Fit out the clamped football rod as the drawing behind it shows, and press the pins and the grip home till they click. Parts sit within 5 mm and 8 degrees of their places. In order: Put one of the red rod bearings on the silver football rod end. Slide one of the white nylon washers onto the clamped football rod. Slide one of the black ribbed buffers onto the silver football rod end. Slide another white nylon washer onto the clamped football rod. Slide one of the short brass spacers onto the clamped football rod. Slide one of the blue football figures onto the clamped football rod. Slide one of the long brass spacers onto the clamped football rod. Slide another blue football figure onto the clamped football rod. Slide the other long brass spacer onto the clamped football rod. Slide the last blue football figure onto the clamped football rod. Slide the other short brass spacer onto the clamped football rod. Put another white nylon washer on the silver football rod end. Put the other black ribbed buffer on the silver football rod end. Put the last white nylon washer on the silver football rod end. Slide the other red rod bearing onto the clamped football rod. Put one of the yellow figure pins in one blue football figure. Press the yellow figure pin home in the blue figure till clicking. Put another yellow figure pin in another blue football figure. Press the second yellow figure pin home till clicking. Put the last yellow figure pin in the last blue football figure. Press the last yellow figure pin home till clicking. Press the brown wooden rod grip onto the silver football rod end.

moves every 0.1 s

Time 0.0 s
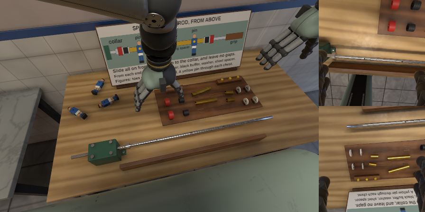C557 R601577350499600500402499479126t500425645i523574647m500574647r477574647e615489276 L499597322500600499598500520126t500576645i523426647m500426647r477426647e432499297

R499499498 L499499499
Rt500503500i500496500m500496500r500496500 L494497496t500496500i500504500m500504500r500504500
Rt500507500i500493500m500493500r500493500 L485495493t500493500i500508500m500508500r500508500
Rt500510500i500490500m500490500r500490500 L473491489t500490500i500510500m500510500r500510500
Rt500511500i500490500m500490500r500490500 L461486485t500489500i500510500m500510500r500510500
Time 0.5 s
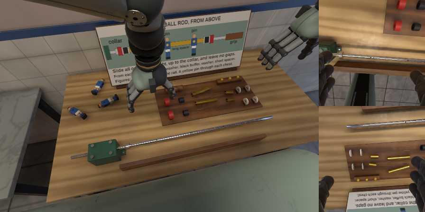C557 R601577350499600500402499479114t500433646i523565647m500565647r477565647e614489276 L491594319500600499598500520114t500567645i523435647m500435647r477435647e426497295

Rt500509499i500490499m500490499r500490499 L455484483t500491500i500504500m500504500r500504500
Rt500507499i500490499m500490499r500490499 L453484482i500504500m500504500r500504500
Rt500506500i500489500m500489500r500489500 L453484482t500501500i500503500m500503500r500503500
Rt500506500i500489500m500489500r500489500 L453484482t500501500e459493470
R500499499t500507500i500489500m500489500r500489500 L454484482t500499500e461494467
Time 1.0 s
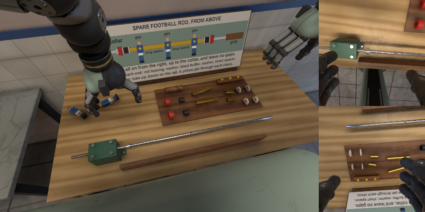C557 R601577350499600500402499479088t500443645i523548647m500548647r477548647e615489276 L466586310500600500598500521104t500563646i523441647m500441647r477441647e402493282

Rt500509500i500489500m500489500r500489500 L454484482t500497500i500502500m500502500r500502500e462497466
Rt500509500i500488500m500488500r500488500 L453484482t500487501i500507501m500507501r500507501e464498463
Rt500510500i500495500m500495500r500495500 L453484482t500499499i500501500m500501500r500501500e469493457
Rt500510500i500495500m500495500r500495500 L453484481t500494500i500503500m500503500r500503500e472496455
Rt500510500 L454484481t500504499i500497499m500497499r500497499e476497454
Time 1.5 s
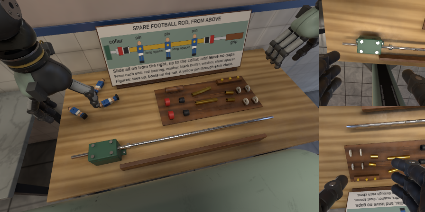C557 R601577350499600500402499479064t500455645i523537647m500537647r477537647e615489276 L441577301500600500598500521093t500556646i523445647m500445647r477445647e382491259

Rt500510500 L453484482e479500454
Rt500503500i500496500m500496500r500496500 L454484483e480505458
Rt500514498i500491499m500491499r500491499 L454485482e480512463
Rt500502499i500499500m500499500r500499500 L454485483e484511465
Rt500501500i500502500m500502500r500502500 L461487486e493502468
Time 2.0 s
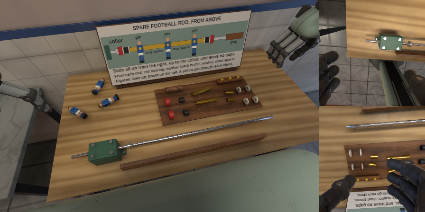C557 R601577350499600500402499479048t500466645i523531646m500531646r477531646e615489276 L416569293501600500598499520099t500559645i523442646m500442646r477442646e371496236

L471489488e501495472
L483493492e504493483
L493496497e503495494
hold
L500500500
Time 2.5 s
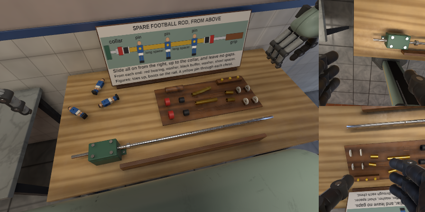C556 R601577350499600500402499479053t500463645i523534646m500534646r477534646e615489277 L410567290500600499598500521099t500559645i523442646m500442646r477442646e371494227

hold
hold
hold
R500498497 L500499497
R500498497
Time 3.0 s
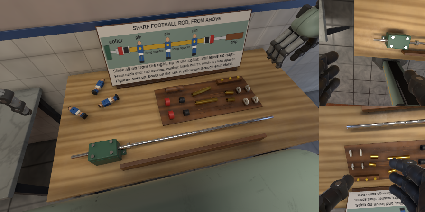C556 R601577350499600500402499479053t500463645i523534646m500534646r477534646e615489276 L410567290500600499598501521099t500559645i523442646m500442646r477442646e371494227

L499499498
hold
hold
hold
R499495499e500495501 L500495499e501494500
R499487498e500487501 L500487499e501486500
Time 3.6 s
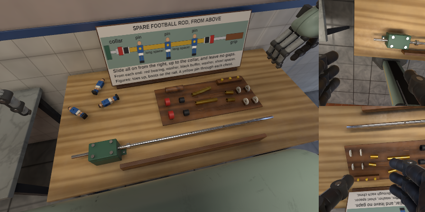C557 R601577350499600500402499479053t500463645i523534646m500534646r477534646e615488276 L410567290500600499598500521099t500559645i523442646m500442646r477442646e371494227

R500479498e499480501 L500479498e501480501
R500475498e498478501 L500476498e501478501
R500473499e498477501 L500474499e502477500
R500476499e498478501 L500477499e501478501
R500483499e500481502 L500483499e499481502
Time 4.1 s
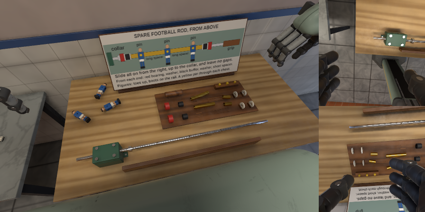C556 R601575350499600500402499479053t500463645i523534646m500534646r477534646e615488276 L410565290500600499598500521099t500559645i523442646m500442646r477442646e371493227

R500491499e502488503 L500491499e498487502
hold
hold
hold
hold
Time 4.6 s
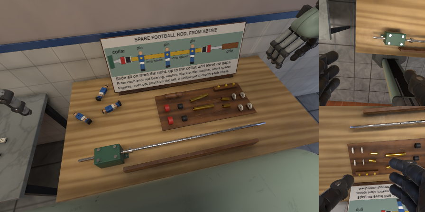C557 R601577349499600500402499479053t500463645i523534646m500534646r477534646e615489276 L410567290500600499598500521099t500559645i523442646m500442646r477442646e371494227

hold
B500500507
B500500521
B500500538
B500500552
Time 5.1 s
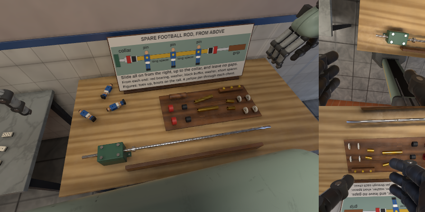C557 R601577350499600500402499479053t500463645i523534646m500534646r477534646e615489276 L410567290499600499598501521099t500559645i523442646m500442646r477442646e370494227

B500500562
L498500498 B500500566
R499499498 B500500566
B500500558
B500500548
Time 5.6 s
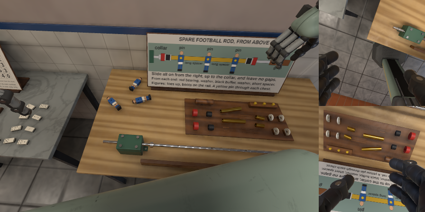C557 R601577349499600500402499479053t500463645i523534646m500534646r477534646e614489278 L410567290500600499598500521099t500559645i523442646m500442646r477442646e371494224

B500500533
B500500515
hold
hold
hold
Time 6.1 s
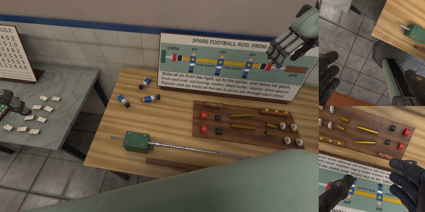C556 R601577349499600500402499479053t500463645i523534646m500534646r477534646e615489276 L410567290500600499598500521099t500559645i523442646m500442646r477442646e371494227

hold
hold
hold
R500499498
R502500497
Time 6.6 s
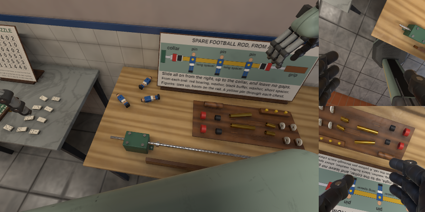C556 R601577349499600500402499479053t500463645i523534646m500534646r477534646e615489276 L410567290500600499598500521099t500559645i523442646m500442646r477442646e371494227

R505501496
R508502494501501501500
R511503493501502501500
R513504491501502501500
R514505489501502501500
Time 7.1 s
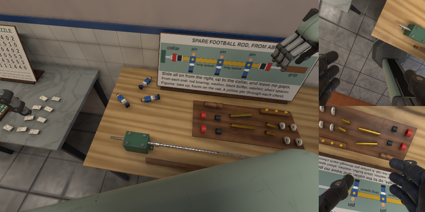C556 R606579347498600501402498481053t500463645i523534646m500534646r477534646e619491272 L410567290500600499598500521099t500559645i523442646m500442646r477442646e371494227

R515507488501502501500
R516510487501501502500
R516513485501501502500
R515516483500501503500
R513518483500501503500
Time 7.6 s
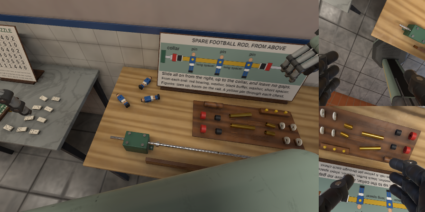C556 R614585340494600503402494483053t500463645i523534646m500534646r477534646e626498264 L410567290500600499598500521099t500559645i523442646m500442646r477442646e371494227

R510521483500501503500e515519486
R506524482500499504500e516523486
R502526483500498505500e516526487
R499528484500497505500e516530490
R494531485500496505500e514530493
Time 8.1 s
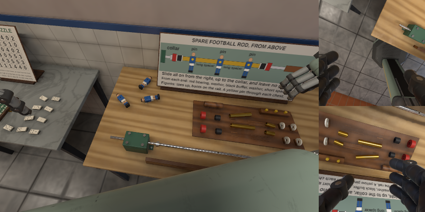C556 R617599332485599503403486481053t500463645i523534646m500534646r477534646e635511257 L410567290500600499598500521099t500559645i523442646m500442646r477442646e371494227

R488531487500495505500e512530496
R483531488500494505500e511532499
R478531490500492505500e510533502
R474530492500490505500e508533506
R470528493500488505500e506533510
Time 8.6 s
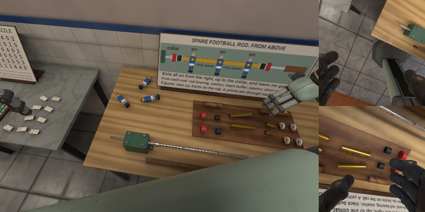C556 R607616326475597500408477468053t500463645i523534646m500534646r477534646e640528256 L410567290500600499598500521099t500559645i523442646m500442646r477442646e371494227

R468525495500488504500e505532512
R467523496501487503500e502528515
R465521497502485502500e500525518
R465517498502484502500e499523521
R466514499502484501500e497518523
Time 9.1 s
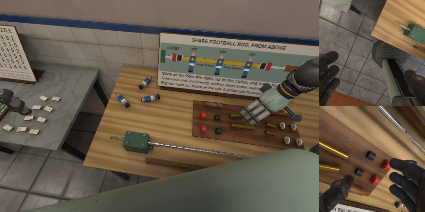C556 R589629325471596494421473445053t500463645i523534646m500534646r477534646e641542265 L410567290500600499598501521099t500559645i523442646m500442646r477442646e371494227

R468512499503484500500e496514524
R471510498503484499500
R473506500504483499500
R477505500503484498500e493508523
R480503500504484497500e492501524 Le499499501
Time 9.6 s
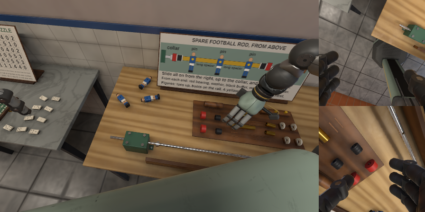C556 R574634325475596491442478422053t500463645i523534646m500534646r477534646e638549277 L410567290500600499598501521099t500559645i523442646m500442646r477442646e371494227

R484502500504485496500e493498523
R485500501505483495500e491495524
R488499501505483494500e490492524 Le500499501
R492499501504487494500e491491519
R495498501504489495500e492492515
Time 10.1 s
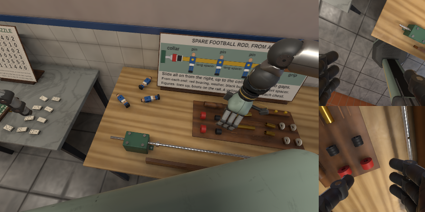C556 R568635326485599493462488408053t500463645i523534646m500534646r477534646e634546288 L410567290500600499598501521099t500559645i523442646m500442646r477442646e371494227

R498497501503489495500e493491514
R500497501503490495500
R501497502503492495500e494490511
R501497502503493496500
R501497502502494497500e494491508
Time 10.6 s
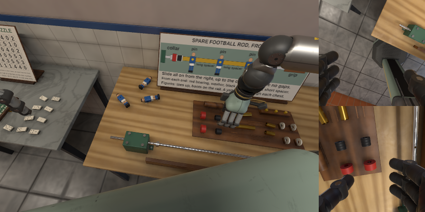C556 R567634327495600497478496402053t500463645i523534646m500534646r477534646e631541294 L410567290500600499598501521099t500559645i523442646m500442646r477442646e371494227

R502498500502496497500
R502497501502497497500
R501498500501498498500
R500498500
R500499499500499500500
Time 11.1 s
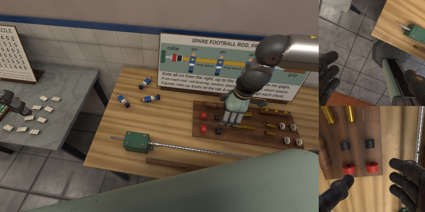C557 R568633328500600500485500401053t500463645i523534646m500534646r477534646e630540295 L410567290500600499598501521099t500559645i523442646m500442646r477442646e371494227

hold
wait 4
R500500500
hold
hold
R499500499
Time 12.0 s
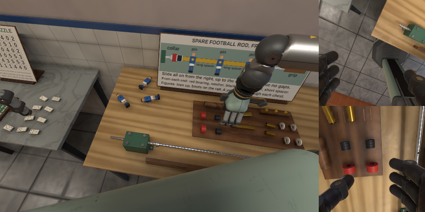C557 R568633329500600500486500401053t500463645i523534646m500534646r477534646e630540296 L410567290500600499598501521099t500559645i523442646m500442646r477442646e371494227

R495508499e494498508
R489517500e489498516
R482528502e481502526
R476537503
R475543503501500500500e475519531
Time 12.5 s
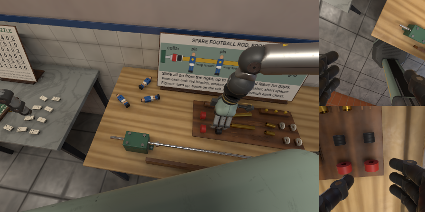C556 R561645330500600499486499401053t500463645i523534646m500534646r477534646e622541306 L410567290500600499598501521099t500559645i523442646m500442646r477442646e371494227

R477542502e476523527
R485534500e482520518 Le501500501
R494525499
R499513499
R501504499
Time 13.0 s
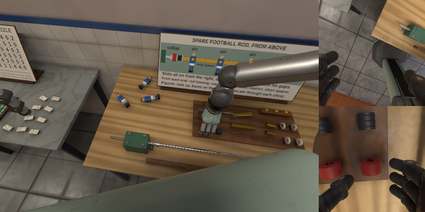C557 R554661330500600500486500401053t500463645i523534646m500534646r477534646e614549314 L410567290500600499598501521099t500559645i523442646m500442646r477442646e371494227

hold
hold
R502505500
R504511501500500499500
R504517500
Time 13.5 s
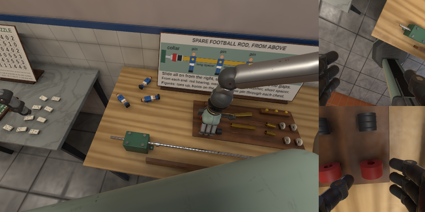C557 R555664331500600500485500401053t500463645i523534646m500534646r477534646e614550315 L410567290500600499598500521099t500559645i523442646m500442646r477442646e371494227

R501518499t500502500i500498500m500498500r500498500
R500516499t500506500i500495500m500495500r500495500
R500511499t500509500i500492500m500492500r500492500
Rt500511500i500489500m500489500r500489500
Rt500503499i500499500m500499500r500499500
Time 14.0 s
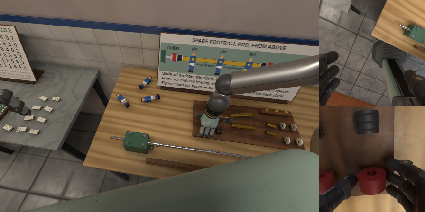C557 R555671331501600500486500401043t500469645i523529646m500529646r477529646e612554316 L410567290500600499598500521099t500559645i523442646m500442646r477442646e371494227

R500499499t500506498i500498499m500498499r500498499
Rt500508497i500498499m500495498r500498499
hold
Ri500497500m500493499r500497500
R500498499t500506499
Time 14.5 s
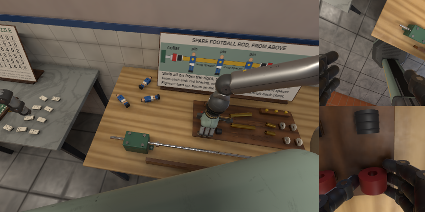C557 R555671331501600500486500401037t500474644i523524646m500528646r477524646e612554316 L410567290500600499598500521099t500559645i523442646m500442646r477442646e371494227

R500491499m500492499
R500481499i500499500r500499500
R501468499i500498500m500490498r500498500
R503460498
R513464494
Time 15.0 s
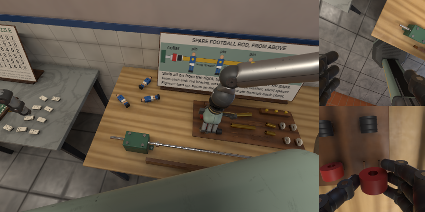C557 R556659331501600501486501401036t500475644i523522646m500529647r477522646e616549313 L410567290500600499598500521099t500559645i523442646m500442646r477442646e371494227

R525473490
R537486486
R545494483
R548498481
R548498481
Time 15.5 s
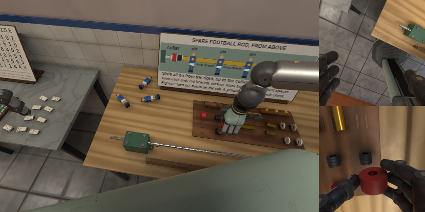C557 R576651324501600500486501401036t500475644i523521646m500529647r477521646e633548290 L410567290500600499598500521099t500559645i523442646m500442646r477442646e371494227

R548498481500500500500
R548498482
R547498482500501500500
R549498482
R549497482e505497455
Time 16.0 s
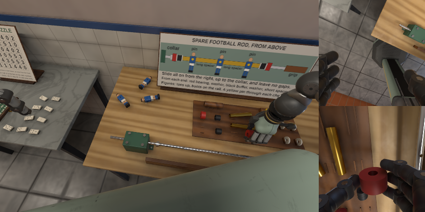C556 R600651315500600500485500401036t500475644i523521646m500529647r477521646e642552259 L410567290500600499598500521099t500559645i523442646m500442646r477442646e371494227

R548497481
R548498481
R548498482e499492469
R549497482
R549497482m500489498
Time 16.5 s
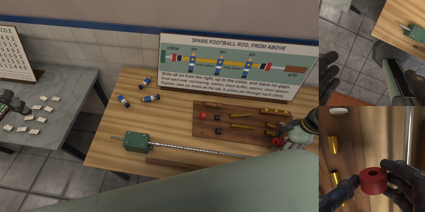C556 R629650305500600500485500401036t500475644i523521646m500529647r477521646e642548239 L410567290500600499598501521099t500559645i523442646m500442646r477442646e371494228

R548497483
R545498483
R536498486e499499488
R525498489
R512499494
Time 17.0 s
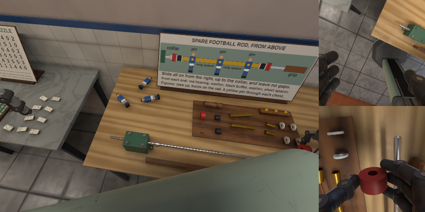C556 R651649298500600500485500401036t500474644i523521646m500528647r477521646e641546232 L410567290500600499598501521099t500559645i523442646m500442646r477442646e371494228

R503499497500501499500
hold
hold
R499499499500500500500
hold
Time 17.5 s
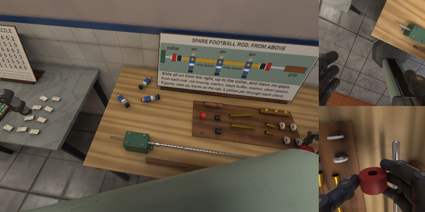C556 R652649297501600500484500401036t500474644i523521646m500528647r477521646e641546231 L410567290500600499598501521099t500559645i523442646m500442646r477442646e371494228

R504500497
R512501493
R523504487
R534506482e499500497
R540508478e499501498
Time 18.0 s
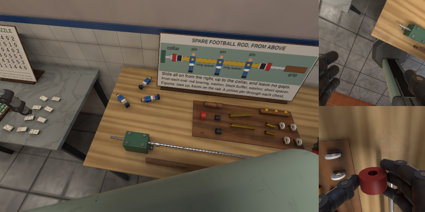C556 R664652291500600500484500401036t500474644i523521646m500528647r477521646e641545231 L410567290500600499598501521099t500559645i523442646m500442646r477442646e371494228

R538511478e501502499
R529516479
R514522480
R500520485
R490512492
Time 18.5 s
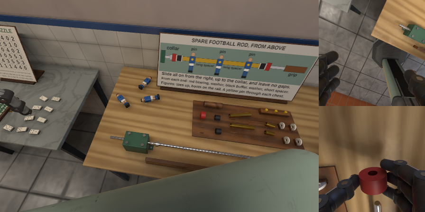C556 R673662282500600500484500401036t500474644i523521646m500528647r477521646e640547231 L410567290500600499598501521099t500559645i523442646m500442646r477442646e370494228

R488505497
R493501498
hold
hold
hold
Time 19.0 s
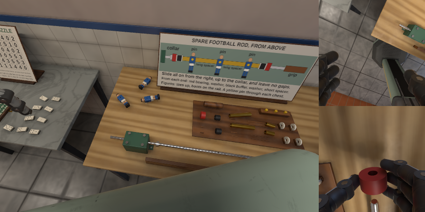C556 R671663282501600500484500401036t500474644i523521646m500528647r477521646e640547230 L410567290500600499598501521099t500559645i523442646m500442646r477442646e371494228

R498496500
R497493501500499501500
R497495501
hold
hold
hold
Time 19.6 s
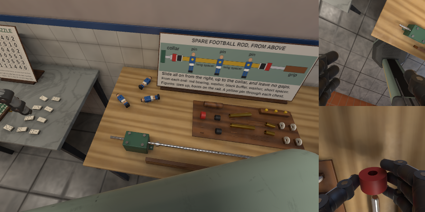C556 R671662283500600500485500401036t500474644i523521646m500528647r477521646e640546230 L410567290500600499598501521099t500559645i523442646m500442646r477442646e371494228

R493498500
R486498501500500499500e499503493
R484498501
R485499501
R485499501
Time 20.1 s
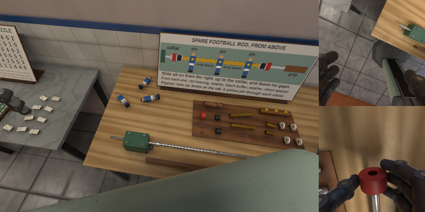C556 R665661284501600500485500401036t500474644i523521646m500528647r477521646e640547227 L410566290500600499598501521099t500559645i523442646m500442646r477442646e371494228

R484499501
R478499502
R473499503t500504500m500492498
R473499503t500501500m500497499e499502497
R478499502t500500499m500501500e499503497
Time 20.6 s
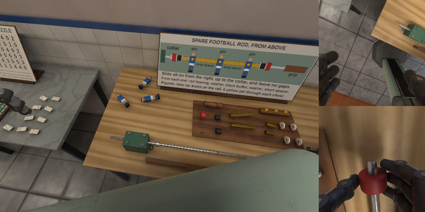C556 R653661285501600500485500401037t500474645i523521646m500528647r477521646e639547226 L410567290500600499598501521099t500559645i523442646m500442646r477442646e371494228

R488499501t500500499i500501500r500501500e499502498
R496499500t500499500i500502500m500501500r500502500
Rm500501500
Rt500497500i500504500m500503500r500504500
Rt500493500i500509500m500506499r500509500
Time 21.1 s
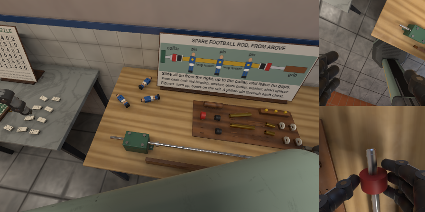C556 R650661286501600500485500401040t500473644i523523646m500531647r477523646e639548225 L410567290500600499598501521099t500559645i523442646m500442646r477442646e371494228

Ri500509501m500504500r500509501
R499499499t500494501i500507501m500501500r500507501
R500494499t500498501i500503501m500498500r500503501
R501484499i500501500r500501500
R503477501
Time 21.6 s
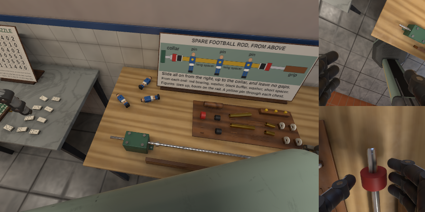C556 R650658286500600500485500401049t500466645i523532647m500533647r477532647e639546224 L410567290500600499598501521099t500559645i523442646m500442646r477442646e371494228

R506475506
R511482515e503500510
R518495527
R524504537
R527508541
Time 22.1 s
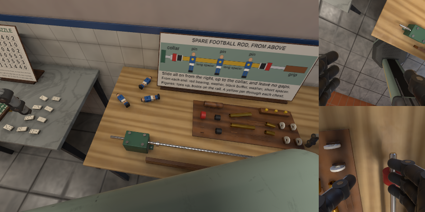C556 R658652297500600500485500401049t500466645i523532647m500533647r477532647e641546234 L410567291500600499598501521099t500559645i523442646m500442646r477442646e371494228

R526509541
R523510536
R517512526
R510516514501499499500
R504514505
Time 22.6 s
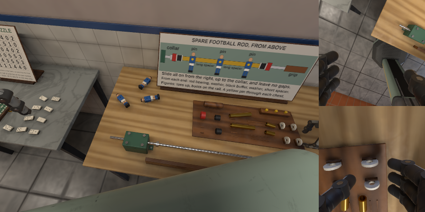C557 R669659314500600500486500401048t500466645i523532647m500533647r477532647e642548256 L410567290500600499598501521099t500559645i523442646m500442646r477442646e371494227

R501506500
hold
hold
hold
hold
hold
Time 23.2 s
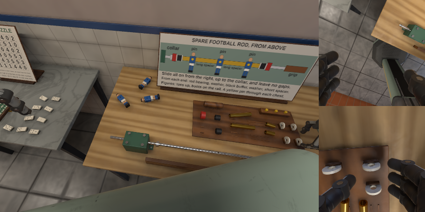C556 R669661314500600500486500401048t500466645i523532647m500533647r477532647e642548257 L410567290500600499598501521099t500559645i523442646m500442646r477442646e371494227

R499498499
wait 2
R499499499
hold
R499500499
R501505499
R502512500
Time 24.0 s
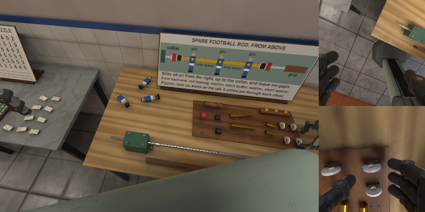C556 R670663314500600500486500401048t500466645i523532647m500533647r477532647e642549258 L410567290500600499598501521099t500559645i523442646m500442646r477442646e371494227

R501518500500500501500
R500520499t500502500i500498500m500498500r500498500
R500516499t500506500i500495500m500494500r500495500
R500511499500500499500t500509500i500491500m500491500r500491500
R499505498t500511500i500489500m500489500r500489500
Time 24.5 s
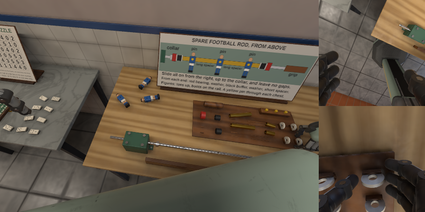C556 R670672315500600500486500401040t500470645i523528647m500528647r477528647e641550265 L410567290500600499598501521099t500559645i523442646m500442646r477442646e371494227

Rt500503499i500499500m500498499r500499500
Rt500506498i500498499m500497499r500498499
Rt500507497i500499499m500495498r500499499
Rt500507498
Ri500498500m500493499r500498500
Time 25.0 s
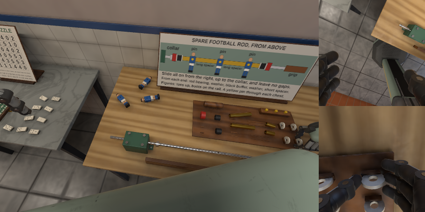C556 R670672314500600500486500401032t500476644i523522646m500526647r477522646e641550265 L410567290500600499598501521099t500559645i523442646m500442646r477442646e371494227

R500497500
R499491499m500492498
R499482499i500499500r500499500
R499470499i500499500r500499500
R500462497
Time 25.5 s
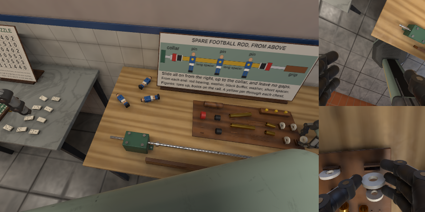C556 R670663314500600500486500401032t500477644i523521646m500526647r477521646e642549260 L410567290500600499598501521099t500559645i523442646m500442646r477442646e371494227

R502464490e502497476
R505472482500500501500
R509485470
R511497460
R510506454e499497469
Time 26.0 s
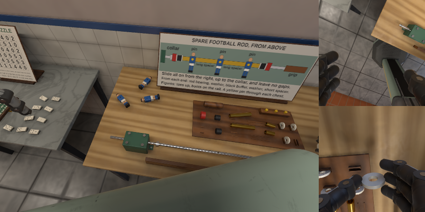C556 R675654300500600500486500401032t500476644i523520646m500526647r477520646e642546245 L410567290500600499598501521099t500559645i523442646m500442646r477442646e371494227

R505512453e497499469
R499515457e497500471
R494514464
R489509479
R486505490
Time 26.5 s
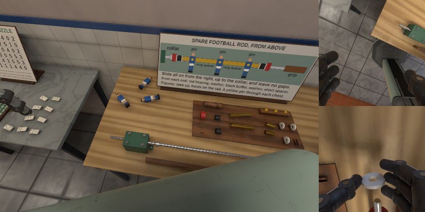C556 R673661283499600500486500401032t500477644i523520646m500526647r477520646e641546232 L410567290500600499598501521099t500559645i523442646m500442646r477442646e371494228

R490502497
hold
hold
hold
R492499499
R485499500
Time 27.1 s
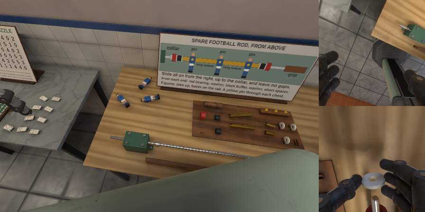C556 R670662283499600500486500401032t500476644i523520646m500526647r477520646e640546230 L410567290500600499598501521099t500559645i523442646m500442646r477442646e370494228

R483499501
R483499502e500502494
R483499502
R482499502500500501500
R477499502
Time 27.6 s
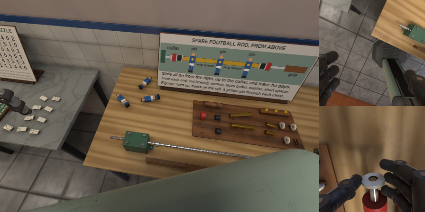C556 R661662284499600500486500401032t500476644i523520646m500526647r477520646e640546228 L410567290500600499598501521099t500559645i523442646m500442646r477442646e371494228

R470499503
R464499504e499503495
R462499505t500504500m500493499e499505496
R469499504t500501500m500498500
R477499502t500500499m500501500
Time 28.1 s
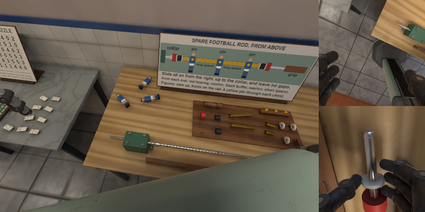C556 R644662286499600500486500401032t500476645i523520646m500526647r477520646e639547226 L410567290500600499598501521099t500559645i523442646m500442646r477442646e371494228

R487499501t500499500i500501500r500501500
Ri500502500m500501500r500502500
Rt500499500m500501500
Rt500497500i500504500m500503500r500504500
Rt500493500i500507501m500505500r500507501
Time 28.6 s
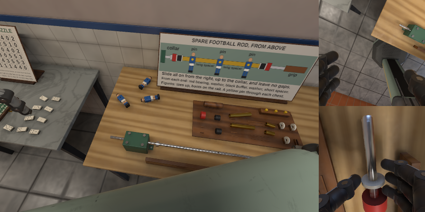C556 R640662287499600500486500401036t500474644i523523646m500528647r477523646e639547226 L410567290500600499598501521099t500559645i523442646m500442646r477442646e371494228

Rt500494500i500507500m500503499r500507500
Ri500506500r500506500
R500496499t500499500i500502500m500498499r500502500
R501487499m500498500
R500479499
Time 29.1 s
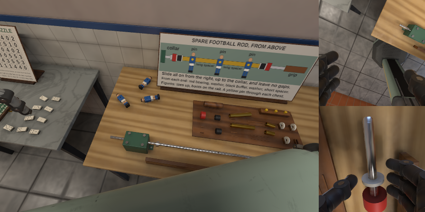C556 R641659287499600500486500401043t500469645i523529646m500530646r477529646e639546225 L410567290500600499598501521099t500559645i523442646m500442646r477442646e371494228

R496474502e498496490
R489476507
R476487515
R465498520
R459502525
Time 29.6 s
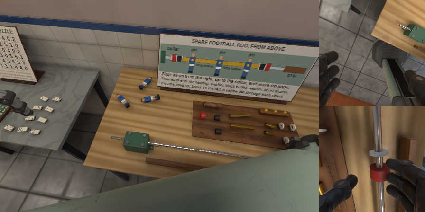C556 R632652293499600500486500401042t500469645i523529646m500529646r477529646e640546228 L410568291500600499598501521099t500559645i523442646m500442646r477442646e370494228

R457503527e508508537
R456503527e507508540
R456503526e504508545
R457503526
R457503526501500499500
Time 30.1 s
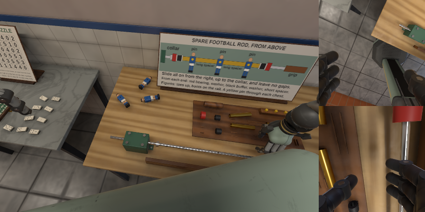C556 R608653308499600500486500401042t500469645i523529646m500529646r477529646e643548251 L410567290500600499598501521099t500559645i523442646m500442646r477442646e371494227

R456503526
R456503526500500500500
R457503526
R458503525
R462505523
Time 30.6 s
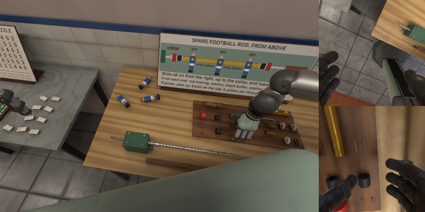C557 R584655322500600500485500401042t500469645i523529646m500529646r477529646e637551282 L410567290500600499598501521099t500559645i523442646m500442646r477442646e371494227

R468508519
R480513511
R492514504e491503515
R498509501e495500508
hold
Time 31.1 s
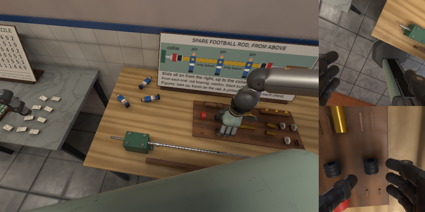C557 R575661328499600500485500401042t500469645i523529646m500529646r477529646e630553295 L410567290500600499598501521099t500559645i523442646m500442646r477442646e371494227

hold
hold
hold
hold
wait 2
R501507499500500499500
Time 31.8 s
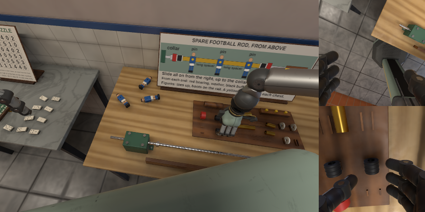C557 R575661328499600500485500401042t500469645i523529646m500529646r477529646e630553295 L410567290500600499598501521099t500559645i523442646m500442646r477442646e371494227

R501515499
R500521499
R500523499t500501500i500499500m500498500r500499500
R500519499t500505500i500495500m500495500r500495500
R500512499t500508500i500492500m500492500r500492500
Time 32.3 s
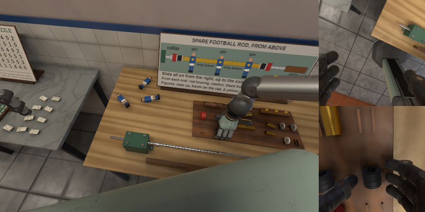C557 R575672328500600500485500401040t500470645i523528646m500527646r477528646e628556298 L410567290500600499598501521099t500559645i523442646m500442646r477442646e371494227

R500506499t500511500i500490500m500490500r500490500
Rt500505500i500497500m500497500r500497500
Rt500503500i500499500m500498500r500499500
Rt500505498i500499499m500497498r500499499
Rt500507498i500497499m500495498r500497499
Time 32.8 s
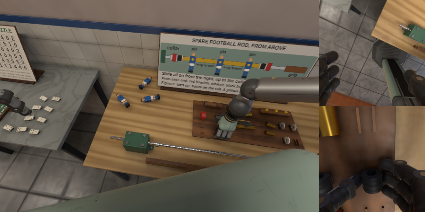C556 R575674328500600500485500401027t500477645i523521646m500522647r477521646e627557298 L410567290500600499598501521099t500559645i523442646m500442646r477442646e371494227

Rt500506498
R500497499t500506499i500497500m500493499r500497500
R500490499
R500480499i500498500r500498500
R499467499t500506499i500498500m500491498r500498500
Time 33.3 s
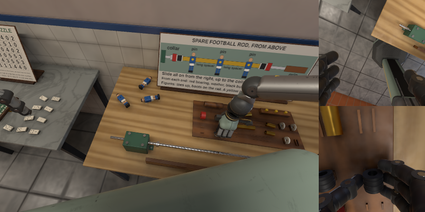C557 R575669328500600500485500401026t500479644i523517646m500523647r477517646e628556297 L410567290500600499598501521099t500559645i523442646m500442646r477442646e371494227

R502459498t500506498m500490498
R510462495i500498500r500498500
R521471491t500507498
R535484487
R546494485m500489497
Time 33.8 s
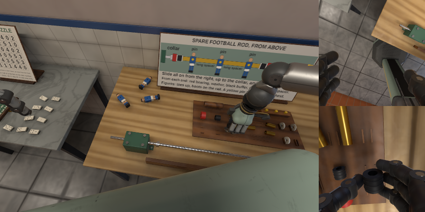C557 R584652325500600500485500401025t500480644i523515646m500523648r477515646e637550283 L410567290500600499598500521099t500559645i523442646m500442646r477442646e371494227

R550500483
R550501482
R550500482500499500500e508499454
R550500482e506501456
R548501482
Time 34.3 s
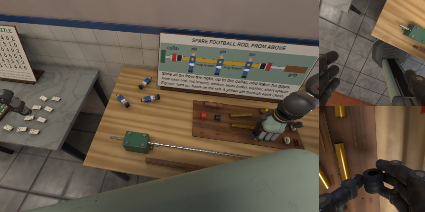C556 R612653316500600500486500401025t500480644i523515646m500523648r477515646e642549257 L410567290500600499598500521099t500559645i523442646m500442646r477442646e371494227

R549501482
R549500483
R550500483e499499474
R549500483e498501478
R549500482500500500500
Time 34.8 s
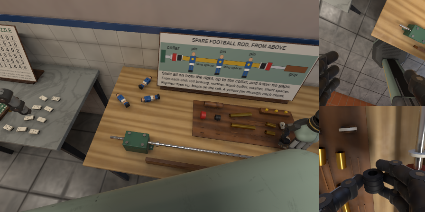C556 R639653307500600500486500401025t500480644i523515646m500523648r477515646e642548242 L410566290500600499598501521099t500559645i523442646m500442646r477442646e371494227

R549500482
R550500482
R550500483e499498497
R548501481e500499499
R542504476501500500500e500499496
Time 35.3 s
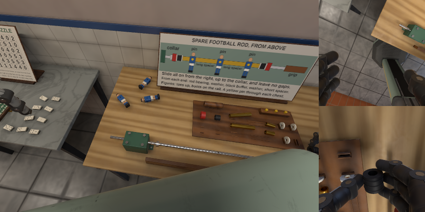C556 R664654299499600500486500401025t500480644i523515646m500523648r477515646e642547238 L410567290500600499598501521099t500559645i523442646m500442646r477442646e371494228

R533507471e499499493
R517512466e499501485
R502516465i500499500m500488497r500499500e497502480
R490512475
R485504489
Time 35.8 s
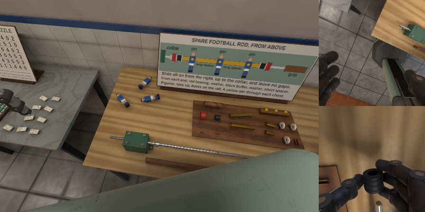C556 R674661283499600501487501401025t500480644i523514646m500522648r477514646e640547231 L410567290500600499598501521099t500559645i523442646m500442646r477442646e370494228

R490501496
R496500498
hold
hold
R493498501499501500500
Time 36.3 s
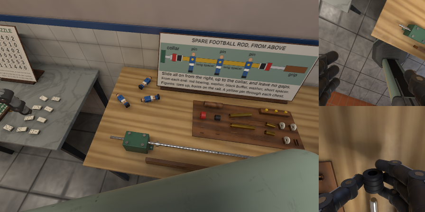C556 R672662282499600501487500401025t500480644i523514645m500522648r477514645e640547229 L410567290500600499598501521099t500559645i523442646m500442646r477442646e371494228

R486498503
R484498504
R484499502
R484499502m500487496r500499499
R483499502e500503495
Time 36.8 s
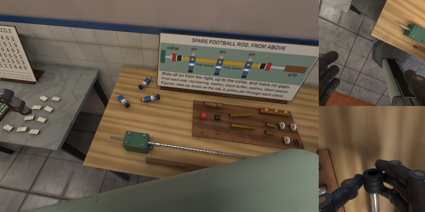C556 R664662283499600499486499401025t500480644i523514645m500522648r477516646e640546228 L410567290500600499598501521099t500559645i523442646m500442646r477442646e371494228

R476499503e498504493
R471499504t500505499m500491497
R473499504t500502500m500497499r500499500
R477499503t500499500m500501500r500500501
R486499502i500500499r500501500
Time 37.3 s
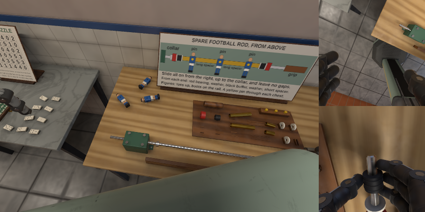C556 R651661286500600500486500401027t500479645i523516646m500523648r477516646e639547226 L410567290500600499598501521099t500559645i523442646m500442646r477442646e371494228

R495499500m500501500r500501500
Rt500499500i500501500m500501500r500501500
Rt500497500i500502500m500503500r500503500
Rt500493499i500509500m500506499r500508500
Rt500493500i500511500m500504499r500509500
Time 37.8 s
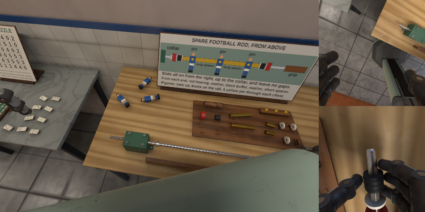C556 R650661286499600500486500401033t500476645i523519646m500527648r477520646e639547226 L410567290500600499598501521099t500559645i523442646m500442646r477442646e371494228

Rt500499500i500504500m500497499r500503500
R500492499t500499501i500503501m500498500r500503501
R501483499t500496501i500504501m500502500r500505501e499497491
R502477502t500493500i500507501m500506500r500508500e498497493
R503475506i500506500
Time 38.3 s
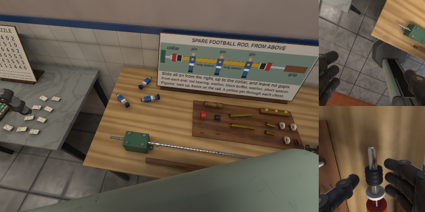C556 R651656286499600500486500401041t500470645i523528647m500529647r477528647e639546224 L410567290500600499598501521099t500559645i523442646m500442646r477442646e371494228

R504483517
R506495531
R508504542
R508508546e508509546
R507510544500501499500e505510545
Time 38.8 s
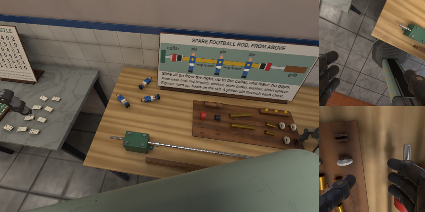C556 R654654304499600499486499401048t500466645i523532647m500532647r477532646e642547240 L410567290500600499598501521099t500559645i523442646m500442646r477442646e371494228

R506511539
R504513526
R502516512
R501512503
hold
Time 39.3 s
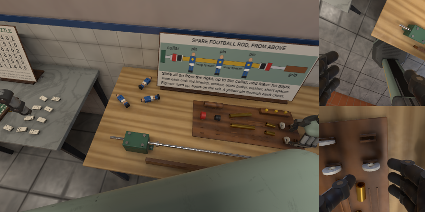C556 R656661316500600499485499401048t500466645i523532647m500532647r477532646e642549256 L410567290500600499598501521099t500559645i523442646m500442646r477442646e371494227

hold
hold
hold
hold
R499499499
R498499499
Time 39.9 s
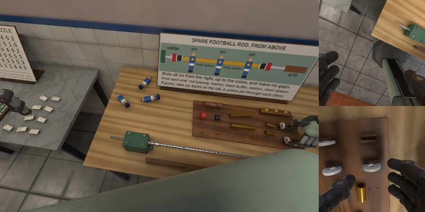C556 R656661316500600500485500401048t500466645i523532647m500532647r477532646e642549256 L410567290500600499598501521099t500559645i523442646m500442646r477442646e371494227

hold
hold
R501505499500499500500
R502512499
R501518499501499500500
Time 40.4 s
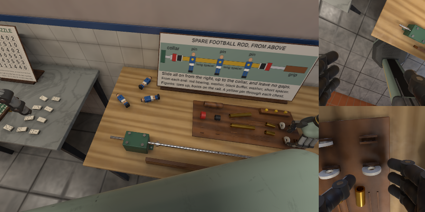C556 R656664317500600499486499401048t500466645i523532647m500532647r477532646e642549258 L410567290500600499598501521099t500559645i523442646m500442646r477442646e371494227

R500519499t500502500i500498500m500498500r500499500
R500516499t500505500i500495500m500494500r500495500
R500511499t500509500i500491500m500491500r500492500
R499505499t500511500i500489500m500489500r500489500
Rt500505500i500495500m500494500r500494500
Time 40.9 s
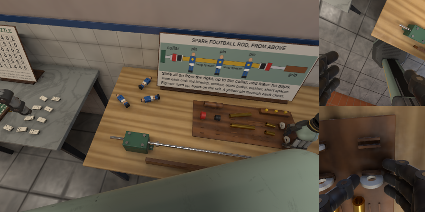C556 R657672317499600500486500401033t500474645i523523647m500524647r477524646e642550262 L410567290500600499598501521099t500559645i523442646m500442646r477442646e371494227

R499499498500500499500t500501500i500495500m500499500r500495500
Rt500502499i500499500m500497499r500501500
Rt500506498i500498499m500495498r500499499
Rt500509497i500497499m500494498r500498499
R500497499
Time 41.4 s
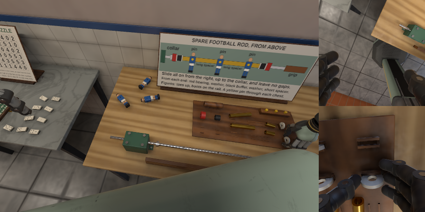C556 R657672316500600500486500401032t500475645i523520646m500525647r477521646e642550262 L410567290500600499598501521099t500559645i523442646m500442646r477442646e371494227

R500489499m500493499
R499479499t500506499m500492498
R499467498m500491498
R502459496e502498477
R510463488e501500474
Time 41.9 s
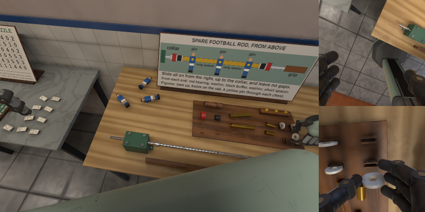C556 R658657315501600501486501401032t500477644i523518646m500526647r477520645e643548253 L410567290500600499598501521099t500559645i523442646m500442646r477442646e371494227

R519476479
R528489469499501501500
R533498462
R531505457
R524509455500501500500e498499477
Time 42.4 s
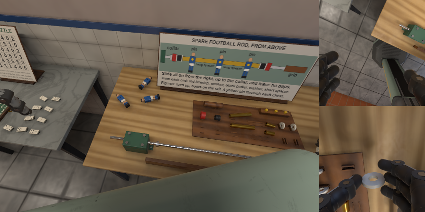C556 R673655296499600499485499401032t500477645i523518646m500526647r477520645e642546241 L410567290500600499598501521099t500559645i523442646m500442646r477442646e370494227

R512513456e496503474
R499516460
R489512472
R485506487
R490502496
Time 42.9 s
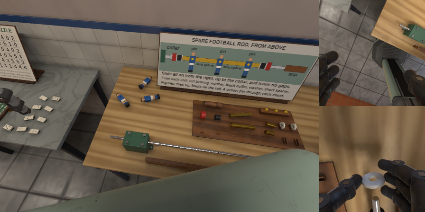C556 R672660283500600500485500401032t500477645i523518646m500526647r477520645e640546230 L410566291500600499598501521099t500559645i523442646m500442646r477442646e371494228

hold
hold
R499499499m500490497r500499500
R498499499
R492499500501499500500
R485499502501498500500
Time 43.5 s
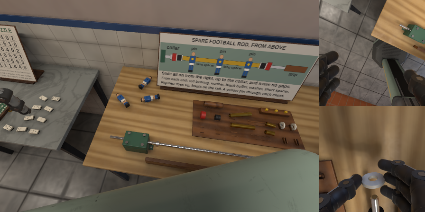C556 R671661282500600500485500401031t500476645i523518646m500525647r477519645e640546229 L410566290500600499598501521099t500559645i523442646m500442646r477442646e371494228

R482499502
R481499502e500502494
R481499502e499503494
R479499502e500502495
R472499503e500501496
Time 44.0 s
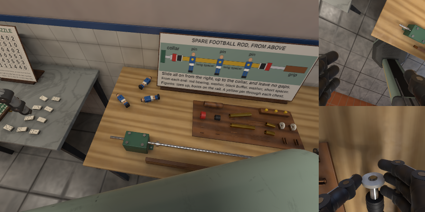C556 R660661284500600500486500401031t500476645i523518646m500525647r477519645e639547226 L410567290500600499598501521099t500559645i523442646m500442646r477442646e371494228

R463499505e499501496
R458499505e500502498
R459498505e500502500
R458499506500500501500e501502502
R458499506e502502505
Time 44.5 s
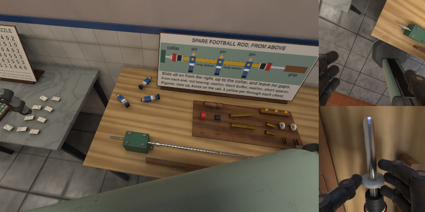C556 R639661287500600500486500401031t500476645i523518646m500525647r477519645e639548226 L410567290500600499598501521099t500559645i523442646m500442646r477442646e371494228

R458499505e502503509
R459499505t500505499m500493498e503503511
R466499504t500502500m500498500e502505511
R474499503t500499500m500501500
R486499501i500501500r500501500
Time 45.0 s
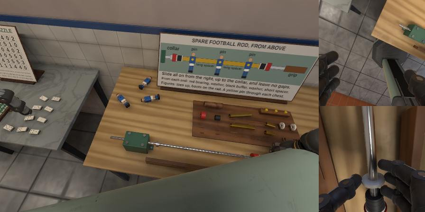C556 R619661290499600500486500401033t500476645i523518646m500527647r477519645e641550231 L410567290500600499598501521099t500559645i523442646m500442646r477442646e371494228

Rt500499500i500502500m500501500r500502500
Rt500499500
Rt500497500i500504500m500503500r500504500
Rt500493500i500509501m500506500r500508501
Ri500510501m500505500r500508501
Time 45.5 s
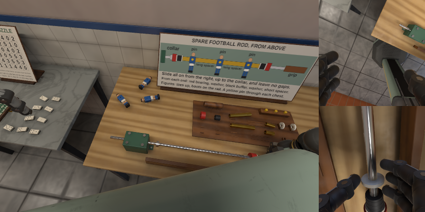C556 R618661290499600500486500401040t500472645i523522646m500530647r477523646e641550231 L410567290500600499598501521099t500559645i523442646m500442646r477442646e371494228

Rm500502500
Rt500501500i500499500m500497499r500500501
R500493499t500505500m500494499r500497500
R501484499t500505500m500494499
R503477501t500505499m500497500
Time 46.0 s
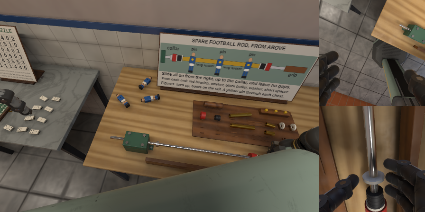C556 R619658290499600500486500401038t500472645i523526647m500528647r477526647e640549230 L410567290500600499598501521099t500559645i523442646m500442646r477442646e371494228

R507475506t500501500m500499500
R512483517500499499500m500499500e502501509
R517496528500498499500m500498500e505504523
R521503537500498500500e506504533
R524506541500497500500m500499500e505504538
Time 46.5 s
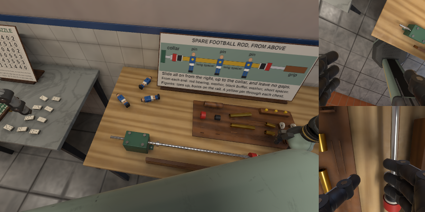C556 R626652302499600500488500401035t500473645i523525647m500525647r477525646e642548237 L410567290500600499598500521099t500559645i523442646m500442646r477442646e371494228

R525506541500497499500
R524506540500498499500
R522507538500498500500
R519509533501498499500
R514512523501499499500
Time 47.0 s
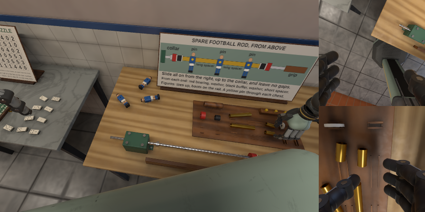C556 R638657323499600500493500400034t500473645i523525647m500525647r477525646e642549258 L410567290500600499598501521099t500559645i523442646m500442646r477442646e371494227

R508515512
R502512503
hold
hold
hold
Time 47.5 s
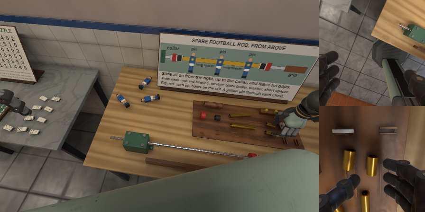C556 R640662327500600500493500400034t500473645i523525647m500525647r477525646e641550264 L410567290500600499598501521099t500559645i523442646m500442646r477442646e371494227

R500504500500504500500
R500511500500508500500
R500518499500510499500
R501521499500510499500t500502500i500498500m500498500r500499500
R500520498500507500500t500505500i500495500m500495500r500495500
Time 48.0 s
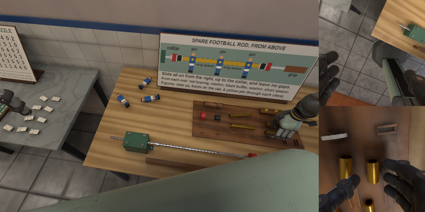C556 R641668327500600500482500402034t500473645i523525647m500525647r477525646e641550268 L410567290500600499598501521099t500559645i523442646m500442646r477442646e371494227

R499516499t500509500i500492500m500492500r500492500
R500509499t500511500i500490500m500490500r500489500
Rt500503499i500499500m500499500r500499500
Rt500506498i500497499m500497499r500497499
Rt500507497i500497499m500496499r500497499
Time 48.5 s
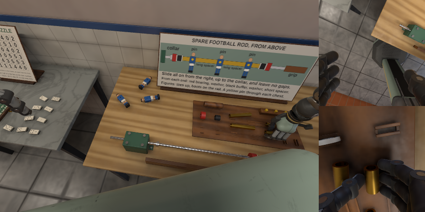C556 R641674327500600500477500403019t500481645i523518646m500518647r477518647e640551271 L410567290500600499598501521099t500559645i523442646m500442646r477442646e371494227

hold
hold
R499489499m500495498r500497499
R499479499
R499466498
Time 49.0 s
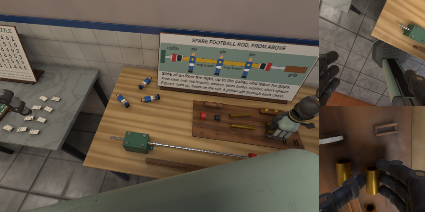C557 R641670327500600500478500403017t500483644i523516646m500517647r477517646e641550268 L410567290500600499598501521099t500559645i523442646m500442646r477442646e371494227

R501458497e503498475
R507461491
R515471485500499500500
R527484476500497500500
R535494469500496500500
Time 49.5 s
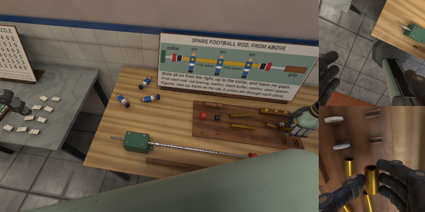C556 R648653321500600501480501402017t500483644i523516646m500517646r477517646e643549254 L410567290500600499598501521099t500559645i523442646m500442646r477442646e371494227

R539499465500496500500
R539500465500496500500e500499478
R539500464499496499500e499499481
R538501464500496499500e499499482
R533504461500497500500e498498482
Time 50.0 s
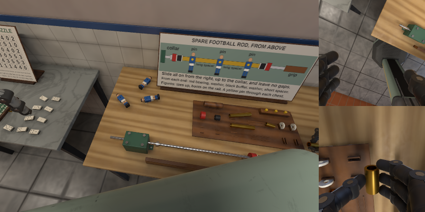C556 R670654302501600500487500401017t500483644i523516646m500517646r477517646e642548242 L410567290500600499598501521099t500559645i523442646m500442646r477442646e371494227

R526508457500498500500e498498480
R512512457500499499500e496500475
R500515462
R489511475
R485505488
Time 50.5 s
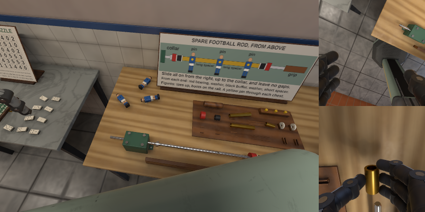C556 R675660283501600500489500401017t500483644i523516646m500517646r477517646e640548230 L410567290500600499598501521099t500559645i523442646m500442646r477442646e370494228

R490501496
R496500499
hold
hold
R493499500
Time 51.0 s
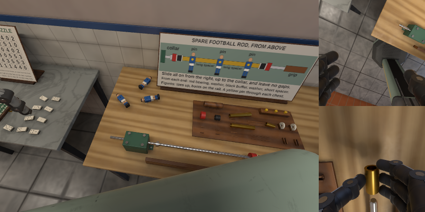C556 R673661282501600500489500401017t500483644i523516646m500517646r477517646e640548228 L410567290500600499598501521099t500559645i523442646m500442646r477442646e371494228

R485499501500499500500
R482498502
R482498502
R481499502e499503495
R478499502e498504493
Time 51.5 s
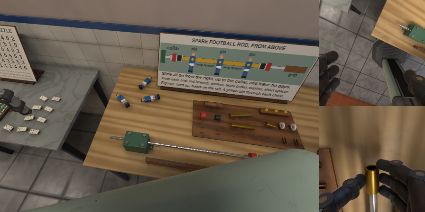C556 R664661283501600500490500401017t500483644i523516646m500517646r477517646e639548226 L410567290500600499598501521099t500559645i523442646m500442646r477442646e371494228

R470499503e498502493
R461499505e498500494
R457499506t500505499i500497499r500497499e499503497
R456499506
R457499506
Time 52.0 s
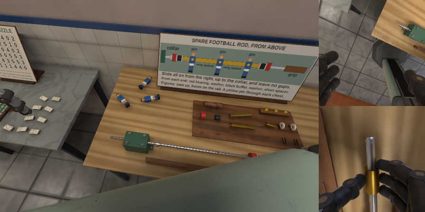C556 R644661286501600500490500401017t500483644i523516646m500517646r477516646e639549224 L410567290500600499598501521099t500559645i523442646m500442646r477442646e371494228

R458499506t500504499i500498499m500496499e502502505
R464499505t500501500i500499500m500499500r500499500e502504504
R473499503t500500499i500501500m500501500r500501500
R485499501t500499500
Ri500501500m500501500r500501500
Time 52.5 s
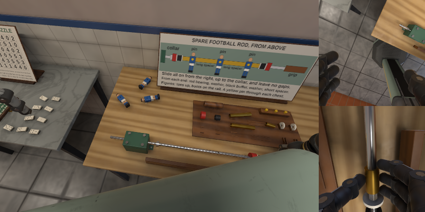C556 R628661289501600500490500401019t500482645i523516646m500518647r477517646e640550227 L410567290500600499598501521099t500559645i523442646m500442646r477442646e371494228

R500499499t500499500i500501500m500501500r500501500
Rt500496500i500504500m500503500r500503500
Rt500495500i500506500m500505500r500505500
Rt500495500m500504500
R500500499
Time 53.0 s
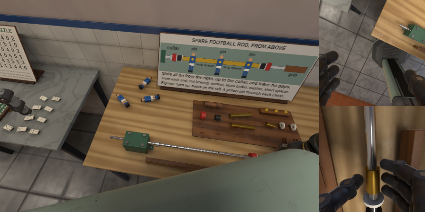C556 R628661289501600500490500401028t500477645i523522646m500523647r477522646e640550227 L410567290500600499598501521099t500559645i523442646m500442646r477442646e371494228

hold
Rr500501500
Rt500499500
hold
hold
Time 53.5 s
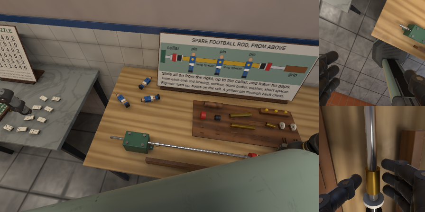C556 R628661289501600500490500401030t500475645i523523646m500523647r477523646e640550227 L410567290500600499598501521099t500559645i523442646m500442646r477442646e371494228

hold
hold
R500498498t500499500i500501500
R501489498t500496500i500504500m500504500r500504500
R501478499t500492500i500508500m500507500r500507500
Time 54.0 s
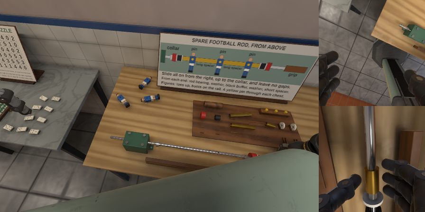C556 R628659288501600500490500401032t500474645i523524646m500524647r477524647e639549226 L410567290500600499598501521099t500559645i523442646m500442646r477442646e371494228

R497472502t500490500i500510500m500510500r500510500e498497492
R491471506500499500500t500488500i500511500m500511500r500511500e500491500 Le500500501
R479480514500494500500t500488500i500512500m500512500r500512500e505487519
R467492521500488500500t500487500i500512500m500512500r500512500
R459498527500484500500t500487500i500512500m500512500r500512500
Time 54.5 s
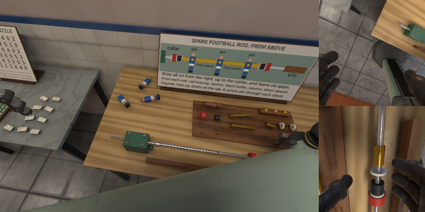C556 R622649293501600500496500400059t500461645i523538647m500538647r477538647e641545232 L410567291500600499598501521099t500559645i523442646m500442646r477442646e371494228

R456499528500482500500t500487500i500512500m500512500r500512500
R455499528500482500500t500487500i500512500m500512500r500512500
R456499528500482500500t500487500i500512500m500512500r500512500
R457498527500482501500t500487500i500512500m500512500r500512500
R455498527500481501500t500487500i500512500m500512500r500512500
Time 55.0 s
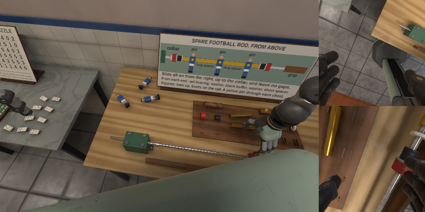C556 R595648310501600500533500406099t500441645i523558647m500558647r477558647e642548262 L410567290500600499598501521099t500559645i523442646m500442646r477442646e371494227

R456499527500482500500t500488500i500511500m500511500r500512500
R456499528500482500500t500491500i500509500m500509500r500509500
R455498529500482500500t500493500
R456498528500482500500e474502555
R457498528501482501500m500501500e469498551
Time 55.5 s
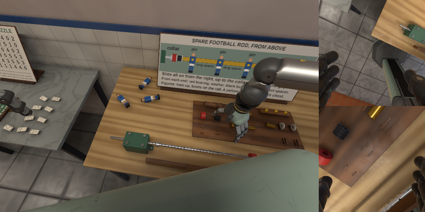C557 R571648325501600500563499422125t500428645i523571647m500571647r477571647e631551293 L410567290500600499598501521099t500559645i523442646m500442646r477442646e371494227

R456498528501482501500
R456499527500482500500
R456499527500482500500e461497542
R456499529500482500500e459495538
R456498529500482500500e456497535
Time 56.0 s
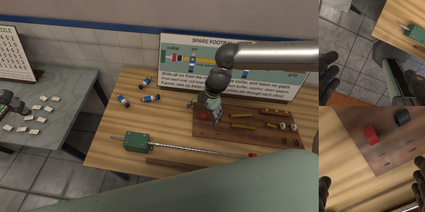C557 R547647341500600500586500449126t500427645i523571647m500571647r477571647e610549317 L410567290500600499598501521099t500559645i523442646m500442646r477442646e371494227

R457498527500482500500e457498529
R457498527501482501500
R457499528501482501500
R457499528500482500500
R456498528500482500500e448493519
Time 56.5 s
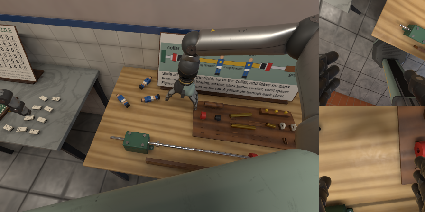C557 R523647357500600499598500481126t500427645i523571647m500571647r477571647e586548331 L410567290500600499598501521099t500559645i523442646m500442646r477442646e371494227

R455498529501482501500e446486515
R457498529501482501500
R457498528501482500500
R458500527501482500500
R458503527501483500500
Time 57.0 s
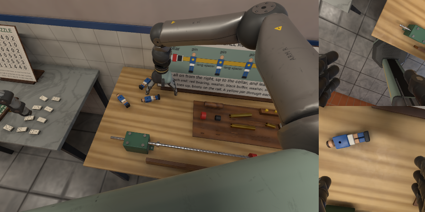C557 R499647372500600500599500515126t500427645i523571647m500571647r477571647e556545337 L410567290500600499598501521099t500559645i523442646m500442646r477442646e371494227

R466513523500490500500
R475523517
R488527509501500501500
R497524503
R502514500
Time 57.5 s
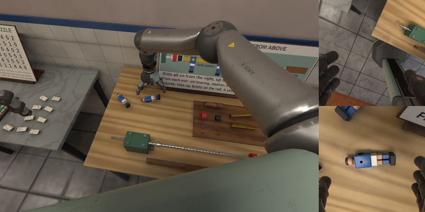C557 R487658380500600499597500524126t500427645i523571647m500571647r477571647e536555334 L410567290500600499598500521099t500559645i523442646m500442646r477442646e372494226

hold
hold
R501499498
hold
hold
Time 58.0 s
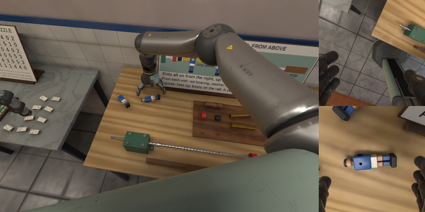C557 R486660380500600500597500524126t500427645i523571647m500571647r477571647e536555334 L410567290500600499598500521099t500559645i523442646m500442646r477442646e371494226

R499509500
R497520501
R497529500501500499500
R497532500t500501500i500499500r500499500
R498526500t500505500i500495500m500496500r500496500
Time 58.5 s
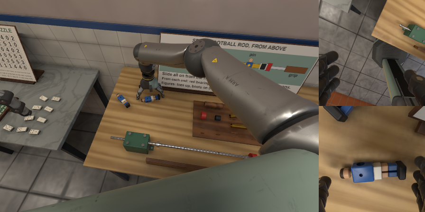C557 R485671381501600500597499524126t500427645i523571647m500571647r477571647e528565330 L410567290500600499598500521099t500559645i523442646m500442646r477442646e371494226

R501517499t500508500i500492500m500492500r500492500
R502507499t500510499i500490499m500490499r500490499
R502502498t500509499i500490499m500490499r500490499
Rt500505500i500500499m500498500r500495500
Rt500503502i500500501m500497501r500501501
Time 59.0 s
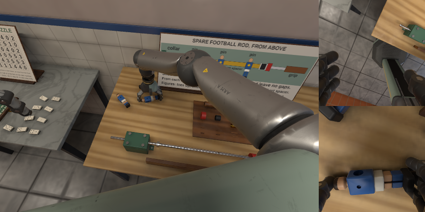C557 R485677381500600500597499524110t500435645i523558646m500563646r477558646e525569327 L410567290500600499598500521099t500559645i523442646m500442646r477442646e371494227

Rt500512504i500497502m500492503r500498502
Rt500518504i500491502m500488503r500494502
Rr500493501
Rt500519501i500492500m500482502r500491500
Ri500494500m500479502
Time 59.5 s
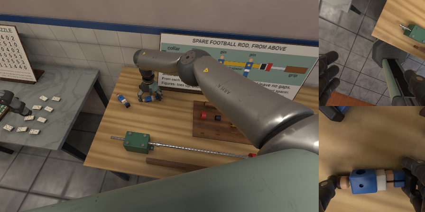C557 R484676381500600500597500524109t500440647i523551648m500566646r477553648e525569328 L410567290500600499598500521099t500559645i523442646m500442646r477442646e372494227

Ri500495500m500477502
R502498498t500518500i500495500m500473502
R502490498t500519500m500473502
R501479499
R502465499
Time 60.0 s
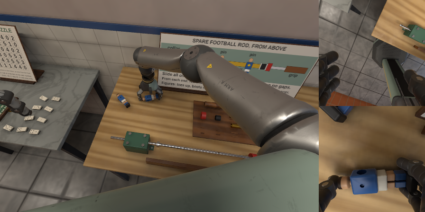C557 R484672381500600501597500524108t500441646i523545648m500567645r477550648e527565329 L410567290500600499598500521099t500559645i523442646m500442646r477442646e372494226

R502456497
R503449497t500517501m500478503r500499500
R506450496t500515501i500501500m500479503r500500499e518472508
R517460492499502500500t500513501i500502500r500501500
R529476485499505500500t500511501i500503500m500480503r500502500
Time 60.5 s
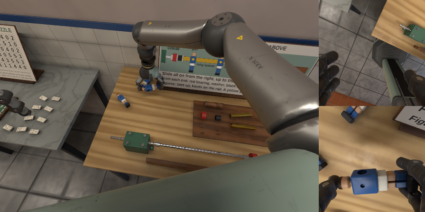C557 R488648380500600501597499523108t500442646i523545648m500568645r477550647e541548335 L410567290500600499598500521099t500559645i523442646m500442646r477442646e372494226

R540488481499509500500t500510501r500503500
R547497478499513500500i500502499m500477503
R550500476500514500500t500513501i500500499m500472503r500500499e551491498 Le500499502
R550500475500515500500t500516501i500498500m500471503r500498500e549489494
R549500475499515500500m500472503
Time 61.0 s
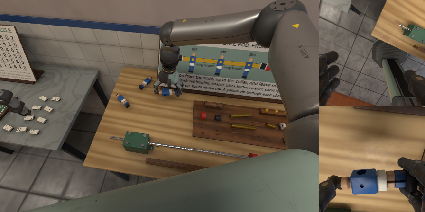C557 R511645368501600501600499500108t500441646i523547647m500567645r477550647e570543335 L410567290500600499598500521099t500559645i523442646m500442646r477442646e371494226

R549501475499515499500t500514501i500499500m500479503r500501500
R549500476499514499500t500513501i500501500m500480503
R549500476499514500500t500511501i500502500r500502500
R549500476499515500500i500503500m500480503
R550500476500515499500t500510501m500479503
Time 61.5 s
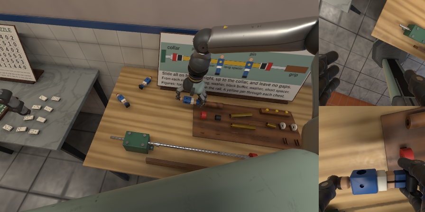C557 R536645357501600500597499475109t500441646i523547648m500567645r477551647e598543326 L410566290500600499598500521099t500559645i523442646m500442646r477442646e371494226

R548500476500514499500t500512501i500501500m500474503
R548500476499515499500t500514501i500499500m500473503r500499500
R548500477499515500500t500516501i500498500m500472503
R548500477500514500500e535499465
R549500476500515499500t500517501i500498500r500499500e533500463
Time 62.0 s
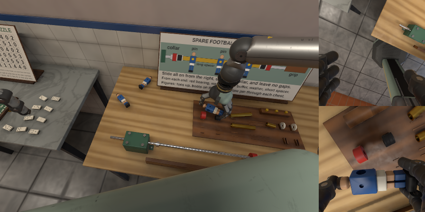C557 R565646344502600499585498447108t500440646i523547648m500566645r477551647e620544308 L410566290500600499598500521099t500559645i523442646m500442646r477442646e371494227

R548500476499515499500t500516501m500475503
R548500475499515499500m500476503
R547500476500514500500t500515501i500501500m500478503r500501500
R547500477500514500500t500514501
R548500476499515499500t500513501m500479503
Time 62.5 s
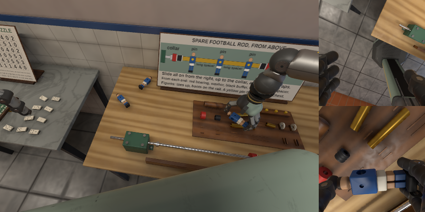C556 R591647332502600498567497425108t500440646i523547648m500566645r477551647e636548283 L410567290500600499598500521099t500559645i523442646m500442646r477442646e371494227

R548500476499515499500t500512501i500501500m500478503
R548500477500515499500m500476503
R547500477500515499500m500474503
R547500476499514499500
R548499476499515500500e504493464 Le500499500
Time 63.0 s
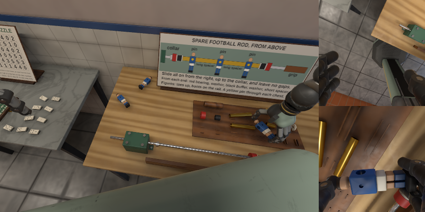C556 R618647319502600496543496410108t500440645i523547648m500566646r477551648e642551258 L410567290500600499598500521099t500559645i523442646m500442646r477442646e371494227

R547499477500515500500e503485469
R549499476500515499500e500484472
R548499477500514499500
R549499476500515499500t500514501
R547500477500515499500
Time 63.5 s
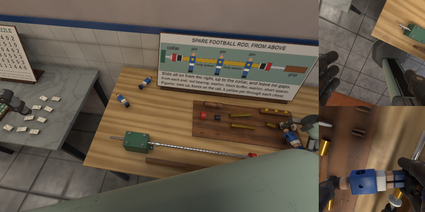C556 R644647307501600496516496401108t500439645i523547648m500565646r477551648e642544244 L410567290500600499598501521099t500559645i523442646m500442646r477442646e371494227

R548500476499515499500e499491489
R548499476499514499500
R547500476500514499500
R545502474500514500500
R535509469500509500500
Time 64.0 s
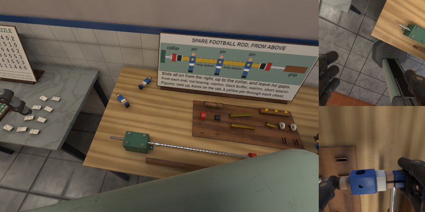C556 R671649294499600495488494401108t500439645i523547648m500565646r477551647e642541240 L410567290500600499598501521099t500559645i523442646m500442646r477442646e371494227

R522517464500503499500
R508524463e498503483
R496525466e497507482
R488518478m500476503e498502485
R485508489e498500490
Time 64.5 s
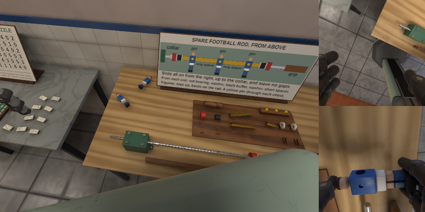C556 R675660278500600494486494401108t500439645i523547648m500565646r477551647e641543233 L410567290500600499598501521099t500559645i523442646m500442646r477442646e370494228

R489503497
hold
hold
hold
hold
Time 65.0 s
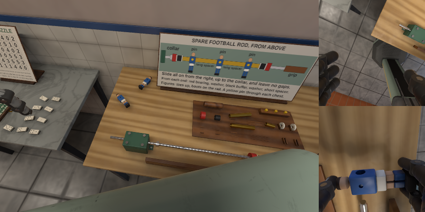C556 R672661277500600494486494401108t500439645i523547648m500566646r477551647e640543231 L410567290500600499598501521099t500559645i523442646m500442646r477442646e371494228

R492499501500500499500
R485500504499500497500
R482500504
R483499503
R484499501
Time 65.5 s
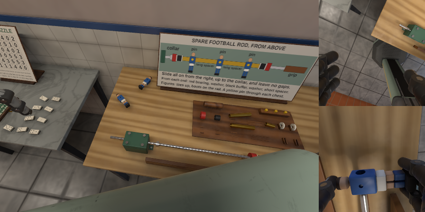C556 R666662279503600493486494401108t500439645i523547648m500566646r477551647e640542231 L410567290500600499598501521099t500559645i523442646m500442646r477442646e371494228

R483499501
R478499502e499502495
R472499503e499502496
R467499504e499503496
R466499504
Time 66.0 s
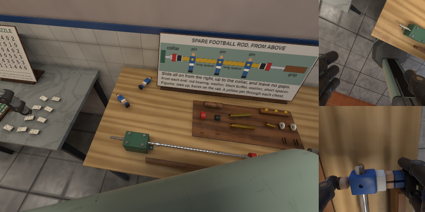C556 R653662281503600493486494401108t500439645i523547648m500565646r477551647e640543229 L410567290500600499598501521099t500559645i523442646m500442646r477442646e371494228

R466499504
R468499503500500500500t500510501m500482503
R473500503502500500500t500503501m500494502
R480500502504500500500t500499500m500501500e498504491
R489499500i500501500r500501500e498503492
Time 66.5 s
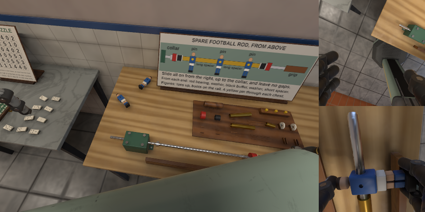C556 R639662283503600495486496401110t500439645i523547648m500566646r477551647e640543227 L410567290500600499598501521099t500559645i523442646m500442646r477442646e371494228

Rt500499500i500502500r500502500
Rt500499500m500501500
Rt500497500i500504500m500503500r500505500
Rt500494500i500510500m500506501r500510500
Rt500493500i500517500m500506501r500513500
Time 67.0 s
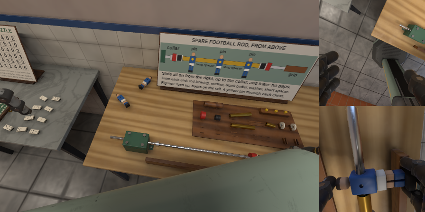C556 R637661283503600497486497401119t500435645i523552648m500571646r477556648e639543227 L410567290500600499598501521099t500559645i523442646m500442646r477442646e371494228

Rt500494500i500517499r500512499
R500492499r500508499
R501483499m500499501
R500476502m500498500
R498474507t500502500
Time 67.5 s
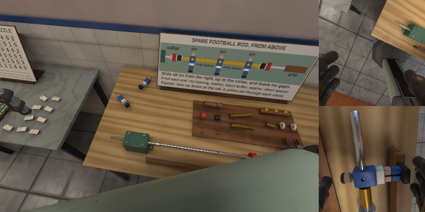C556 R637655283503600497486498401126t500429645i523568647m500574647r477568647e639541225 L410567290500600499598501521099t500559645i523442646m500442646r477442646e371494228

R493481518t500507500i500497500m500496500r500496500e503500508
R487493528501499500500t500510500i500493500m500493500r500493500e506509522
R484501536t500511500i500490500m500491500r500490500
R483504538500498501500t500508500i500489500m500490500r500490500
R483504538t500506500i500490500m500490500r500489500
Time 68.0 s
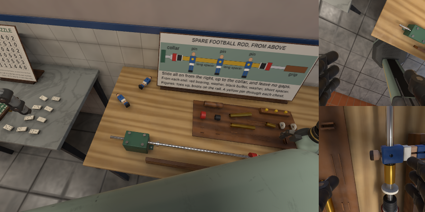C556 R631651299502600498487498401105t500441645i523559647m500563647r477558647e642543237 L410566290500600499598501521099t500559645i523442646m500442646r477442646e371494228

R483504538501499501500t500504500i500489500m500489500r500489500
R483503537501498501500t500505500i500489500m500489500r500489500
R482503537501498501500t500506500i500489500m500489500r500489500
R482503537501499501500t500507500i500489500m500489500r500489500
R483503537501499501500t500508500i500489500m500488500r500489500
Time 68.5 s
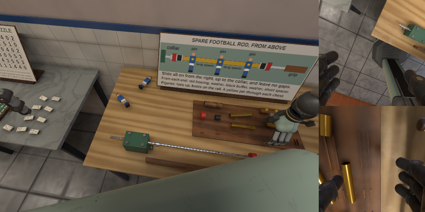C556 R621654320500600499490499401082t500447645i523543647m500547647r477542647e642547260 L410566290500600499598501521099t500559645i523442646m500442646r477442646e371494227

R484505536t500509500i500489500m500488500r500489500
R484507533501499500500t500509500i500489500m500488500r500488500
R487511525t500510500i500489500m500488500r500489500
R493515513t500509500i500494500m500489500r500494500
R498512503t500510500i500495500m500495500r500496500
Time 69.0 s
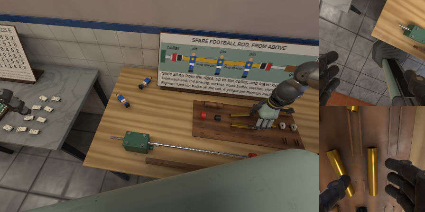C557 R614660335500600499491499400052t500460645i523527647m500530647r477527647e639550276 L410566290500600499598501521099t500559645i523442646m500442646r477442646e371494227

R499505500t500511500m500495500
R500500499i500498499m500499499
Rt500510497i500494498m500493498r500495498
Rt500502500i500500499m500499500r500500499
Rt500503500r500501500
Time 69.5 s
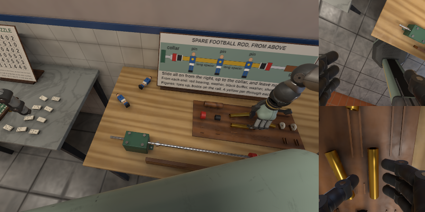C556 R614661336500600500491500400034t500472644i523522646m500523646r477523646e638551277 L410566290500600499598501521099t500559645i523442646m500442646r477442646e371494227

R497505499500501500500t500508499i500498500m500498500r500498500
R495512498501502500500t500501500i500501500m500501500r500501500
R494519497501503500500t500501500i500501501r500501500
R495522497500503500500t500500501i500501501m500500501r500500501e496503513
R497521498t500504500i500496500m500496500r500496500
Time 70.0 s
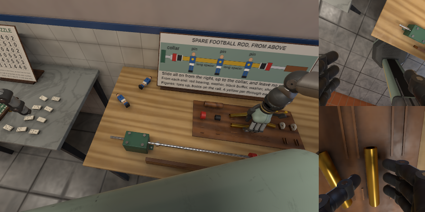C556 R612669335500600500487500401033t500474645i523524647m500525646r477524646e637553281 L410567290500600499598501521099t500559645i523442646m500442646r477442646e371494227

R498514500t500508500i500492500m500492500r500492500
R499507498t500510500i500489500m500489500r500489500
R500502499t500503500i500499500m500499500r500498500
R500499499t500508497i500497498m500497498r500496498
Rt500513494i500495497m500494497r500494497
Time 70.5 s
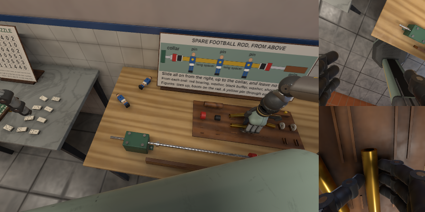C556 R612674335499600500487500401019t500481645i523518646m500518646r477517647e636554283 L410567290500600499598501521099t500559645i523442646m500442646r477442646e371494227

Rt500515493i500492497m500492497r500492497
Rt500515494i500492498m500492498r500492498
Rt500514495
Rr500492497
hold
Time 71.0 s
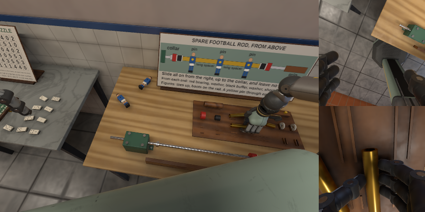C557 R612674335499600500487500401016t500483644i523517646m500517646r477516646e636554283 L410567290500600499598501521099t500559645i523442646m500442646r477442646e371494227

R499498499
hold
R499498500
hold
hold
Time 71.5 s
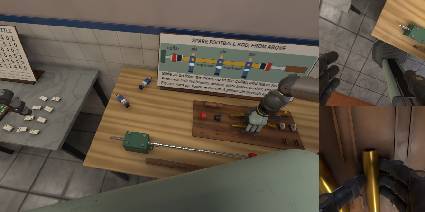C557 R611674335500600500487500401016t500483644i523517646m500516646r477516646e636554283 L410567290500600499598501521099t500559645i523442646m500442646r477442646e371494227

R499488499
R499477499
R500464498
R502456497
R511459492
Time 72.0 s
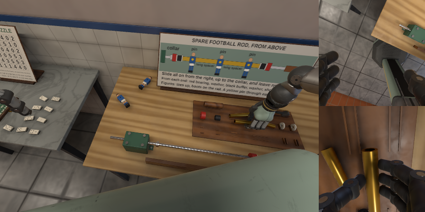C557 R612660335500600500487500401016t500483644i523517646m500516646r477516646e639550276 L410567290500600499598501521099t500559645i523442646m500442646r477442646e371494227

R522470486
R534485480
R543495476
R548499473e504498467
R548500473e502499470
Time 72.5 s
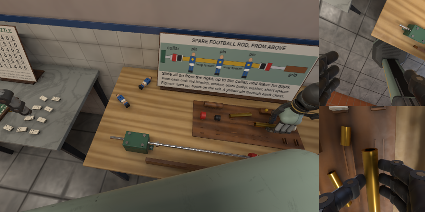C556 R631652325500600500487500401016t500483644i523517646m500516646r477516646e642547259 L410567290500600499598501521099t500559645i523442646m500442646r477442646e371494227

R548499472e502498472
R546499473e502496477
R548499472e500496480
R547499473e500497484
R547499473
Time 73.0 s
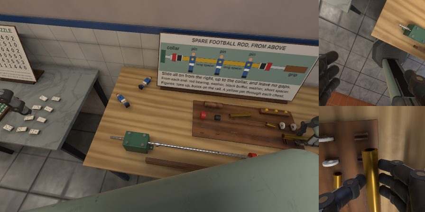C556 R658653310499600500487500401016t500483644i523517646m500516646r477516646e643546247 L410567290500600499598501521099t500559645i523442646m500442646r477442646e371494227

R548499473
R547499473
R546499472500500500500
R542502469
R535506464e500503497
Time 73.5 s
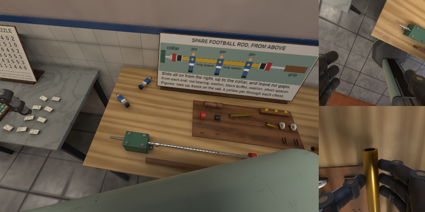C556 R683654295499600500487500401016t500483644i523517646m500516646r477516646e642544246 L410567290500600499598501521099t500559645i523442646m500442646r477442646e370494227

R519512462
R503515461
R491511471
R485505486
R488501496
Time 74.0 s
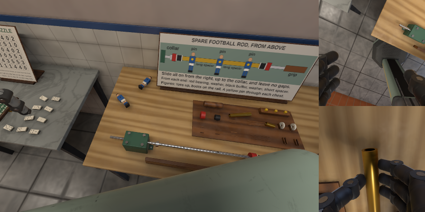C556 R685660280499600500487500401016t500483644i523517646m500516646r477516646e641544238 L410567290500600499598501521099t500559645i523442646m500442646r477442646e370494228

hold
hold
hold
hold
hold
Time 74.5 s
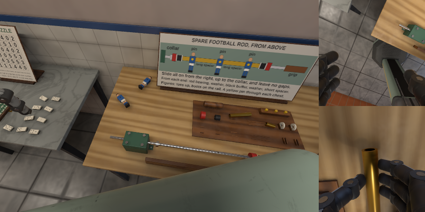C556 R685661280499600500487500401016t500483644i523517646m500516646r477516646e641544237 L410567290500600499598501521099t500559645i523442646m500442646r477442646e370494227

R492499499501501501500
R485500500
R482499501e498502490
R482498502
R481499502
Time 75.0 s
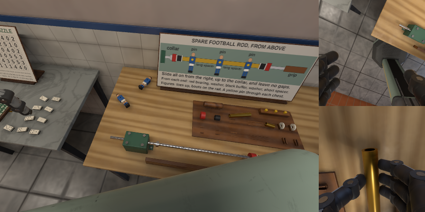C556 R678661281499600501486500401016t500483644i523517646m500516646r477516646e641545233 L410567290500600499598501521099t500559645i523442646m500442646r477442646e370494228

R478499502
R469498504
R460498505e497499487
R456498505500500501500e497502488
R456498506e498501492
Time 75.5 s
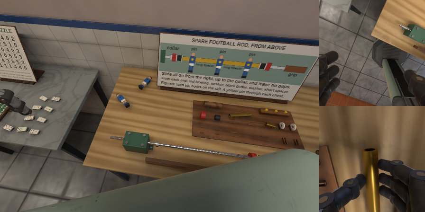C556 R660661283498600500486500401016t500483644i523517646m500516646r477516646e639544227 L410567290500600499598501521099t500559645i523442646m500442646r477442646e371494228

R456499506e499500496
R456499505e499502498
R456499505e500502501
R456499505e501502504
R456499506e502505507
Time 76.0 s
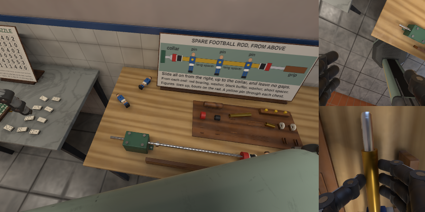C556 R637661287498600500486500401016t500483644i523516646m500516646r477516646e639545227 L410567290500600499598501521099t500559645i523442646m500442646r477442646e371494228

R457499506t500510496i500494498m500494498r500494498e502506508
R463499504t500503499i500498500m500498500r500498500
R472499503t500499500i500501500m500501500r500501500
R485499501
R495499500500500500500t500499500i500501500m500501500r500501500
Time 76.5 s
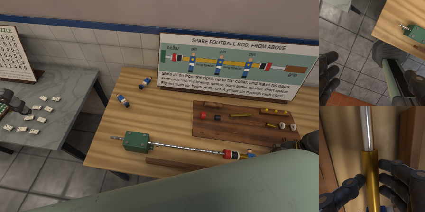C556 R620661289498600500486500401019t500481644i523518646m500518646r477518646e641546231 L410567290500600499598501521099t500559645i523442646m500442646r477442646e371494228

R499500499i500501500m500501500r500501500
Rt500497500i500503500m500503500r500503500
Rt500494500i500505500m500505500r500505500
R500499499
hold
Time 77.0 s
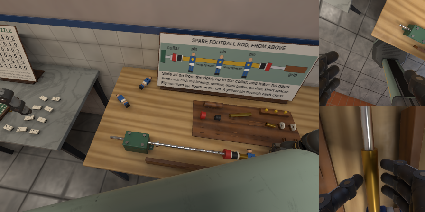C556 R620661289498600500486500401027t500477645i523522646m500522646r477522646e641546232 L410567290500600499598501521099t500559645i523442646m500442646r477442646e371494228

R500495499
R501488498
R501478498
R501469499e496495485
R500469499t500496500i500504500m500504500r500504500e496498485
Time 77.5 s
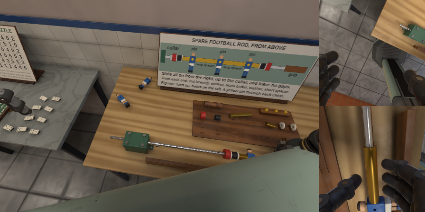C556 R621654289498600501486500401030t500475644i523523646m500523646r477523646e640544227 L410567290500600499598501521099t500559645i523442646m500442646r477442646e371494228

R498475499t500493500i500508500m500508500r500508500e497498492
R498484500t500490500i500510500m500510500r500510500e499497498
R499493500t500488500i500511500m500511500r500511500
Rt500487500i500512500m500512500r500512500
Rt500487500i500512500m500512500r500512500
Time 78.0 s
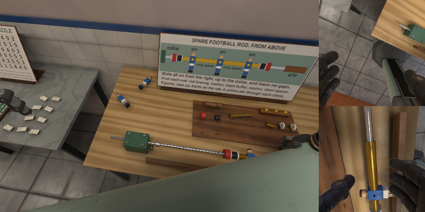C556 R620645289498600500486500401052t500465645i523534647m500534647r477534647e639543225 L410567290500600499598501521099t500559645i523442646m500442646r477442646e371494228

Rt500487500i500512500m500512500r500512500
Rt500487500i500512500m500512500r500512500
Rt500487500i500512500m500512500r500512500
Rt500487500i500512500m500512500r500512500
R500500499t500487500i500512500m500512500r500512500
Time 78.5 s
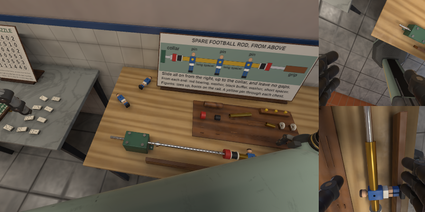C556 R620645289498600500486500401088t500447645i523552647m500552647r477552647e639543225 L410567290500600499598501521099t500559645i523442646m500442646r477442646e371494228

Rt500487500i500512500m500512500r500512500
Ri500511500m500511500r500511500
Rt500492501i500509500m500509500r500509500
Rt500493500
B500500505
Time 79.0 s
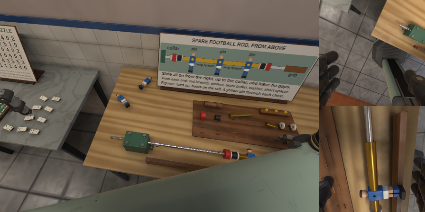C556 R620645289498600500486500401122t500431646i523570647m500570647r477570647e639543225 L410567290500600499598501521099t500559645i523442646m500442646r477442646e371494228

Ri500501500m500501500r500501500 B500500515
B500500528
Rt500499500 B500500541
B500500553
B500500562
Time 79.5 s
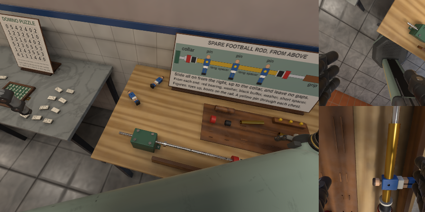C556 R620645289498600500486500401126t500427645i523571647m500571647r477571647e639543225 L410567290500600499598501521099t500559645i523442646m500442646r477442646e371494228

B500500569
B500500572
B500500575
B500500574
B500500570
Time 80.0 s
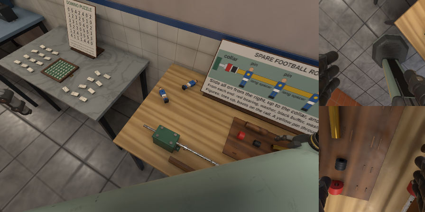C556 R620645289498600500486500401126t500427645i523571647m500571647r477571647e639543225 L410567290500600499598500521099t500559645i523442646m500442646r477442646e371494228

B500500563
B500500556
B500500545
B500500534
B500500520
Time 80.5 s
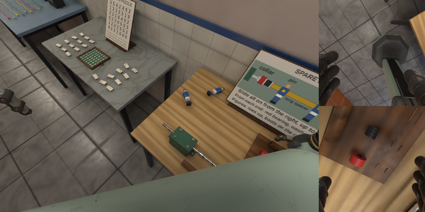C556 R621645289498600500486500401126t500427645i523571647m500571647r477571647e639543225 L410567290500600499598500521099t500559645i523442646m500442646r477442646e371494228

hold
hold
R495500509500504500500 B500500500
R489499521500508499500
R483499534500512498500e509500546
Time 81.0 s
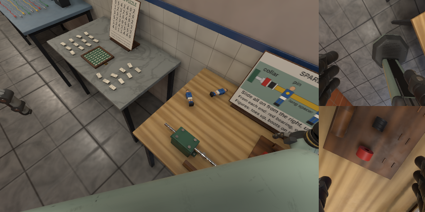C556 R618645294499600500481500402126t500427645i523571647m500571647r477571647e640544231 L410567291500600499598501521099t500559645i523442646m500442646r477442646e371494228

R479500543500515498500
R476501547499517499500
R476500548499518499500
R475500548500518498500
R475499548500518498500
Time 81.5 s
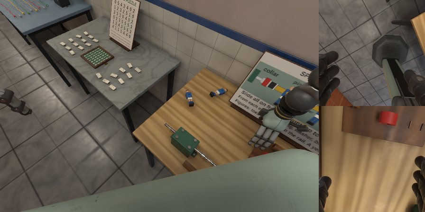C556 R605646319501600499451500413126t500427645i523571647m500571647r477571647e642547263 L410567290500600499598501521099t500559645i523442646m500442646r477442646e371494227

R476500547499518498500
R475500548499518498500
R475500549499518499500e478505555
R476499549500518499500e474503552
R476499549500518498500e470500551
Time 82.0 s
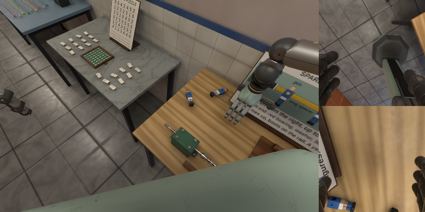C557 R592646346503600496424500435126t500427645i523571647m500571647r477571647e631551293 L410567290500600499598501521099t500559645i523442646m500442646r477442646e371494227

R476500546499517499500e467497547
R475499548499517499500e461490548
R477500547499517499500e457486546
R483499550500515499500e456491541
R492499548500511499500e456495535
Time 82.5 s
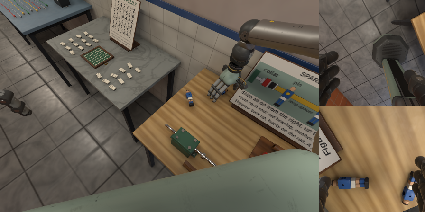C557 R580647373502600492408499462126t500427645i523571647m500571647r477571647e610546318 L410567290500600499598501521099t500559645i523442646m500442646r477442646e371494227

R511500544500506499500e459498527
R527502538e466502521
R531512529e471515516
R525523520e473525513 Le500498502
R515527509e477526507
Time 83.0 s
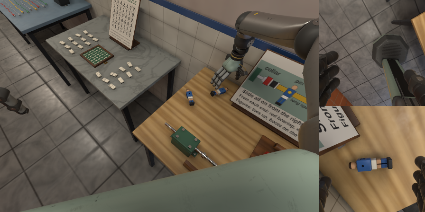C557 R591651392502600491406499467126t500427645i523571647m500571647r477571647e592550329 L410565290500600499598500521099t500559645i523442646m500442646r477442646e371493226

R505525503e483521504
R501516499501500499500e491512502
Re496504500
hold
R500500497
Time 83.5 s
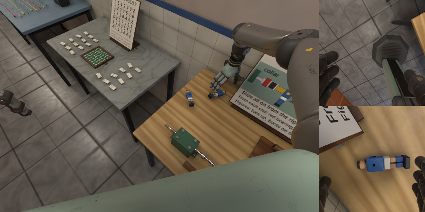C557 R592660393503600492406500467126t500427645i523571647m500571647r477571647e588556330 L410567290500600499598500521099t500559645i523442646m500442646r477442646e371494226

hold
hold
hold
R495509495503500501500
R489519492505500502500
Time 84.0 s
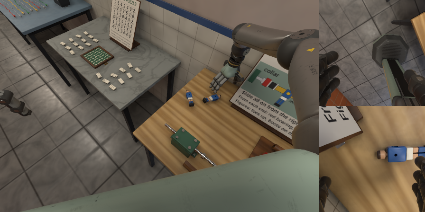C557 R591661392502600494406500467126t500427645i523571647m500571647r477571647e591557329 L410567290500600499598500521099t500559645i523442646m500442646r477442646e371494226

R489527491505499502500
R490530493505499502500t500502500i500499500m500499500r500499500
R494527495t500505500i500495500m500495500r500495500
R498519498t500508500i500492500m500492500r500492500
R500513499t500510500i500499501m500499501r500490500
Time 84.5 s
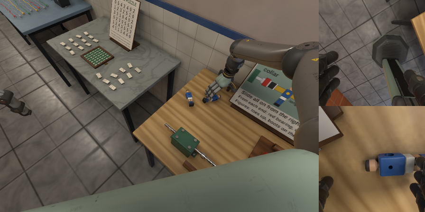C556 R587673391498600500406498466122t500432645i523572645m500572645r477566647e594563327 L410567290500600499598500521099t500559645i523442646m500442646r477442646e371494227

Rt500509499r500490499
Rt500507500r500491500
Rt500506500r500496500
Rt500501500r500501500
R500507498t500498501i500490503m500491503r500498500
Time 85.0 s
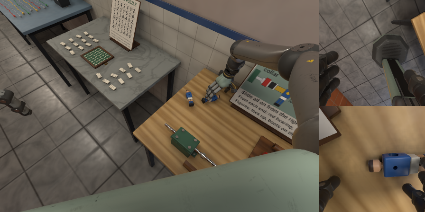C556 R587674390496600498406495466118t500442645i523578644m500578644r477556647e593564327 L410567290500600499598500521099t500559645i523442646m500442646r477442646e371494227

Rt500505502i500486504m500486504r500494500
Rt500514502i500482505m500482505r500489500
Rt500516502i500482505m500483505r500490501
Rt500513501i500483505m500483505
Rt500509500i500483504m500483504r500496500
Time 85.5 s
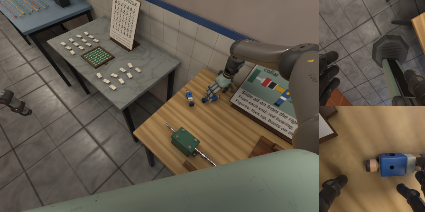C556 R586674391495600498406495466102t500454648i523573645m500573645r477545647e594564327 L410567290500600499598500521099t500559645i523442646m500442646r477442646e372494228

Rt500504500r500498500
Rt500493501i500488504m500488504r500507501
Rt500478499i500496502m500496502r500517501
Rt500472497i500500501m500500501r500522499
Rt500477496r500518498
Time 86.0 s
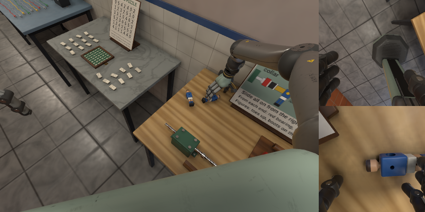C556 R587674391495600499406495466110t500446648i523573645m500574645r477555649e594564327 L410567290500600499598500521099t500559645i523442646m500442646r477442646e372494228

Rt500486497i500496502m500496502r500512498
Ri500494503m500494503
Ri500492503m500492503
Ri500491504m500491504
Ri500490504m500490504r500501500
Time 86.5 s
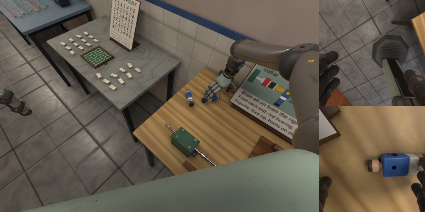C556 R587674391496600499406495466126t500427645i523576645m500576645r477570647e594564327 L410567290500600499598500521099t500559645i523442646m500442646r477442646e371494227

R501505498i500490504m500489504
R501495498i500489504
R502481499m500489503
R502462500i500492503m500493502
R500449499i500501500m500503499
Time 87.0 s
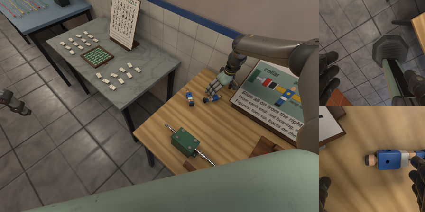C557 R587666390499600500406499466120t500427645i523565649m500565649r477571647e598557324 L410567290500600499598501521099t500559645i523442646m500442646r477442646e371494226

R499448496i500505498m500506498
R494455494i500506498
R484473488500502500500e508484496
R476492482499503500500i500502499
R475512480499502500500
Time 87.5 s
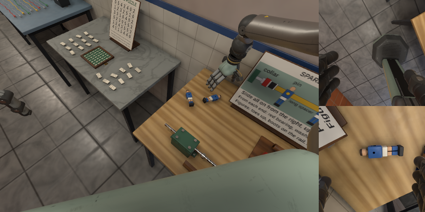C557 R581648386500600501405500468125t500427645i523570647m500570647r477571647e605547321 L410567290500600499598500521099t500559645i523442646m500442646r477442646e371494227

R480525483
R489528490
R496523497
R500512499
hold
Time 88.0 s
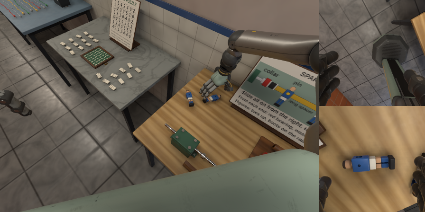C557 R575660381500600500405500469126t500427645i523571647m500570647r477571647e604553322 L410567290500600499598501521099t500559645i523442646m500442646r477442646e371494226

hold
R500499498
R501502499
R503512500500501500500
R504522501
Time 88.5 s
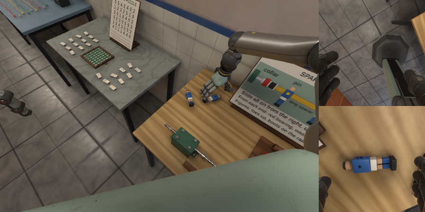C557 R576662381500600500405500469126t500427645i523571647m500570647r477571647e604555322 L410567290500600499598500521099t500559645i523442646m500442646r477442646e371494227

R504529501
R503530500t500503500i500498500m500498500r500497500
R502524499t500506500i500494500m500494500r500494500
R501515499t500509500i500491500m500491500r500491500
R500507499t500511500i500490500m500490500r500490500
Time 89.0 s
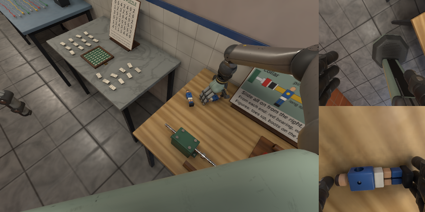C557 R577676382500600500405499470114t500433645i523565647m500565647r477565647e599562323 L410567290500600499598501521099t500559645i523442646m500442646r477442646e371494226

Rt500509500i500490500m500489500r500490500
Rt500501502i500500501m500498501r500500501
Rt500508503i500499501m500493502r500499501
Rt500518504i500495502m500489503r500495502
Rt500519503m500488502r500492501
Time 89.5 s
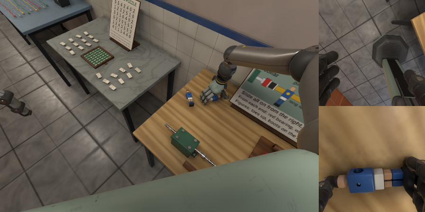C557 R577676382500600500405500470110t500437646i523558648m500564646r477558648e599563323 L410567290500600499598500521099t500559645i523442646m500442646r477442646e371494226

R500497498t500520501i500491500m500483502r500491500
R499489498t500517501m500480502
R500477499t500516500i500494499m500477502r500495499e505484500
R500463499t500516500i500496500m500473503r500495500
R500456498t500517500i500495500m500472502r500495500
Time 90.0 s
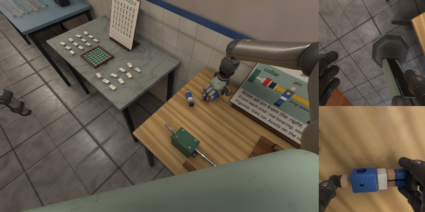C557 R577667382500600500405500469108t500441646i523548648m500567645r477548648e603556322 L410567290500600499598501521099t500559645i523442646m500442646r477442646e371494226

R498457495t500519500i500495500m500471502r500495500
R495462490
R490474478t500516500i500500499m500476502r500500499
R484484467t500511500i500503499m500478502r500503499
R481489460t500507500i500506499m500480502r500506499
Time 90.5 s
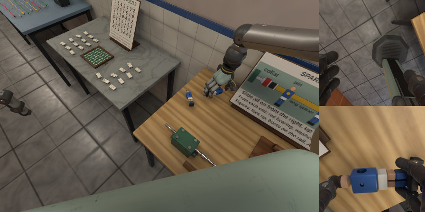C557 R574651375500600500405500469108t500442646i523544647m500567645r477544647e611548317 L410567290500600499598500521099t500559645i523442646m500442646r477442646e371494226

R480490456t500505500i500507500m500482503r500507500
R479491456t500504501i500506500m500484503r500506500
R481491459t500504501i500504500m500486502r500504500e509496493
R485493468i500503500
R490496478t500507501i500501500m500484502
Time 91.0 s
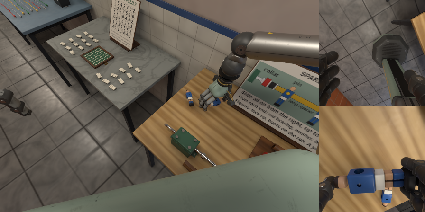C556 R563646352500600501405500469109t500437644i523552647m500564645r477552647e618547311 L410567290500600499598500521099t500559645i523442646m500442646r477442646e371494227

R496498490t500512501i500498500m500483502r500498500
R499499497t500519501i500494500m500480502r500494500
Rt500524501i500491500m500477502r500492500
R500499499t500522501i500494500
Rt500519501m500478502 B500500499
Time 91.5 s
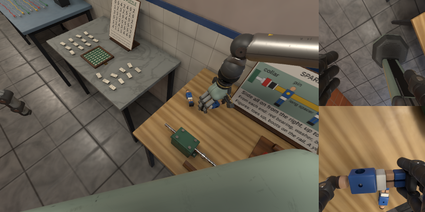C557 R562645350500600500405500470108t500440644i523545647m500566645r477545647e618547310 L410567290500600499598501521099t500559645i523442646m500442646r477442646e371494227

Rt500513501i500501500m500479503r500501500 B500500491
Rt500509501i500504500m500481503r500504500 B500500479
Rt500506501i500505500m500482503r500505500 B500500465
Rt500505501i500505500m500483503r500505500 B500500454
Rt500505501i500504500m500485502r500504500 B500500443
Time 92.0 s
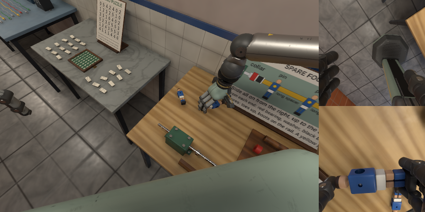C557 R562645350500600500405500469109t500438644i523549647m500565645r477549647e619547310 L410567290500600499598500521099t500559645i523442646m500442646r477442646e371494227

Rt500505501m500486502r500503500 B500500435
Rt500506501 B500500429
Rt500509502i500499500m500484502r500499500 B500500425
Rt500514502i500497500m500482502r500497500 B500500426
Rt500519502i500494500m500479502r500494500 B500500427
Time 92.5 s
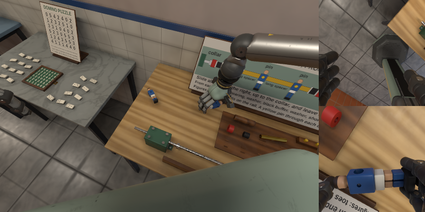C557 R562645350500600500405500469109t500437644i523550647m500564645r477550647e618547310 L410567290500600499598501521099t500559645i523442646m500442646r477442646e371494226

Rt500520501 B500500430
Rt500518501m500480502 B500500439
Rt500515501i500501500m500481502r500500501 B500500446
Rt500509501i500503500m500482503r500503500 B500500457
Rt500507501i500504500m500483503r500504500 B500500469
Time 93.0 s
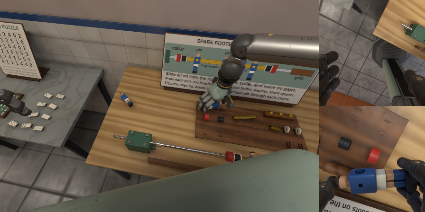C557 R562645350500600500405500469109t500439644i523547647m500565645r477547647e618547310 L410567290500600499598501521099t500559645i523442646m500442646r477442646e371494227

Rt500506501i500504500m500484503r500504500 B500500484
Rt500505501m500485502r500504499
Ri500503500m500486502
Rt500508501i500501500m500485502r500501500
Rt500511501i500499499m500483502r500498500
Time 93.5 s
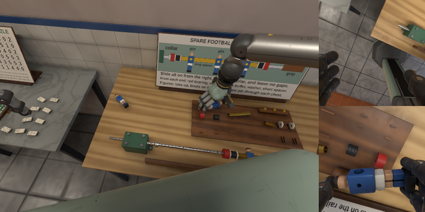C557 R562645350500600500405500469109t500437644i523551647m500564645r477551647e618547310 L410567290500600499598501521099t500559645i523442646m500442646r477442646e371494227

Rt500515502i500496500m500481503r500496501
Rt500518502i500495500m500479502r500495500
Rt500517502i500497500m500481502
Rt500514501i500499500r500499500
Rt500511501i500501500m500482502r500501500
Rt500508501i500503500m500483502r500503500
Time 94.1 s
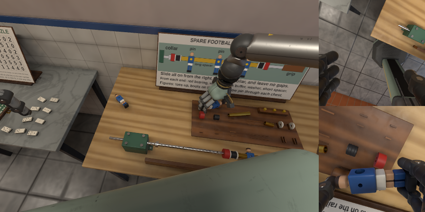C557 R562645350500600500405500469109t500439644i523547647m500565645r477547647e618547310 L410567290500600499598501521099t500559645i523442646m500442646r477442646e371494227

R504499497500499500500t500507501i500504500m500484502r500503500
R513499492500496500500t500506501m500485502r500504500
R526500486500493500500t500506501i500503500m500486502
R538500480500489501500
R545500476499487501500t500509501i500499500m500484502r500499500
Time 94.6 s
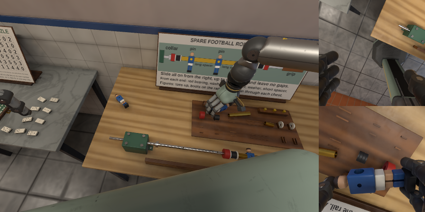C557 R573646345500600500409500460109t500437644i523551647m500564645r477551647e626547301 L410567290500600499598500521099t500559645i523442646m500442646r477442646e371494226

R547501474499486501500t500513502i500497500m500481503r500497500
R547501475499486501500t500516502i500495500m500479503r500495500
R546501475500486500500t500516502
R546500476500486500500t500515501i500498500m500481502r500498500
R547500475499486500500t500512501i500501500m500482502r500501500
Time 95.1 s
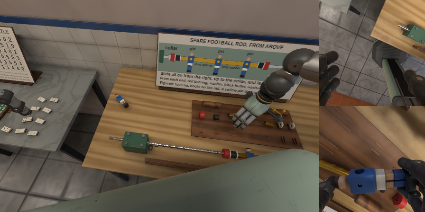C556 R596646333499600499421498439108t500439644i523547647m500565645r477547647e639549276 L410567290500600499598500521099t500559645i523442646m500442646r477442646e371494227

R547500475499486500500t500509501i500502500m500483502r500502500
R547501475499486500500t500507501i500503500m500484502r500503500
R548501475499486500500t500506501i500503500m500485502r500503500e505503462
R547500475500486500500t500506501i500503500m500486502r500503500e504499465
R546500476500486500500e503492472
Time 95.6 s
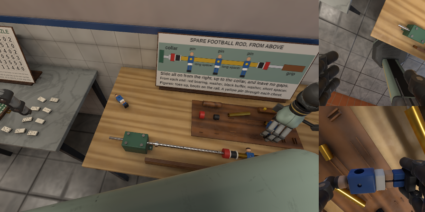C556 R622647320498600497440497420109t500438644i523550647m500564645r477550647e643549255 L410567290500600499598500521099t500559645i523442646m500442646r477442646e371494227

R547500475499486500500t500508501i500501500m500485502
R548500475499486500500t500511502i500498500m500482503r500498500
R546500476500486500500t500515502i500496500m500480502r500496500
R547500475500485500500t500517502i500495500m500479502r500495500e499487485
R548499475499485499500i500497500m500480502
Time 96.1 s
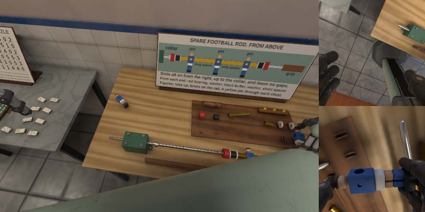C556 R651648306499600496465495406108t500438644i523548647m500564645r477548647e642544244 L410567290500600499598501521099t500559645i523442646m500442646r477442646e371494227

R548500474499486499500t500514501i500499500m500482502r500499500
R546501475500486499500t500511501i500502500m500483502r500502500
R540505472500489500500t500508501i500503500m500484502r500503500
R529513466500494500500t500507501i500504500m500485503r500504500e499500490
R516521463t500506501m500486502
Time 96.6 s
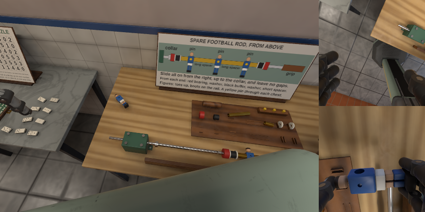C556 R674652291500600494486494401109t500438644i523549647m500565645r477549647e642541240 L410567290500600499598501521099t500559645i523442646m500442646r477442646e371494227

R503525464t500506501i500503500r500503500
R493522469500500499500t500508501i500501500m500485502r500501500
R486514482t500510502i500499500m500482503r500499500
R486506493t500515502i500496500m500480502r500496500
R492501498t500518502i500494500m500478502r500495500
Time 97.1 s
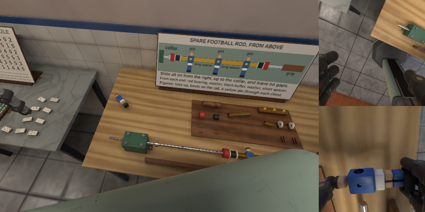C556 R671661279501600494487494401109t500437644i523550647m500564645r477550647e641541234 L410567290500600499598501521099t500559645i523442646m500442646r477442646e371494228

Rm500479502
Rt500516501i500498500m500481502
Rt500513501i500502500m500482502r500501500
Rt500509501i500504500m500483502r500503500
R498499499t500506501i500505500m500484503r500504500
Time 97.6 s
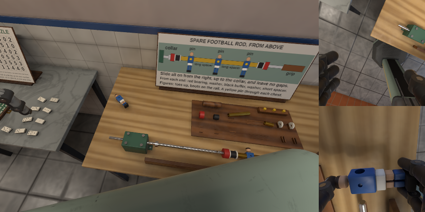C556 R671661279501600494486494401109t500439644i523547647m500565645r477547647e641541234 L410567290500600499598501521099t500559645i523442646m500442646r477442646e371494228

R492499501t500506501m500485503r500504500
R486500504501500500500t500505501i500503500m500486502e499504494
R484500504t500507501i500501500m500486502e499504493
R484499502t500511502i500499500m500483502r500499500e499501494
R483499501t500515502i500496500m500481502r500497500e499498496
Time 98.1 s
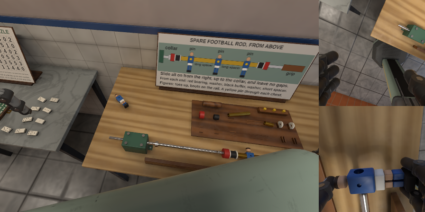C556 R665662281501600495486495401109t500437644i523551647m500564645r477551647e640542232 L410567290500600499598501521099t500559645i523442646m500442646r477442646e371494228

R483499501t500520502i500494500m500479502r500494500
R478499502m500478502
R472499503t500517501m500480502r500497500
R468499504t500513501i500501500m500481502r500501500
R466499504t500509501i500503500m500482503r500503500e500502497
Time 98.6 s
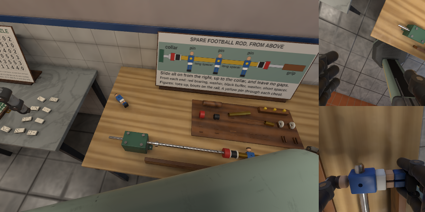C556 R652661282501600495486495401108t500439644i523546647m500565645r477546647e640540231 L410566290500600499598501521099t500559645i523442646m500442646r477442646e371493227

R465499504t500507501i500504500m500483503r500504500e500504497
R467499503t500505501m500487502
R473500502502500500500t500502500i500499500m500495501r500499500
R479500501504500500500t500501500m500501500
R488500500t500501500
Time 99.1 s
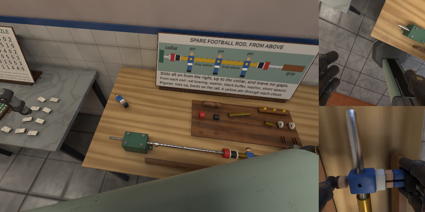C556 R636662284501600498486498401111t500437644i523548647m500566645r477548647e640542229 L410567290500600499598501521099t500559645i523442646m500442646r477442646e371494227

R496499499t500500501i500501500m500501500r500501500
R499499499501500500500t500499500m500501500
Rt500497500i500503500m500502500r500503500
Rt500495500i500508500m500505500r500508500
Rt500493500i500515499m500505501r500517499
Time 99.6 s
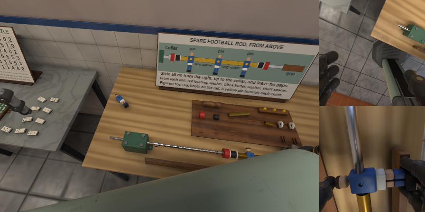C556 R635662284501600499486499401117t500435644i523551647m500570644r477551647e640542228 L410567290500600499598501521099t500559645i523442646m500442646r477442646e371494228

Rt500493500i500517499m500504502r500517499
R500498499t500495501i500513500m500502502r500513500
R501490499t500499501i500507500r500507500
R501480499i500503500m500499501
R500474504m500498501e498494494
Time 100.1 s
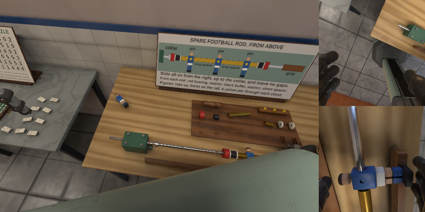C556 R636658284501600499486500401126t500429645i523569647m500574646r477569647e639540226 L410567290500600499598501521099t500559645i523442646m500442646r477442646e371494227

R497473511500499500500t500503500i500500499r500499500e499498498
R492483525500497500500t500507500i500496500m500495500r500496500e505502517
R487496538500495500500t500510500i500493500m500492500r500492500e509508536
R484502549500494500500t500510500i500490500m500490500r500490500e510510548
R483505550500494500500t500507500i500489500m500490500r500490500e507514550
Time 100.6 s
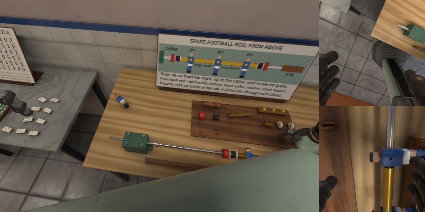C556 R631652301501600500493500400109t500438645i523562647m500565647r477562647e642543239 L410568290500600499598501521099t500559645i523442646m500442646r477442646e371494228

R482503551500494500500t500506500i500489500m500490500r500490500e503512552
R482503551500493500500t500504500i500489500m500490500r500489500e500510554
R481504550500493500500t500505500i500489500m500490500r500489500
R481503551501494500500t500506500i500488500m500490500r500489500
R482503550501494500500t500507500i500488500m500490500r500489500
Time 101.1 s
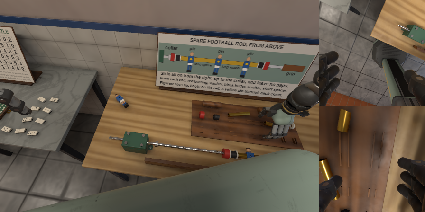C556 R621654329501600500505500400087t500446646i523545647m500550647r477546647e641548267 L410567290500600499598501521099t500559645i523442646m500442646r477442646e371494227

R482503551501493501500t500508500i500488500m500489500r500488500
R483505548500494500500t500509500i500488500m500489500r500488500
R484506544500495500500t500509500i500488500m500489500r500488500
R489511530501497500500t500510500i500495500m500489500r500489500
R495516514t500509500i500495500m500488500r500495500e490504519
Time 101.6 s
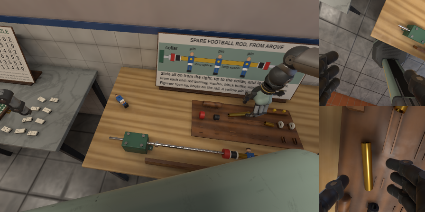C557 R613658353500600499515500401060t500457646i523529647m500534647r477529647e633553289 L410567290500600499598501521099t500559645i523442646m500442646r477442646e371494226

R498513504t500510500i500496500m500494500r500496500
Rt500511500m500494500
Rt500512500
Rt500507498i500496499m500494499r500496499
Rt500502499i500499500m500499499r500500499
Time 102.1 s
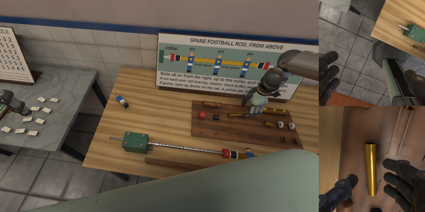C556 R612662354500600500515500401038t500470646i523525647m500526647r477525647e631554292 L410567290500600499598501521099t500559645i523442646m500442646r477442646e371494227

R499505500t500503500i500501500
R499513500500502499500t500502500r500502500
R500520499500503499500i500501500
R500523499500503500500i500499500m500499500
R499520499t500504500i500495500m500496500r500496500
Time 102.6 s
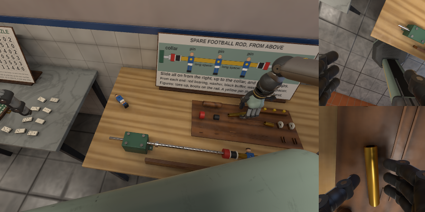C557 R612670355500600500511500401034t500473645i523525646m500525646r477525646e629557295 L410567290500600499598501521099t500559645i523442646m500442646r477442646e371494227

R500513499t500507500i500492500m500492500r500493500
R500507499t500510500i500490500m500490500r500490500
Rt500510500i500495500m500494500r500490500
Rt500505500i500501500m500495500r500496500
Rt500501500i500499500m500499500r500500499
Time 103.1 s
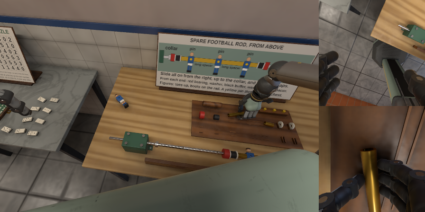C557 R612674355500600500511500401018t500481646i523518647m500517647r477517647e628558296 L410567290500600499598501521099t500559645i523442646m500442646r477442646e371494227

Rt500508497i500495499m500496499r500497499
Rt500514494i500491497m500493497r500493497
R500498499t500517493i500491497m500491497r500491497
R499491499t500516493m500491497
R499481499t500516493i500491497m500490497r500491497
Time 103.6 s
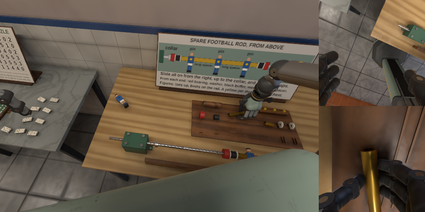C557 R612672354500600500511500401016t500483645i523516646m500516646r477516646e629558296 L410567290500600499598501521099t500559645i523442646m500442646r477442646e371494227

R499468499
R500457498
R507457493
R515466486500501500500
R526481477500502500500
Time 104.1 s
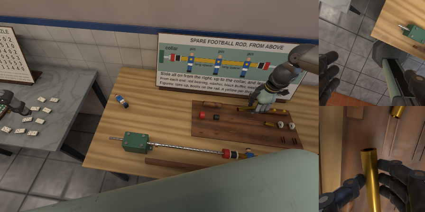C557 R615654352500600500510500401015t500483645i523515646m500516647r477516646e634552287 L410567290500600499598501521099t500559645i523442646m500442646r477442646e371494227

R536492471500503500500
R542498466500504500500
R543499465500505501500
R541499466500505501500
R541499467500504500500
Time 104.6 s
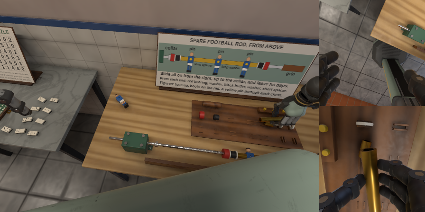C556 R639653334500600501502501400015t500483645i523515646m500516647r477516646e640548268 L410567290500600499598501521099t500559645i523442646m500442646r477442646e370494227

R540499466499504500500e505497473
R542499466500504500500e504499473
R541499467500504500500e504498476
R543499466500505499500e503496479
R541499466500505499500e501496482
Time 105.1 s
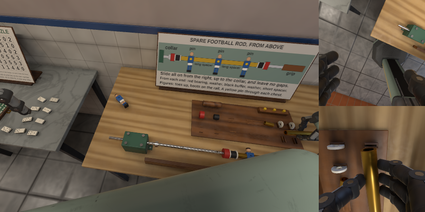C556 R660653318500600500495500400015t500483645i523515646m500516647r477516646e642546255 L410566290500600499598501521099t500559645i523442646m500442646r477442646e371494227

R541499466500504500500e501497485
R541499465500504500500
R541499466501504500500
R537502464500504499500
R531505459500503499500
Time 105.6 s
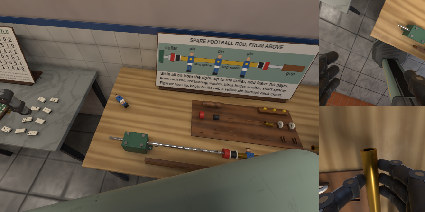C556 R685655297500600500486500401015t500483645i523515646m500516647r477516646e642544248 L410567290500600499598501521099t500559645i523442646m500442646r477442646e370494227

R517510458e499501482
R504515459
R492512471
R485506484
R487501494
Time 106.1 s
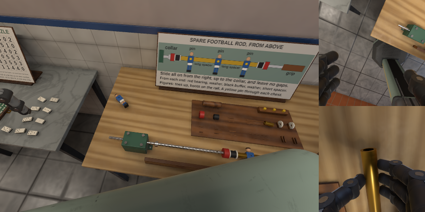C556 R684661282500600500486500401015t500483645i523515646m500516647r477516646e642544239 L410566290500600499598501521099t500559645i523442646m500442646r477442646e371494228

hold
hold
hold
R493500499500500502500
R485500500500501503500
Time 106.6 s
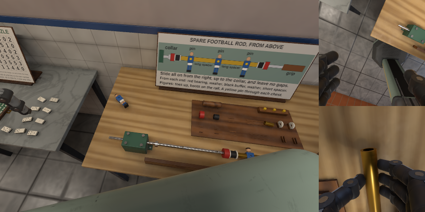C556 R682661282499600500486500401015t500483645i523515646m500516647r477516646e641543238 L410566290500600499598501521099t500559645i523442646m500442646r477442646e371494227

R482500501
R482499502
R481498502
R477498502e498502490
R469498503
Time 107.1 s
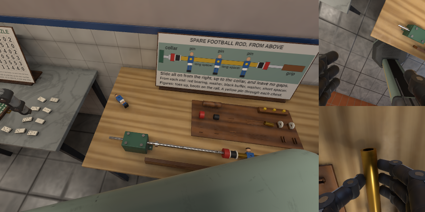C556 R671661284498600500485500401015t500483645i523515646m500516647r477516646e641543234 L410567290500600499598501521099t500559645i523442646m500442646r477442646e371494227

R460499504
R456499505
R455499506e498502492
R457499505e499502495
R455499506e499504496
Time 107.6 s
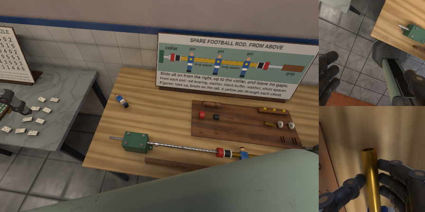C556 R648662287498600500485500401015t500483644i523515646m500516647r477516646e640544229 L410567290500600499598501521099t500559645i523442646m500442646r477442646e371494228

R455500505m500489496
R456499505
R455499505
R457500505t500511496i500493498m500492497r500493498e503505511
R463500504t500504499i500498499m500497499r500498499e502505509
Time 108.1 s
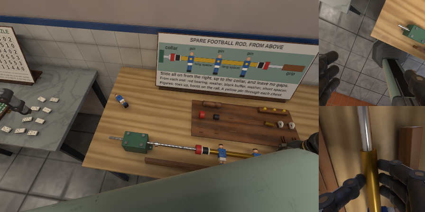C556 R625661290498600500485500401016t500483644i523516646m500516647r477517646e641545231 L410567290500600499598501521099t500559645i523442646m500442646r477442646e371494227

R472499503t500499500i500501500m500501500r500501500e502504509
R485500501
R495500500t500499500i500501500m500501500r500501500
Ri500501500m500501500r500501500
Rt500497500i500503500m500503500r500503500
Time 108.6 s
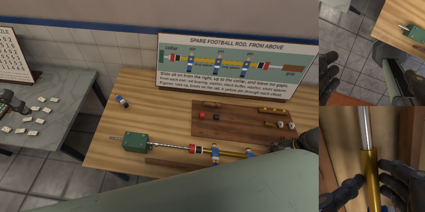C556 R619661291498600500485500401020t500481645i523518647m500518647r477519647e641545234 L410567290500600499598501521099t500559645i523442646m500442646r477442646e371494228

Rt500494500i500506500m500506500r500505500
Rt500494500
Rt500496500
R501499499
hold
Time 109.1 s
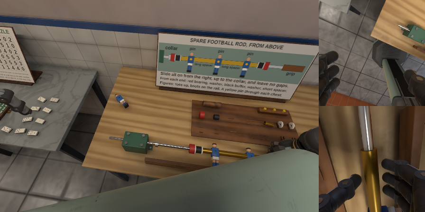C556 R620661291498600500485500401031t500475645i523523647m500524647r477523647e641546234 L410567290500600499598501521099t500559645i523442646m500442646r477442646e371494228

hold
hold
hold
R500492498
R501483498
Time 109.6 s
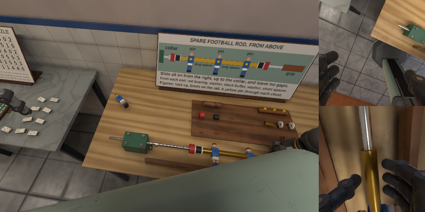C556 R620659291498600500485500401031t500475645i523523647m500524647r477523647e641545233 L410567290500600499598501521099t500559645i523442646m500442646r477442646e371494227

R501473499
R500467499t500498500i500502500m500501500r500502500e496495486
R499471499t500495500i500505500m500505500r500505500
R498478499t500492500i500508500m500508500r500508500
R498488500t500489500i500511500m500511500r500511500
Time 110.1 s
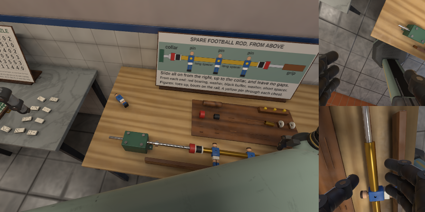C556 R620645291498600500485500401039t500471645i523527647m500528647r477528647e639541227 L410566290500600499598501521099t500559645i523442646m500442646r477442646e371493227

Rt500488500i500512500m500511500r500512500
Rt500487500i500512500m500512500r500512500
Rt500487500i500512500m500512500r500512500
Rt500487500i500512500m500512500r500512500
Rt500487500i500512500m500512500r500512500 B500500506
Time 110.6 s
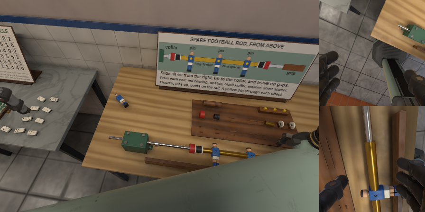C556 R620644291498600500485500401076t500452645i523547647m500547647r477547647e639541227 L410566290500600499598501521099t500559645i523442646m500442646r477442646e371493228

Rt500487500i500512500m500512500r500512500 B500500518
Rt500488500i500512500m500512500r500512500 B500500534
Rt500487499i500511499m500512499r500511499 B500500549
Rt500488499i500511499m500511499r500511499 B500500561
Rt500488500i500511500m500511500r500511500 B500500565
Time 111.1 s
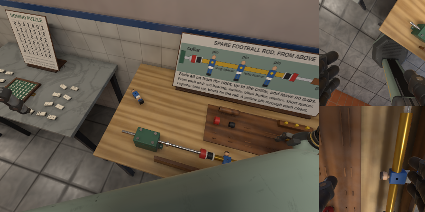C556 R620644291498600500485500401111t500435645i523564647m500564647r477564646e640541223 L410566290500600499598501521099t500559645i523442646m500442646r477442646e371493231

R499499498t500492501i500509500m500508500r500509500 B500500568
Rt500494500 B500500567
B500500561
B500500550
B500500536
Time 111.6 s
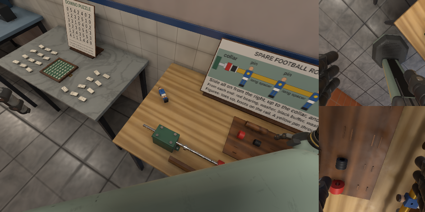C556 R620644291498600500485500401125t500428645i523571647m500571647r477571647e640541225 L410566290500600499598500521099t500559645i523442646m500442646r477442646e372493229

B500500520
hold
hold
hold
hold
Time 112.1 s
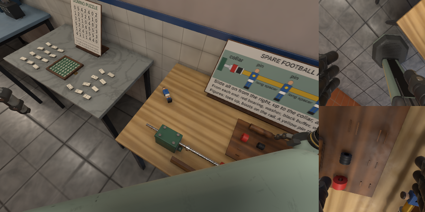C556 R620644291498600500485500401126t500427645i523571647m500571647r477571647e639541227 L410566290500600499598501521099t500559645i523442646m500442646r477442646e371493227

hold
hold
R491499506500499500500
R482499515500498500500
R472500526500496500500
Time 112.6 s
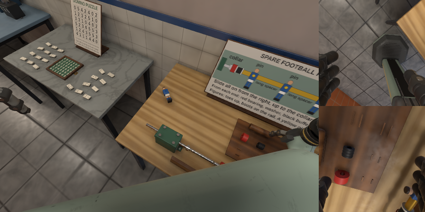C556 R616644294498600500487500401126t500427645i523571647m500571647r477571647e641541232 L410566291500600499598501521099t500559645i523442646m500442646r477442646e371493228

R464500533500495499500
R459500537500494499500
R459500536500495500500
R458499536500495500500
R459499535500494500500
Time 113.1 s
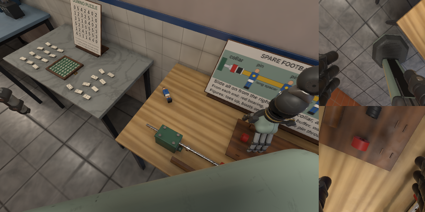C556 R592645315498600499498499400126t500427645i523571647m500571647r477571647e642547263 L410566290500600499598501521099t500559645i523442646m500442646r477442646e371493227

R459500536501494500500
R458500537501495499500
R458500537500495499500e475507560
R460500536500495500500e472503554
R459499537501494500500
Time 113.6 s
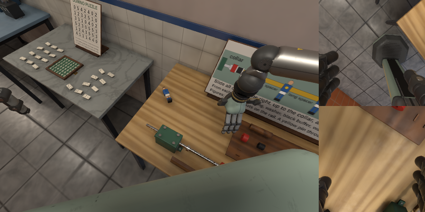C557 R570645335499600499508499400126t500427645i523571647m500571647r477571647e630551295 L410565290500600499598501521099t500559645i523442646m500442646r477442646e371493227

R458499535500494500500e465499548
R459499535500495500500e461491546
R460500536501495500500e459485543
R460500536501495500500e457486539
R460499536501495500500e456492534
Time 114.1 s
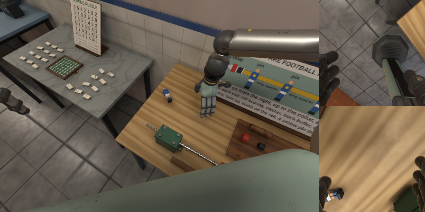C557 R550645353499600499517499401126t500427645i523571647m500571647r477571647e609546319 L410565290500600499598501521099t500559645i523442646m500442646r477442646e372493226

R460499536501494500500e454496530
R460500535501494500500e450492527
R459499536501495500500e446493524
R459499537501495500500
R459500537501494500500
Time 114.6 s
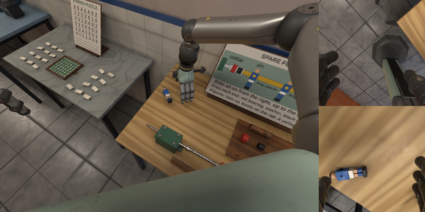C557 R525646376500600499528500404126t500427645i523571647m500571647r477571647e582544333 L410566290500600499598501521099t500559645i523442646m500442646r477442646e372494226

R461502535501495500500
R468514528501497500500
R476524522
R488528512
R496525505501500500500
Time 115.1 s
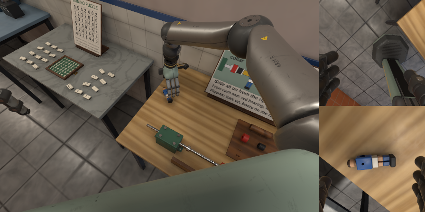C557 R511654387500600500532500405126t500427645i523571647m500571647r477571647e557552336 L410566290500600499598500521099t500559645i523442646m500442646r477442646e372494226

R501516500
hold
hold
hold
R500509499
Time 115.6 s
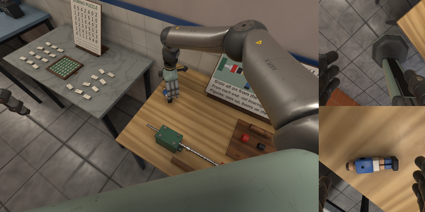C557 R511659388500600500532500405126t500427645i523571647m500571647r477571647e555554336 L410566290500600499598500521099t500559645i523442646m500442646r477442646e372494226

R499521500
R499529499500499500500
R499530500t500503500i500498500m500499500r500498500
R500525499t500506500i500495500m500495500r500494500
R501518499t500509500i500492500m500492500r500491500
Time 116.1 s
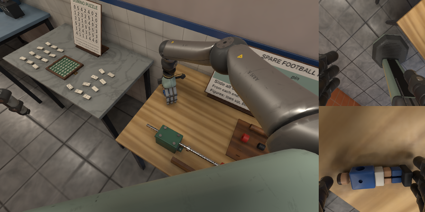C557 R510674388500600500533500406118t500431645i523568647m500567647r477567647e548564334 L410566290500600499598500521099t500559645i523442646m500442646r477442646e372494226

R501508499t500510500i500490500m500490500r500490500
R501502499t500509500i500489500m500490500r500490500
Rt500502501i500500501m500499500r500500501
Rt500506503i500499501m500495502r500498501
Rt500515504i500496502m500490503r500495502
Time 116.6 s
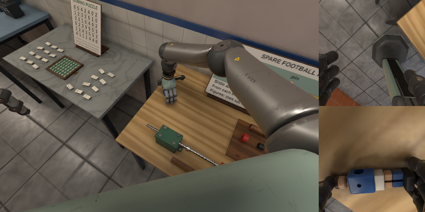C557 R510675388500600500533500406111t500436646i523560648m500564647r477559648e546566334 L410566290500600499598500521099t500559645i523442646m500442646r477442646e372494226

Rt500518503i500492501m500488502r500492501
R502498498t500519502i500490501m500484502r500491501
R502490498t500517501i500493500m500482502r500493500
R501479498t500516500i500495499m500478502r500495499
R501465499t500516500i500496499m500476502r500496499
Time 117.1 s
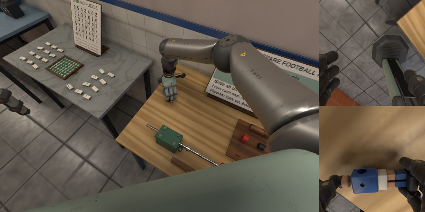C557 R510669388500600500533500406108t500442647i523549648m500568645r477548648e549563334 L410566290500600499598500521099t500559645i523442646m500442646r477442646e372494226

R501455498t500517499i500496499m500473502r500496499
R501454495t500519499i500496499m500472502r500495499
R500459489
R500471476t500516500i500499500m500476503r500499500
R499481462t500510501i500503500m500479503r500503500
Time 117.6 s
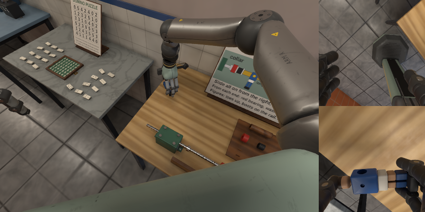C557 R510650383500600501533501406108t500442645i523545647m500568645r477544647e560549336 L410566290500600499598500521099t500559645i523442646m500442646r477442646e372494226

R499486454t500507501i500505500m500480503r500505500
R499488455t500505501i500506500m500482503r500506500e520486498
R499490463t500504501i500505500m500483503r500505500e510485498
R499493472t500504500i500504500m500485502r500504500
R500497486
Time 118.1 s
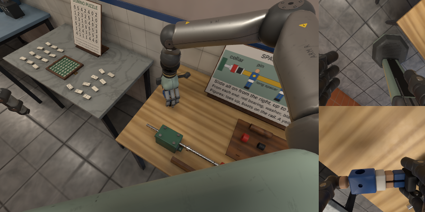C557 R509644363500600501533501406109t500438645i523551647m500565645r477550647e571543335 L410566290500600499598500521099t500559645i523442646m500442646r477442646e372494226

R500499495t500509501i500499500m500483502r500499500
Rt500515501i500496500m500482502r500496500
Rt500520501i500493500m500479502r500494500
Rt500520501
Rt500518501i500497500m500480502 B494497497
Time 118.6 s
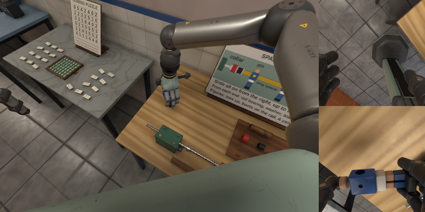C557 R509644362500600500533500406108t500439644i523547647m500565645r477546647e571543335 L410566290500600499598500521099t500559645i523442646m500442646r477442646e372494226

Rt500513502i500501500m500481503r500501500 B483492490
Rt500509502i500504500m500483503r500503500 B470486483
Rt500506501i500505500m500484503r500504500 B459481477
Rt500505501i500505500m500485503r500505500 B451478473
Rt500505501i500504500m500487503 B446476470
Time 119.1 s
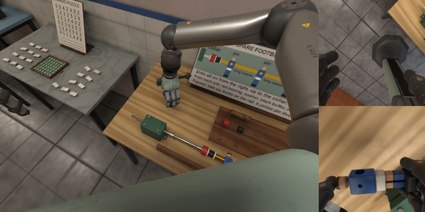C557 R509644361500600500533500406109t500438644i523551647m500565645r477550647e569543338 L411565289499600499598501521099t500559645i523442646m500442646r477442646e369493226

Rm500487502 B444474468
Rt500509501i500499500m500484502r500499500 B445475468
Rt500515502i500496500m500482502r500497500 B449477471
Rt500522501i500493500m500479502r500493500 B454480474
R500499499t500523501i500493500m500477502r500493500 B465484480
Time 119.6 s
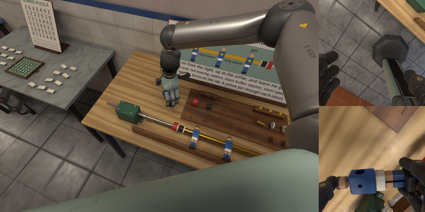C556 R508644362500600500533500406108t500439645i523548647m500565645r477547647e568543338 L410565290499600499598501521099t500559645i523442646m500442646r477442646e369494228

Rm500476502r500494500 B475488485
Rt500516501i500499500m500478503r500499500 B488494492
Rt500511501i500503500m500480503r500503500
Rt500508501i500504500m500481503r500505500
Rt500506501i500505500m500483503r500505500
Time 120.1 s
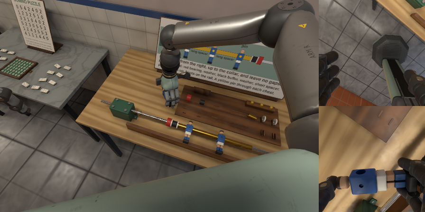C557 R509644362500600500533500406109t500440644i523548647m500566645r477547647e572543335 L410566290500600499598500521099t500559645i523442646m500442646r477442646e372493226

Rt500505501i500504500m500484503r500504500
Rt500505501i500504500m500485503r500503500
Rm500487502r500503500
Rt500508501i500501500m500486502r500501500
Rt500512502i500498500m500483502r500498500
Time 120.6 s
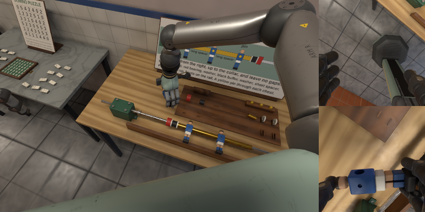C556 R509644362500600500533500406109t500438644i523551647m500565645r477550647e571543336 L410566290500600499598500521099t500559645i523442646m500442646r477442646e371494226

Rt500517502i500495500m500480502r500495500
Rt500522501i500492500m500477502r500493500
R507498495500501500500i500494500
R517498490500503500500t500518501i500498500m500479502r500498500
R530499483500505500500t500513501i500502500m500480503r500502500
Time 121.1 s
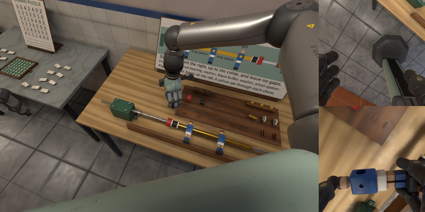C557 R512644360500600500531500405108t500441645i523545647m500566645r477544647e575543334 L410566290500600499598500521099t500559645i523442646m500442646r477442646e372494226

R541500478500506500500t500509501i500504500m500481503r500504500
R547499475499507500500t500507501i500505500m500483503r500505500
R548499473499508500500t500505501i500505500m500484503
R548499473499509500500r500504500
R549500472499509500500t500505501i500503499m500486502
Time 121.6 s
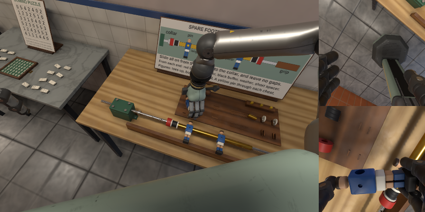C557 R538644346500600499516499401109t500438644i523551647m500565645r477550647e599543325 L410566290500600499598500521099t500559645i523442646m500442646r477442646e371494226

R548499473499508500500t500507501i500501500m500485502r500501500e541499471
R548499472499508500500t500511501i500498500m500482502r500498500
R547499473499508500500t500517501i500495500m500480502r500495499
R548500473499508499500t500521501i500493500m500478502r500494500
R547500474499508499500r500495500
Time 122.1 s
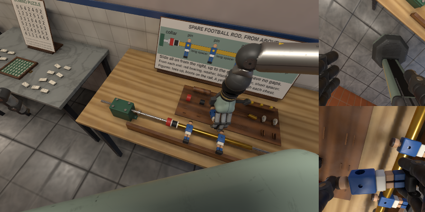C557 R564644332500600498501498400108t500439644i523546647m500565645r477546647e623544305 L410565290500600499598500521099t500559645i523442646m500442646r477442646e371493226

R547499474499508500500t500516501i500499500m500480502r500499500
R547499473499508500500t500511502i500503500m500482503r500502500
R547499473499508500500t500508501i500504500m500483503r500504500
R546499474499508500500t500507501i500505500m500484503r500504500
R546499473499508499500t500506501m500485503r500504500
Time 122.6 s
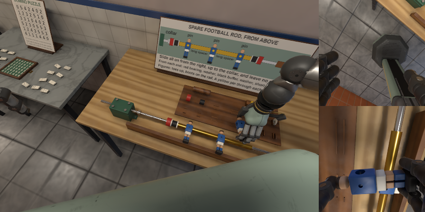C556 R591644318499600497485497401109t500439644i523549647m500565645r477548647e639549275 L410565290500600499598500521099t500559645i523442646m500442646r477442646e371493227

R545500473499508499500t500505501i500503500m500486502r500503500
R546499474499508500500i500502500m500487502r500503500e508499448
R546499474499508500500t500507501i500501500m500486502r500501500e505489453
R548499473499508499500t500511502i500498500m500483503r500498500e502481456
R540499477500506499500t500516502i500496500m500481503r500495500e499480467
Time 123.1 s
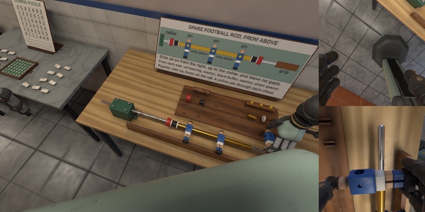C556 R616644304499600495470495405109t500438644i523551647m500564645r477550647e643547247 L410566290500600499598501521099t500559645i523442646m500442646r477442646e371494227

R530498484500505499500t500521501i500494500m500478502r500493500e498482480
R517499490500503499500t500520501r500495500e499488488
R506499495t500517501m500480502r500498500
Rt500512501i500501500m500481502r500502500
Rt500508501i500503500m500482503r500504500
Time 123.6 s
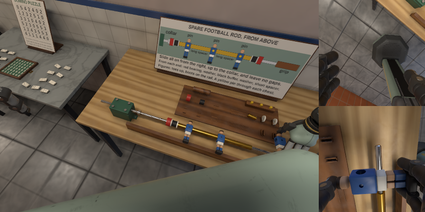C556 R623644301499600495467495406109t500440644i523546647m500566645r477546647e642541241 L410565290500600499598501521099t500559645i523442646m500442646r477442646e371493227

Rt500507501i500504500m500483503r500504500
Rt500506501i500504500m500484503r500504500
R502499498t500505501i500504500m500486502r500504500
R508502494t500505501
R516505489t500507501m500486502r500501500
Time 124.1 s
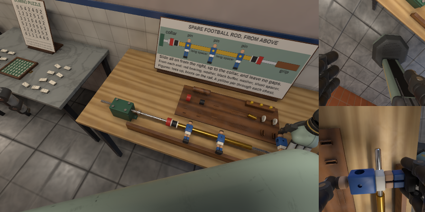C556 R625645300500600495467495406109t500437644i523551647m500565645r477551647e642541240 L410565290500600499598501521099t500559645i523442646m500442646r477442646e371493227

R527509482t500511502i500499500m500483503r500498500
R535512477t500516502i500496500m500481503r500496500
R535515475t500521501i500493500m500478502r500493500
R529518476t500521501e497501486
R517523479t500519501m500479502e499502492
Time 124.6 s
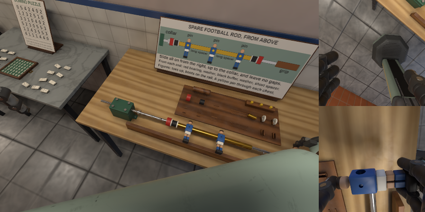C556 R642653288499600495467495406108t500440645i523546647m500566645r477545647e640538232 L410565290500600499598500521099t500559645i523442646m500442646r477442646e371493227

R503523484t500514501i500501500m500480503r500501500e500503498
R492516491t500509501i500503500m500481503r500503500
R487508498t500507501i500505500m500482503r500505500
R490502500t500506501i500505500m500483503r500505500
Rt500505501m500485503
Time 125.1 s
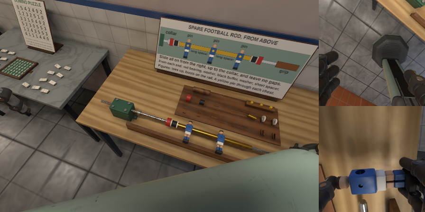C556 R639660285500600495467495406109t500439644i523550647m500565645r477549647e641540232 L410566290500600499598501521099t500559645i523442646m500442646r477442646e371493227

Rt500505501i500503500m500486502r500503500
Rt500507501i500501500m500486502r500501500
R499499500t500511501i500499500m500483502r500499500
R493499503500501500500t500516502i500496500m500481503r500496500
R487499506500501499500t500521501i500493500m500478502r500493500
R485499506m500477502
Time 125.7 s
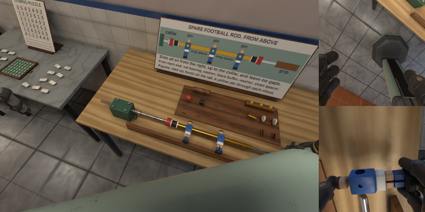C556 R635661287500600495466495406108t500439644i523547647m500565645r477546647e641540234 L410566290500600499598501521099t500559645i523442646m500442646r477442646e371493227

R485499505t500519501i500497500m500479502r500497500
R485499504t500513502i500501500m500480503r500501500
R484500505t500509501i500504500m500481503r500504500
R478499506t500507501i500505500m500483503r500505500e502506510
R473499508t500506501m500484503r500505500e502509514
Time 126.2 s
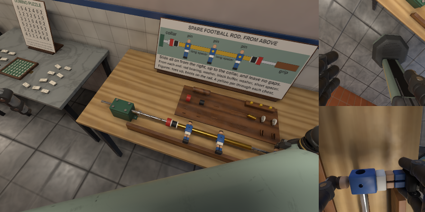C556 R625662291500600495466495406109t500439644i523549647m500566645r477548647e642543238 L410567290500600499598501521099t500559645i523442646m500442646r477442646e371494227

R469499510t500506501i500503500m500485503
R468499510t500505501i500503499m500486502r500503499
R468499511t500507501i500501499m500485502r500501499
R471500510t500506501m500489502r500499500
R476500508502500499500t500502501i500499501m500497501
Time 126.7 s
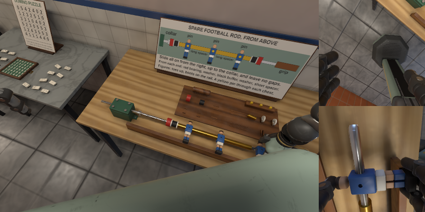C556 R610661296500600495466495406109t500438644i523551647m500565645r477550647e643546249 L410566290500600499598501521099t500559645i523442646m500442646r477442646e371494227

R482500505504500499500t500499500i500500501m500501500r500500501
R490499502
Rt500499500i500501500r500502500
Rt500498500i500502500m500501500r500502500
Rt500496500i500504500m500503500r500504500
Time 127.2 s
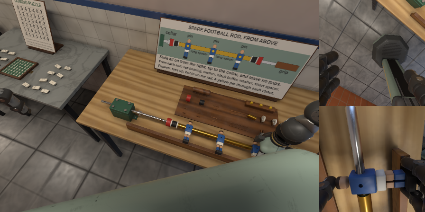C556 R606661298501600498466499406114t500436644i523552647m500568645r477552647e643546252 L410566290500600499598501521099t500559645i523442646m500442646r477442646e371494227

Rt500495500i500510500m500506501r500510500
Rt500494500i500514499r500514499
R500498498t500495500i500513499m500504501r500514499
R501490498m500501501
R502480499i500504500m500499501e501501487
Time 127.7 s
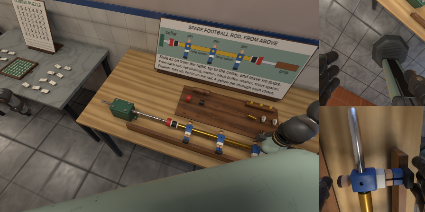C556 R606658297501600498466499406126t500429644i523568647m500575646r477568647e643545250 L410566290500600499598501521099t500559645i523442646m500442646r477442646e371494227

R503475503t500500501i500502500m500497501
R505475509t500506501i500498500m500497501r500498500
R509485520t500510501i500494500m500494501r500495500
R514496530500501500500t500512500i500491500m500492500r500491500
R516502536i500490500m500489500r500490500
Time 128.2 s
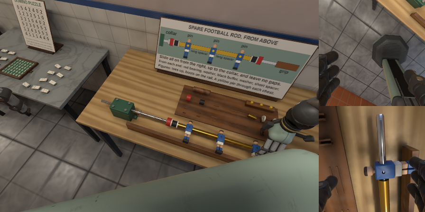C556 R610650307501600499466499406113t500437645i523563647m500568647r477563647e643545251 L410566291500600499598500521099t500559645i523442646m500442646r477442646e371493228

R516504537500502500500t500506500i500489500m500490500r500489500
R515504537501502500500t500504500i500489500m500490500r500489500
R515503536t500504500i500489500m500489500r500489500
R516503536501501500500t500505500i500489500m500489500r500489500
R516503537501502500500t500507500i500489500m500489500r500489500
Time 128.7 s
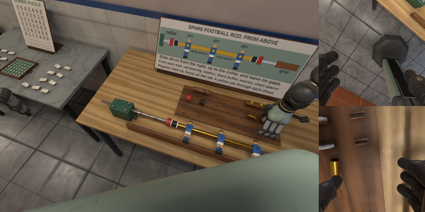C556 R620653329500600499463499407087t500445645i523545647m500550647r477545647e641548266 L410566290500600499598501521099t500559645i523442646m500442646r477442646e371493227

R515503537t500508500i500488500m500489500r500488500
R515503538501501500500t500509500i500488500m500489500r500488500
R515505536501501500500t500509500i500488500m500489500r500488500
R513507531501501500500t500509500i500489500m500489500r500488500
R509512521t500509500i500495500m500488500r500495500
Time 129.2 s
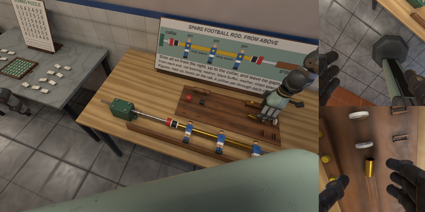C557 R627656347499600500461499408062t500456646i523530647m500536647r477530647e637551281 L410566290500600499598501521099t500559645i523442646m500442646r477442646e371493227

R505515509t500510500i500495500m500489500r500495500
R502510502t500511500m500494500
Rt500512500m500496500
R499499499t500504499i500497499m500497499r500497499
Rt500513496i500493498m500492498r500493498
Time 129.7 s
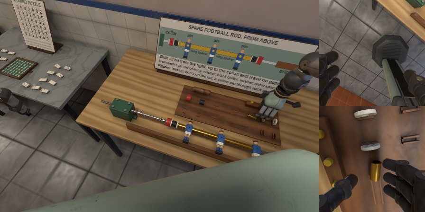C556 R628660350499600500461500408037t500469645i523524646m500524647r477524646e635553285 L410566290500600499598501521099t500559645i523442646m500442646r477442646e371493227

R498500499500501500500t500503500i500501500m500500499r500501500
R496505499500504500500t500505499i500499500m500499500r500499500
R494511499500507499500t500499501i500504501m500504501r500504501
R492518498500510499500
R491522498501510500500t500500501i500499500m500499500r500499500e495503511
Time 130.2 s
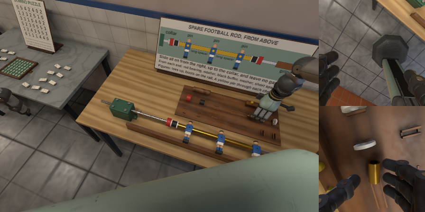C557 R626667349500600500450500413033t500473645i523524647m500525647r477524646e634554287 L410566290500600499598501521099t500559645i523442646m500442646r477442646e371493227

R494521499501506500500t500504500i500494500m500495500r500495500e495504509
R498516500t500508500i500491500m500491500r500491500
R500509498t500511500i500494500m500490500r500490500
Rt500505500i500495500m500495500r500495500
Rt500505500i500496500m500496500r500499500
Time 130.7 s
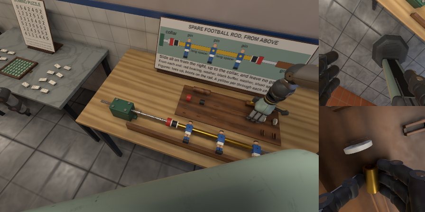C557 R625672350500600500447500415018t500481645i523516647m500517647r477517647e633556290 L410565290500600499598501521099t500559645i523442646m500442646r477442646e371493226

R499499499t500502499i500499500m500498499r500498499
Rt500505498i500498499m500496498r500496498
Rt500507497m500495498r500495498
hold
Rt500507498i500496499m500494499r500494499
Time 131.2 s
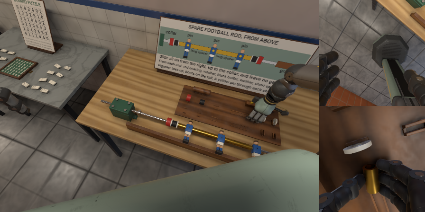C557 R625673350500600500448500415017t500482644i523516646m500517647r477517647e633556290 L410565290500600499598501521099t500559645i523442646m500442646r477442646e371493227

R500493499m500494498e499494502 Le498496502
R499484499
R499472499
R499459498t500505499i500498500m500496499r500497499
R502456491t500506498
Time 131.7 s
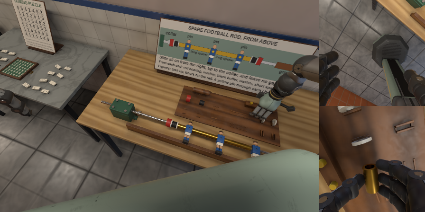C557 R625660349500600501448501415017t500481645i523515647m500516647r477516647e635553285 L410567290500600499598501521099t500559645i523442646m500442646r477442646e371494227

R508464481499499500500i500498499
R514479468499498500500t500508497i500497498m500495498r500496498
R520491457500496500500
R523499451500495500500i500497499
R523501450500495501500
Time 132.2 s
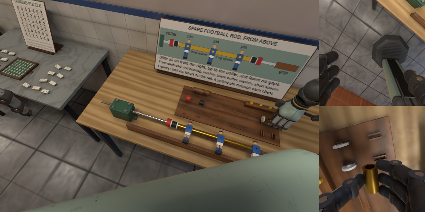C557 R634653332500600501452501412017t500482645i523515646m500516647r477516646e641548265 L410567290500600499598501521099t500559645i523442646m500442646r477442646e371494227

R523500450500495501500e505495456
R524501449500495500500e502496454
R520503449500496500500
R515506447499496500500
R507510448
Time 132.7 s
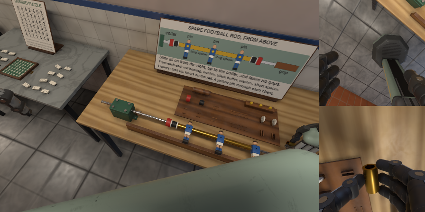C556 R645655305500600500460500408017t500482645i523515646m500516647r477516646e642544242 L410567290500600499598501521099t500559645i523442646m500442646r477442646e371494227

R497515453e495497467
R488514466e496501475
R483509483e498501488
R486504495e500499498
R492502498500500501500e500500500
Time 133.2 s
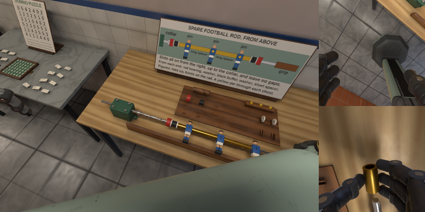C556 R640661290500600500461500408017t500482645i523515646m500516647r477516646e641543232 L410567290500600499598501521099t500559645i523442646m500442646r477442646e371494228

Re500498500
R500499499500500500500
hold
R496498500500499499500
R490498501500497498500
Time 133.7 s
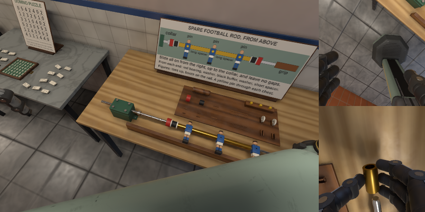C556 R639661291500600500461500408017t500482645i523515646m500516647r477516646e641542232 L410567290500600499598501521099t500559645i523442646m500442646r477442646e371494228

R485498503500496498500
R484499504
R484499505
R483499505
R477499508
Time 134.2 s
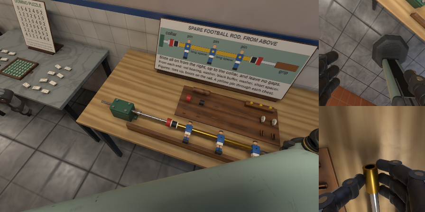C556 R630661293502600500464500407017t500482645i523515646m500516647r477516646e641543236 L410567290500600499598501521099t500559645i523442646m500442646r477442646e371494228

R468499510e503508516
R462499513t500505499i500498500r500497500
R460499514
R459500514t500505498r500497499
R459500514
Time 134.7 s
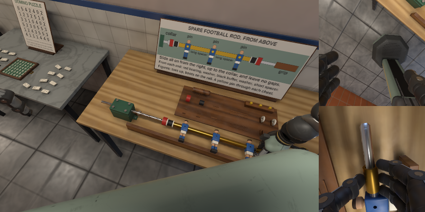C556 R611662300502600500464501407017t500482645i523515647m500516647r477516647e643546249 L410567290500600499598501521099t500559645i523442646m500442646r477442646e371494228

R458500514t500506498i500497499r500496499
R458499515m500494498r500496499
R458499515t500507498
R461500514
R469499511
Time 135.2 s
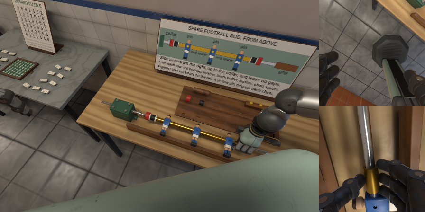C556 R588662308502600500464500407016t500482645i523515647m500516647r477516647e640551271 L410567290500600499598501521099t500559645i523442646m500442646r477442646e371494227

R479499507
R486500505
R487499505
R486499505
hold
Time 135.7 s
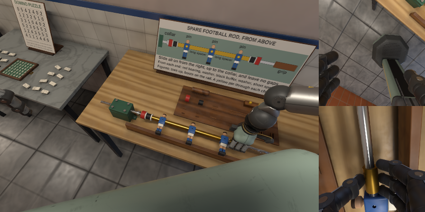C556 R583662309502600499465500406016t500482645i523515647m500516647r477515646e636552279 L409567290499600499598501521099t500559645i523442646m500442646r477442646e369494228

hold
R491499504t500505498m500497499
R494499503t500502500i500499500m500499500r500499500
R498499502t500499500i500501500m500501500r500501500
R500499501
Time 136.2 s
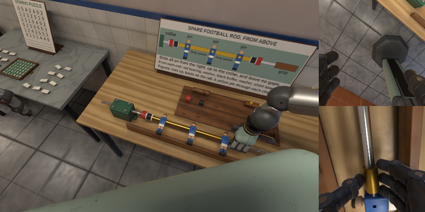C556 R585662309502600500465500406019t500481645i523516647m500517647r477516647e638552277 L409567290500600499598501521099t500559645i523442646m500442646r477442646e370494228

Rt500499500i500501500m500501500r500501500
Rt500499500i500501500m500501500r500501500
Rt500497500i500503500m500503500r500503500
R498499500t500494500i500508500m500506500r500508500
R498499500t500495500i500506500r500509500
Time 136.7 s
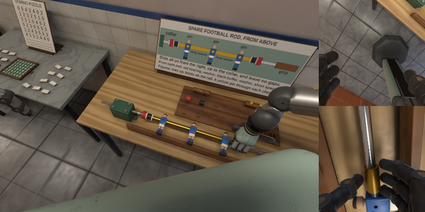C556 R586662309502600500464500407027t500477645i523521647m500521647r477519646e638551276 L410567290500600499598501521099t500559645i523442646m500442646r477442646e370494227

Rr500509500
Rr500509501
R498495498r500509501
R499484498r500509501
R500475498
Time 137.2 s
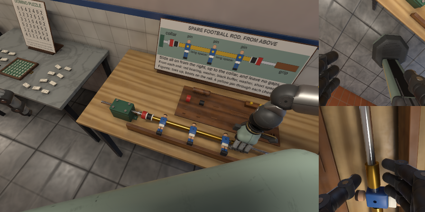C557 R586658309501600500464501407031t500475645i523524647m500524647r477527647e639551274 L410567290500600499598501521099t500559645i523442646m500442646r477442646e371494227

R501473498
R502478498r500498500
R501488499r500495500
hold
hold
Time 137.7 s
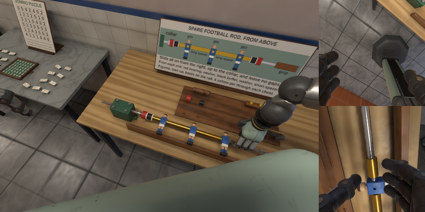C556 R586650309501600500464501407031t500475645i523524647m500524647r477525647e640549270 L410567290500600499598501521099t500559645i523442646m500442646r477442646e371494227

R500499499r500498500
Rt500499500i500502500m500501500r500501501
Rt500489504i500514502m500511503r500516503
Rt500471505i500542501m500529504r500539503
Rt500458501i500568488m500542500r500563490
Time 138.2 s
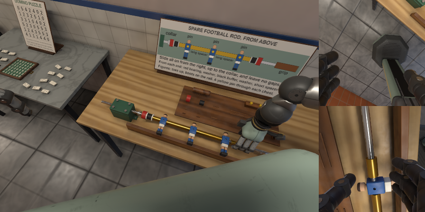C556 R586650309501600500464500407065t500459650i523549651m500542651r477549651e640549270 L410567290500600499598501521099t500559645i523442646m500442646r477442646e371494227

Rt500461497i500562481m500539496r500555485
Ri500539481r500535484
Rt500484496r500516490
Ri500506494m500504499r500511492
Rr500507495
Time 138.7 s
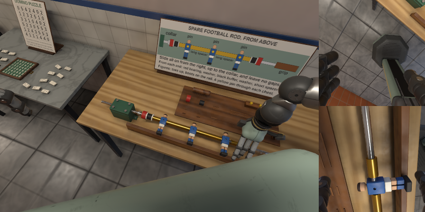C556 R586650309501600500464500407126t500425646i523600631m500574646r477598632e640549270 L410567290500600499598501521099t500559645i523442646m500442646r477442646e371494227

R503500501t500501499m500497500r500506495
R510500504t500506499m500493500
R518501508t500509500m500490500
R524502511500499500500t500510500m500489500e501501488
R527502512t500510500m500489500e502502488
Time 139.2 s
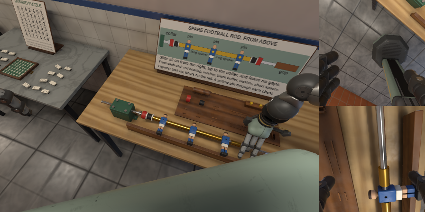C556 R595651313501600500465500406109t500435646i523598633m500562647r477603629e641549266 L410567290500600499598500521099t500559645i523442646m500442646r477442646e371494227

R527501513t500508500m500489500
R527502512t500506499m500489500
R527502512t500506499m500489500
R527501513t500507499m500489500
R526501512t500508500m500489500
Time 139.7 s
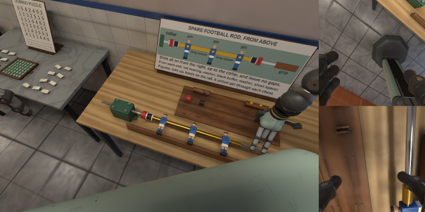C556 R610652321501600500465500406083t500445645i523598633m500545647r477603629e642549263 L410567290500600499598501521099t500559645i523442646m500442646r477442646e371494227

R527502512501499500500t500509500m500488500
R527502513t500509500m500488500
R527501513t500509500m500495500
R527501513500500500500t500509500m500495500
R527502512t500509500
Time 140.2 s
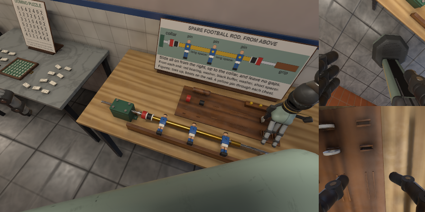C556 R625654328501600500466500406059t500456645i523598633m500534647r477603629e642549264 L410567290500600499598501521099t500559645i523442646m500442646r477442646e371494227

R526502512t500509500m500498500
R526501512500499500500t500501499m500496499
R527501512t500510498i500503498m500482495r500497503
R527501513t500502500i500505496m500501500r500500501
R526501513t500504500m500505501
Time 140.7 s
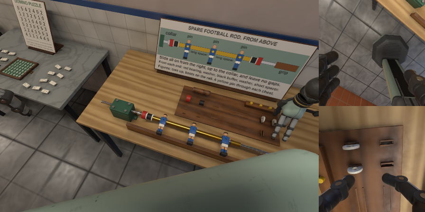C556 R638655335500600499467499406040t500465644i523600632m500523645r477602630e640549269 L410567290500600499598501521099t500559645i523442646m500442646r477442646e371494227

R526502512m500509502
R526504512501499499500
R522507510r500502498
R515513506
R507514503
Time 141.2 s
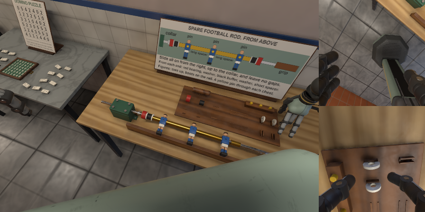C556 R651660341500600500468500405048t500466645i523602630m500531646r477601631e638551277 L410567290500600499598501521099t500559645i523442646m500442646r477442646e371494227

R502508500
hold
hold
hold
hold
hold
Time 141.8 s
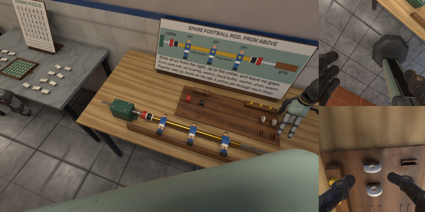C556 R651662341501600500468500405048t500466645i523602630m500531646r477601631e638551278 L410567290500600499598501521099t500559645i523442646m500442646r477442646e371494227

R499498499
hold
R499498499
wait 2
R499506499500501501500
R499513499
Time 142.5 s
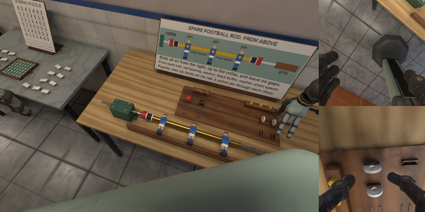C556 R651664341500600500467500406048t500466645i523602630m500531646r477601631e638551279 L410567290500600499598501521099t500559645i523442646m500442646r477442646e371494227

R499519498
R499520499t500501500m500499500r500502498
R499517498t500505500m500495500
R499511499t500508500m500492500
R500505498t500511500m500489500r500502498
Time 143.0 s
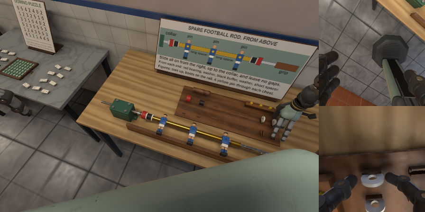C557 R651673341500600500467500406038t500470645i523602630m500526646r477601631e636554283 L410567290500600499598501521099t500559645i523442646m500442646r477442646e371494227

Rt500503500m500499500
Rt500504499i500499500m500494498r500501499
Rt500506498i500496503m500489496r500498502
Ri500493506r500494505
Rt500507499i500494505m500490498r500493506
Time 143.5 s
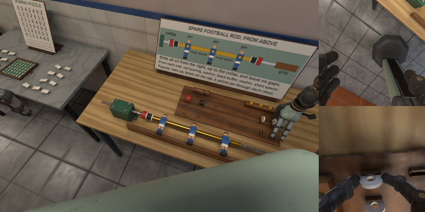C556 R651673341500600500467500406031t500473644i523594636m500522645r477597634e636555283 L410567290500600499598501521099t500559645i523442646m500442646r477442646e371494227

R499497499i500496503r500493505
R499489499t500507498i500496503r500495504
R499479499t500508498m500490498r500496503
R499467498r500495503
R498458496i500498501r500498502
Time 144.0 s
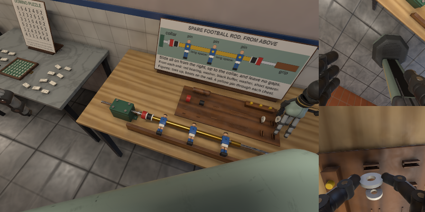C557 R651662341500600500467500406030t500474645i523590639m500522646r477588641e637552279 L410567290500600499598501521099t500559645i523442646m500442646r477442646e371494227

R497463485
R496473473r500498501e509494467
R495487459500501500500i500497501e509498458
R494498450500502500500i500496502e507500453
R494503445i500495503r500497501e504498450
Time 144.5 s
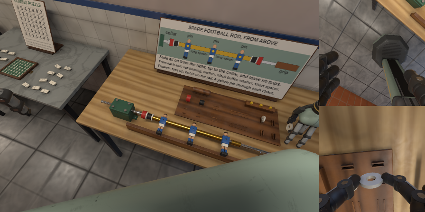C556 R649653322501600500465501406030t500474645i523585642m500522646r477585642e642548258 L410566290500600499598501521099t500559645i523442646m500442646r477442646e371494227

R493504445500501500500i500494503r500497501e502497452
R491506445e498497452
R489509448500501500500i500498501r500496502e496497456
R487514455i500498501r500495502e495497466
R486517460e496497473
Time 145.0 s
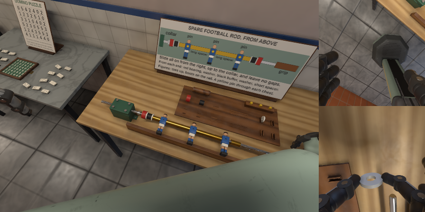C556 R644659295501600500464501407030t500474645i523580644m500522646r477579644e641547234 L410567290500600499598501521099t500559645i523442646m500442646r477442646e371494228

R484512475e498499485
R484506490e498501494
R489502498
hold
hold
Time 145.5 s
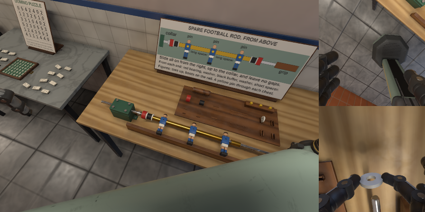C556 R639662291501600500464501407030t500474645i523579645m500522646r477577645e640547230 L410567290500600499598501521099t500559645i523442646m500442646r477442646e371494227

hold
hold
hold
R492498501499499500500
R484498503499497499500
R481499504
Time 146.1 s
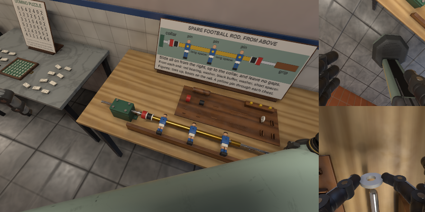C556 R635662292502600499466500406030t500474645i523579645m500522646r477577645e641547232 L410567290500600499598501521099t500559645i523442646m500442646r477442646e371494228

R482499504500499500500
R480499505500499500500
R478499506t500506499i500499500m500492498e502503511
R477499507t500502499m500497499e501505513
R478499507t500499500i500501500m500501500e502504513
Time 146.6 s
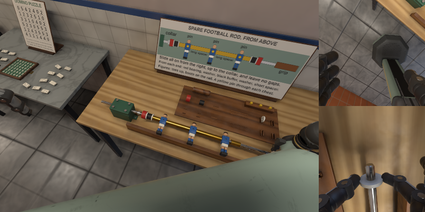C556 R623662296502600499467500406031t500473645i523578645m500522646r477577645e642548237 L410567290500600499598501521099t500559645i523442646m500442646r477442646e371494228

R485499504i500501500
Rt500499500m500501500
Rt500499500m500501500
Rt500497500m500503500
Rt500494500i500507496m500507500r500508496
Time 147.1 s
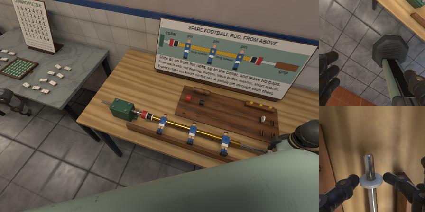C556 R621661296502600499467500406037t500471645i523579645m500525647r477578645e642548239 L410567290500600499598501521099t500559645i523442646m500442646r477442646e371494227

Rt500495500i500513492m500506500r500514492
Rt500498500i500517489r500514492
R500500500i500513491r500513492
Ri500511492r500510494
Ri500507494r500508494
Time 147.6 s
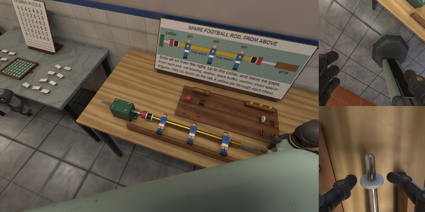C556 R621662296502600499467500406045t500468645i523599632m500530647r477598633e642548239 L410567290500600499598501521099t500559645i523442646m500442646r477442646e371494227

Ri500505496r500506495
hold
R500493498
R501483498
R498476501r500504496
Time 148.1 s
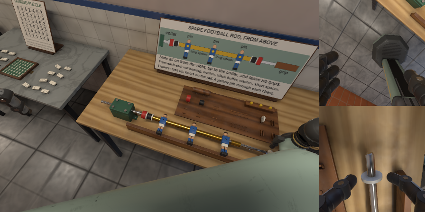C556 R621657296502600499467500406045t500468645i523603629m500531647r477599633e642548237 L410567290500600499598501521099t500559645i523442646m500442646r477442646e371494227

R494474507e500500499
R486480518t500502500m500497500e502503516
R477493530t500506499i500499501m500490498r500502498e504504538
R470501538t500502500i500500499m500497500r500504496e502504555
R467503542t500500501m500501500r500504496e499504559
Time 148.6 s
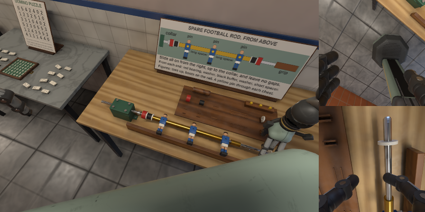C556 R610652311502600499467500406036t500471645i523601630m500525646r477598633e643549251 L410567290500600499598501521099t500559645i523442646m500442646r477442646e371494228

R466502543t500498501r500504496
R466502541t500499500i500504497
R466502541i500504496
R466502541m500501500
R467502541i500501499
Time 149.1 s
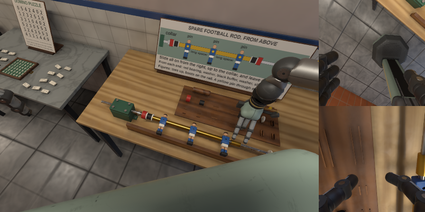C556 R592653334501600499467499406041t500470645i523602629m500528646r477598634e636550283 L410567290500600499598501521099t500559645i523442646m500442646r477442646e371494227

R467502542501500501500r500504496
R467503542e472500547
R466502542e469499545
R466501543e465501544
R467502541r500504497e464504539
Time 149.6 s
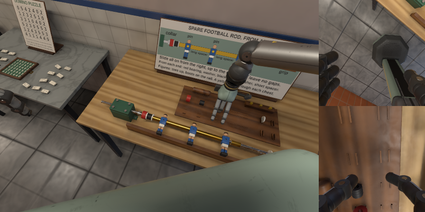C557 R573655358500600499467499406041t500470645i523603629m500529646r477597634e620550308 L410567290500600499598501521099t500559645i523442646m500442646r477442646e371494227

R468503540e462504536
R471505536e463503530
R478509528r500504496
R486515517
R495514505r500504497
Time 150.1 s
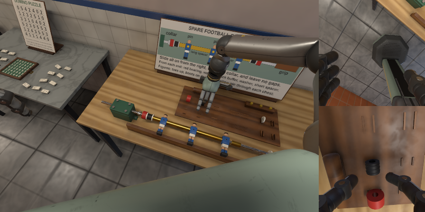C557 R561661372500600499467499406041t500470645i523603629m500529646r477599632e603554322 L410567290500600499598500521099t500559645i523442646m500442646r477442646e371494226

R499506501r500502498
Rr500504497
hold
Rr500501499
R500504498
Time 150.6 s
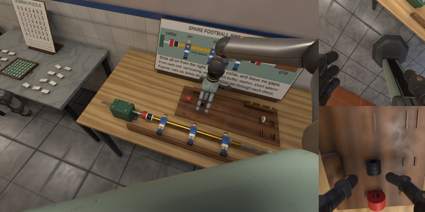C557 R561662373500600499467500406041t500470645i523603629m500529646r477602630e602555323 L410567290500600499598500521099t500559645i523442646m500442646r477442646e371494227

R499511497501500500500r500501499
R498517497
R499521498
R500520499t500503500m500497500
R500515499t500507500m500494500
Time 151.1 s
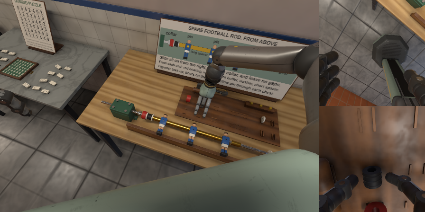C557 R560672372500600500467500406039t500471645i523603629m500528646r477601631e600560323 L410567290500600499598500521099t500559645i523442646m500442646r477442646e371494226

R500509499t500510500m500490500
Rt500511500m500489500
Rt500503499i500499501m500495499r500501499
Rt500505498i500495505m500492497r500498501
Rt500507497i500494505m500487495r500495504
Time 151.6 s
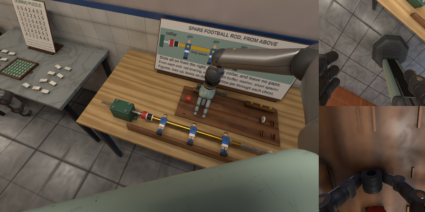C557 R560674372500600500467500406025t500477645i523600631m500520646r477598633e600561323 L410567290500600499598500521099t500559645i523442646m500442646r477442646e371494226

Ri500494505m500489496r500493505
Rt500509497i500494505m500488496r500495504
R500494499i500494505r500497502
R500485499t500508498i500493505r500499501
R500472499
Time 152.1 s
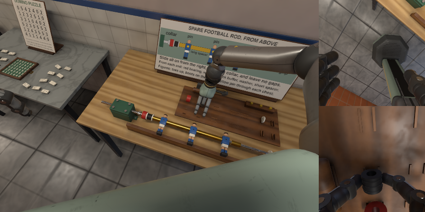C557 R560670372500600500467500406024t500478644i523591639m500520646r477590639e600560323 L410567290500600499598500521099t500559645i523442646m500442646r477442646e371494226

R500460498r500498501
R506458493i500497502r500499501
R515466486500500501500i500496502r500499501
R526480477r500498501
R536492470r500499500
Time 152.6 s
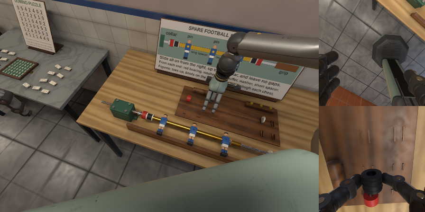C557 R568653365499600501467501406024t500478645i523585642m500520646r477586642e612551316 L410567290500600499598500521099t500559645i523442646m500442646r477442646e371494226

R542498465i500496502e535494467
R543500464
R542500464499500500500i500496502
R541501465
R542501464i500497501
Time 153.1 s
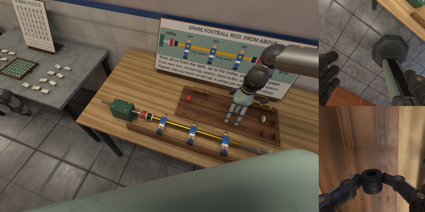C557 R592653347500600500467500406024t500478645i523581644m500520646r477583644e630549295 L410566290500600499598500521099t500559645i523442646m500442646r477442646e371494227

R541501465
R542501465i500497501
R542500465
R542500464
R541500465
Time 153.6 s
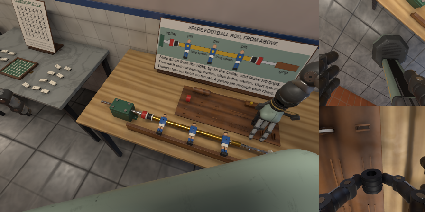C556 R615654328500600500467500406024t500478645i523578645m500520646r477583644e640549270 L410566290500600499598501521099t500559645i523442646m500442646r477442646e371494227

R540500465
R541500465
R542501464e502499459
R542501465e500501461
R538502463e499499464
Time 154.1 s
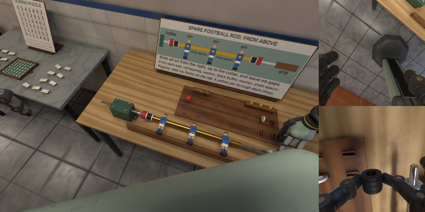C556 R638655310500600500467500406024t500478645i523578645m500520646r477583644e643549246 L410567290500600499598501521099t500559645i523442646m500442646r477442646e371494227

R532505460e497497465
R519510458e496496468
R503515458e495498471
R490515468e496499480
R484510483e497503489
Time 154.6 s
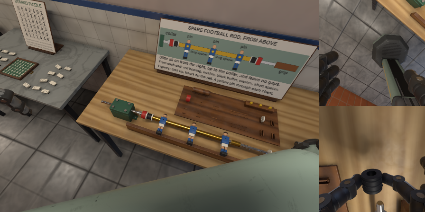C556 R642662291500600500467500406024t500478645i523578645m500520646r477583644e640547231 L410567290500600499598501521099t500559645i523442646m500442646r477442646e371494228

R486503494e499502496
R493500499
hold
hold
hold
hold
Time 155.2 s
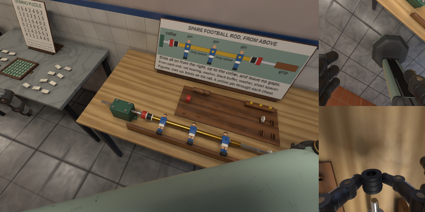C556 R639663290500600500467500406024t500478645i523578645m500520646r477583644e640548229 L410567290500600499598501521099t500559645i523442646m500442646r477442646e371494228

R493499501
R486499503
R484499504
R485499504
R485499504
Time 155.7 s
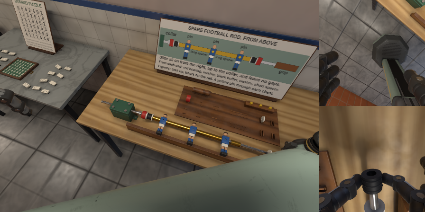C556 R633663293500600500467500406024t500478645i523578645m500520646r477583644e641548232 L410567290500600499598501521099t500559645i523442646m500442646r477442646e371494228

R484499505
R479499506e501504511
R473499508t500506498m500491498r500504497e502505513
R473499509t500502499m500497499r500502499e502504516
R479499506t500499500m500501500r500501500e502501514
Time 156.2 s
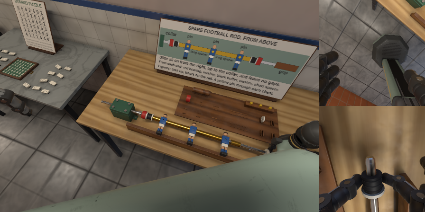C556 R621663297500600500467500406025t500478645i523578645m500521646r477583644e642550238 L410567290500600499598501521099t500559645i523442646m500442646r477442646e371494228

R487499503e500502510
R496499500t500499500
Rt500499500m500501500
Rt500496500i500505498m500503500r500503498
Rt500494500i500511494m500506500r500508495
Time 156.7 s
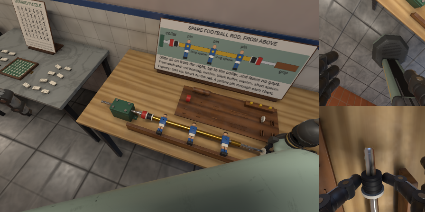C556 R619662297500600500467500406031t500475645i523580644m500523646r477585643e642550240 L410567290500600499598501521099t500559645i523442646m500442646r477442646e371494227

Rt500495500i500514492m500505500r500513491
R500497499t500498500i500514492m500502500r500513491
R500489499t500497500i500512492m500503500r500509493
R501481499t500495500i500510492m500505500r500507494
R503475502i500505496
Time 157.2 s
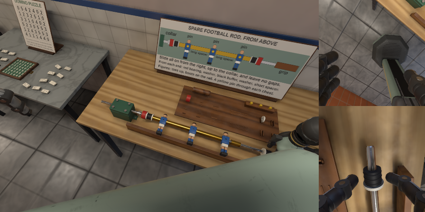C556 R619657298500600500467500406043t500469645i523597634m500530646r477600632e642549237 L410567290500600499598501521099t500559645i523442646m500442646r477442646e371494227

R505475508r500503497
R509485520r500503497e501502515
R513496532499500500500i500504496e503506528
R516502541r500504496
R517504544
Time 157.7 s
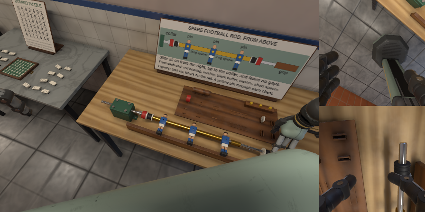C556 R626652313500600499467499406047t500467645i523600632m500532646r477600632e643550247 L410567290500600499598501521099t500559645i523442646m500442646r477442646e371494227

R517505544
R517504544i500503498
R517504542
R517504543i500504497
R515506539i500502498
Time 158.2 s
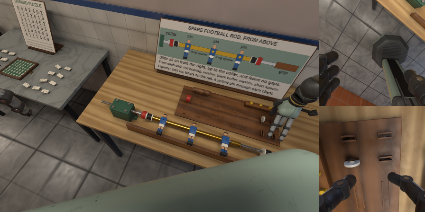C556 R635655338499600499467499406047t500467645i523603629m500532646r477600632e640550270 L410567290500600499598501521099t500559645i523442646m500442646r477442646e371494227

R513509533
R508513520
R503514508i500502498
R501509501i500503497
R500502499
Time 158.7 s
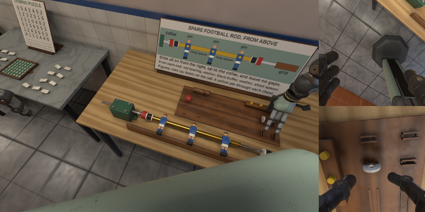C557 R638662345499600499467499406047t500467645i523600631m500532646r477600632e636551282 L410567290500600499598501521099t500559645i523442646m500442646r477442646e371494227

hold
hold
hold
hold
R499498499
hold
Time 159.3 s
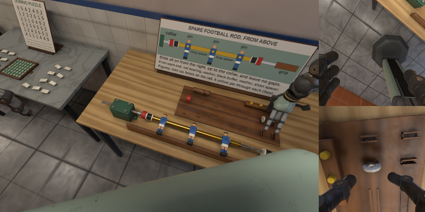C557 R638662346500600499467499406047t500467645i523600631m500532646r477600632e636551282 L410567290500600499598501521099t500559645i523442646m500442646r477442646e371494227

hold
hold
R499505499
R499513498501500499500
R500518498
R500520498t500501500i500502498m500499500r500503497
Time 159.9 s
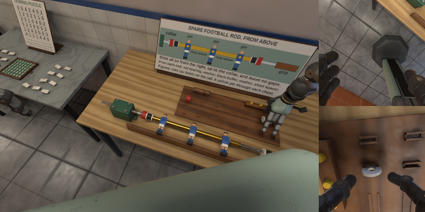C556 R638667345500600500467500406047t500467645i523600631m500532646r477600632e636552284 L410567290500600499598501521099t500559645i523442646m500442646r477442646e371494227

R500517499t500505500m500495500
R499511499t500508500m500492500
R499505499t500511500m500489500r500503497
Rt500502500m500497500
Rt500505499i500501499m500492498r500501499
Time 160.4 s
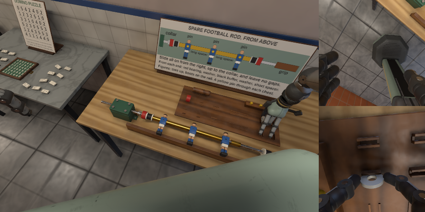C557 R638673345500600500467500406033t500474645i523600632m500525647r477599632e634554286 L410567290500600499598501521099t500559645i523442646m500442646r477442646e371494227

Rt500506498i500497503m500489496r500497502
Rt500507498i500494505r500494504
Rt500508498i500493505m500489497r500494504
R500497499i500494505m500490498r500497502
R499490499i500495503
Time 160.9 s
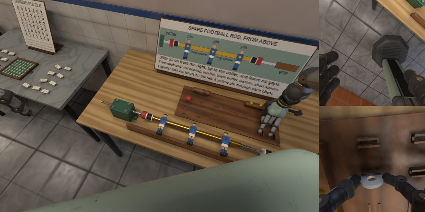C557 R638673345500600500467500406031t500474645i523593637m500523646r477589640e634554286 L410567290500600499598501521099t500559645i523442646m500442646r477442646e371494227

R499481499i500495503r500501499
R499470498i500495503m500489497
R499461496i500494503
R501463489
R503471479i500495502
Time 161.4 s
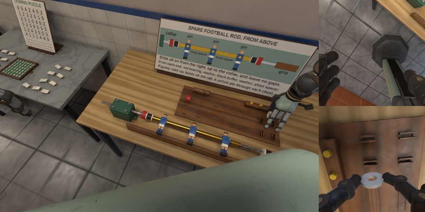C557 R638657344501600501467501406031t500475645i523584642m500523647r477584643e638550277 L410567290500600499598501521099t500559645i523442646m500442646r477442646e371494227

R506484465i500495502
R508495455i500495502e509501459
R510500450e507503453
R509502450500501501500e505503454
R508502450499501501500e502500457
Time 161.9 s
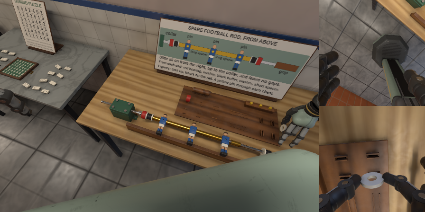C556 R643653324501600501467501406031t500475645i523578644m500523647r477584643e642550254 L410567290500600499598501521099t500559645i523442646m500442646r477442646e371494227

R508503450e500499458
R503506451e497499457
R498510452e495499459
R493513457500501500500
R488515465
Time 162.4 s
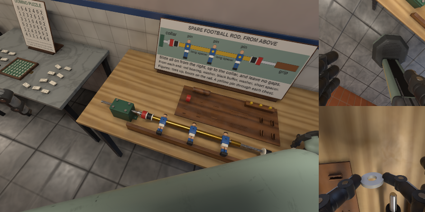C556 R644658296500600500466500406031t500475645i523578645m500523647r477584643e641549232 L410567290500600499598501521099t500559645i523442646m500442646r477442646e371494228

R485511479
R485505493
R490502498
hold
hold
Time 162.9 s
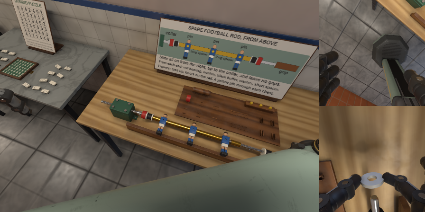C556 R639662290500600499466500406031t500475645i523578645m500523647r477584643e640549229 L410567290500600499598501521099t500559645i523442646m500442646r477442646e371494227

hold
hold
hold
R492499502500499500500
R484499505501498500500e500505503
R481499505
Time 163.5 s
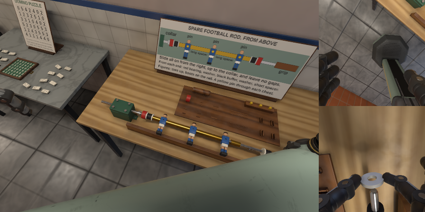C556 R635662292500600500467500406031t500475645i523578645m500523647r477584643e640550230 L410567290500600499598501521099t500559645i523442646m500442646r477442646e371494228

R482499505
R480499506
R478499506t500505499m500491498r500504498
R477499507t500501499m500497499r500501499
R478499507t500499500m500501500r500499500
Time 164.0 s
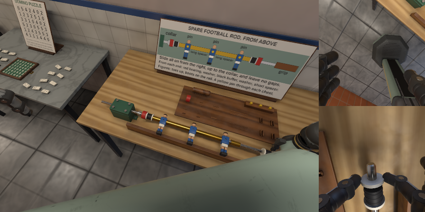C556 R623662296500600500467500406032t500475644i523578645m500524647r477585643e641550235 L410567290500600499598501521099t500559645i523442646m500442646r477442646e371494228

R486499504r500499501
Rt500499500
R499499499t500499500m500501500
Rt500496500i500504498m500503500r500502499
Rt500494500i500511495m500506499r500508495
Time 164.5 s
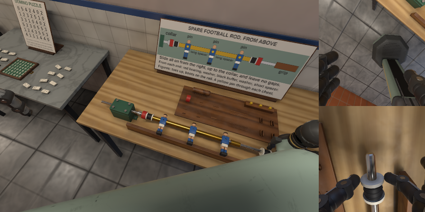C556 R621662297500600500467500406037t500472645i523580644m500527647r477586642e642550238 L410567290500600499598501521099t500559645i523442646m500442646r477442646e371494228

Ri500514492m500504500r500512491
Rt500499500i500514492m500501500r500509494
R500492499t500497500i500513491m500502500r500511491e499503494
R501482498t500495500i500510492m500505500
R498476501i500506495r500506495
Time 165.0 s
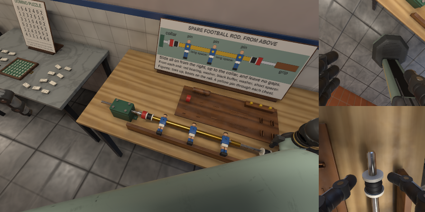C556 R621657297500600500467501406048t500467645i523599633m500532647r477600632e641551235 L410567290500600499598501521099t500559645i523442646m500442646r477442646e371494227

R494474505i500504496r500504497
R485481516r500502498e504491521
R475493527e505494541
R466501534i500504496r500502498e503502553
R464502538i500504496r500502498
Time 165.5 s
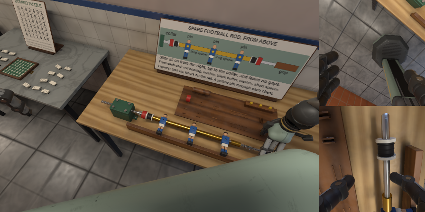C556 R609651310500600500467500406053t500464645i523599632m500535647r477600632e643548249 L410567290500600499598501521099t500559645i523442646m500442646r477442646e371494227

R465502537
R464501535r500504497
R463501536
R464501536r500503497
R464502536r500501499
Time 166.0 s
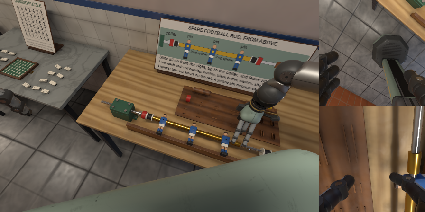C556 R589652330500600500467500406053t500464645i523599632m500535647r477603629e637550280 L410567290500600499598501521099t500559645i523442646m500442646r477442646e371494227

R463502538e476499553
R465502537e472498550
R464501538e468498549
R464501536
R464501537
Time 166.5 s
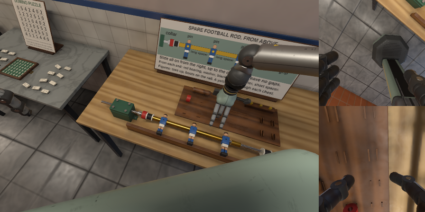C557 R570654351500600500467500406053t500464645i523599632m500535647r477603629e622550306 L410567290500600499598501521099t500559645i523442646m500442646r477442646e371494227

R464502537
R464502537
R465501537
R465501536
R467502534
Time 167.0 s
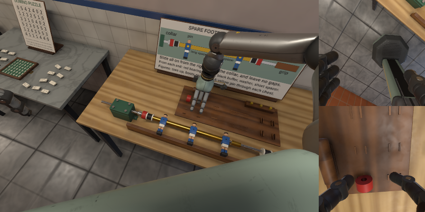C557 R550655371500600499467499406053t500464645i523599632m500535647r477603629e601552324 L410567290500600499598501521099t500559645i523442646m500442646r477442646e371494226

R469505532
R479510522e465504516
R489515511e477506509
R496512504e488509505
R500506500501500500500e496505501
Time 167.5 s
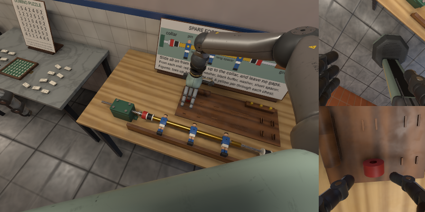C557 R542661379500600499467499406053t500464645i523599632m500535647r477603629e586555330 L410567290500600499598500521099t500559645i523442646m500442646r477442646e371494226

hold
hold
hold
hold
hold
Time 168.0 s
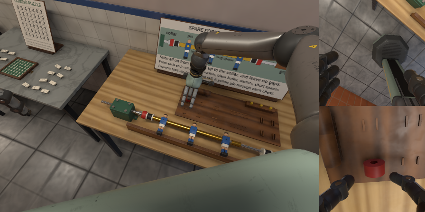C557 R542661380500600500467500406053t500464645i523599632m500535647r477603629e587555331 L410567290500600499598500521099t500559645i523442646m500442646r477442646e371494226

R502500498
hold
R501499499
hold
hold
R498505497
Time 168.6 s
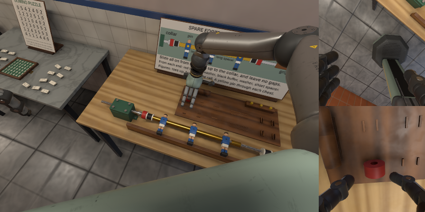C557 R542661380500600500467500406053t500464645i523599632m500535647r477603629e587555330 L410567290500600499598500521099t500559645i523442646m500442646r477442646e371494226

R497512496500499500500
R498518497
R500519498t500501500i500504497m500498500
R500517498t500505500m500495500
R500512498t500508500m500491500
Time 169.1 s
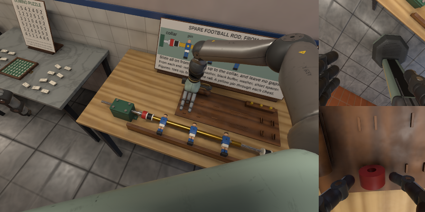C557 R541669379500600500468500405052t500464645i523600631m500534647r477603629e584560331 L410567290500600499598500521099t500559645i523442646m500442646r477442646e371494226

R500505499t500511500m500489500
R501501499t500502500i500499500m500496499r500499501
Rt500505499i500497502m500492498r500496504
Rt500508498i500494505m500486496r500494505
Ri500494505m500486496r500494505
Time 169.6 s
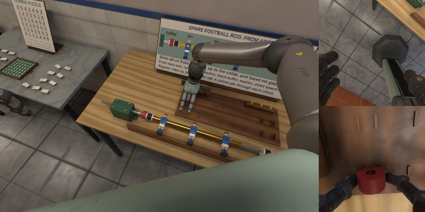C557 R541672379500600500468500405038t500471645i523599632m500526646r477600632e584561331 L410567290500600499598500521099t500559645i523442646m500442646r477442646e371494226

Rt500510498i500494505m500486496r500494505
R501497499i500494505m500486496r500494505
R500490499i500493504r500494505
R500480499i500493504r500494504
R501468498i500493504
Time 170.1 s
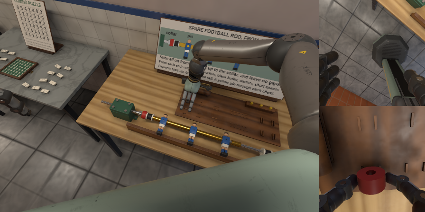C557 R541668379500600500468500405037t500472645i523589639m500526646r477591639e585559330 L410567290500600499598500521099t500559645i523442646m500442646r477442646e371494226

R503460496i500493504r500497502
R512464490i500493504r500496502
R522473483i500493504
R532487476
R539496471i500496502r500496502
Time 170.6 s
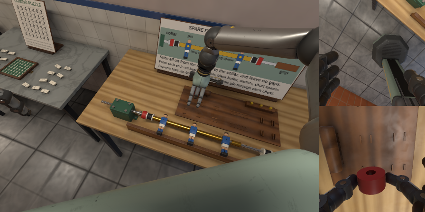C557 R550652372500600501468501405037t500472645i523580644m500526646r477585642e599551325 L410567290500600499598500521099t500559645i523442646m500442646r477442646e371494226

R543501468r500495502e538496476
R543501468
R542500468r500496502
R542500468
R541500468
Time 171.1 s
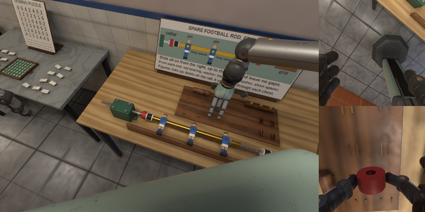C557 R573653355500600501468501405037t500472645i523578645m500526646r477580644e620550308 L410567290500600499598500521099t500559645i523442646m500442646r477442646e371494227

R542500468
R542500468
R542500468
R542500468
R541500469
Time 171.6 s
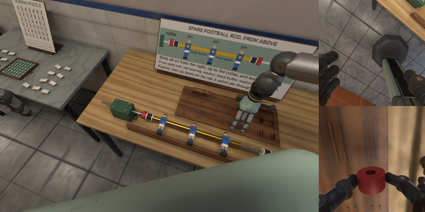C557 R596654339500600501468501405037t500472645i523578645m500526646r477579645e635550285 L410567290500600499598500521099t500559645i523442646m500442646r477442646e371494227

R542500468499501500500
R541500468
R541500469e509502454
R542500469e508502454
R542500468
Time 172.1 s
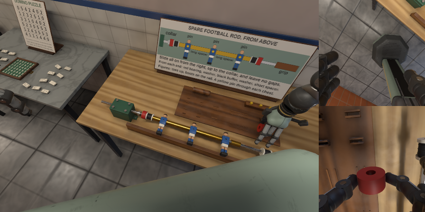C556 R618654324500600500467500406037t500472645i523578645m500526646r477579645e642550259 L410567290500600499598500521099t500559645i523442646m500442646r477442646e371494227

R541500468
R541500468
R541500468e498499463
R534504465e497501465
R524508461
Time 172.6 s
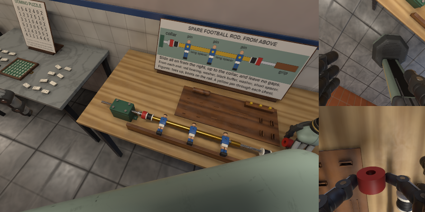C556 R642656305500600500467500406037t500472645i523578645m500526646r477579645e642550239 L410567290500600499598501521099t500559645i523442646m500442646r477442646e371494227

R509513459
R495515464
R486512478
R484506491e498504491
R490501498e499505496
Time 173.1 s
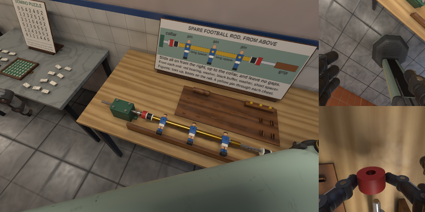C556 R641662291501600500467500406037t500472645i523578645m500526646r477579645e640549229 L410567291500600499598501521099t500559645i523442646m500442646r477442646e371494228

Re500501499
R499499499
hold
R499499499501500500500
hold
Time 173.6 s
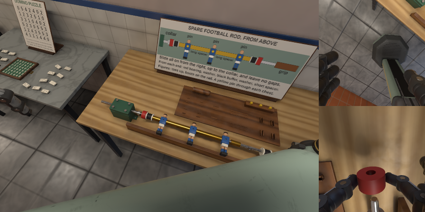C556 R639662290500600500467500406037t500472645i523578645m500526646r477579645e640549228 L410567290500600499598501521099t500559645i523442646m500442646r477442646e371494228

R495499500
R488499502
R484499504
R483499504
R483499504
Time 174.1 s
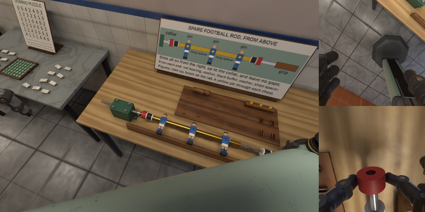C556 R633662292500600500467500406036t500472645i523578645m500526646r477579645e640549230 L410567290500600499598501521099t500559645i523442646m500442646r477442646e371494228

R484499504
R480499506
R471499509e503504514
R464499512e503506521
R460499514e504504528
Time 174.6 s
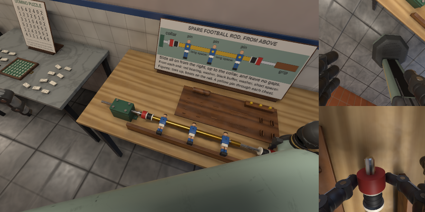C556 R620662297500600500467501406037t500472645i523578645m500526646r477579645e642551238 L410567290500600499598501521099t500559645i523442646m500442646r477442646e371494228

R461499513e503503532
R462499513
R468499511
R478499507e500495527
R484499504
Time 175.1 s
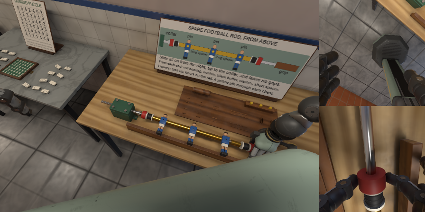C556 R602662303501600500467501406036t500472645i523578645m500526646r477579645e643551255 L410567290500600499598501521099t500559645i523442646m500442646r477442646e371494227

R486499504
R488499504
R488499503
R490499502
hold
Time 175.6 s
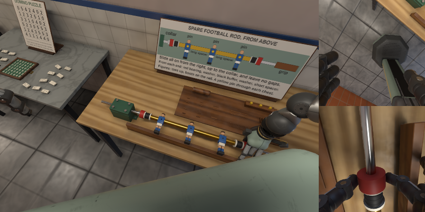C556 R596662305500600500467500406036t500472645i523578645m500526646r477579645e642550262 L410567290500600499598501521099t500559645i523442646m500442646r477442646e371494227

R498499500
hold
hold
R496499500
R495499501
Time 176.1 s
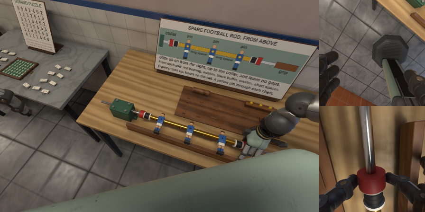C556 R595662306500600500467500406036t500472645i523578645m500526646r477579645e641551263 L410567290500600499598501521099t500559645i523442646m500442646r477442646e371494227

R495499501
hold
hold
R498498500t500505499m500493499r500499500
R499498500t500501500m500500501r500499500
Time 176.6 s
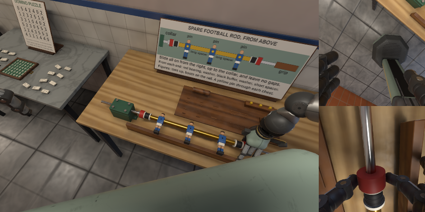C556 R595662306500600500467500406037t500472645i523578645m500527647r477578645e641551264 L410567290500600499598501521099t500559645i523442646m500442646r477442646e371494227

Rt500499500m500501500r500501500
Rr500501500
Rt500498500m500500499
Rt500498500m500501500
Rt500495500i500502499m500505500r500501499
Rt500495500i500513493r500512493
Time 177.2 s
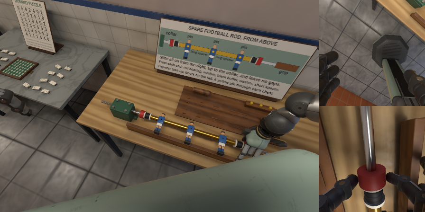C556 R595662306500600500467500406041t500470645i523578645m500529647r477579645e642550263 L410567290500600499598501521099t500559645i523442646m500442646r477442646e371494227

R500498499i500518489r500517490
R501490498t500497500i500518488m500502500r500518488
R502480499i500513491r500512491
R506475502i500508494r500508494
R511475508t500502500i500505496m500498500r500505496
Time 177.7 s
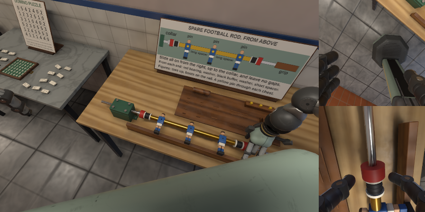C556 R596655306500600501467501406050t500465645i523601631m500533647r477600632e642550258 L410567290500600499598501521099t500559645i523442646m500442646r477442646e371494227

R520485518t500505500m500495500
R529495528499500500500t500509500m500491500r500501499
R534501533498500501500t500511500m500489500
R537502536t500504500m500494499
R537502535499500500500t500514496i500499501m500479493r500496503
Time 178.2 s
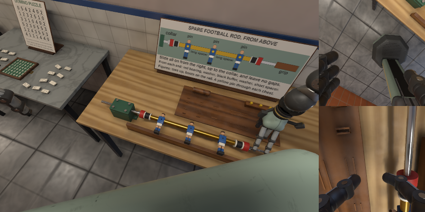C556 R610651319499600499467498406032t500474645i523601630m500524647r477602629e642549262 L410567290500600499598500521099t500559645i523442646m500442646r477442646e371494227

R536501534t500501500i500501499m500498500r500501500
R537501534499500500500t500501500m500500501r500501499
R536501535t500511497i500499500m500488496r500499501
R535501535499500500500t500499501i500502498m500503501r500501499
R537502536t500502500i500502498m500497500r500501500
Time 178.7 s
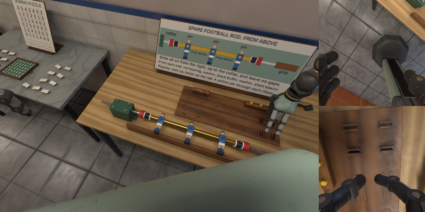C556 R632653341497600496467495406010t500483643i523598633m500510643r477601631e638550277 L410567290500600499598501521099t500559645i523442646m500442646r477442646e371494227

R537502535499500499500t500495502i500503498m500510503e484500542
R537501535t500497501i500504496m500506502r500501499e479500546
R534501533500500499500
R530506527i500502498
R519510518i500501499
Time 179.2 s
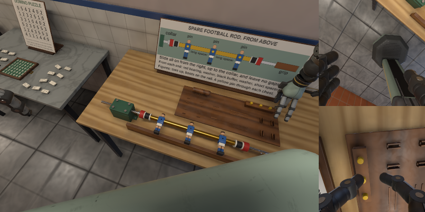C557 R650656359497600494468493406023t500479645i523602629m500519647r477602629e626552301 L410567290500600499598501521099t500559645i523442646m500442646r477442646e371494227

R509514508
R504509501
R501502499
hold
hold
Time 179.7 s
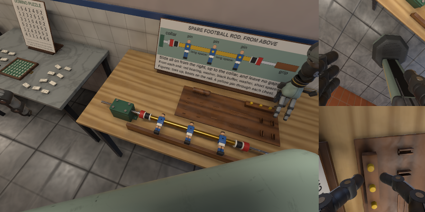C557 R653660362498600494468494406023t500479645i523602629m500520647r477602629e621556306 L410567290500600499598501521099t500559645i523442646m500442646r477442646e371494227

hold
hold
hold
hold
R499498498
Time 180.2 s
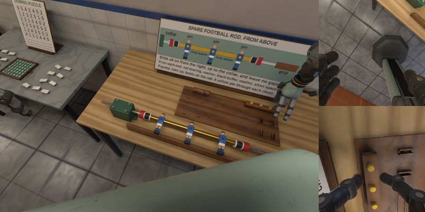C557 R653660362498600494467494406023t500479645i523602629m500520647r477602629e621556306 L410567290500600499598501521099t500559645i523442646m500442646r477442646e371494227

hold
hold
R499504499
R499510499499501500500
R499515499
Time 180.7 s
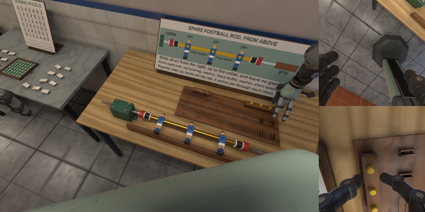C557 R653663362497600493467493406023t500479645i523602629m500520647r477602629e620558307 L410567290500600499598501521099t500559645i523442646m500442646r477442646e371494227

R499517499t500501500m500498500
R499515499t500504500m500495500
R499509499m500495500
R499504498t500504500m500495500
Rt500504500m500495500
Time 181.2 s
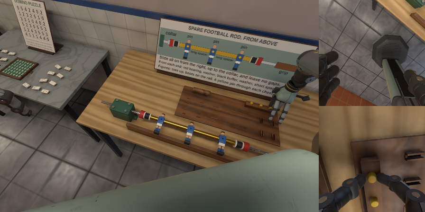C557 R653670362497600493467493406014t500482645i523602629m500515647r477602629e616563310 L410567290500600499598501521099t500559645i523442646m500442646r477442646e371494227

Rt500504500m500495500
Rt500504501m500495500
Rt500499500m500498499
Rt500503499i500498502m500493497r500498502
R499498499t500505497i500495505m500489495r500495504
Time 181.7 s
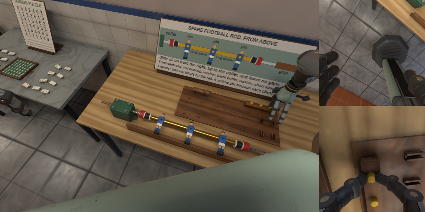C557 R653669362497600493467493406010t500484645i523602630m500512647r477602630e617563310 L410567290500600499598501521099t500559645i523442646m500442646r477442646e371494227

R499490499i500494505r500494505
R499482499t500506497i500494505r500494505
R499475498t500506498i500494505r500494505
R498469498i500493505r500493505
R495462497r500493504
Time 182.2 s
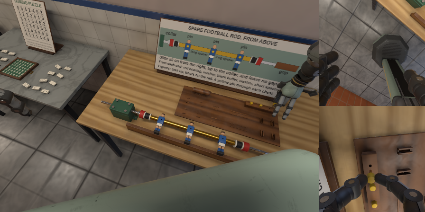C557 R652657362498600494467493406009t500485644i523592638m500511646r477592637e621556306 L410567290500600499598501521099t500559645i523442646m500442646r477442646e371494227

R488457497i500494504r500493504
R475465495i500494504r500493504
R461478492i500494503r500493504
R452490491i500496502r500493504
R447496492i500498501r500493503
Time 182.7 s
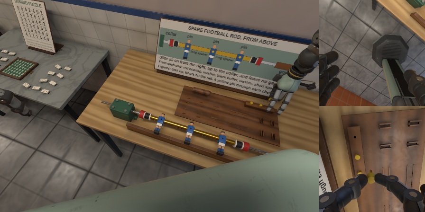C556 R634644359498600494467494406009t500485644i523584642m500511646r477582643e630548295 L410567290500600499598501521099t500559645i523442646m500442646r477442646e371494227

R447499491i500496502r500495503
R446500491e501496499
R447499491
R446499491
R447500490i500498501
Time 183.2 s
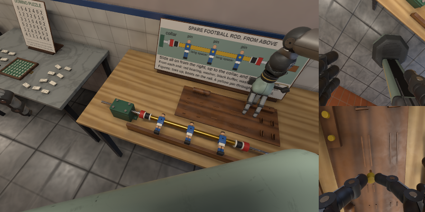C557 R605645354498600494467494406009t500485644i523580644m500511646r477578645e631547294 L410567290500600499598501521099t500559645i523442646m500442646r477442646e371494227

R448499491
R446499492
R446499492
R446500491e484498521
R448499491
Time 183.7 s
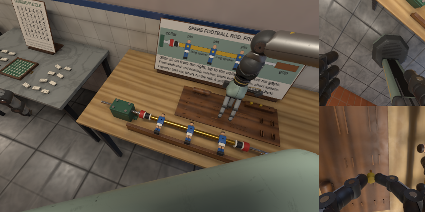C557 R577645350498600494467493406009t500485644i523579645m500511646r477578645e625547303 L410567290500600499598501521099t500559645i523442646m500442646r477442646e371494227

R448499491
R447500491e475494528
R447499492e471492529
R447498492e468496528
R448500491e468501527
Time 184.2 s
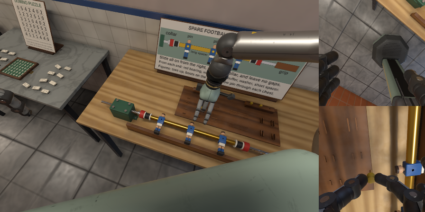C557 R548645346498600493467493406009t500485644i523579645m500511646r477578645e611545317 L410567290500600499598501521099t500559645i523442646m500442646r477442646e371494227

R448499492
R447499491e460496526
R447500491e454494524
R447499492e453497521
R449499492e454501518 Le500499502
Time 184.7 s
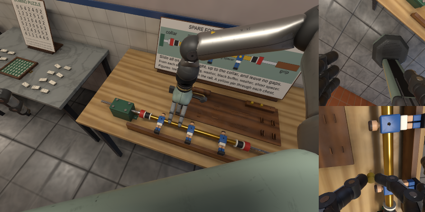C557 R519644341498600493467493406009t500485644i523579645m500511646r477578645e589542330 L410566290500600499598501521099t500559645i523442646m500442646r477442646e372493226

R451499492
R456501492
R470506494
R483509497
R495507499
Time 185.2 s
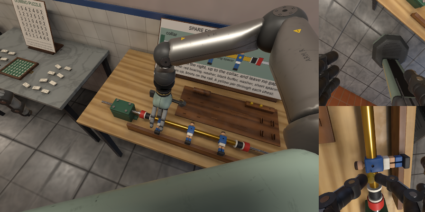C557 R501648338498600493467493406009t500485644i523579645m500511646r477578645e571547335 L410567290500600499598500521099t500559645i523442646m500442646r477442646e372494227

hold
hold
hold
hold
hold
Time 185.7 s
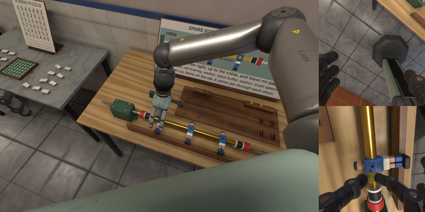C557 R501648339498600493467493406009t500485644i523579645m500511646r477578645e570547336 L410567290500600499598500521099t500559645i523442646m500442646r477442646e371494227

R502500499
R503500499
R503500499500499500500
hold
hold
hold
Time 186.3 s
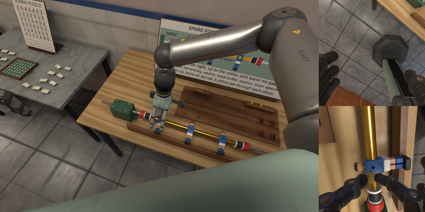C557 R502648338498600493467493406009t500485644i523579645m500511646r477578645e571547335 L410567290500600499598500521099t500559645i523442646m500442646r477442646e371494227

R500501498501500500500
R500503496503500500500
R501504494503500500500
R501503494502500500500
R500504497
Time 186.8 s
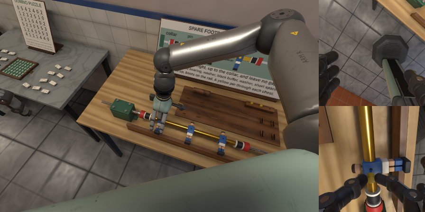C557 R502650337498600497467496406009t500485644i523579645m500511646r477578645e571548335 L410567290500600499598500521099t500559645i523442646m500442646r477442646e371494227

R499505499501500500500m500491497
R499505500
R500503499
R501501499
hold
hold
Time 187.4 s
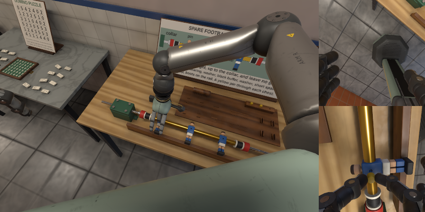C557 R501652337498600497467497406009t500485644i523579645m500511647r477578645e570550336 L410567290500600499598500521099t500559645i523442646m500442646r477442646e371494227

R501502499
R501504499
R501506499
R501506499
hold
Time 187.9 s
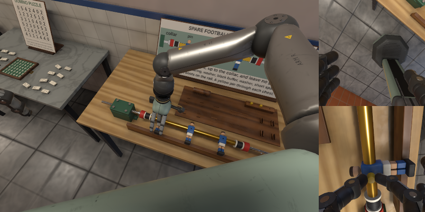C557 R501654337498600497467497406009t500485644i523579645m500511647r477578645e569551336 L410567290500600499598500521099t500559645i523442646m500442646r477442646e371494227

R501502499
hold
hold
R501500499t500505499m500493498
R501498499t500502499m500498499
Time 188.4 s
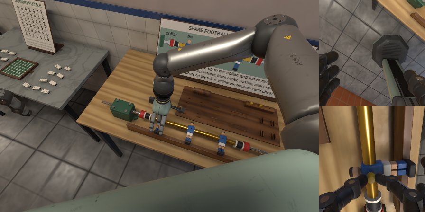C557 R501655337498600497467497406009t500485644i523579645m500511647r477578645e569551336 L410567290500600499598500521099t500559645i523442646m500442646r477442646e371494227

R501495499t500499500m500501500
R501492499
R501490499t500499500
R501490499t500498500i500503499m500502500r500503498
R501494499t500497500i500513493m500505500r500513493
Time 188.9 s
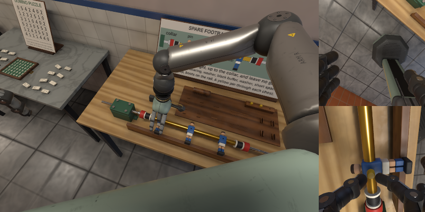C557 R501651337498600497467497405011t500483645i523580645m500513647r477578645e570549336 L410567290500600499598500521099t500559645i523442646m500442646r477442646e371494227

Rt500498500i500514492r500517490
Ri500511493m500503500r500516489
Rt500503500i500513489m500495500r500514489
Rt500504500
hold
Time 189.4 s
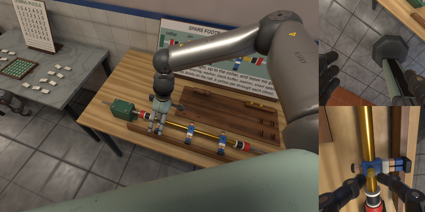C557 R501651337498600497467497406012t500483645i523597634m500513647r477600631e570549335 L410567290500600499598500521099t500559645i523442646m500442646r477442646e371494227

R501499499t500504500m500494499
Rt500504501m500494500
Rt500504500
Rt500505500m500495500
Rt500505500
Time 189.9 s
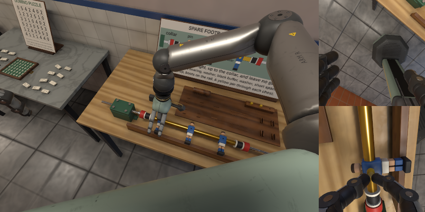C557 R501651337498600497467497406000t500489645i523598633m500506647r477602629e570549336 L410567290500600499598500521099t500559645i523442646m500442646r477442646e371494227

R501501499t500505500
R501505499t500503499m500494498
R501507499t500506497i500499500m500489495r500495504e495502501
R501508500t500503498i500499501m500493497r500494505
R501509500t500506497m500488495r500495504
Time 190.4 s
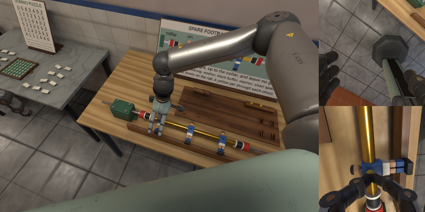C556 R501653337498600497467497406000t500492645i523595636m500505647r477599632e569550336 L410567290500600499598500521099t500559645i523442646m500442646r477442646e371494227

R502511499t500507497i500503498m500487494r500496503
R501510500m500486494r500497503
R501507500t500508497m500484493r500497502
Rt500509496m500483492r500497502
Ri500501499m500482491
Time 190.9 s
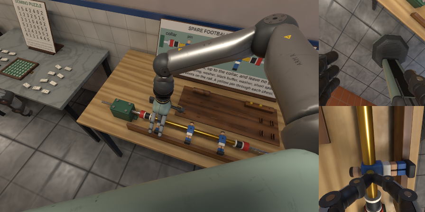C556 R501655338498600497467497406000t500492644i523596635m500505647r477593636e569551336 L410568290500600499598500521099t500559645i523442646m500442646r477442646e371494228

Rt500510496m500481491r500499501
R501504500t500509496m500483492r500501500
R501501500t500501499i500504497m500494496r500504497
R501499500t500498500m500501499r500508494
Rt500493501m500508500r500508493
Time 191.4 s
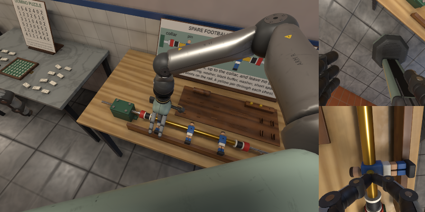C557 R501654337498600497467496406000t500492644i523597634m500506646r477597634e569551336 L410567290500600499598500521099t500559645i523442646m500442646r477442646e371494227

Rt500490501i500504497m500511500
Rt500490501i500504496m500510501
Ri500504496m500507500r500504496
Ri500503497r500504496
hold
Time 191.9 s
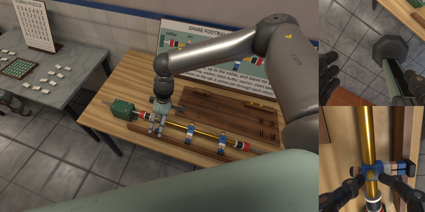C557 R501654337498600497467497406019t500481645i523602629m500518646r477599632e569551336 L410567290500600499598500521099t500559645i523442646m500442646r477442646e371494227

hold
R501502499
R501506499
R501507499t500504500m500497500r500504496
R501504499t500506500m500495500
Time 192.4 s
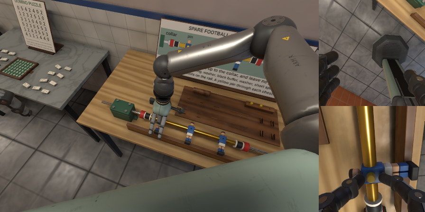C557 R501657337498600497467497406018t500482645i523602629m500517646r477598633e569552336 L410567290500600499598500521099t500559645i523442646m500442646r477442646e371494227

hold
Rt500506499m500495500
Rt500501499m500495500
Rm500495500
Rt500504498i500500501m500496498r500504496
Rt500509497i500496504m500491496r500502498
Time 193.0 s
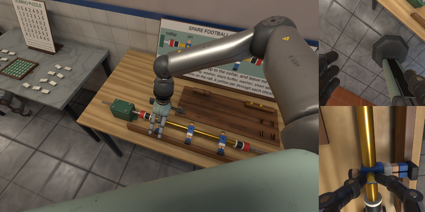C557 R501657337498600497467497406010t500484645i523603629m500512646r477598633e569552336 L410567290500600499598500521099t500559645i523442646m500442646r477442646e371494227

Rt500513495i500494505m500486493r500498501
Rt500513495i500492506r500496503
R500499499i500493505r500495503
R500497499i500493505r500497502
R500496499t500511496i500493504r500499501
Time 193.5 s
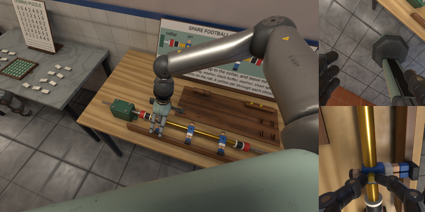C557 R501657337498600497467497406008t500485645i523593637m500511646r477588640e569552335 L410567290500600499598500521099t500559645i523442646m500442646r477442646e371494226

Ri500493504
Ri500493504r500502499
Rt500512495i500493504
hold
Rt500506498i500499501m500493497
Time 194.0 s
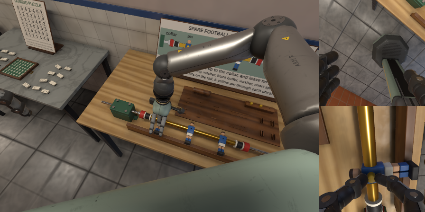C557 R501657337498600497467497406008t500485645i523583643m500511646r477589640e569552335 L410567290500600499598500521099t500559645i523442646m500442646r477442646e371494226

Rt500499500i500504498m500499500
Rm500501500
R501497499t500499500
Rt500499500m500501500
hold
Rt500496500i500501499m500505500r500501500
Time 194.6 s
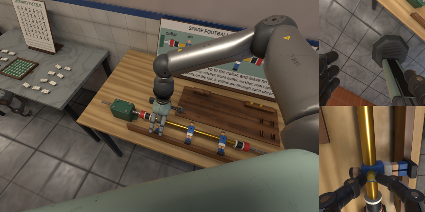C557 R501656337498600497467497406012t500483646i523586641m500513646r477589640e569551336 L410567290500600499598500521099t500559645i523442646m500442646r477442646e371494227

Ri500508494m500505500r500507495
Ri500512492m500505500r500510493
Ri500512491
Rt500499499i500509494r500507494
Ri500505496r500504497
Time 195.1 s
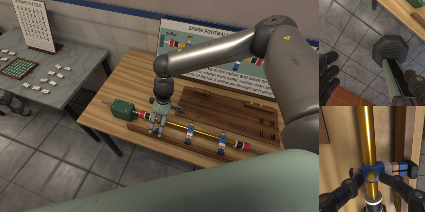C557 R501656337498600497467497406021t500480645i523599632m500519646r477597634e569551336 L410567290500600499598500521099t500559645i523442646m500442646r477442646e371494227

R503495499t500499499m500501500r500504497
R506487500t500499500i500501499r500504496
R517484502i500501499m500501500r500503497
R532489505r500504496
R544496507499500500500r500504496
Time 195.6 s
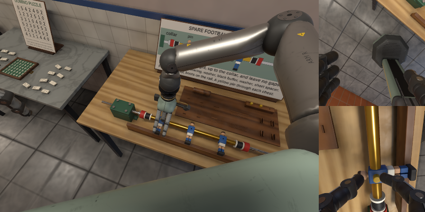C557 R509651338498600497467497406023t500479645i523602629m500520646r477599633e577548334 L410568290500600499598500521099t500559645i523442646m500442646r477442646e372494227

R552499509e543494487
R555501510e544494484
R554501509e544496482
R553500509e539498479
R553501509499500500500r500504496e535498478
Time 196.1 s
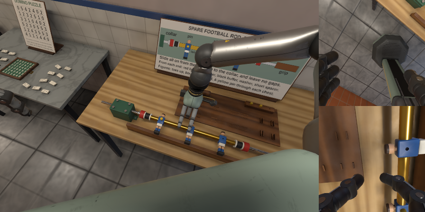C557 R537651344498600497468496405023t500479645i523602629m500520647r477598633e600546324 L410567290500600499598500521099t500559645i523442646m500442646r477442646e371494227

R554501510e534498477
R554501510e531500476
R553501509e527499477
R553501509r500504496
R553500510
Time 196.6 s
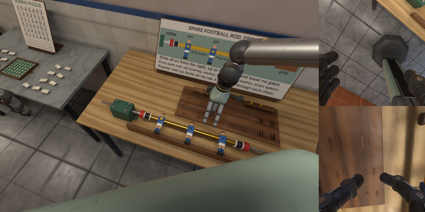C557 R566652350498600496468495406023t500479645i523602629m500520647r477598633e618545311 L410567290500600499598500521099t500559645i523442646m500442646r477442646e371494227

R553501509499501500500
R553501509
R553501510r500504496
R553500510
R552500509500500499500e506499492
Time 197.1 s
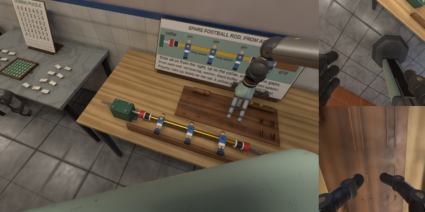C557 R596653356497600495467494406023t500479645i523602629m500520647r477598633e626546301 L410567290500600499598500521099t500559645i523442646m500442646r477442646e371494227

R553501509e502498496
R553500510r500504496
R553500510
R552500509
R551501509
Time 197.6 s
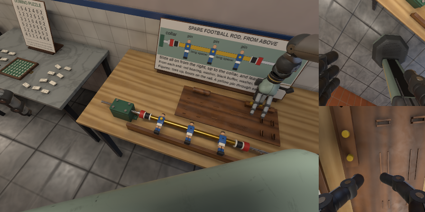C557 R622653361497600494467494406023t500479645i523602629m500520647r477597634e627546300 L410567290500600499598501521099t500559645i523442646m500442646r477442646e371494227

R547503508499500499500r500504496
R536507506
R521513504e488517513
R509513501e493517507
R503507499r500504497e496508503
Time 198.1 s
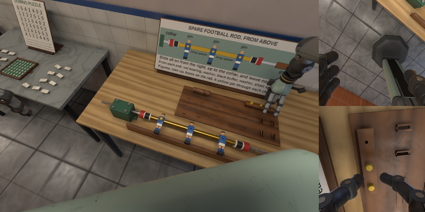C557 R641659365498600493467492406023t500479645i523602629m500520647r477597634e621553306 L410567290500600499598501521099t500559645i523442646m500442646r477442646e371494226

R500500499501500500500
hold
Rr500504496
hold
Rr500504497
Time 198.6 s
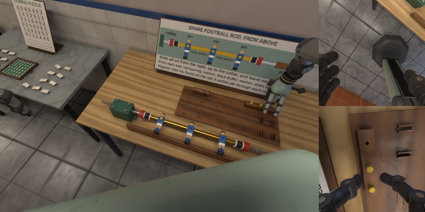C557 R641659365498600494467493406023t500479645i523602629m500520647r477599632e621553306 L410567290500600499598501521099t500559645i523442646m500442646r477442646e371494227

R498499499r500502498
Rr500504497
R498498498
Rr500501499
hold
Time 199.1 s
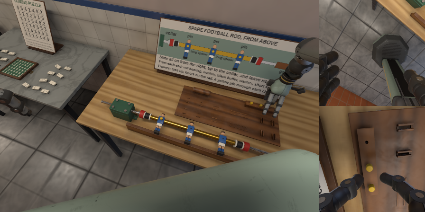C557 R641659365498600494467493406023t500479645i523602629m500520647r477602630e622553306 L410567290500600499598501521099t500559645i523442646m500442646r477442646e371494227

R500500499r500501499
R500505500
R499510500
R499515499
R499517500t500502500m500498500
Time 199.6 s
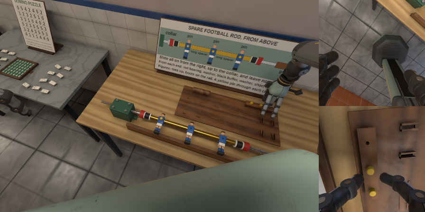C557 R641664366497600494467493406023t500479645i523602629m500520647r477601631e620555308 L410567290500600499598501521099t500559645i523442646m500442646r477442646e371494227

R499515499t500505500m500495500
R499510499
R500504498t500505500m500495500
R500500499t500505500m500495500
Rt500505500m500495500
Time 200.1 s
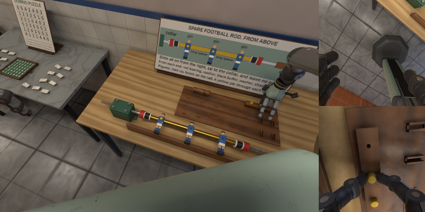C557 R641669366497600494467493406012t500484645i523602629m500514647r477601631e618559309 L410567290500600499598501521099t500559645i523442646m500442646r477442646e371494227

Rt500505500m500495500
Rt500502499m500496498r500501499
Rt500505498i500495504m500491496r500499501
R499498499t500506497i500494505m500490495r500495504
R499491498t500507497i500494505m500489496r500492506
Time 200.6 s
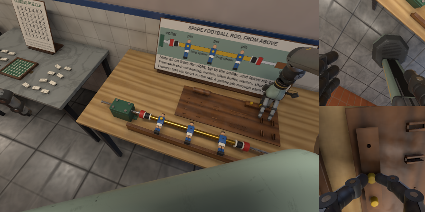C557 R641668366498600493467493406009t500486645i523598633m500512646r477598634e618559309 L410567290500600499598501521099t500559645i523442646m500442646r477442646e371494227

R499481498i500494505m500490496r500493506
R499473498i500494505r500493505
R497467498i500493505r500493504
R493461496i500493504r500494504
R486458494i500494504r500494503
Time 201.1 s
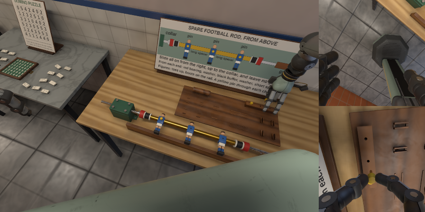C557 R639652365498600494467494406008t500486645i523588640m500512646r477587641e623550304 L410567290500600499598501521099t500559645i523442646m500442646r477442646e371494227

R472467489i500493504r500494503
R459481483i500493504
R451492480i500496502r500495502
R448498480i500497501r500495502
R447500479e504498494
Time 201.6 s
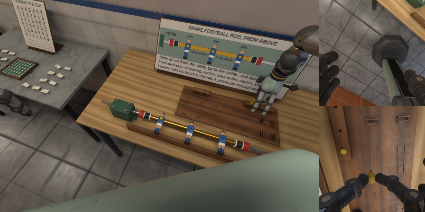C556 R616645356499600494467494406008t500486645i523581644m500512646r477579644e631546294 L410567290500600499598501521099t500559645i523442646m500442646r477442646e371494227

R448500479i500497501e502497498
R447499479i500497501
R447499479
R449499480
R448500479
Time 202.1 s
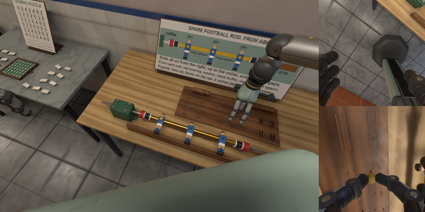C556 R588645345498600494467494406008t500486645i523578645m500512646r477578645e630547295 L410567290500600499598501521099t500559645i523442646m500442646r477442646e371494227

R448499479e488498518 Le500501501
R448499479e485496521
R448499480
R447499479
R449499480
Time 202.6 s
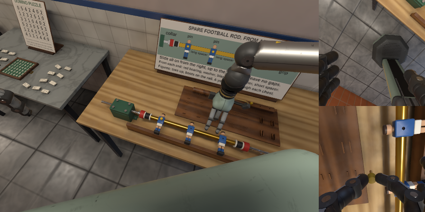C557 R562645335498600494467494406008t500486645i523578645m500512646r477578645e622546306 L410567290500600499598501521099t500559645i523442646m500442646r477442646e371494227

R449500480
R451500481500499500500e467501531
R455501481e465501529
R470505487e474504521
R483509492e483505512
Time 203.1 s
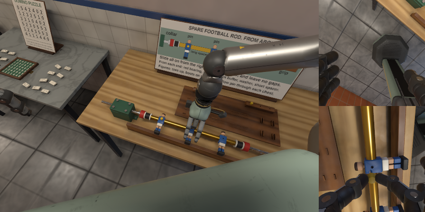C557 R537647325499600494468494406008t500486645i523578645m500512646r477578645e606547321 L410567290500600499598500521099t500559645i523442646m500442646r477442646e372494227

R493507496
hold
hold
hold
hold
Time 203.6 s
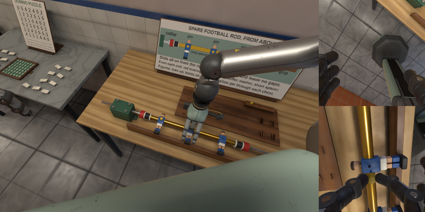C557 R536648325498600494468493406008t500486645i523578645m500512646r477578645e604548322 L410567290500600499598500521099t500559645i523442646m500442646r477442646e371494227

hold
R501500500
hold
hold
hold
R504503498
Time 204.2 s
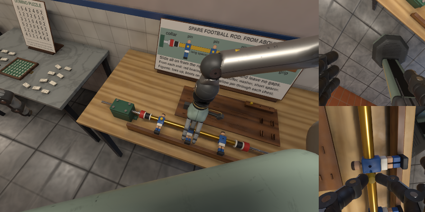C557 R536649325498600494468493406008t500486645i523578645m500512646r477578645e604548322 L410567290500600499598500521099t500559645i523442646m500442646r477442646e371494227

R506506498
R503507498
R500506499
R499504500
R500503499
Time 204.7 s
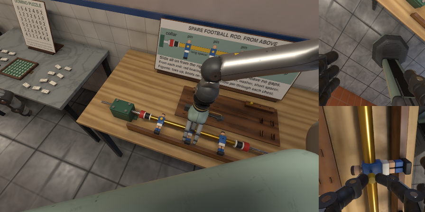C557 R537652325498600494468493406008t500486645i523578645m500512646r477578645e605550322 L410567290500600499598500521099t500559645i523442646m500442646r477442646e371494227

hold
hold
hold
R501498499
R501494499
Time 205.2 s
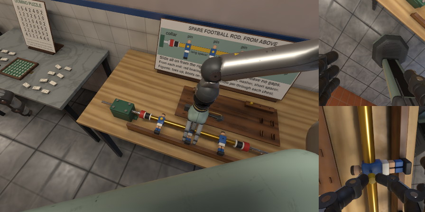C556 R537652325498600494468493406008t500486644i523578645m500512646r477578645e605550322 L410567290500600499598500521099t500559645i523442646m500442646r477442646e371494227

R500491499
R500490499
R500494499
hold
hold
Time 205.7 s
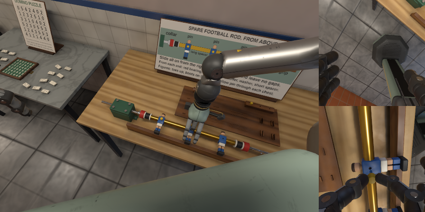C557 R537649325498600494468493406008t500486644i523578645m500512646r477578645e605548321 L410567290500600499598500521099t500559645i523442646m500442646r477442646e371494227

hold
R501503500
R502506500
R501507499
R499506499
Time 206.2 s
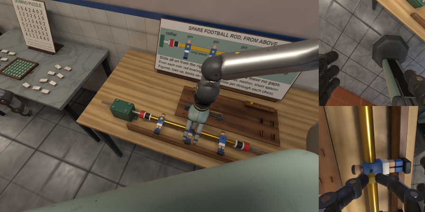C557 R537651325498600494468493406008t500486644i523578645m500512646r477578645e605549321 L410567290500600499598500521099t500559645i523442646m500442646r477442646e371494227

R499504499
R500503500
hold
R500500499
hold
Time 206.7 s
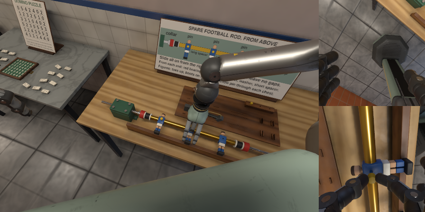C557 R537652325498600494468493406008t500486644i523578645m500512646r477578645e605550322 L410567290500600499598500521099t500559645i523442646m500442646r477442646e371494227

hold
R500502499
R501504499
R501506499
R501506499
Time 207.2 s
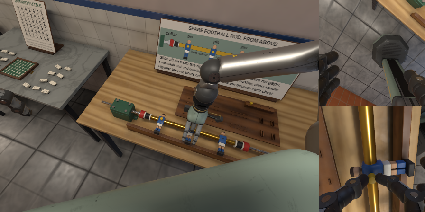C556 R537654326498600494468493406008t500486644i523578645m500512646r477578645e605551322 L410567290500600499598500521099t500559645i523442646m500442646r477442646e371494227

R501504499
hold
hold
Rt500505499m500492498
R500498499t500502499m500497499
R501495499t500499500m500501500
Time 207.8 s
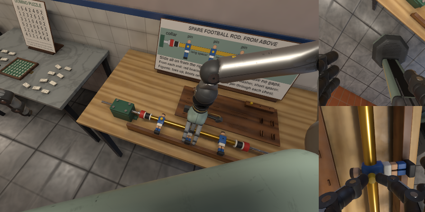C557 R537655325498600494468493406009t500486645i523578645m500513647r477578645e604552322 L410567290500600499598500521099t500559645i523442646m500442646r477442646e371494227

R501492499
R500490499t500499500
R500491499t500498500i500503499m500502500r500503499
R500495499t500497500i500512494m500503500r500512494
Rt500497500i500514492m500503500r500514492
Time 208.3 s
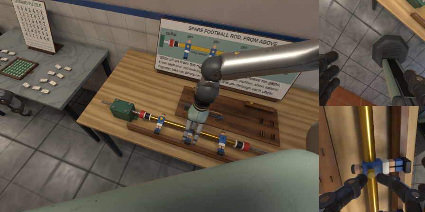C557 R537651325498600494468493406013t500484645i523582643m500515646r477582643e605550322 L410567290500600499598500521099t500559645i523442646m500442646r477442646e371494227

Ri500514492r500514492
Rt500502500i500515489m500498500r500515489
R501499499t500505500m500495500
hold
Rt500505500m500495500
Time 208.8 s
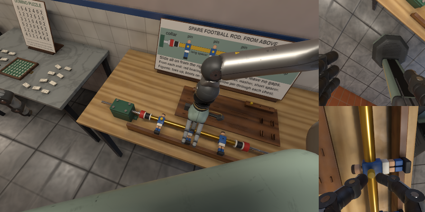C557 R537651325498600494468493406011t500485645i523599632m500513647r477599633e605550321 L410567290500600499598500521099t500559645i523442646m500442646r477442646e371494227

Rt500505500m500495500
Rt500505500m500495500
Rt500505500m500495500
Rt500505500m500495500
R500500499t500507497i500502498m500488495r500503498
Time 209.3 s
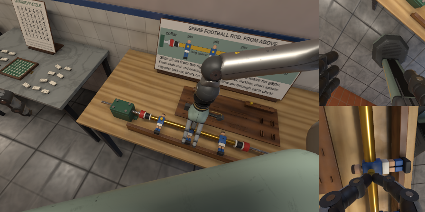C557 R537651325498600494468493406000t500492645i523599632m500507647r477599633e605550321 L410567290500600499598500521099t500559645i523442646m500442646r477442646e371494227

R500503499t500518490i500499500m500472483r500500499
R500506499t500514493i500493505m500478488r500493506
R500508499t500507497i500490507m500489495r500494505
R501509499t500501499i500494504m500496498r500494505
R501511499i500502498m500497499r500494504
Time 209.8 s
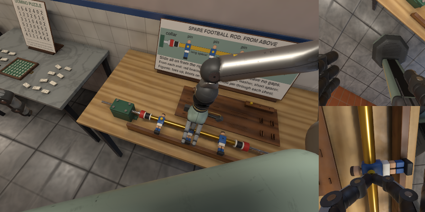C556 R537653326498600494468493406000t500492645i523586642m500505646r477594636e605551322 L410567290500600499598500521099t500559645i523442646m500442646r477442646e371494227

R501511500i500508495r500499500
R501508500t500502499i500510493r500501499
Rt500513493m500481491r500500499
Rt500524485m500467477r500496502
Rt500530480i500502499m500459468r500494504
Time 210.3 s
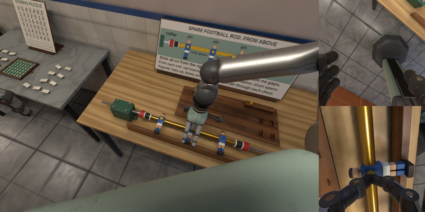C556 R537655326498600494468493406000t500492643i523591639m500504644r477590638e605552323 L410567290500600499598500521099t500559645i523442646m500442646r477442646e371494228

R501506501t500529481i500502498m500460469r500494503
R501502500t500520488i500504497m500470480r500501500
R500499500t500506497i500507495m500489495r500510493
R500498500t500492501i500509492m500508502r500516489
R500499499t500487502m500514503
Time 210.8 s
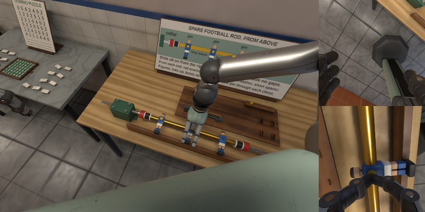C557 R537654326498600494468493406000t500491643i523598634m500505644r477595635e605552322 L410567290500600499598500521099t500559645i523442646m500442646r477442646e371494227

Rm500513502r500508494
Ri500507494m500510502
hold
Ri500504496m500501500
R501504499
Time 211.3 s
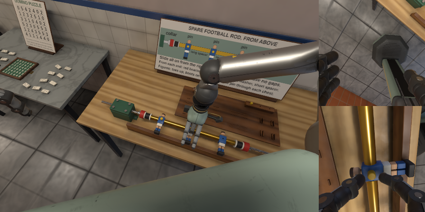C557 R537654325498600494468493406020t500481645i523603629m500518647r477602630e605552322 L410567290500600499598500521099t500559645i523442646m500442646r477442646e371494227

R501508499t500502500m500498500e497501502
R500506499t500505500m500495500
hold
Rt500505500m500495500
R501500499t500505500m500495500
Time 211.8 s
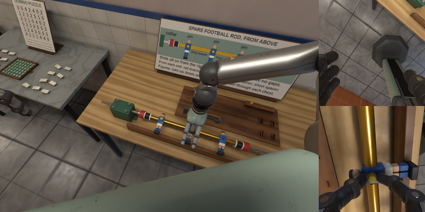C557 R537657325498600494468493406012t500484645i523602629m500514647r477602630e604552322 L410567290500600499598500521099t500559645i523442646m500442646r477442646e371494227

Rt500505500m500499500
Rt500503499m500495498r500501499
Rt500506497i500497503m500489495r500499501
Rt500509495i500495504m500483492r500495504
Rt500510495i500494505m500483492r500492506
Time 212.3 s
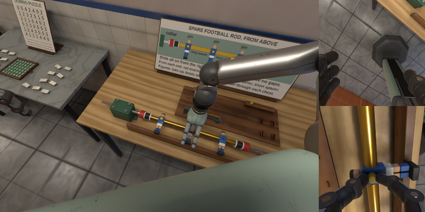C557 R537657325498600494468494406009t500486645i523599632m500513646r477598633e604552322 L410567290500600499598500521099t500559645i523442646m500442646r477442646e371494227

Rt500510496i500494505m500483493r500493506
R500498499i500494505r500493505
R500496499i500493505r500493504
Ri500493504r500493504
Ri500493504m500485493r500493504
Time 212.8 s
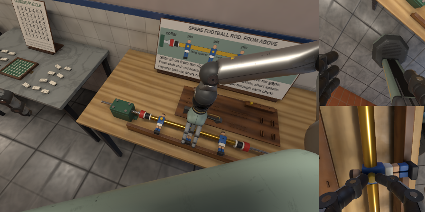C557 R537656325498600494468493406008t500486645i523589639m500512647r477587640e604552322 L410567290500600499598500521099t500559645i523442646m500442646r477442646e371494227

Ri500493504r500493504
Ri500493504r500493504
Rt500508497i500496502m500488495r500496502
Rt500503499i500501499m500496499r500502499
Rt500499500i500505497m500501500r500504498
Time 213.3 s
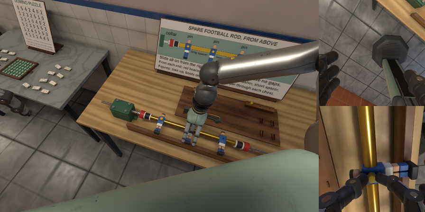C557 R537656325498600494468493406009t500486645i523584642m500513647r477582643e604552322 L410567290500600499598500521099t500559645i523442646m500442646r477442646e371494227

hold
Rt500499500m500500499
Rt500499500m500500499r500501499
Rt500497500m500503500
Rt500495500i500505497m500505500r500506496
Ri500509494r500512492
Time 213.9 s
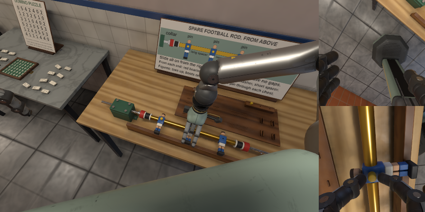C557 R537656325498600494468493406018t500482645i523590639m500517647r477587640e604552322 L410567290500600499598500521099t500559645i523442646m500442646r477442646e371494227

Ri500512492r500514491
Rr500510493
Ri500506495r500507494
R501498499t500499500i500503497m500501500
R503491500r500504496
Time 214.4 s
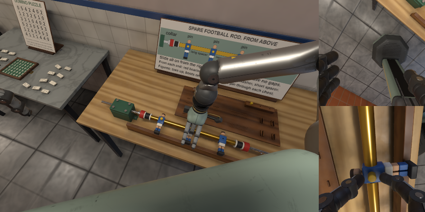C557 R537656325498600494468493406022t500480645i523601631m500519647r477598633e604552322 L410567290500600499598500521099t500559645i523442646m500442646r477442646e371494227

R508484503t500499500r500504496
R521487508r500507494
R533493514
R543498519r500504496
R547501520r500501499
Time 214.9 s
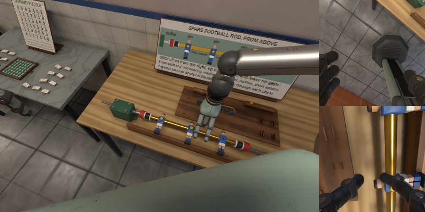C557 R550651332498600494468493406023t500479645i523602629m500520647r477603629e615549314 L410567290500600499598500521099t500559645i523442646m500442646r477442646e371494227

R548502521
R547501521500500500500r500503497e518497482
R547501522r500503497e515497482
R546501521500501500500e512498486
R547501521
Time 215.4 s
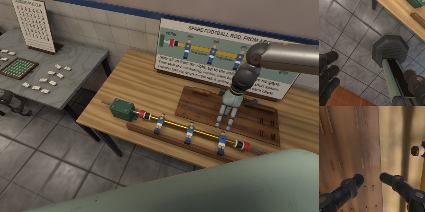C557 R579652345497600493467493406023t500479645i523602629m500520647r477601631e625547303 L410567290500600499598500521099t500559645i523442646m500442646r477442646e371494227

R548501522
R547502521
R547501521
R547501521
R547501521
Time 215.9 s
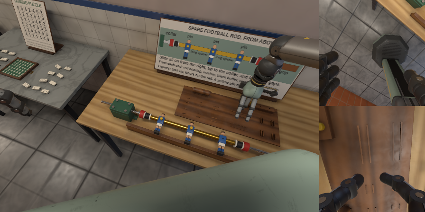C557 R605653358497600493467492406023t500479645i523602629m500520647r477601631e627548299 L410567290500600499598501521099t500559645i523442646m500442646r477442646e371494227

R547501522e493499512
R546501522e489498516
R543502520
R538505517
R524511510
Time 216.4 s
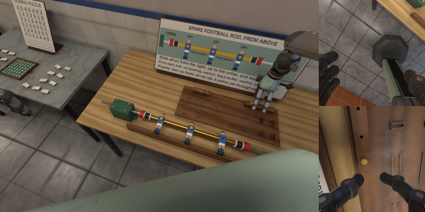C557 R626655368497600493467492406023t500479645i523602629m500520647r477601631e621549307 L410567290500600499598501521099t500559645i523442646m500442646r477442646e371494227

R512515504
R505510501
hold
hold
hold
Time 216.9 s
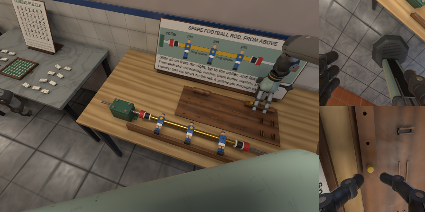C557 R630660370498600493467493406023t500479645i523602629m500520647r477601631e619552309 L410567290500600499598501521099t500559645i523442646m500442646r477442646e371494227

hold
hold
hold
R498499498
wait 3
R499504499
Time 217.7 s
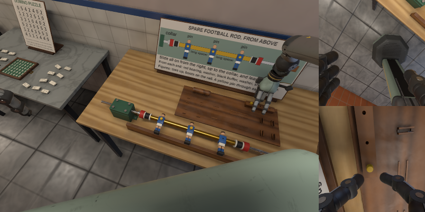C557 R629660369498600493467493406023t500479645i523602629m500520647r477601631e619552309 L410567290500600499598501521099t500559645i523442646m500442646r477442646e371494227

R499511500
R499516500
R500517500t500503500m500498500r500502498
R500514499t500506500m500495500
R499509499m500495500
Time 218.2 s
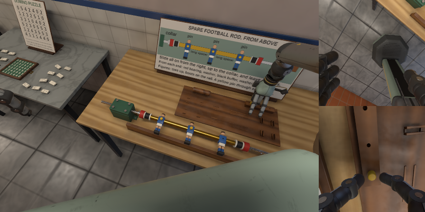C557 R629668370498600493467493406020t500481645i523602629m500518647r477600631e616557312 L410567290500600499598501521099t500559645i523442646m500442646r477442646e371494227

R499504498t500506500m500495500
Rt500506500m500495500
Rt500506500m500495500
Rt500502499m500498499
Rt500504498i500499501m500493497r500502499
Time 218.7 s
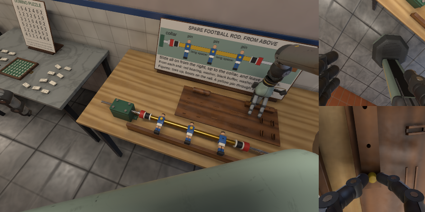C557 R629669370498600493467493406010t500486646i523602629m500514648r477600632e616557312 L410567290500600499598501521099t500559645i523442646m500442646r477442646e371494227

Rt500506497i500494505m500488495r500498502
Rr500494505
Rt500505498i500494505m500492497
R499495498t500504499i500494505m500495498
R499487499i500493505r500499501
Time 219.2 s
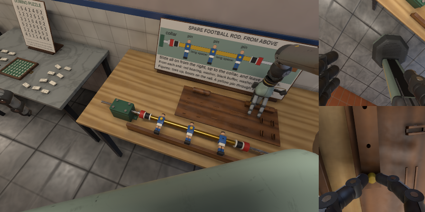C557 R629669370498600493467493406009t500486645i523596634m500513647r477595635e616557312 L410567290500600499598501521099t500559645i523442646m500442646r477442646e371494227

R499479499i500495503
R499474498i500498501r500501499
R498467497
R495459494
R487460487
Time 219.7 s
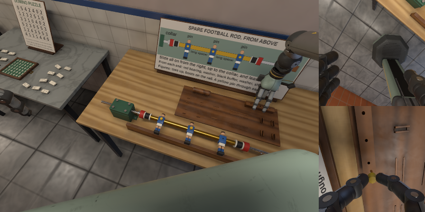C557 R628653369498600494467493406009t500486645i523591638m500513647r477593637e622549306 L410567290500600499598501521099t500559645i523442646m500442646r477442646e371494227

R477472477
R469484469t500504498i500499501m500493497
R465493465t500505498i500498502m500492497r500502498
R462498464500500501500t500506498i500496503m500491497r500501499
R461500462t500506497m500490496r500500499
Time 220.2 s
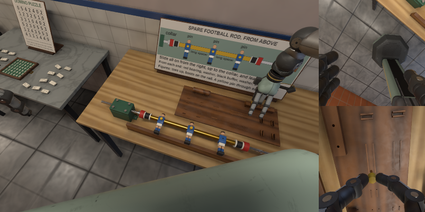C556 R612645353498600494467494406009t500486645i523590639m500513647r477591639e632546292 L410567290500600499598501521099t500559645i523442646m500442646r477442646e371494227

R462500463t500507497r500500499
R462499463i500497501r500500499
R462499463i500497502m500489496r500501499
R461500461t500505498i500497502m500491497
R462500462i500497502m500492497r500504497
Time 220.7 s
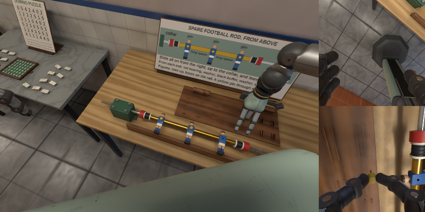C556 R591645333498600494467494406009t500487645i523585642m500513647r477585642e636548284 L410567290500600499598501521099t500559645i523442646m500442646r477442646e371494227

R463499463t500504499i500501499m500493498r500506496e499498502 Le500500501
R463499463i500503498m500494498r500508495
R465499466t500503499i500504497r500508494
R472503472i500503498r500507495
R484508484i500503498r500506496
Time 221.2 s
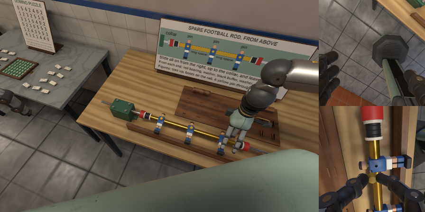C556 R573646315498600494467494406009t500486645i523587641m500513647r477590639e635548287 L410567290500600499598501521099t500559645i523442646m500442646r477442646e371494227

R492509491
hold
Ri500502499r500502498
hold
Ri500501499r500499500
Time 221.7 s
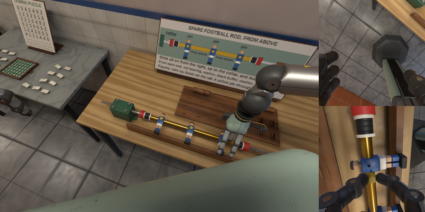C556 R571648313497600494467493406009t500486645i523590639m500513647r477595636e634548288 L410567290500600499598501521099t500559645i523442646m500442646r477442646e371494227

Rr500497502
hold
R501500500
hold
hold
hold
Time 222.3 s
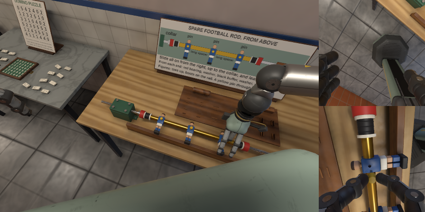C556 R571648313497600494467493406009t500486645i523590638m500513647r477592638e634548288 L410567290500600499598501521099t500559645i523442646m500442646r477442646e371494227

R502503498
R505507498
R503508499
R500506500
R499504500
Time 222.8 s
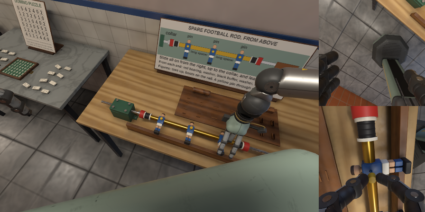C556 R572652313497600494467493406009t500486645i523590638m500513647r477592638e634549288 L410567290500600499598501521099t500559645i523442646m500442646r477442646e371494227

R499502500
R500501499
hold
hold
hold
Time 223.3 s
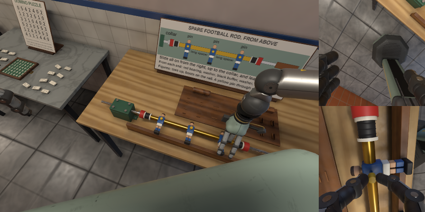C556 R573652313497600494467493406009t500486645i523590638m500513647r477592638e634549288 L410567290500600499598501521099t500559645i523442646m500442646r477442646e371494227

R499502499
R499504499
R500506499
R501506499
R501504499t500504499m500493498r500498501
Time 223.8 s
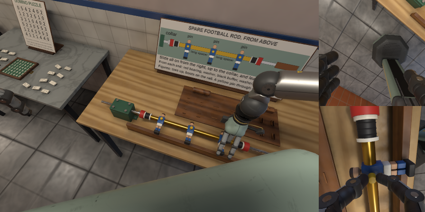C556 R573655313497600494467493406009t500486645i523590638m500513647r477592638e634550289 L410567290500600499598500521099t500559645i523442646m500442646r477442646e371494227

Rt500505498i500498501m500492497r500497502
Ri500496502m500491497r500495503
Rt500506497i500495503m500490496r500494503
Rt500505498i500497502m500492497r500496502
R500500499t500501499i500501500m500497499r500501499
R500499499t500499500i500503498m500501500r500504498
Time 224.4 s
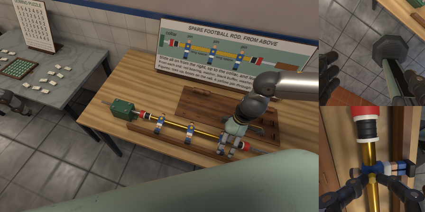C556 R573655313497600494467493406009t500487645i523586641m500513646r477585641e633550289 L410567290500600499598500521099t500559645i523442646m500442646r477442646e371494227

R500495499r500504498
R500492499t500499500m500501500
R499490499t500499500m500501500
R499490499t500496500i500503498m500503500r500503498
Ri500508495r500508495
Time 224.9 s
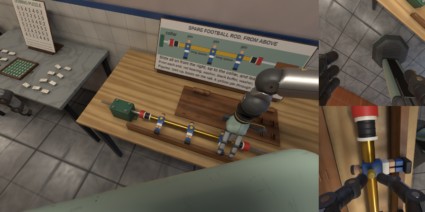C556 R572651313497600494467493406013t500484645i523589639m500515647r477590639e634549288 L410567290500600499598501521099t500559645i523442646m500442646r477442646e371494227

R500498499i500510493r500510493
Ri500509493r500508493
Rt500504500i500507494m500496500r500506495
Rt500505500m500495500
Rt500505500m500495500
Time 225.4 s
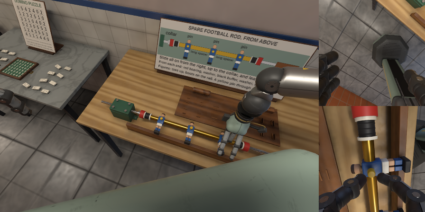C556 R572651313497600494467493406013t500484645i523601630m500514647r477600631e634549288 L410567290500600499598501521099t500559645i523442646m500442646r477442646e371494227

Rt500505500m500495500
Rt500505500m500495500
Rt500505500m500495500
Rt500505500m500495500
Rt500505500m500495500
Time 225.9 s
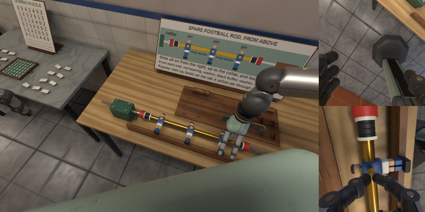C556 R572651313497600494467493406000t500491645i523602629m500508647r477603629e634549288 L410567290500600499598501521099t500559645i523442646m500442646r477442646e371494227

R500501499t500508496i500499501m500488494r500499501
R500505499t500519490i500498502m500472483r500496503
R500507499t500514493i500494505m500478488r500492507
R500507499t500507497i500494505m500488495
R500509499t500502499i500494505m500496499r500494505
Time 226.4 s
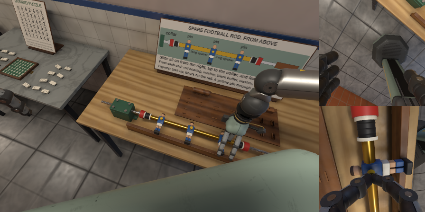C556 R573653314497600494467493406000t500493644i523598633m500505646r477597634e634549289 L410567290500600499598500521099t500559645i523442646m500442646r477442646e371494227

R500511499t500501499i500494505m500497499r500495504
R501510500i500493505r500498501
Rt500514493m500481491r500501499
R500507500500500500500t500525485m500467478
Rt500531480i500495503m500459468r500501499
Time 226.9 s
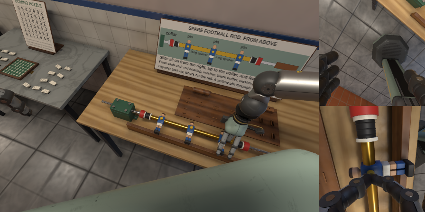C556 R573654314497600494467493406000t500492644i523590639m500504644r477591639e634550290 L410567290500600499598500521099t500559645i523442646m500442646r477442646e371494228

Ri500493504r500500499
R501504500t500526483i500496502m500463473r500501499
R500501499t500512493i500506496m500480489r500503498
R500499499t500499500i500515490m500499500r500512491
Rt500489502i500516489m500511503
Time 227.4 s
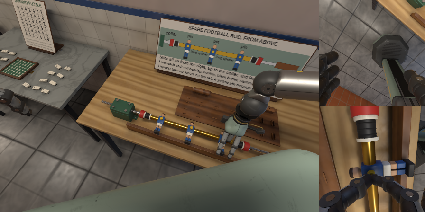C556 R572654313498600493467493406000t500492644i523591638m500504644r477590639e633550289 L410567290500600499598501521099t500559645i523442646m500442646r477442646e371494227

R500499499t500488501m500514502r500509493
Ri500505495m500513502
Rm500509501r500504497
Rr500504497
R500502499m500501500r500504497
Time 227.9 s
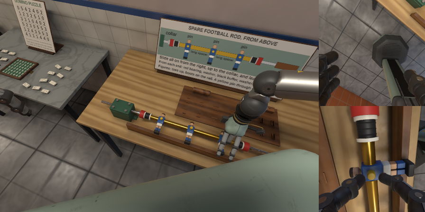C556 R572654313497600493467493406019t500481645i523601630m500518646r477598633e633550289 L410567290500600499598501521099t500559645i523442646m500442646r477442646e371494227

R500507499i500501500r500504496e497498506
R500507500t500503500m500497500
R500503500t500504500m500496500
Rt500504500m500496500
Rt500505500m500496500
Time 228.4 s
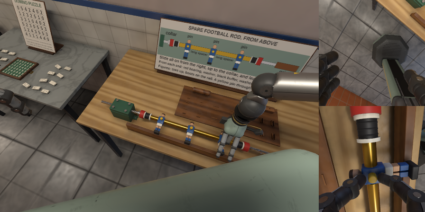C557 R573657313497600493467493406015t500483645i523603629m500516646r477602629e633549290 L410567290500600499598501521099t500559645i523442646m500442646r477442646e371494227

Rt500505500m500496500
Rt500505500m500500501
Rt500499500m500499500
Rt500503498i500499501m500493497r500499501
Rt500507497i500496503m500487495r500496504
Rt500510496i500493506m500483493r500494505
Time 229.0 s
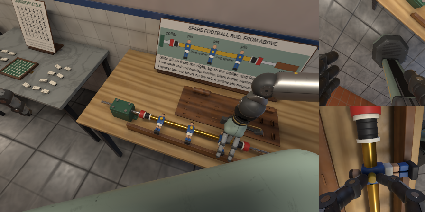C556 R573657313497600494467493406010t500486645i523601631m500513646r477602630e633549290 L410567290500600499598500521099t500559645i523442646m500442646r477442646e371494227

R500499499t500510496i500494505m500485493r500494505
R500497499t500510496i500494505r500494505
R500496499t500511496i500494505m500486494r500494505
Ri500494505r500493505
hold
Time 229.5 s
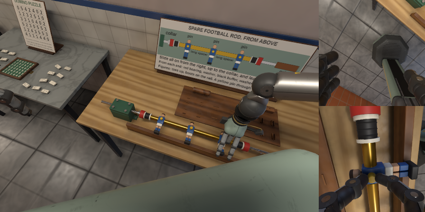C557 R572656313497600493467493406008t500486645i523592638m500512646r477592638e633549290 L410567290500600499598501521099t500559645i523442646m500442646r477442646e371494227

hold
Rt500505498i500501500m500492497r500501500
Rt500500499i500503498m500499500r500503498
Rt500499500m500501500
Rt500499500
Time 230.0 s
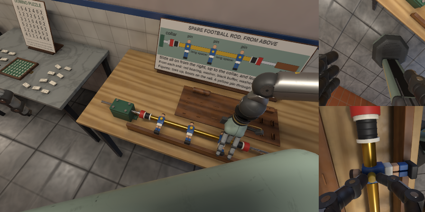C557 R573656313497600493467493406011t500485645i523591639m500514647r477592638e633549290 L410567290500600499598501521099t500559645i523442646m500442646r477442646e371494227

Rt500499500m500501499
Rt500498500
Rt500495500i500501499m500504500r500501500
Ri500506495m500504500r500505496
Ri500508493m500504500r500507494
Ri500509493r500508494
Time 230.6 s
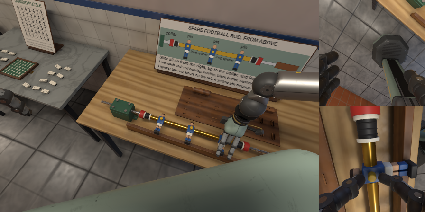C556 R572656313497600493467493406020t500480645i523593637m500518646r477594636e633549290 L410567290500600499598501521099t500559645i523442646m500442646r477442646e371494227

R500496499i500507495r500508493
R500491499r500507494
R500487499i500504496
R500486499i500504496
R500489498
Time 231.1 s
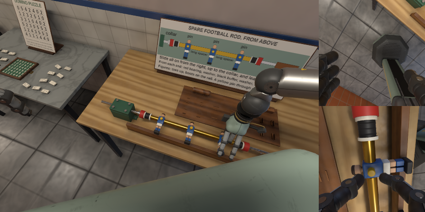C556 R573652313497600494467493406021t500480645i523599632m500519646r477603629e634548288 L410567290500600499598501521099t500559645i523442646m500442646r477442646e371494227

hold
hold
hold
Rt500497501i500499501m500503501r500498501
Rt500484504i500493506m500516504r500492506
Rt500467505i500482513m500536505r500483512
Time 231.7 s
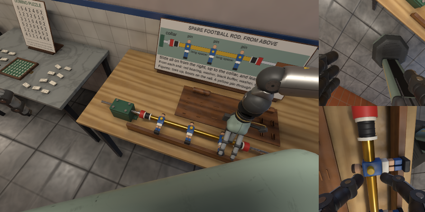C556 R573650313497600493467493406029t500476646i523601631m500523648r477600631e634548288 L410567290500600499598501521099t500559645i523442646m500442646r477442646e371494227

Rt500453501i500476515m500543501r500477514
Rt500457496i500478512m500539496r500479512
Rm500524495
Rt500484495
hold
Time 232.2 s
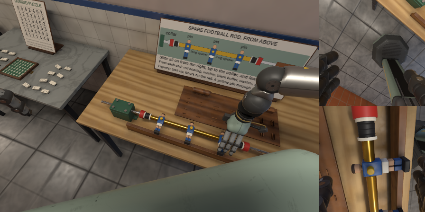C556 R573650313497600493467493406126t500427646i523575646m500572647r477575646e634548288 L410567290500600499598501521099t500559645i523442646m500442646r477442646e371494227

Rt500497499
R499499505t500502499i500496500m500497499r500496500
R498500515t500507500i500493500m500494500r500492500
R497501524501500500500t500510500i500490500m500491500r500490500
R496501529t500511500i500490500m500490500r500490500
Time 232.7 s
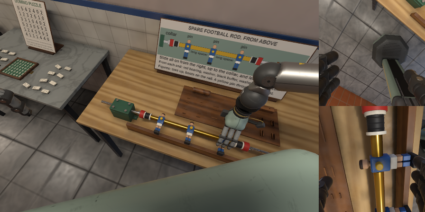C556 R572650320497600494467493406118t500431645i523567647m500567647r477567647e632548292 L410567290500600499598501521099t500559645i523442646m500442646r477442646e371494227

R496501532501500499500t500509500i500490500m500489500r500490500
R496501532t500508500i500490500m500489500r500489500
R496501532501500500500t500506500i500489500m500489500r500489500
R496501532t500506500i500489500m500489500r500489500e486496519
R496501532502500499500t500507500i500489500m500489500r500489500e484496521
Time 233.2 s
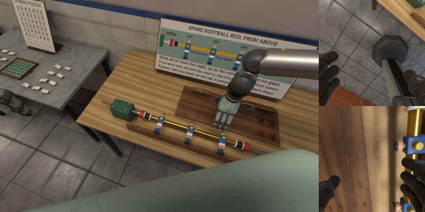C557 R570651337498600495467494406090t500442646i523551647m500550647r477551647e625546303 L410567290500600499598501521099t500559645i523442646m500442646r477442646e371494227

R496500532t500508500i500488500m500489500r500489500e483498520
R496501532t500508499i500488500m500489500r500489500e484498520
R497501532501500500500t500509499i500488500m500489500r500489500
R497501532t500510500i500490500m500490500r500489500
R496501532502500499500t500510500i500495500m500495500r500495500
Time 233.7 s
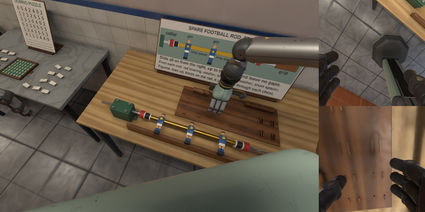C557 R568653355499600496467496406064t500453645i523534647m500534647r477535647e616546313 L410567290500600499598501521099t500559645i523442646m500442646r477442646e371494227

R496501532t500510500i500496500m500496500r500495500
R496501533t500510500
R496501532501500500500t500503500i500499500r500499500
R496500532t500508499i500494499m500494499r500495499
R497500533502500500500t500502500i500499500m500499500r500500499e476500517
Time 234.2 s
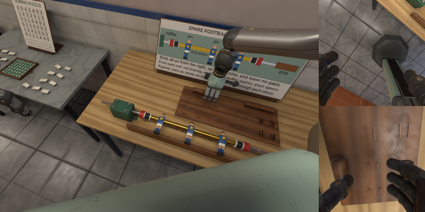C557 R565654373499600497467497406049t500463645i523530647m500530647r477530647e605547322 L410567290500600499598501521099t500559645i523442646m500442646r477442646e371494227

R496500533t500505500
R497501532502500499500m500502500
R496503531
R497508526
R499515516
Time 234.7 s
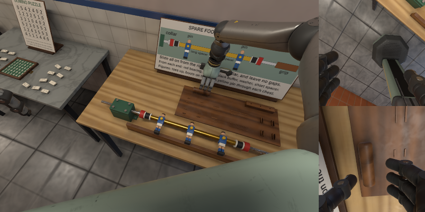C557 R563655391500600499467499406044t500468645i523529647m500530647r477530646e590549330 L410567290500600499598501521099t500559645i523442646m500442646r477442646e371494226

R500514508
R500507502
hold
hold
hold
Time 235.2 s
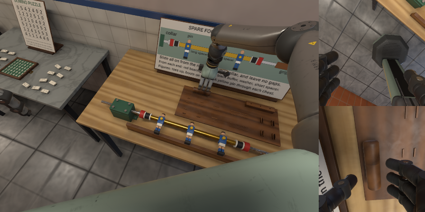C557 R563659393500600499467500406044t500468645i523529647m500530647r477530646e586552331 L410567290500600499598501521099t500559645i523442646m500442646r477442646e371494226

R500507498
R500516498501499500500
R500522498
R499524498t500502500i500498500m500498500r500499501
R500520498t500506500i500494500m500495500r500495501
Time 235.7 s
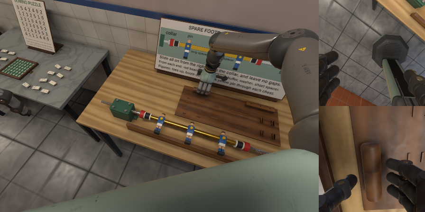C557 R563668393500600500468500405044t500468645i523529647m500530647r477530646e584558331 L410567290500600499598500521099t500559645i523442646m500442646r477442646e371494226

R500514498t500509500i500491500m500491500r500492500
R500506499t500511500i500489500m500489500r500489500
Rt500511500i500494500m500489500r500489500
Rt500501500i500499500m500499500r500495500
Rt500507497i500495498m500497498r500498498
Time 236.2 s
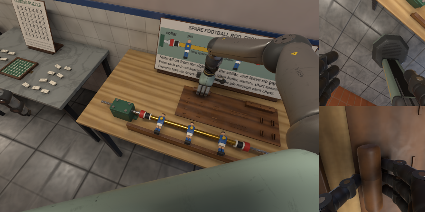C557 R563672393500600500468500405027t500476646i523522647m500521648r477521648e582561331 L410567290500600499598500521099t500559645i523442646m500442646r477442646e371494227

Rt500519492i500489496m500491496r500492496
Rt500530485i500483494m500484494r500486494
R500497499t500531484i500482494m500483494r500484495
R500489498
R500479498
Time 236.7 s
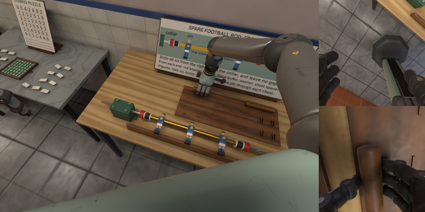C557 R563672393500600500468500405024t500478644i523521647m500520646r477521646e583559331 L410567290500600499598500521099t500559645i523442646m500442646r477442646e371494226

R501467498
R503458496t500529486
R510462488
R518473480e528480488
R528486470e537485483
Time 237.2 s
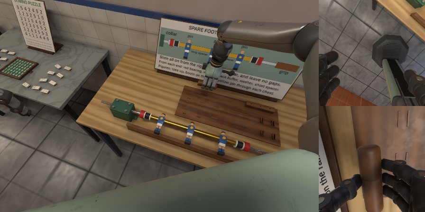C557 R567653388500600501468501405024t500478644i523521647m500520646r477521646e596548327 L410567290500600499598500521099t500559645i523442646m500442646r477442646e371494226

R535495464
R539500461
R538500460
R537500460
R537500461
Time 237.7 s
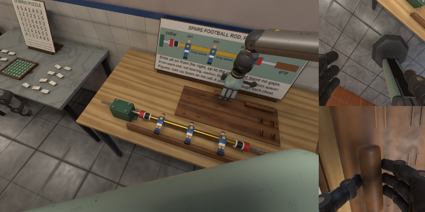C557 R587653369500600501468501405024t500478644i523521647m500520646r477521646e618546310 L410567290500600499598500521099t500559645i523442646m500442646r477442646e371494227

R537500461
R538500460
R538501460
R538501460
R536500462
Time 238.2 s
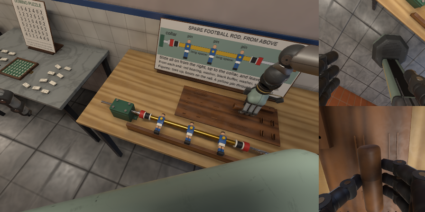C557 R608653348500600501468501405024t500478644i523521647m500520646r477521646e634548287 L410567290500600499598500521099t500559645i523442646m500442646r477442646e371494227

R536500462500501501500
R537500461
R537500461
R537500461
R538500461
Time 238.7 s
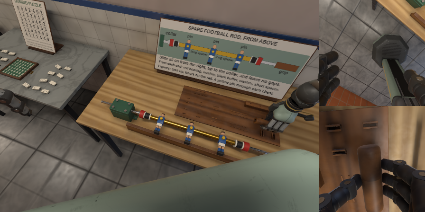C556 R628654327499600501467501406024t500478644i523521647m500520646r477521646e642551261 L410567290500600499598501521099t500559645i523442646m500442646r477442646e371494227

R537499462e503504459
R537499461e500506459
R537500460
R535501461
R530504458
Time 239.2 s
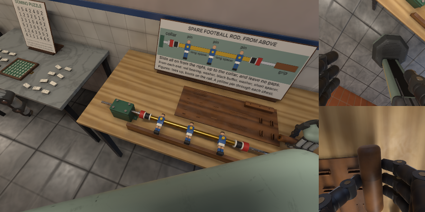C556 R647655309499600501467501406024t500478644i523521647m500520646r477521646e642553239 L410568290500600499598501521099t500559645i523442646m500442646r477442646e370495228

R522507458e495501468
R508513457e493503467
R494515461e492502469
R486511476e494502480
R483506489
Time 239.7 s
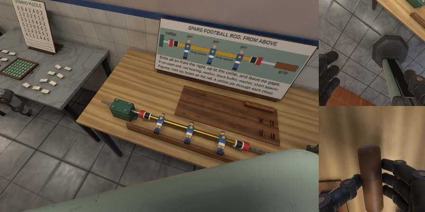C556 R653661288500600501467500406024t500478644i523521647m500520646r477521646e638553224 L410567291500600499598501521099t500559645i523442646m500442646r477442646e370494228

R489502498
R496500500
hold
hold
R493499500
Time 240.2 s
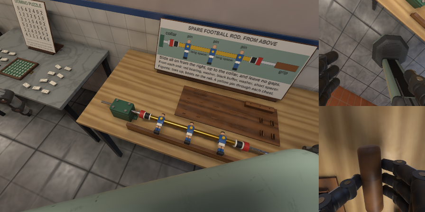C556 R650662287500600501467501406024t500478644i523521647m500520646r477521646e638553223 L410567290500600499598501521099t500559645i523442646m500442646r477442646e370494228

R485499502499500500500
R483499504
R484499505
R484499505
R484499504e500505502
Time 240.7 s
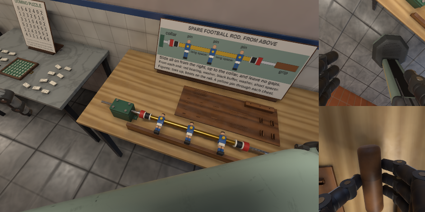C556 R642662289500600500467500406024t500478644i523521647m500520646r477521646e639553225 L410567290500600499598501521099t500559645i523442646m500442646r477442646e371494228

R479499506
R475499508
R477499507
R482499505
R487499503
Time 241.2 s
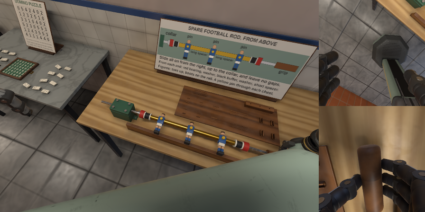C556 R631662293500600500467500406024t500478644i523521647m500520646r477521646e640555229 L410567290500600499598501521099t500559645i523442646m500442646r477442646e371494228

R490500502
R490500502
R488499503
R488499503
hold
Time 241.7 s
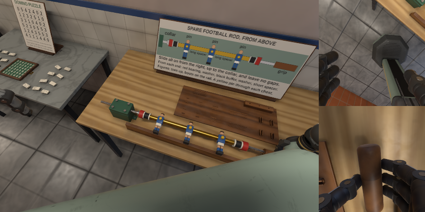C556 R627662294501600500467500406024t500478644i523520647m500520646r477520646e639554232 L409567290499600499598501521099t500559645i523442646m500442646r477442646e369494228

hold
R494499501e499505499
R498499499
R502499498
R505500497
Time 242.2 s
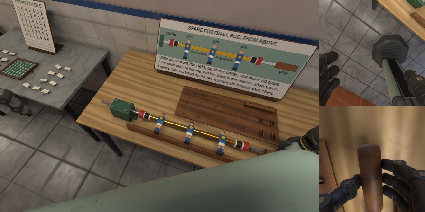C556 R629662294500600500467500406024t500478644i523521647m500520646r477520646e639555230 L409567290500600499598501521099t500559645i523442646m500442646r477442646e370494228

R505500498500500500500
R504500498
hold
hold
R502500498t500523490i500487496m500487496r500488496
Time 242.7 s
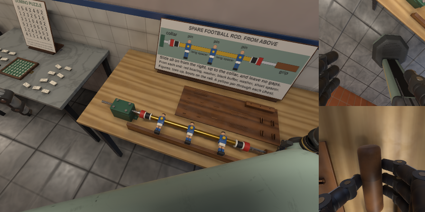C556 R630662294500600500467500406024t500478644i523521647m500520646r477521647e640555229 L410567290500600499598500521099t500559645i523442646m500442646r477442646e371494228

R500500499t500508498i500495499m500496499r500496499
R500500499t500499500i500501500m500501500r500501500
R500499499
R501492498i500501500m500501500r500501500
R502482499t500500499r500501500
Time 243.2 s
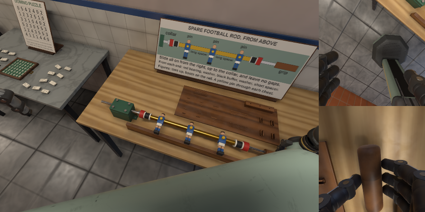C556 R629661294500600500467500406028t500476645i523522647m500522647r477522647e640554229 L410567290500600499598501521099t500559645i523442646m500442646r477442646e371494228

R505469501t500498500i500503500m500503500r500503500e500484495
R509461505t500493500i500507500m500506500r500506500e502473500
R515460511m500506500e502467509 Le500500499
R519463518e503467515
R521466522r500502500e502471520
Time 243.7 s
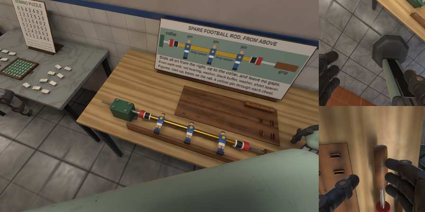C556 R636642299500600500467500406040t500471644i523529647m500528647r477528647e641541232 L410567290500600499598500521099t500559645i523442646m500442646r477442646e371494228

R521469522e501474520
R517475517e500480516
R511482511e499486511
R505490505e499492507
Re500498502
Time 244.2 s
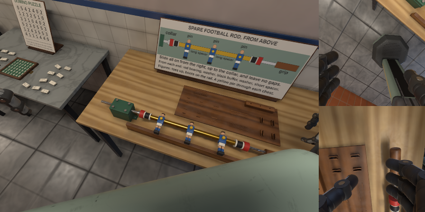C556 R643630307500600499467499406041t500470644i523529647m500529647r477529647e640530239 L410566290500600499598501521099t500559645i523442646m500442646r477442646e371494227

R500499499
hold
hold
hold
hold
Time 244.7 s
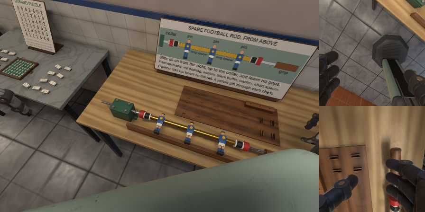C556 R643630307500600500467500406041t500470644i523529647m500529647r477529647e641531239 L410567290500600499598501521099t500559645i523442646m500442646r477442646e371494227

hold
hold
hold
hold
hold
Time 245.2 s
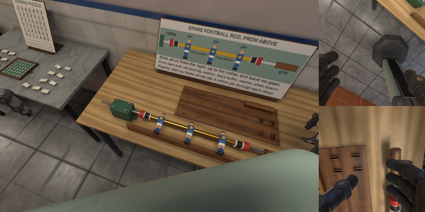C556 R643630307500600500467500406041t500470644i523529647m500529647r477529647e641531239 L410567290500600499598501521099t500559645i523442646m500442646r477442646e371494227

done
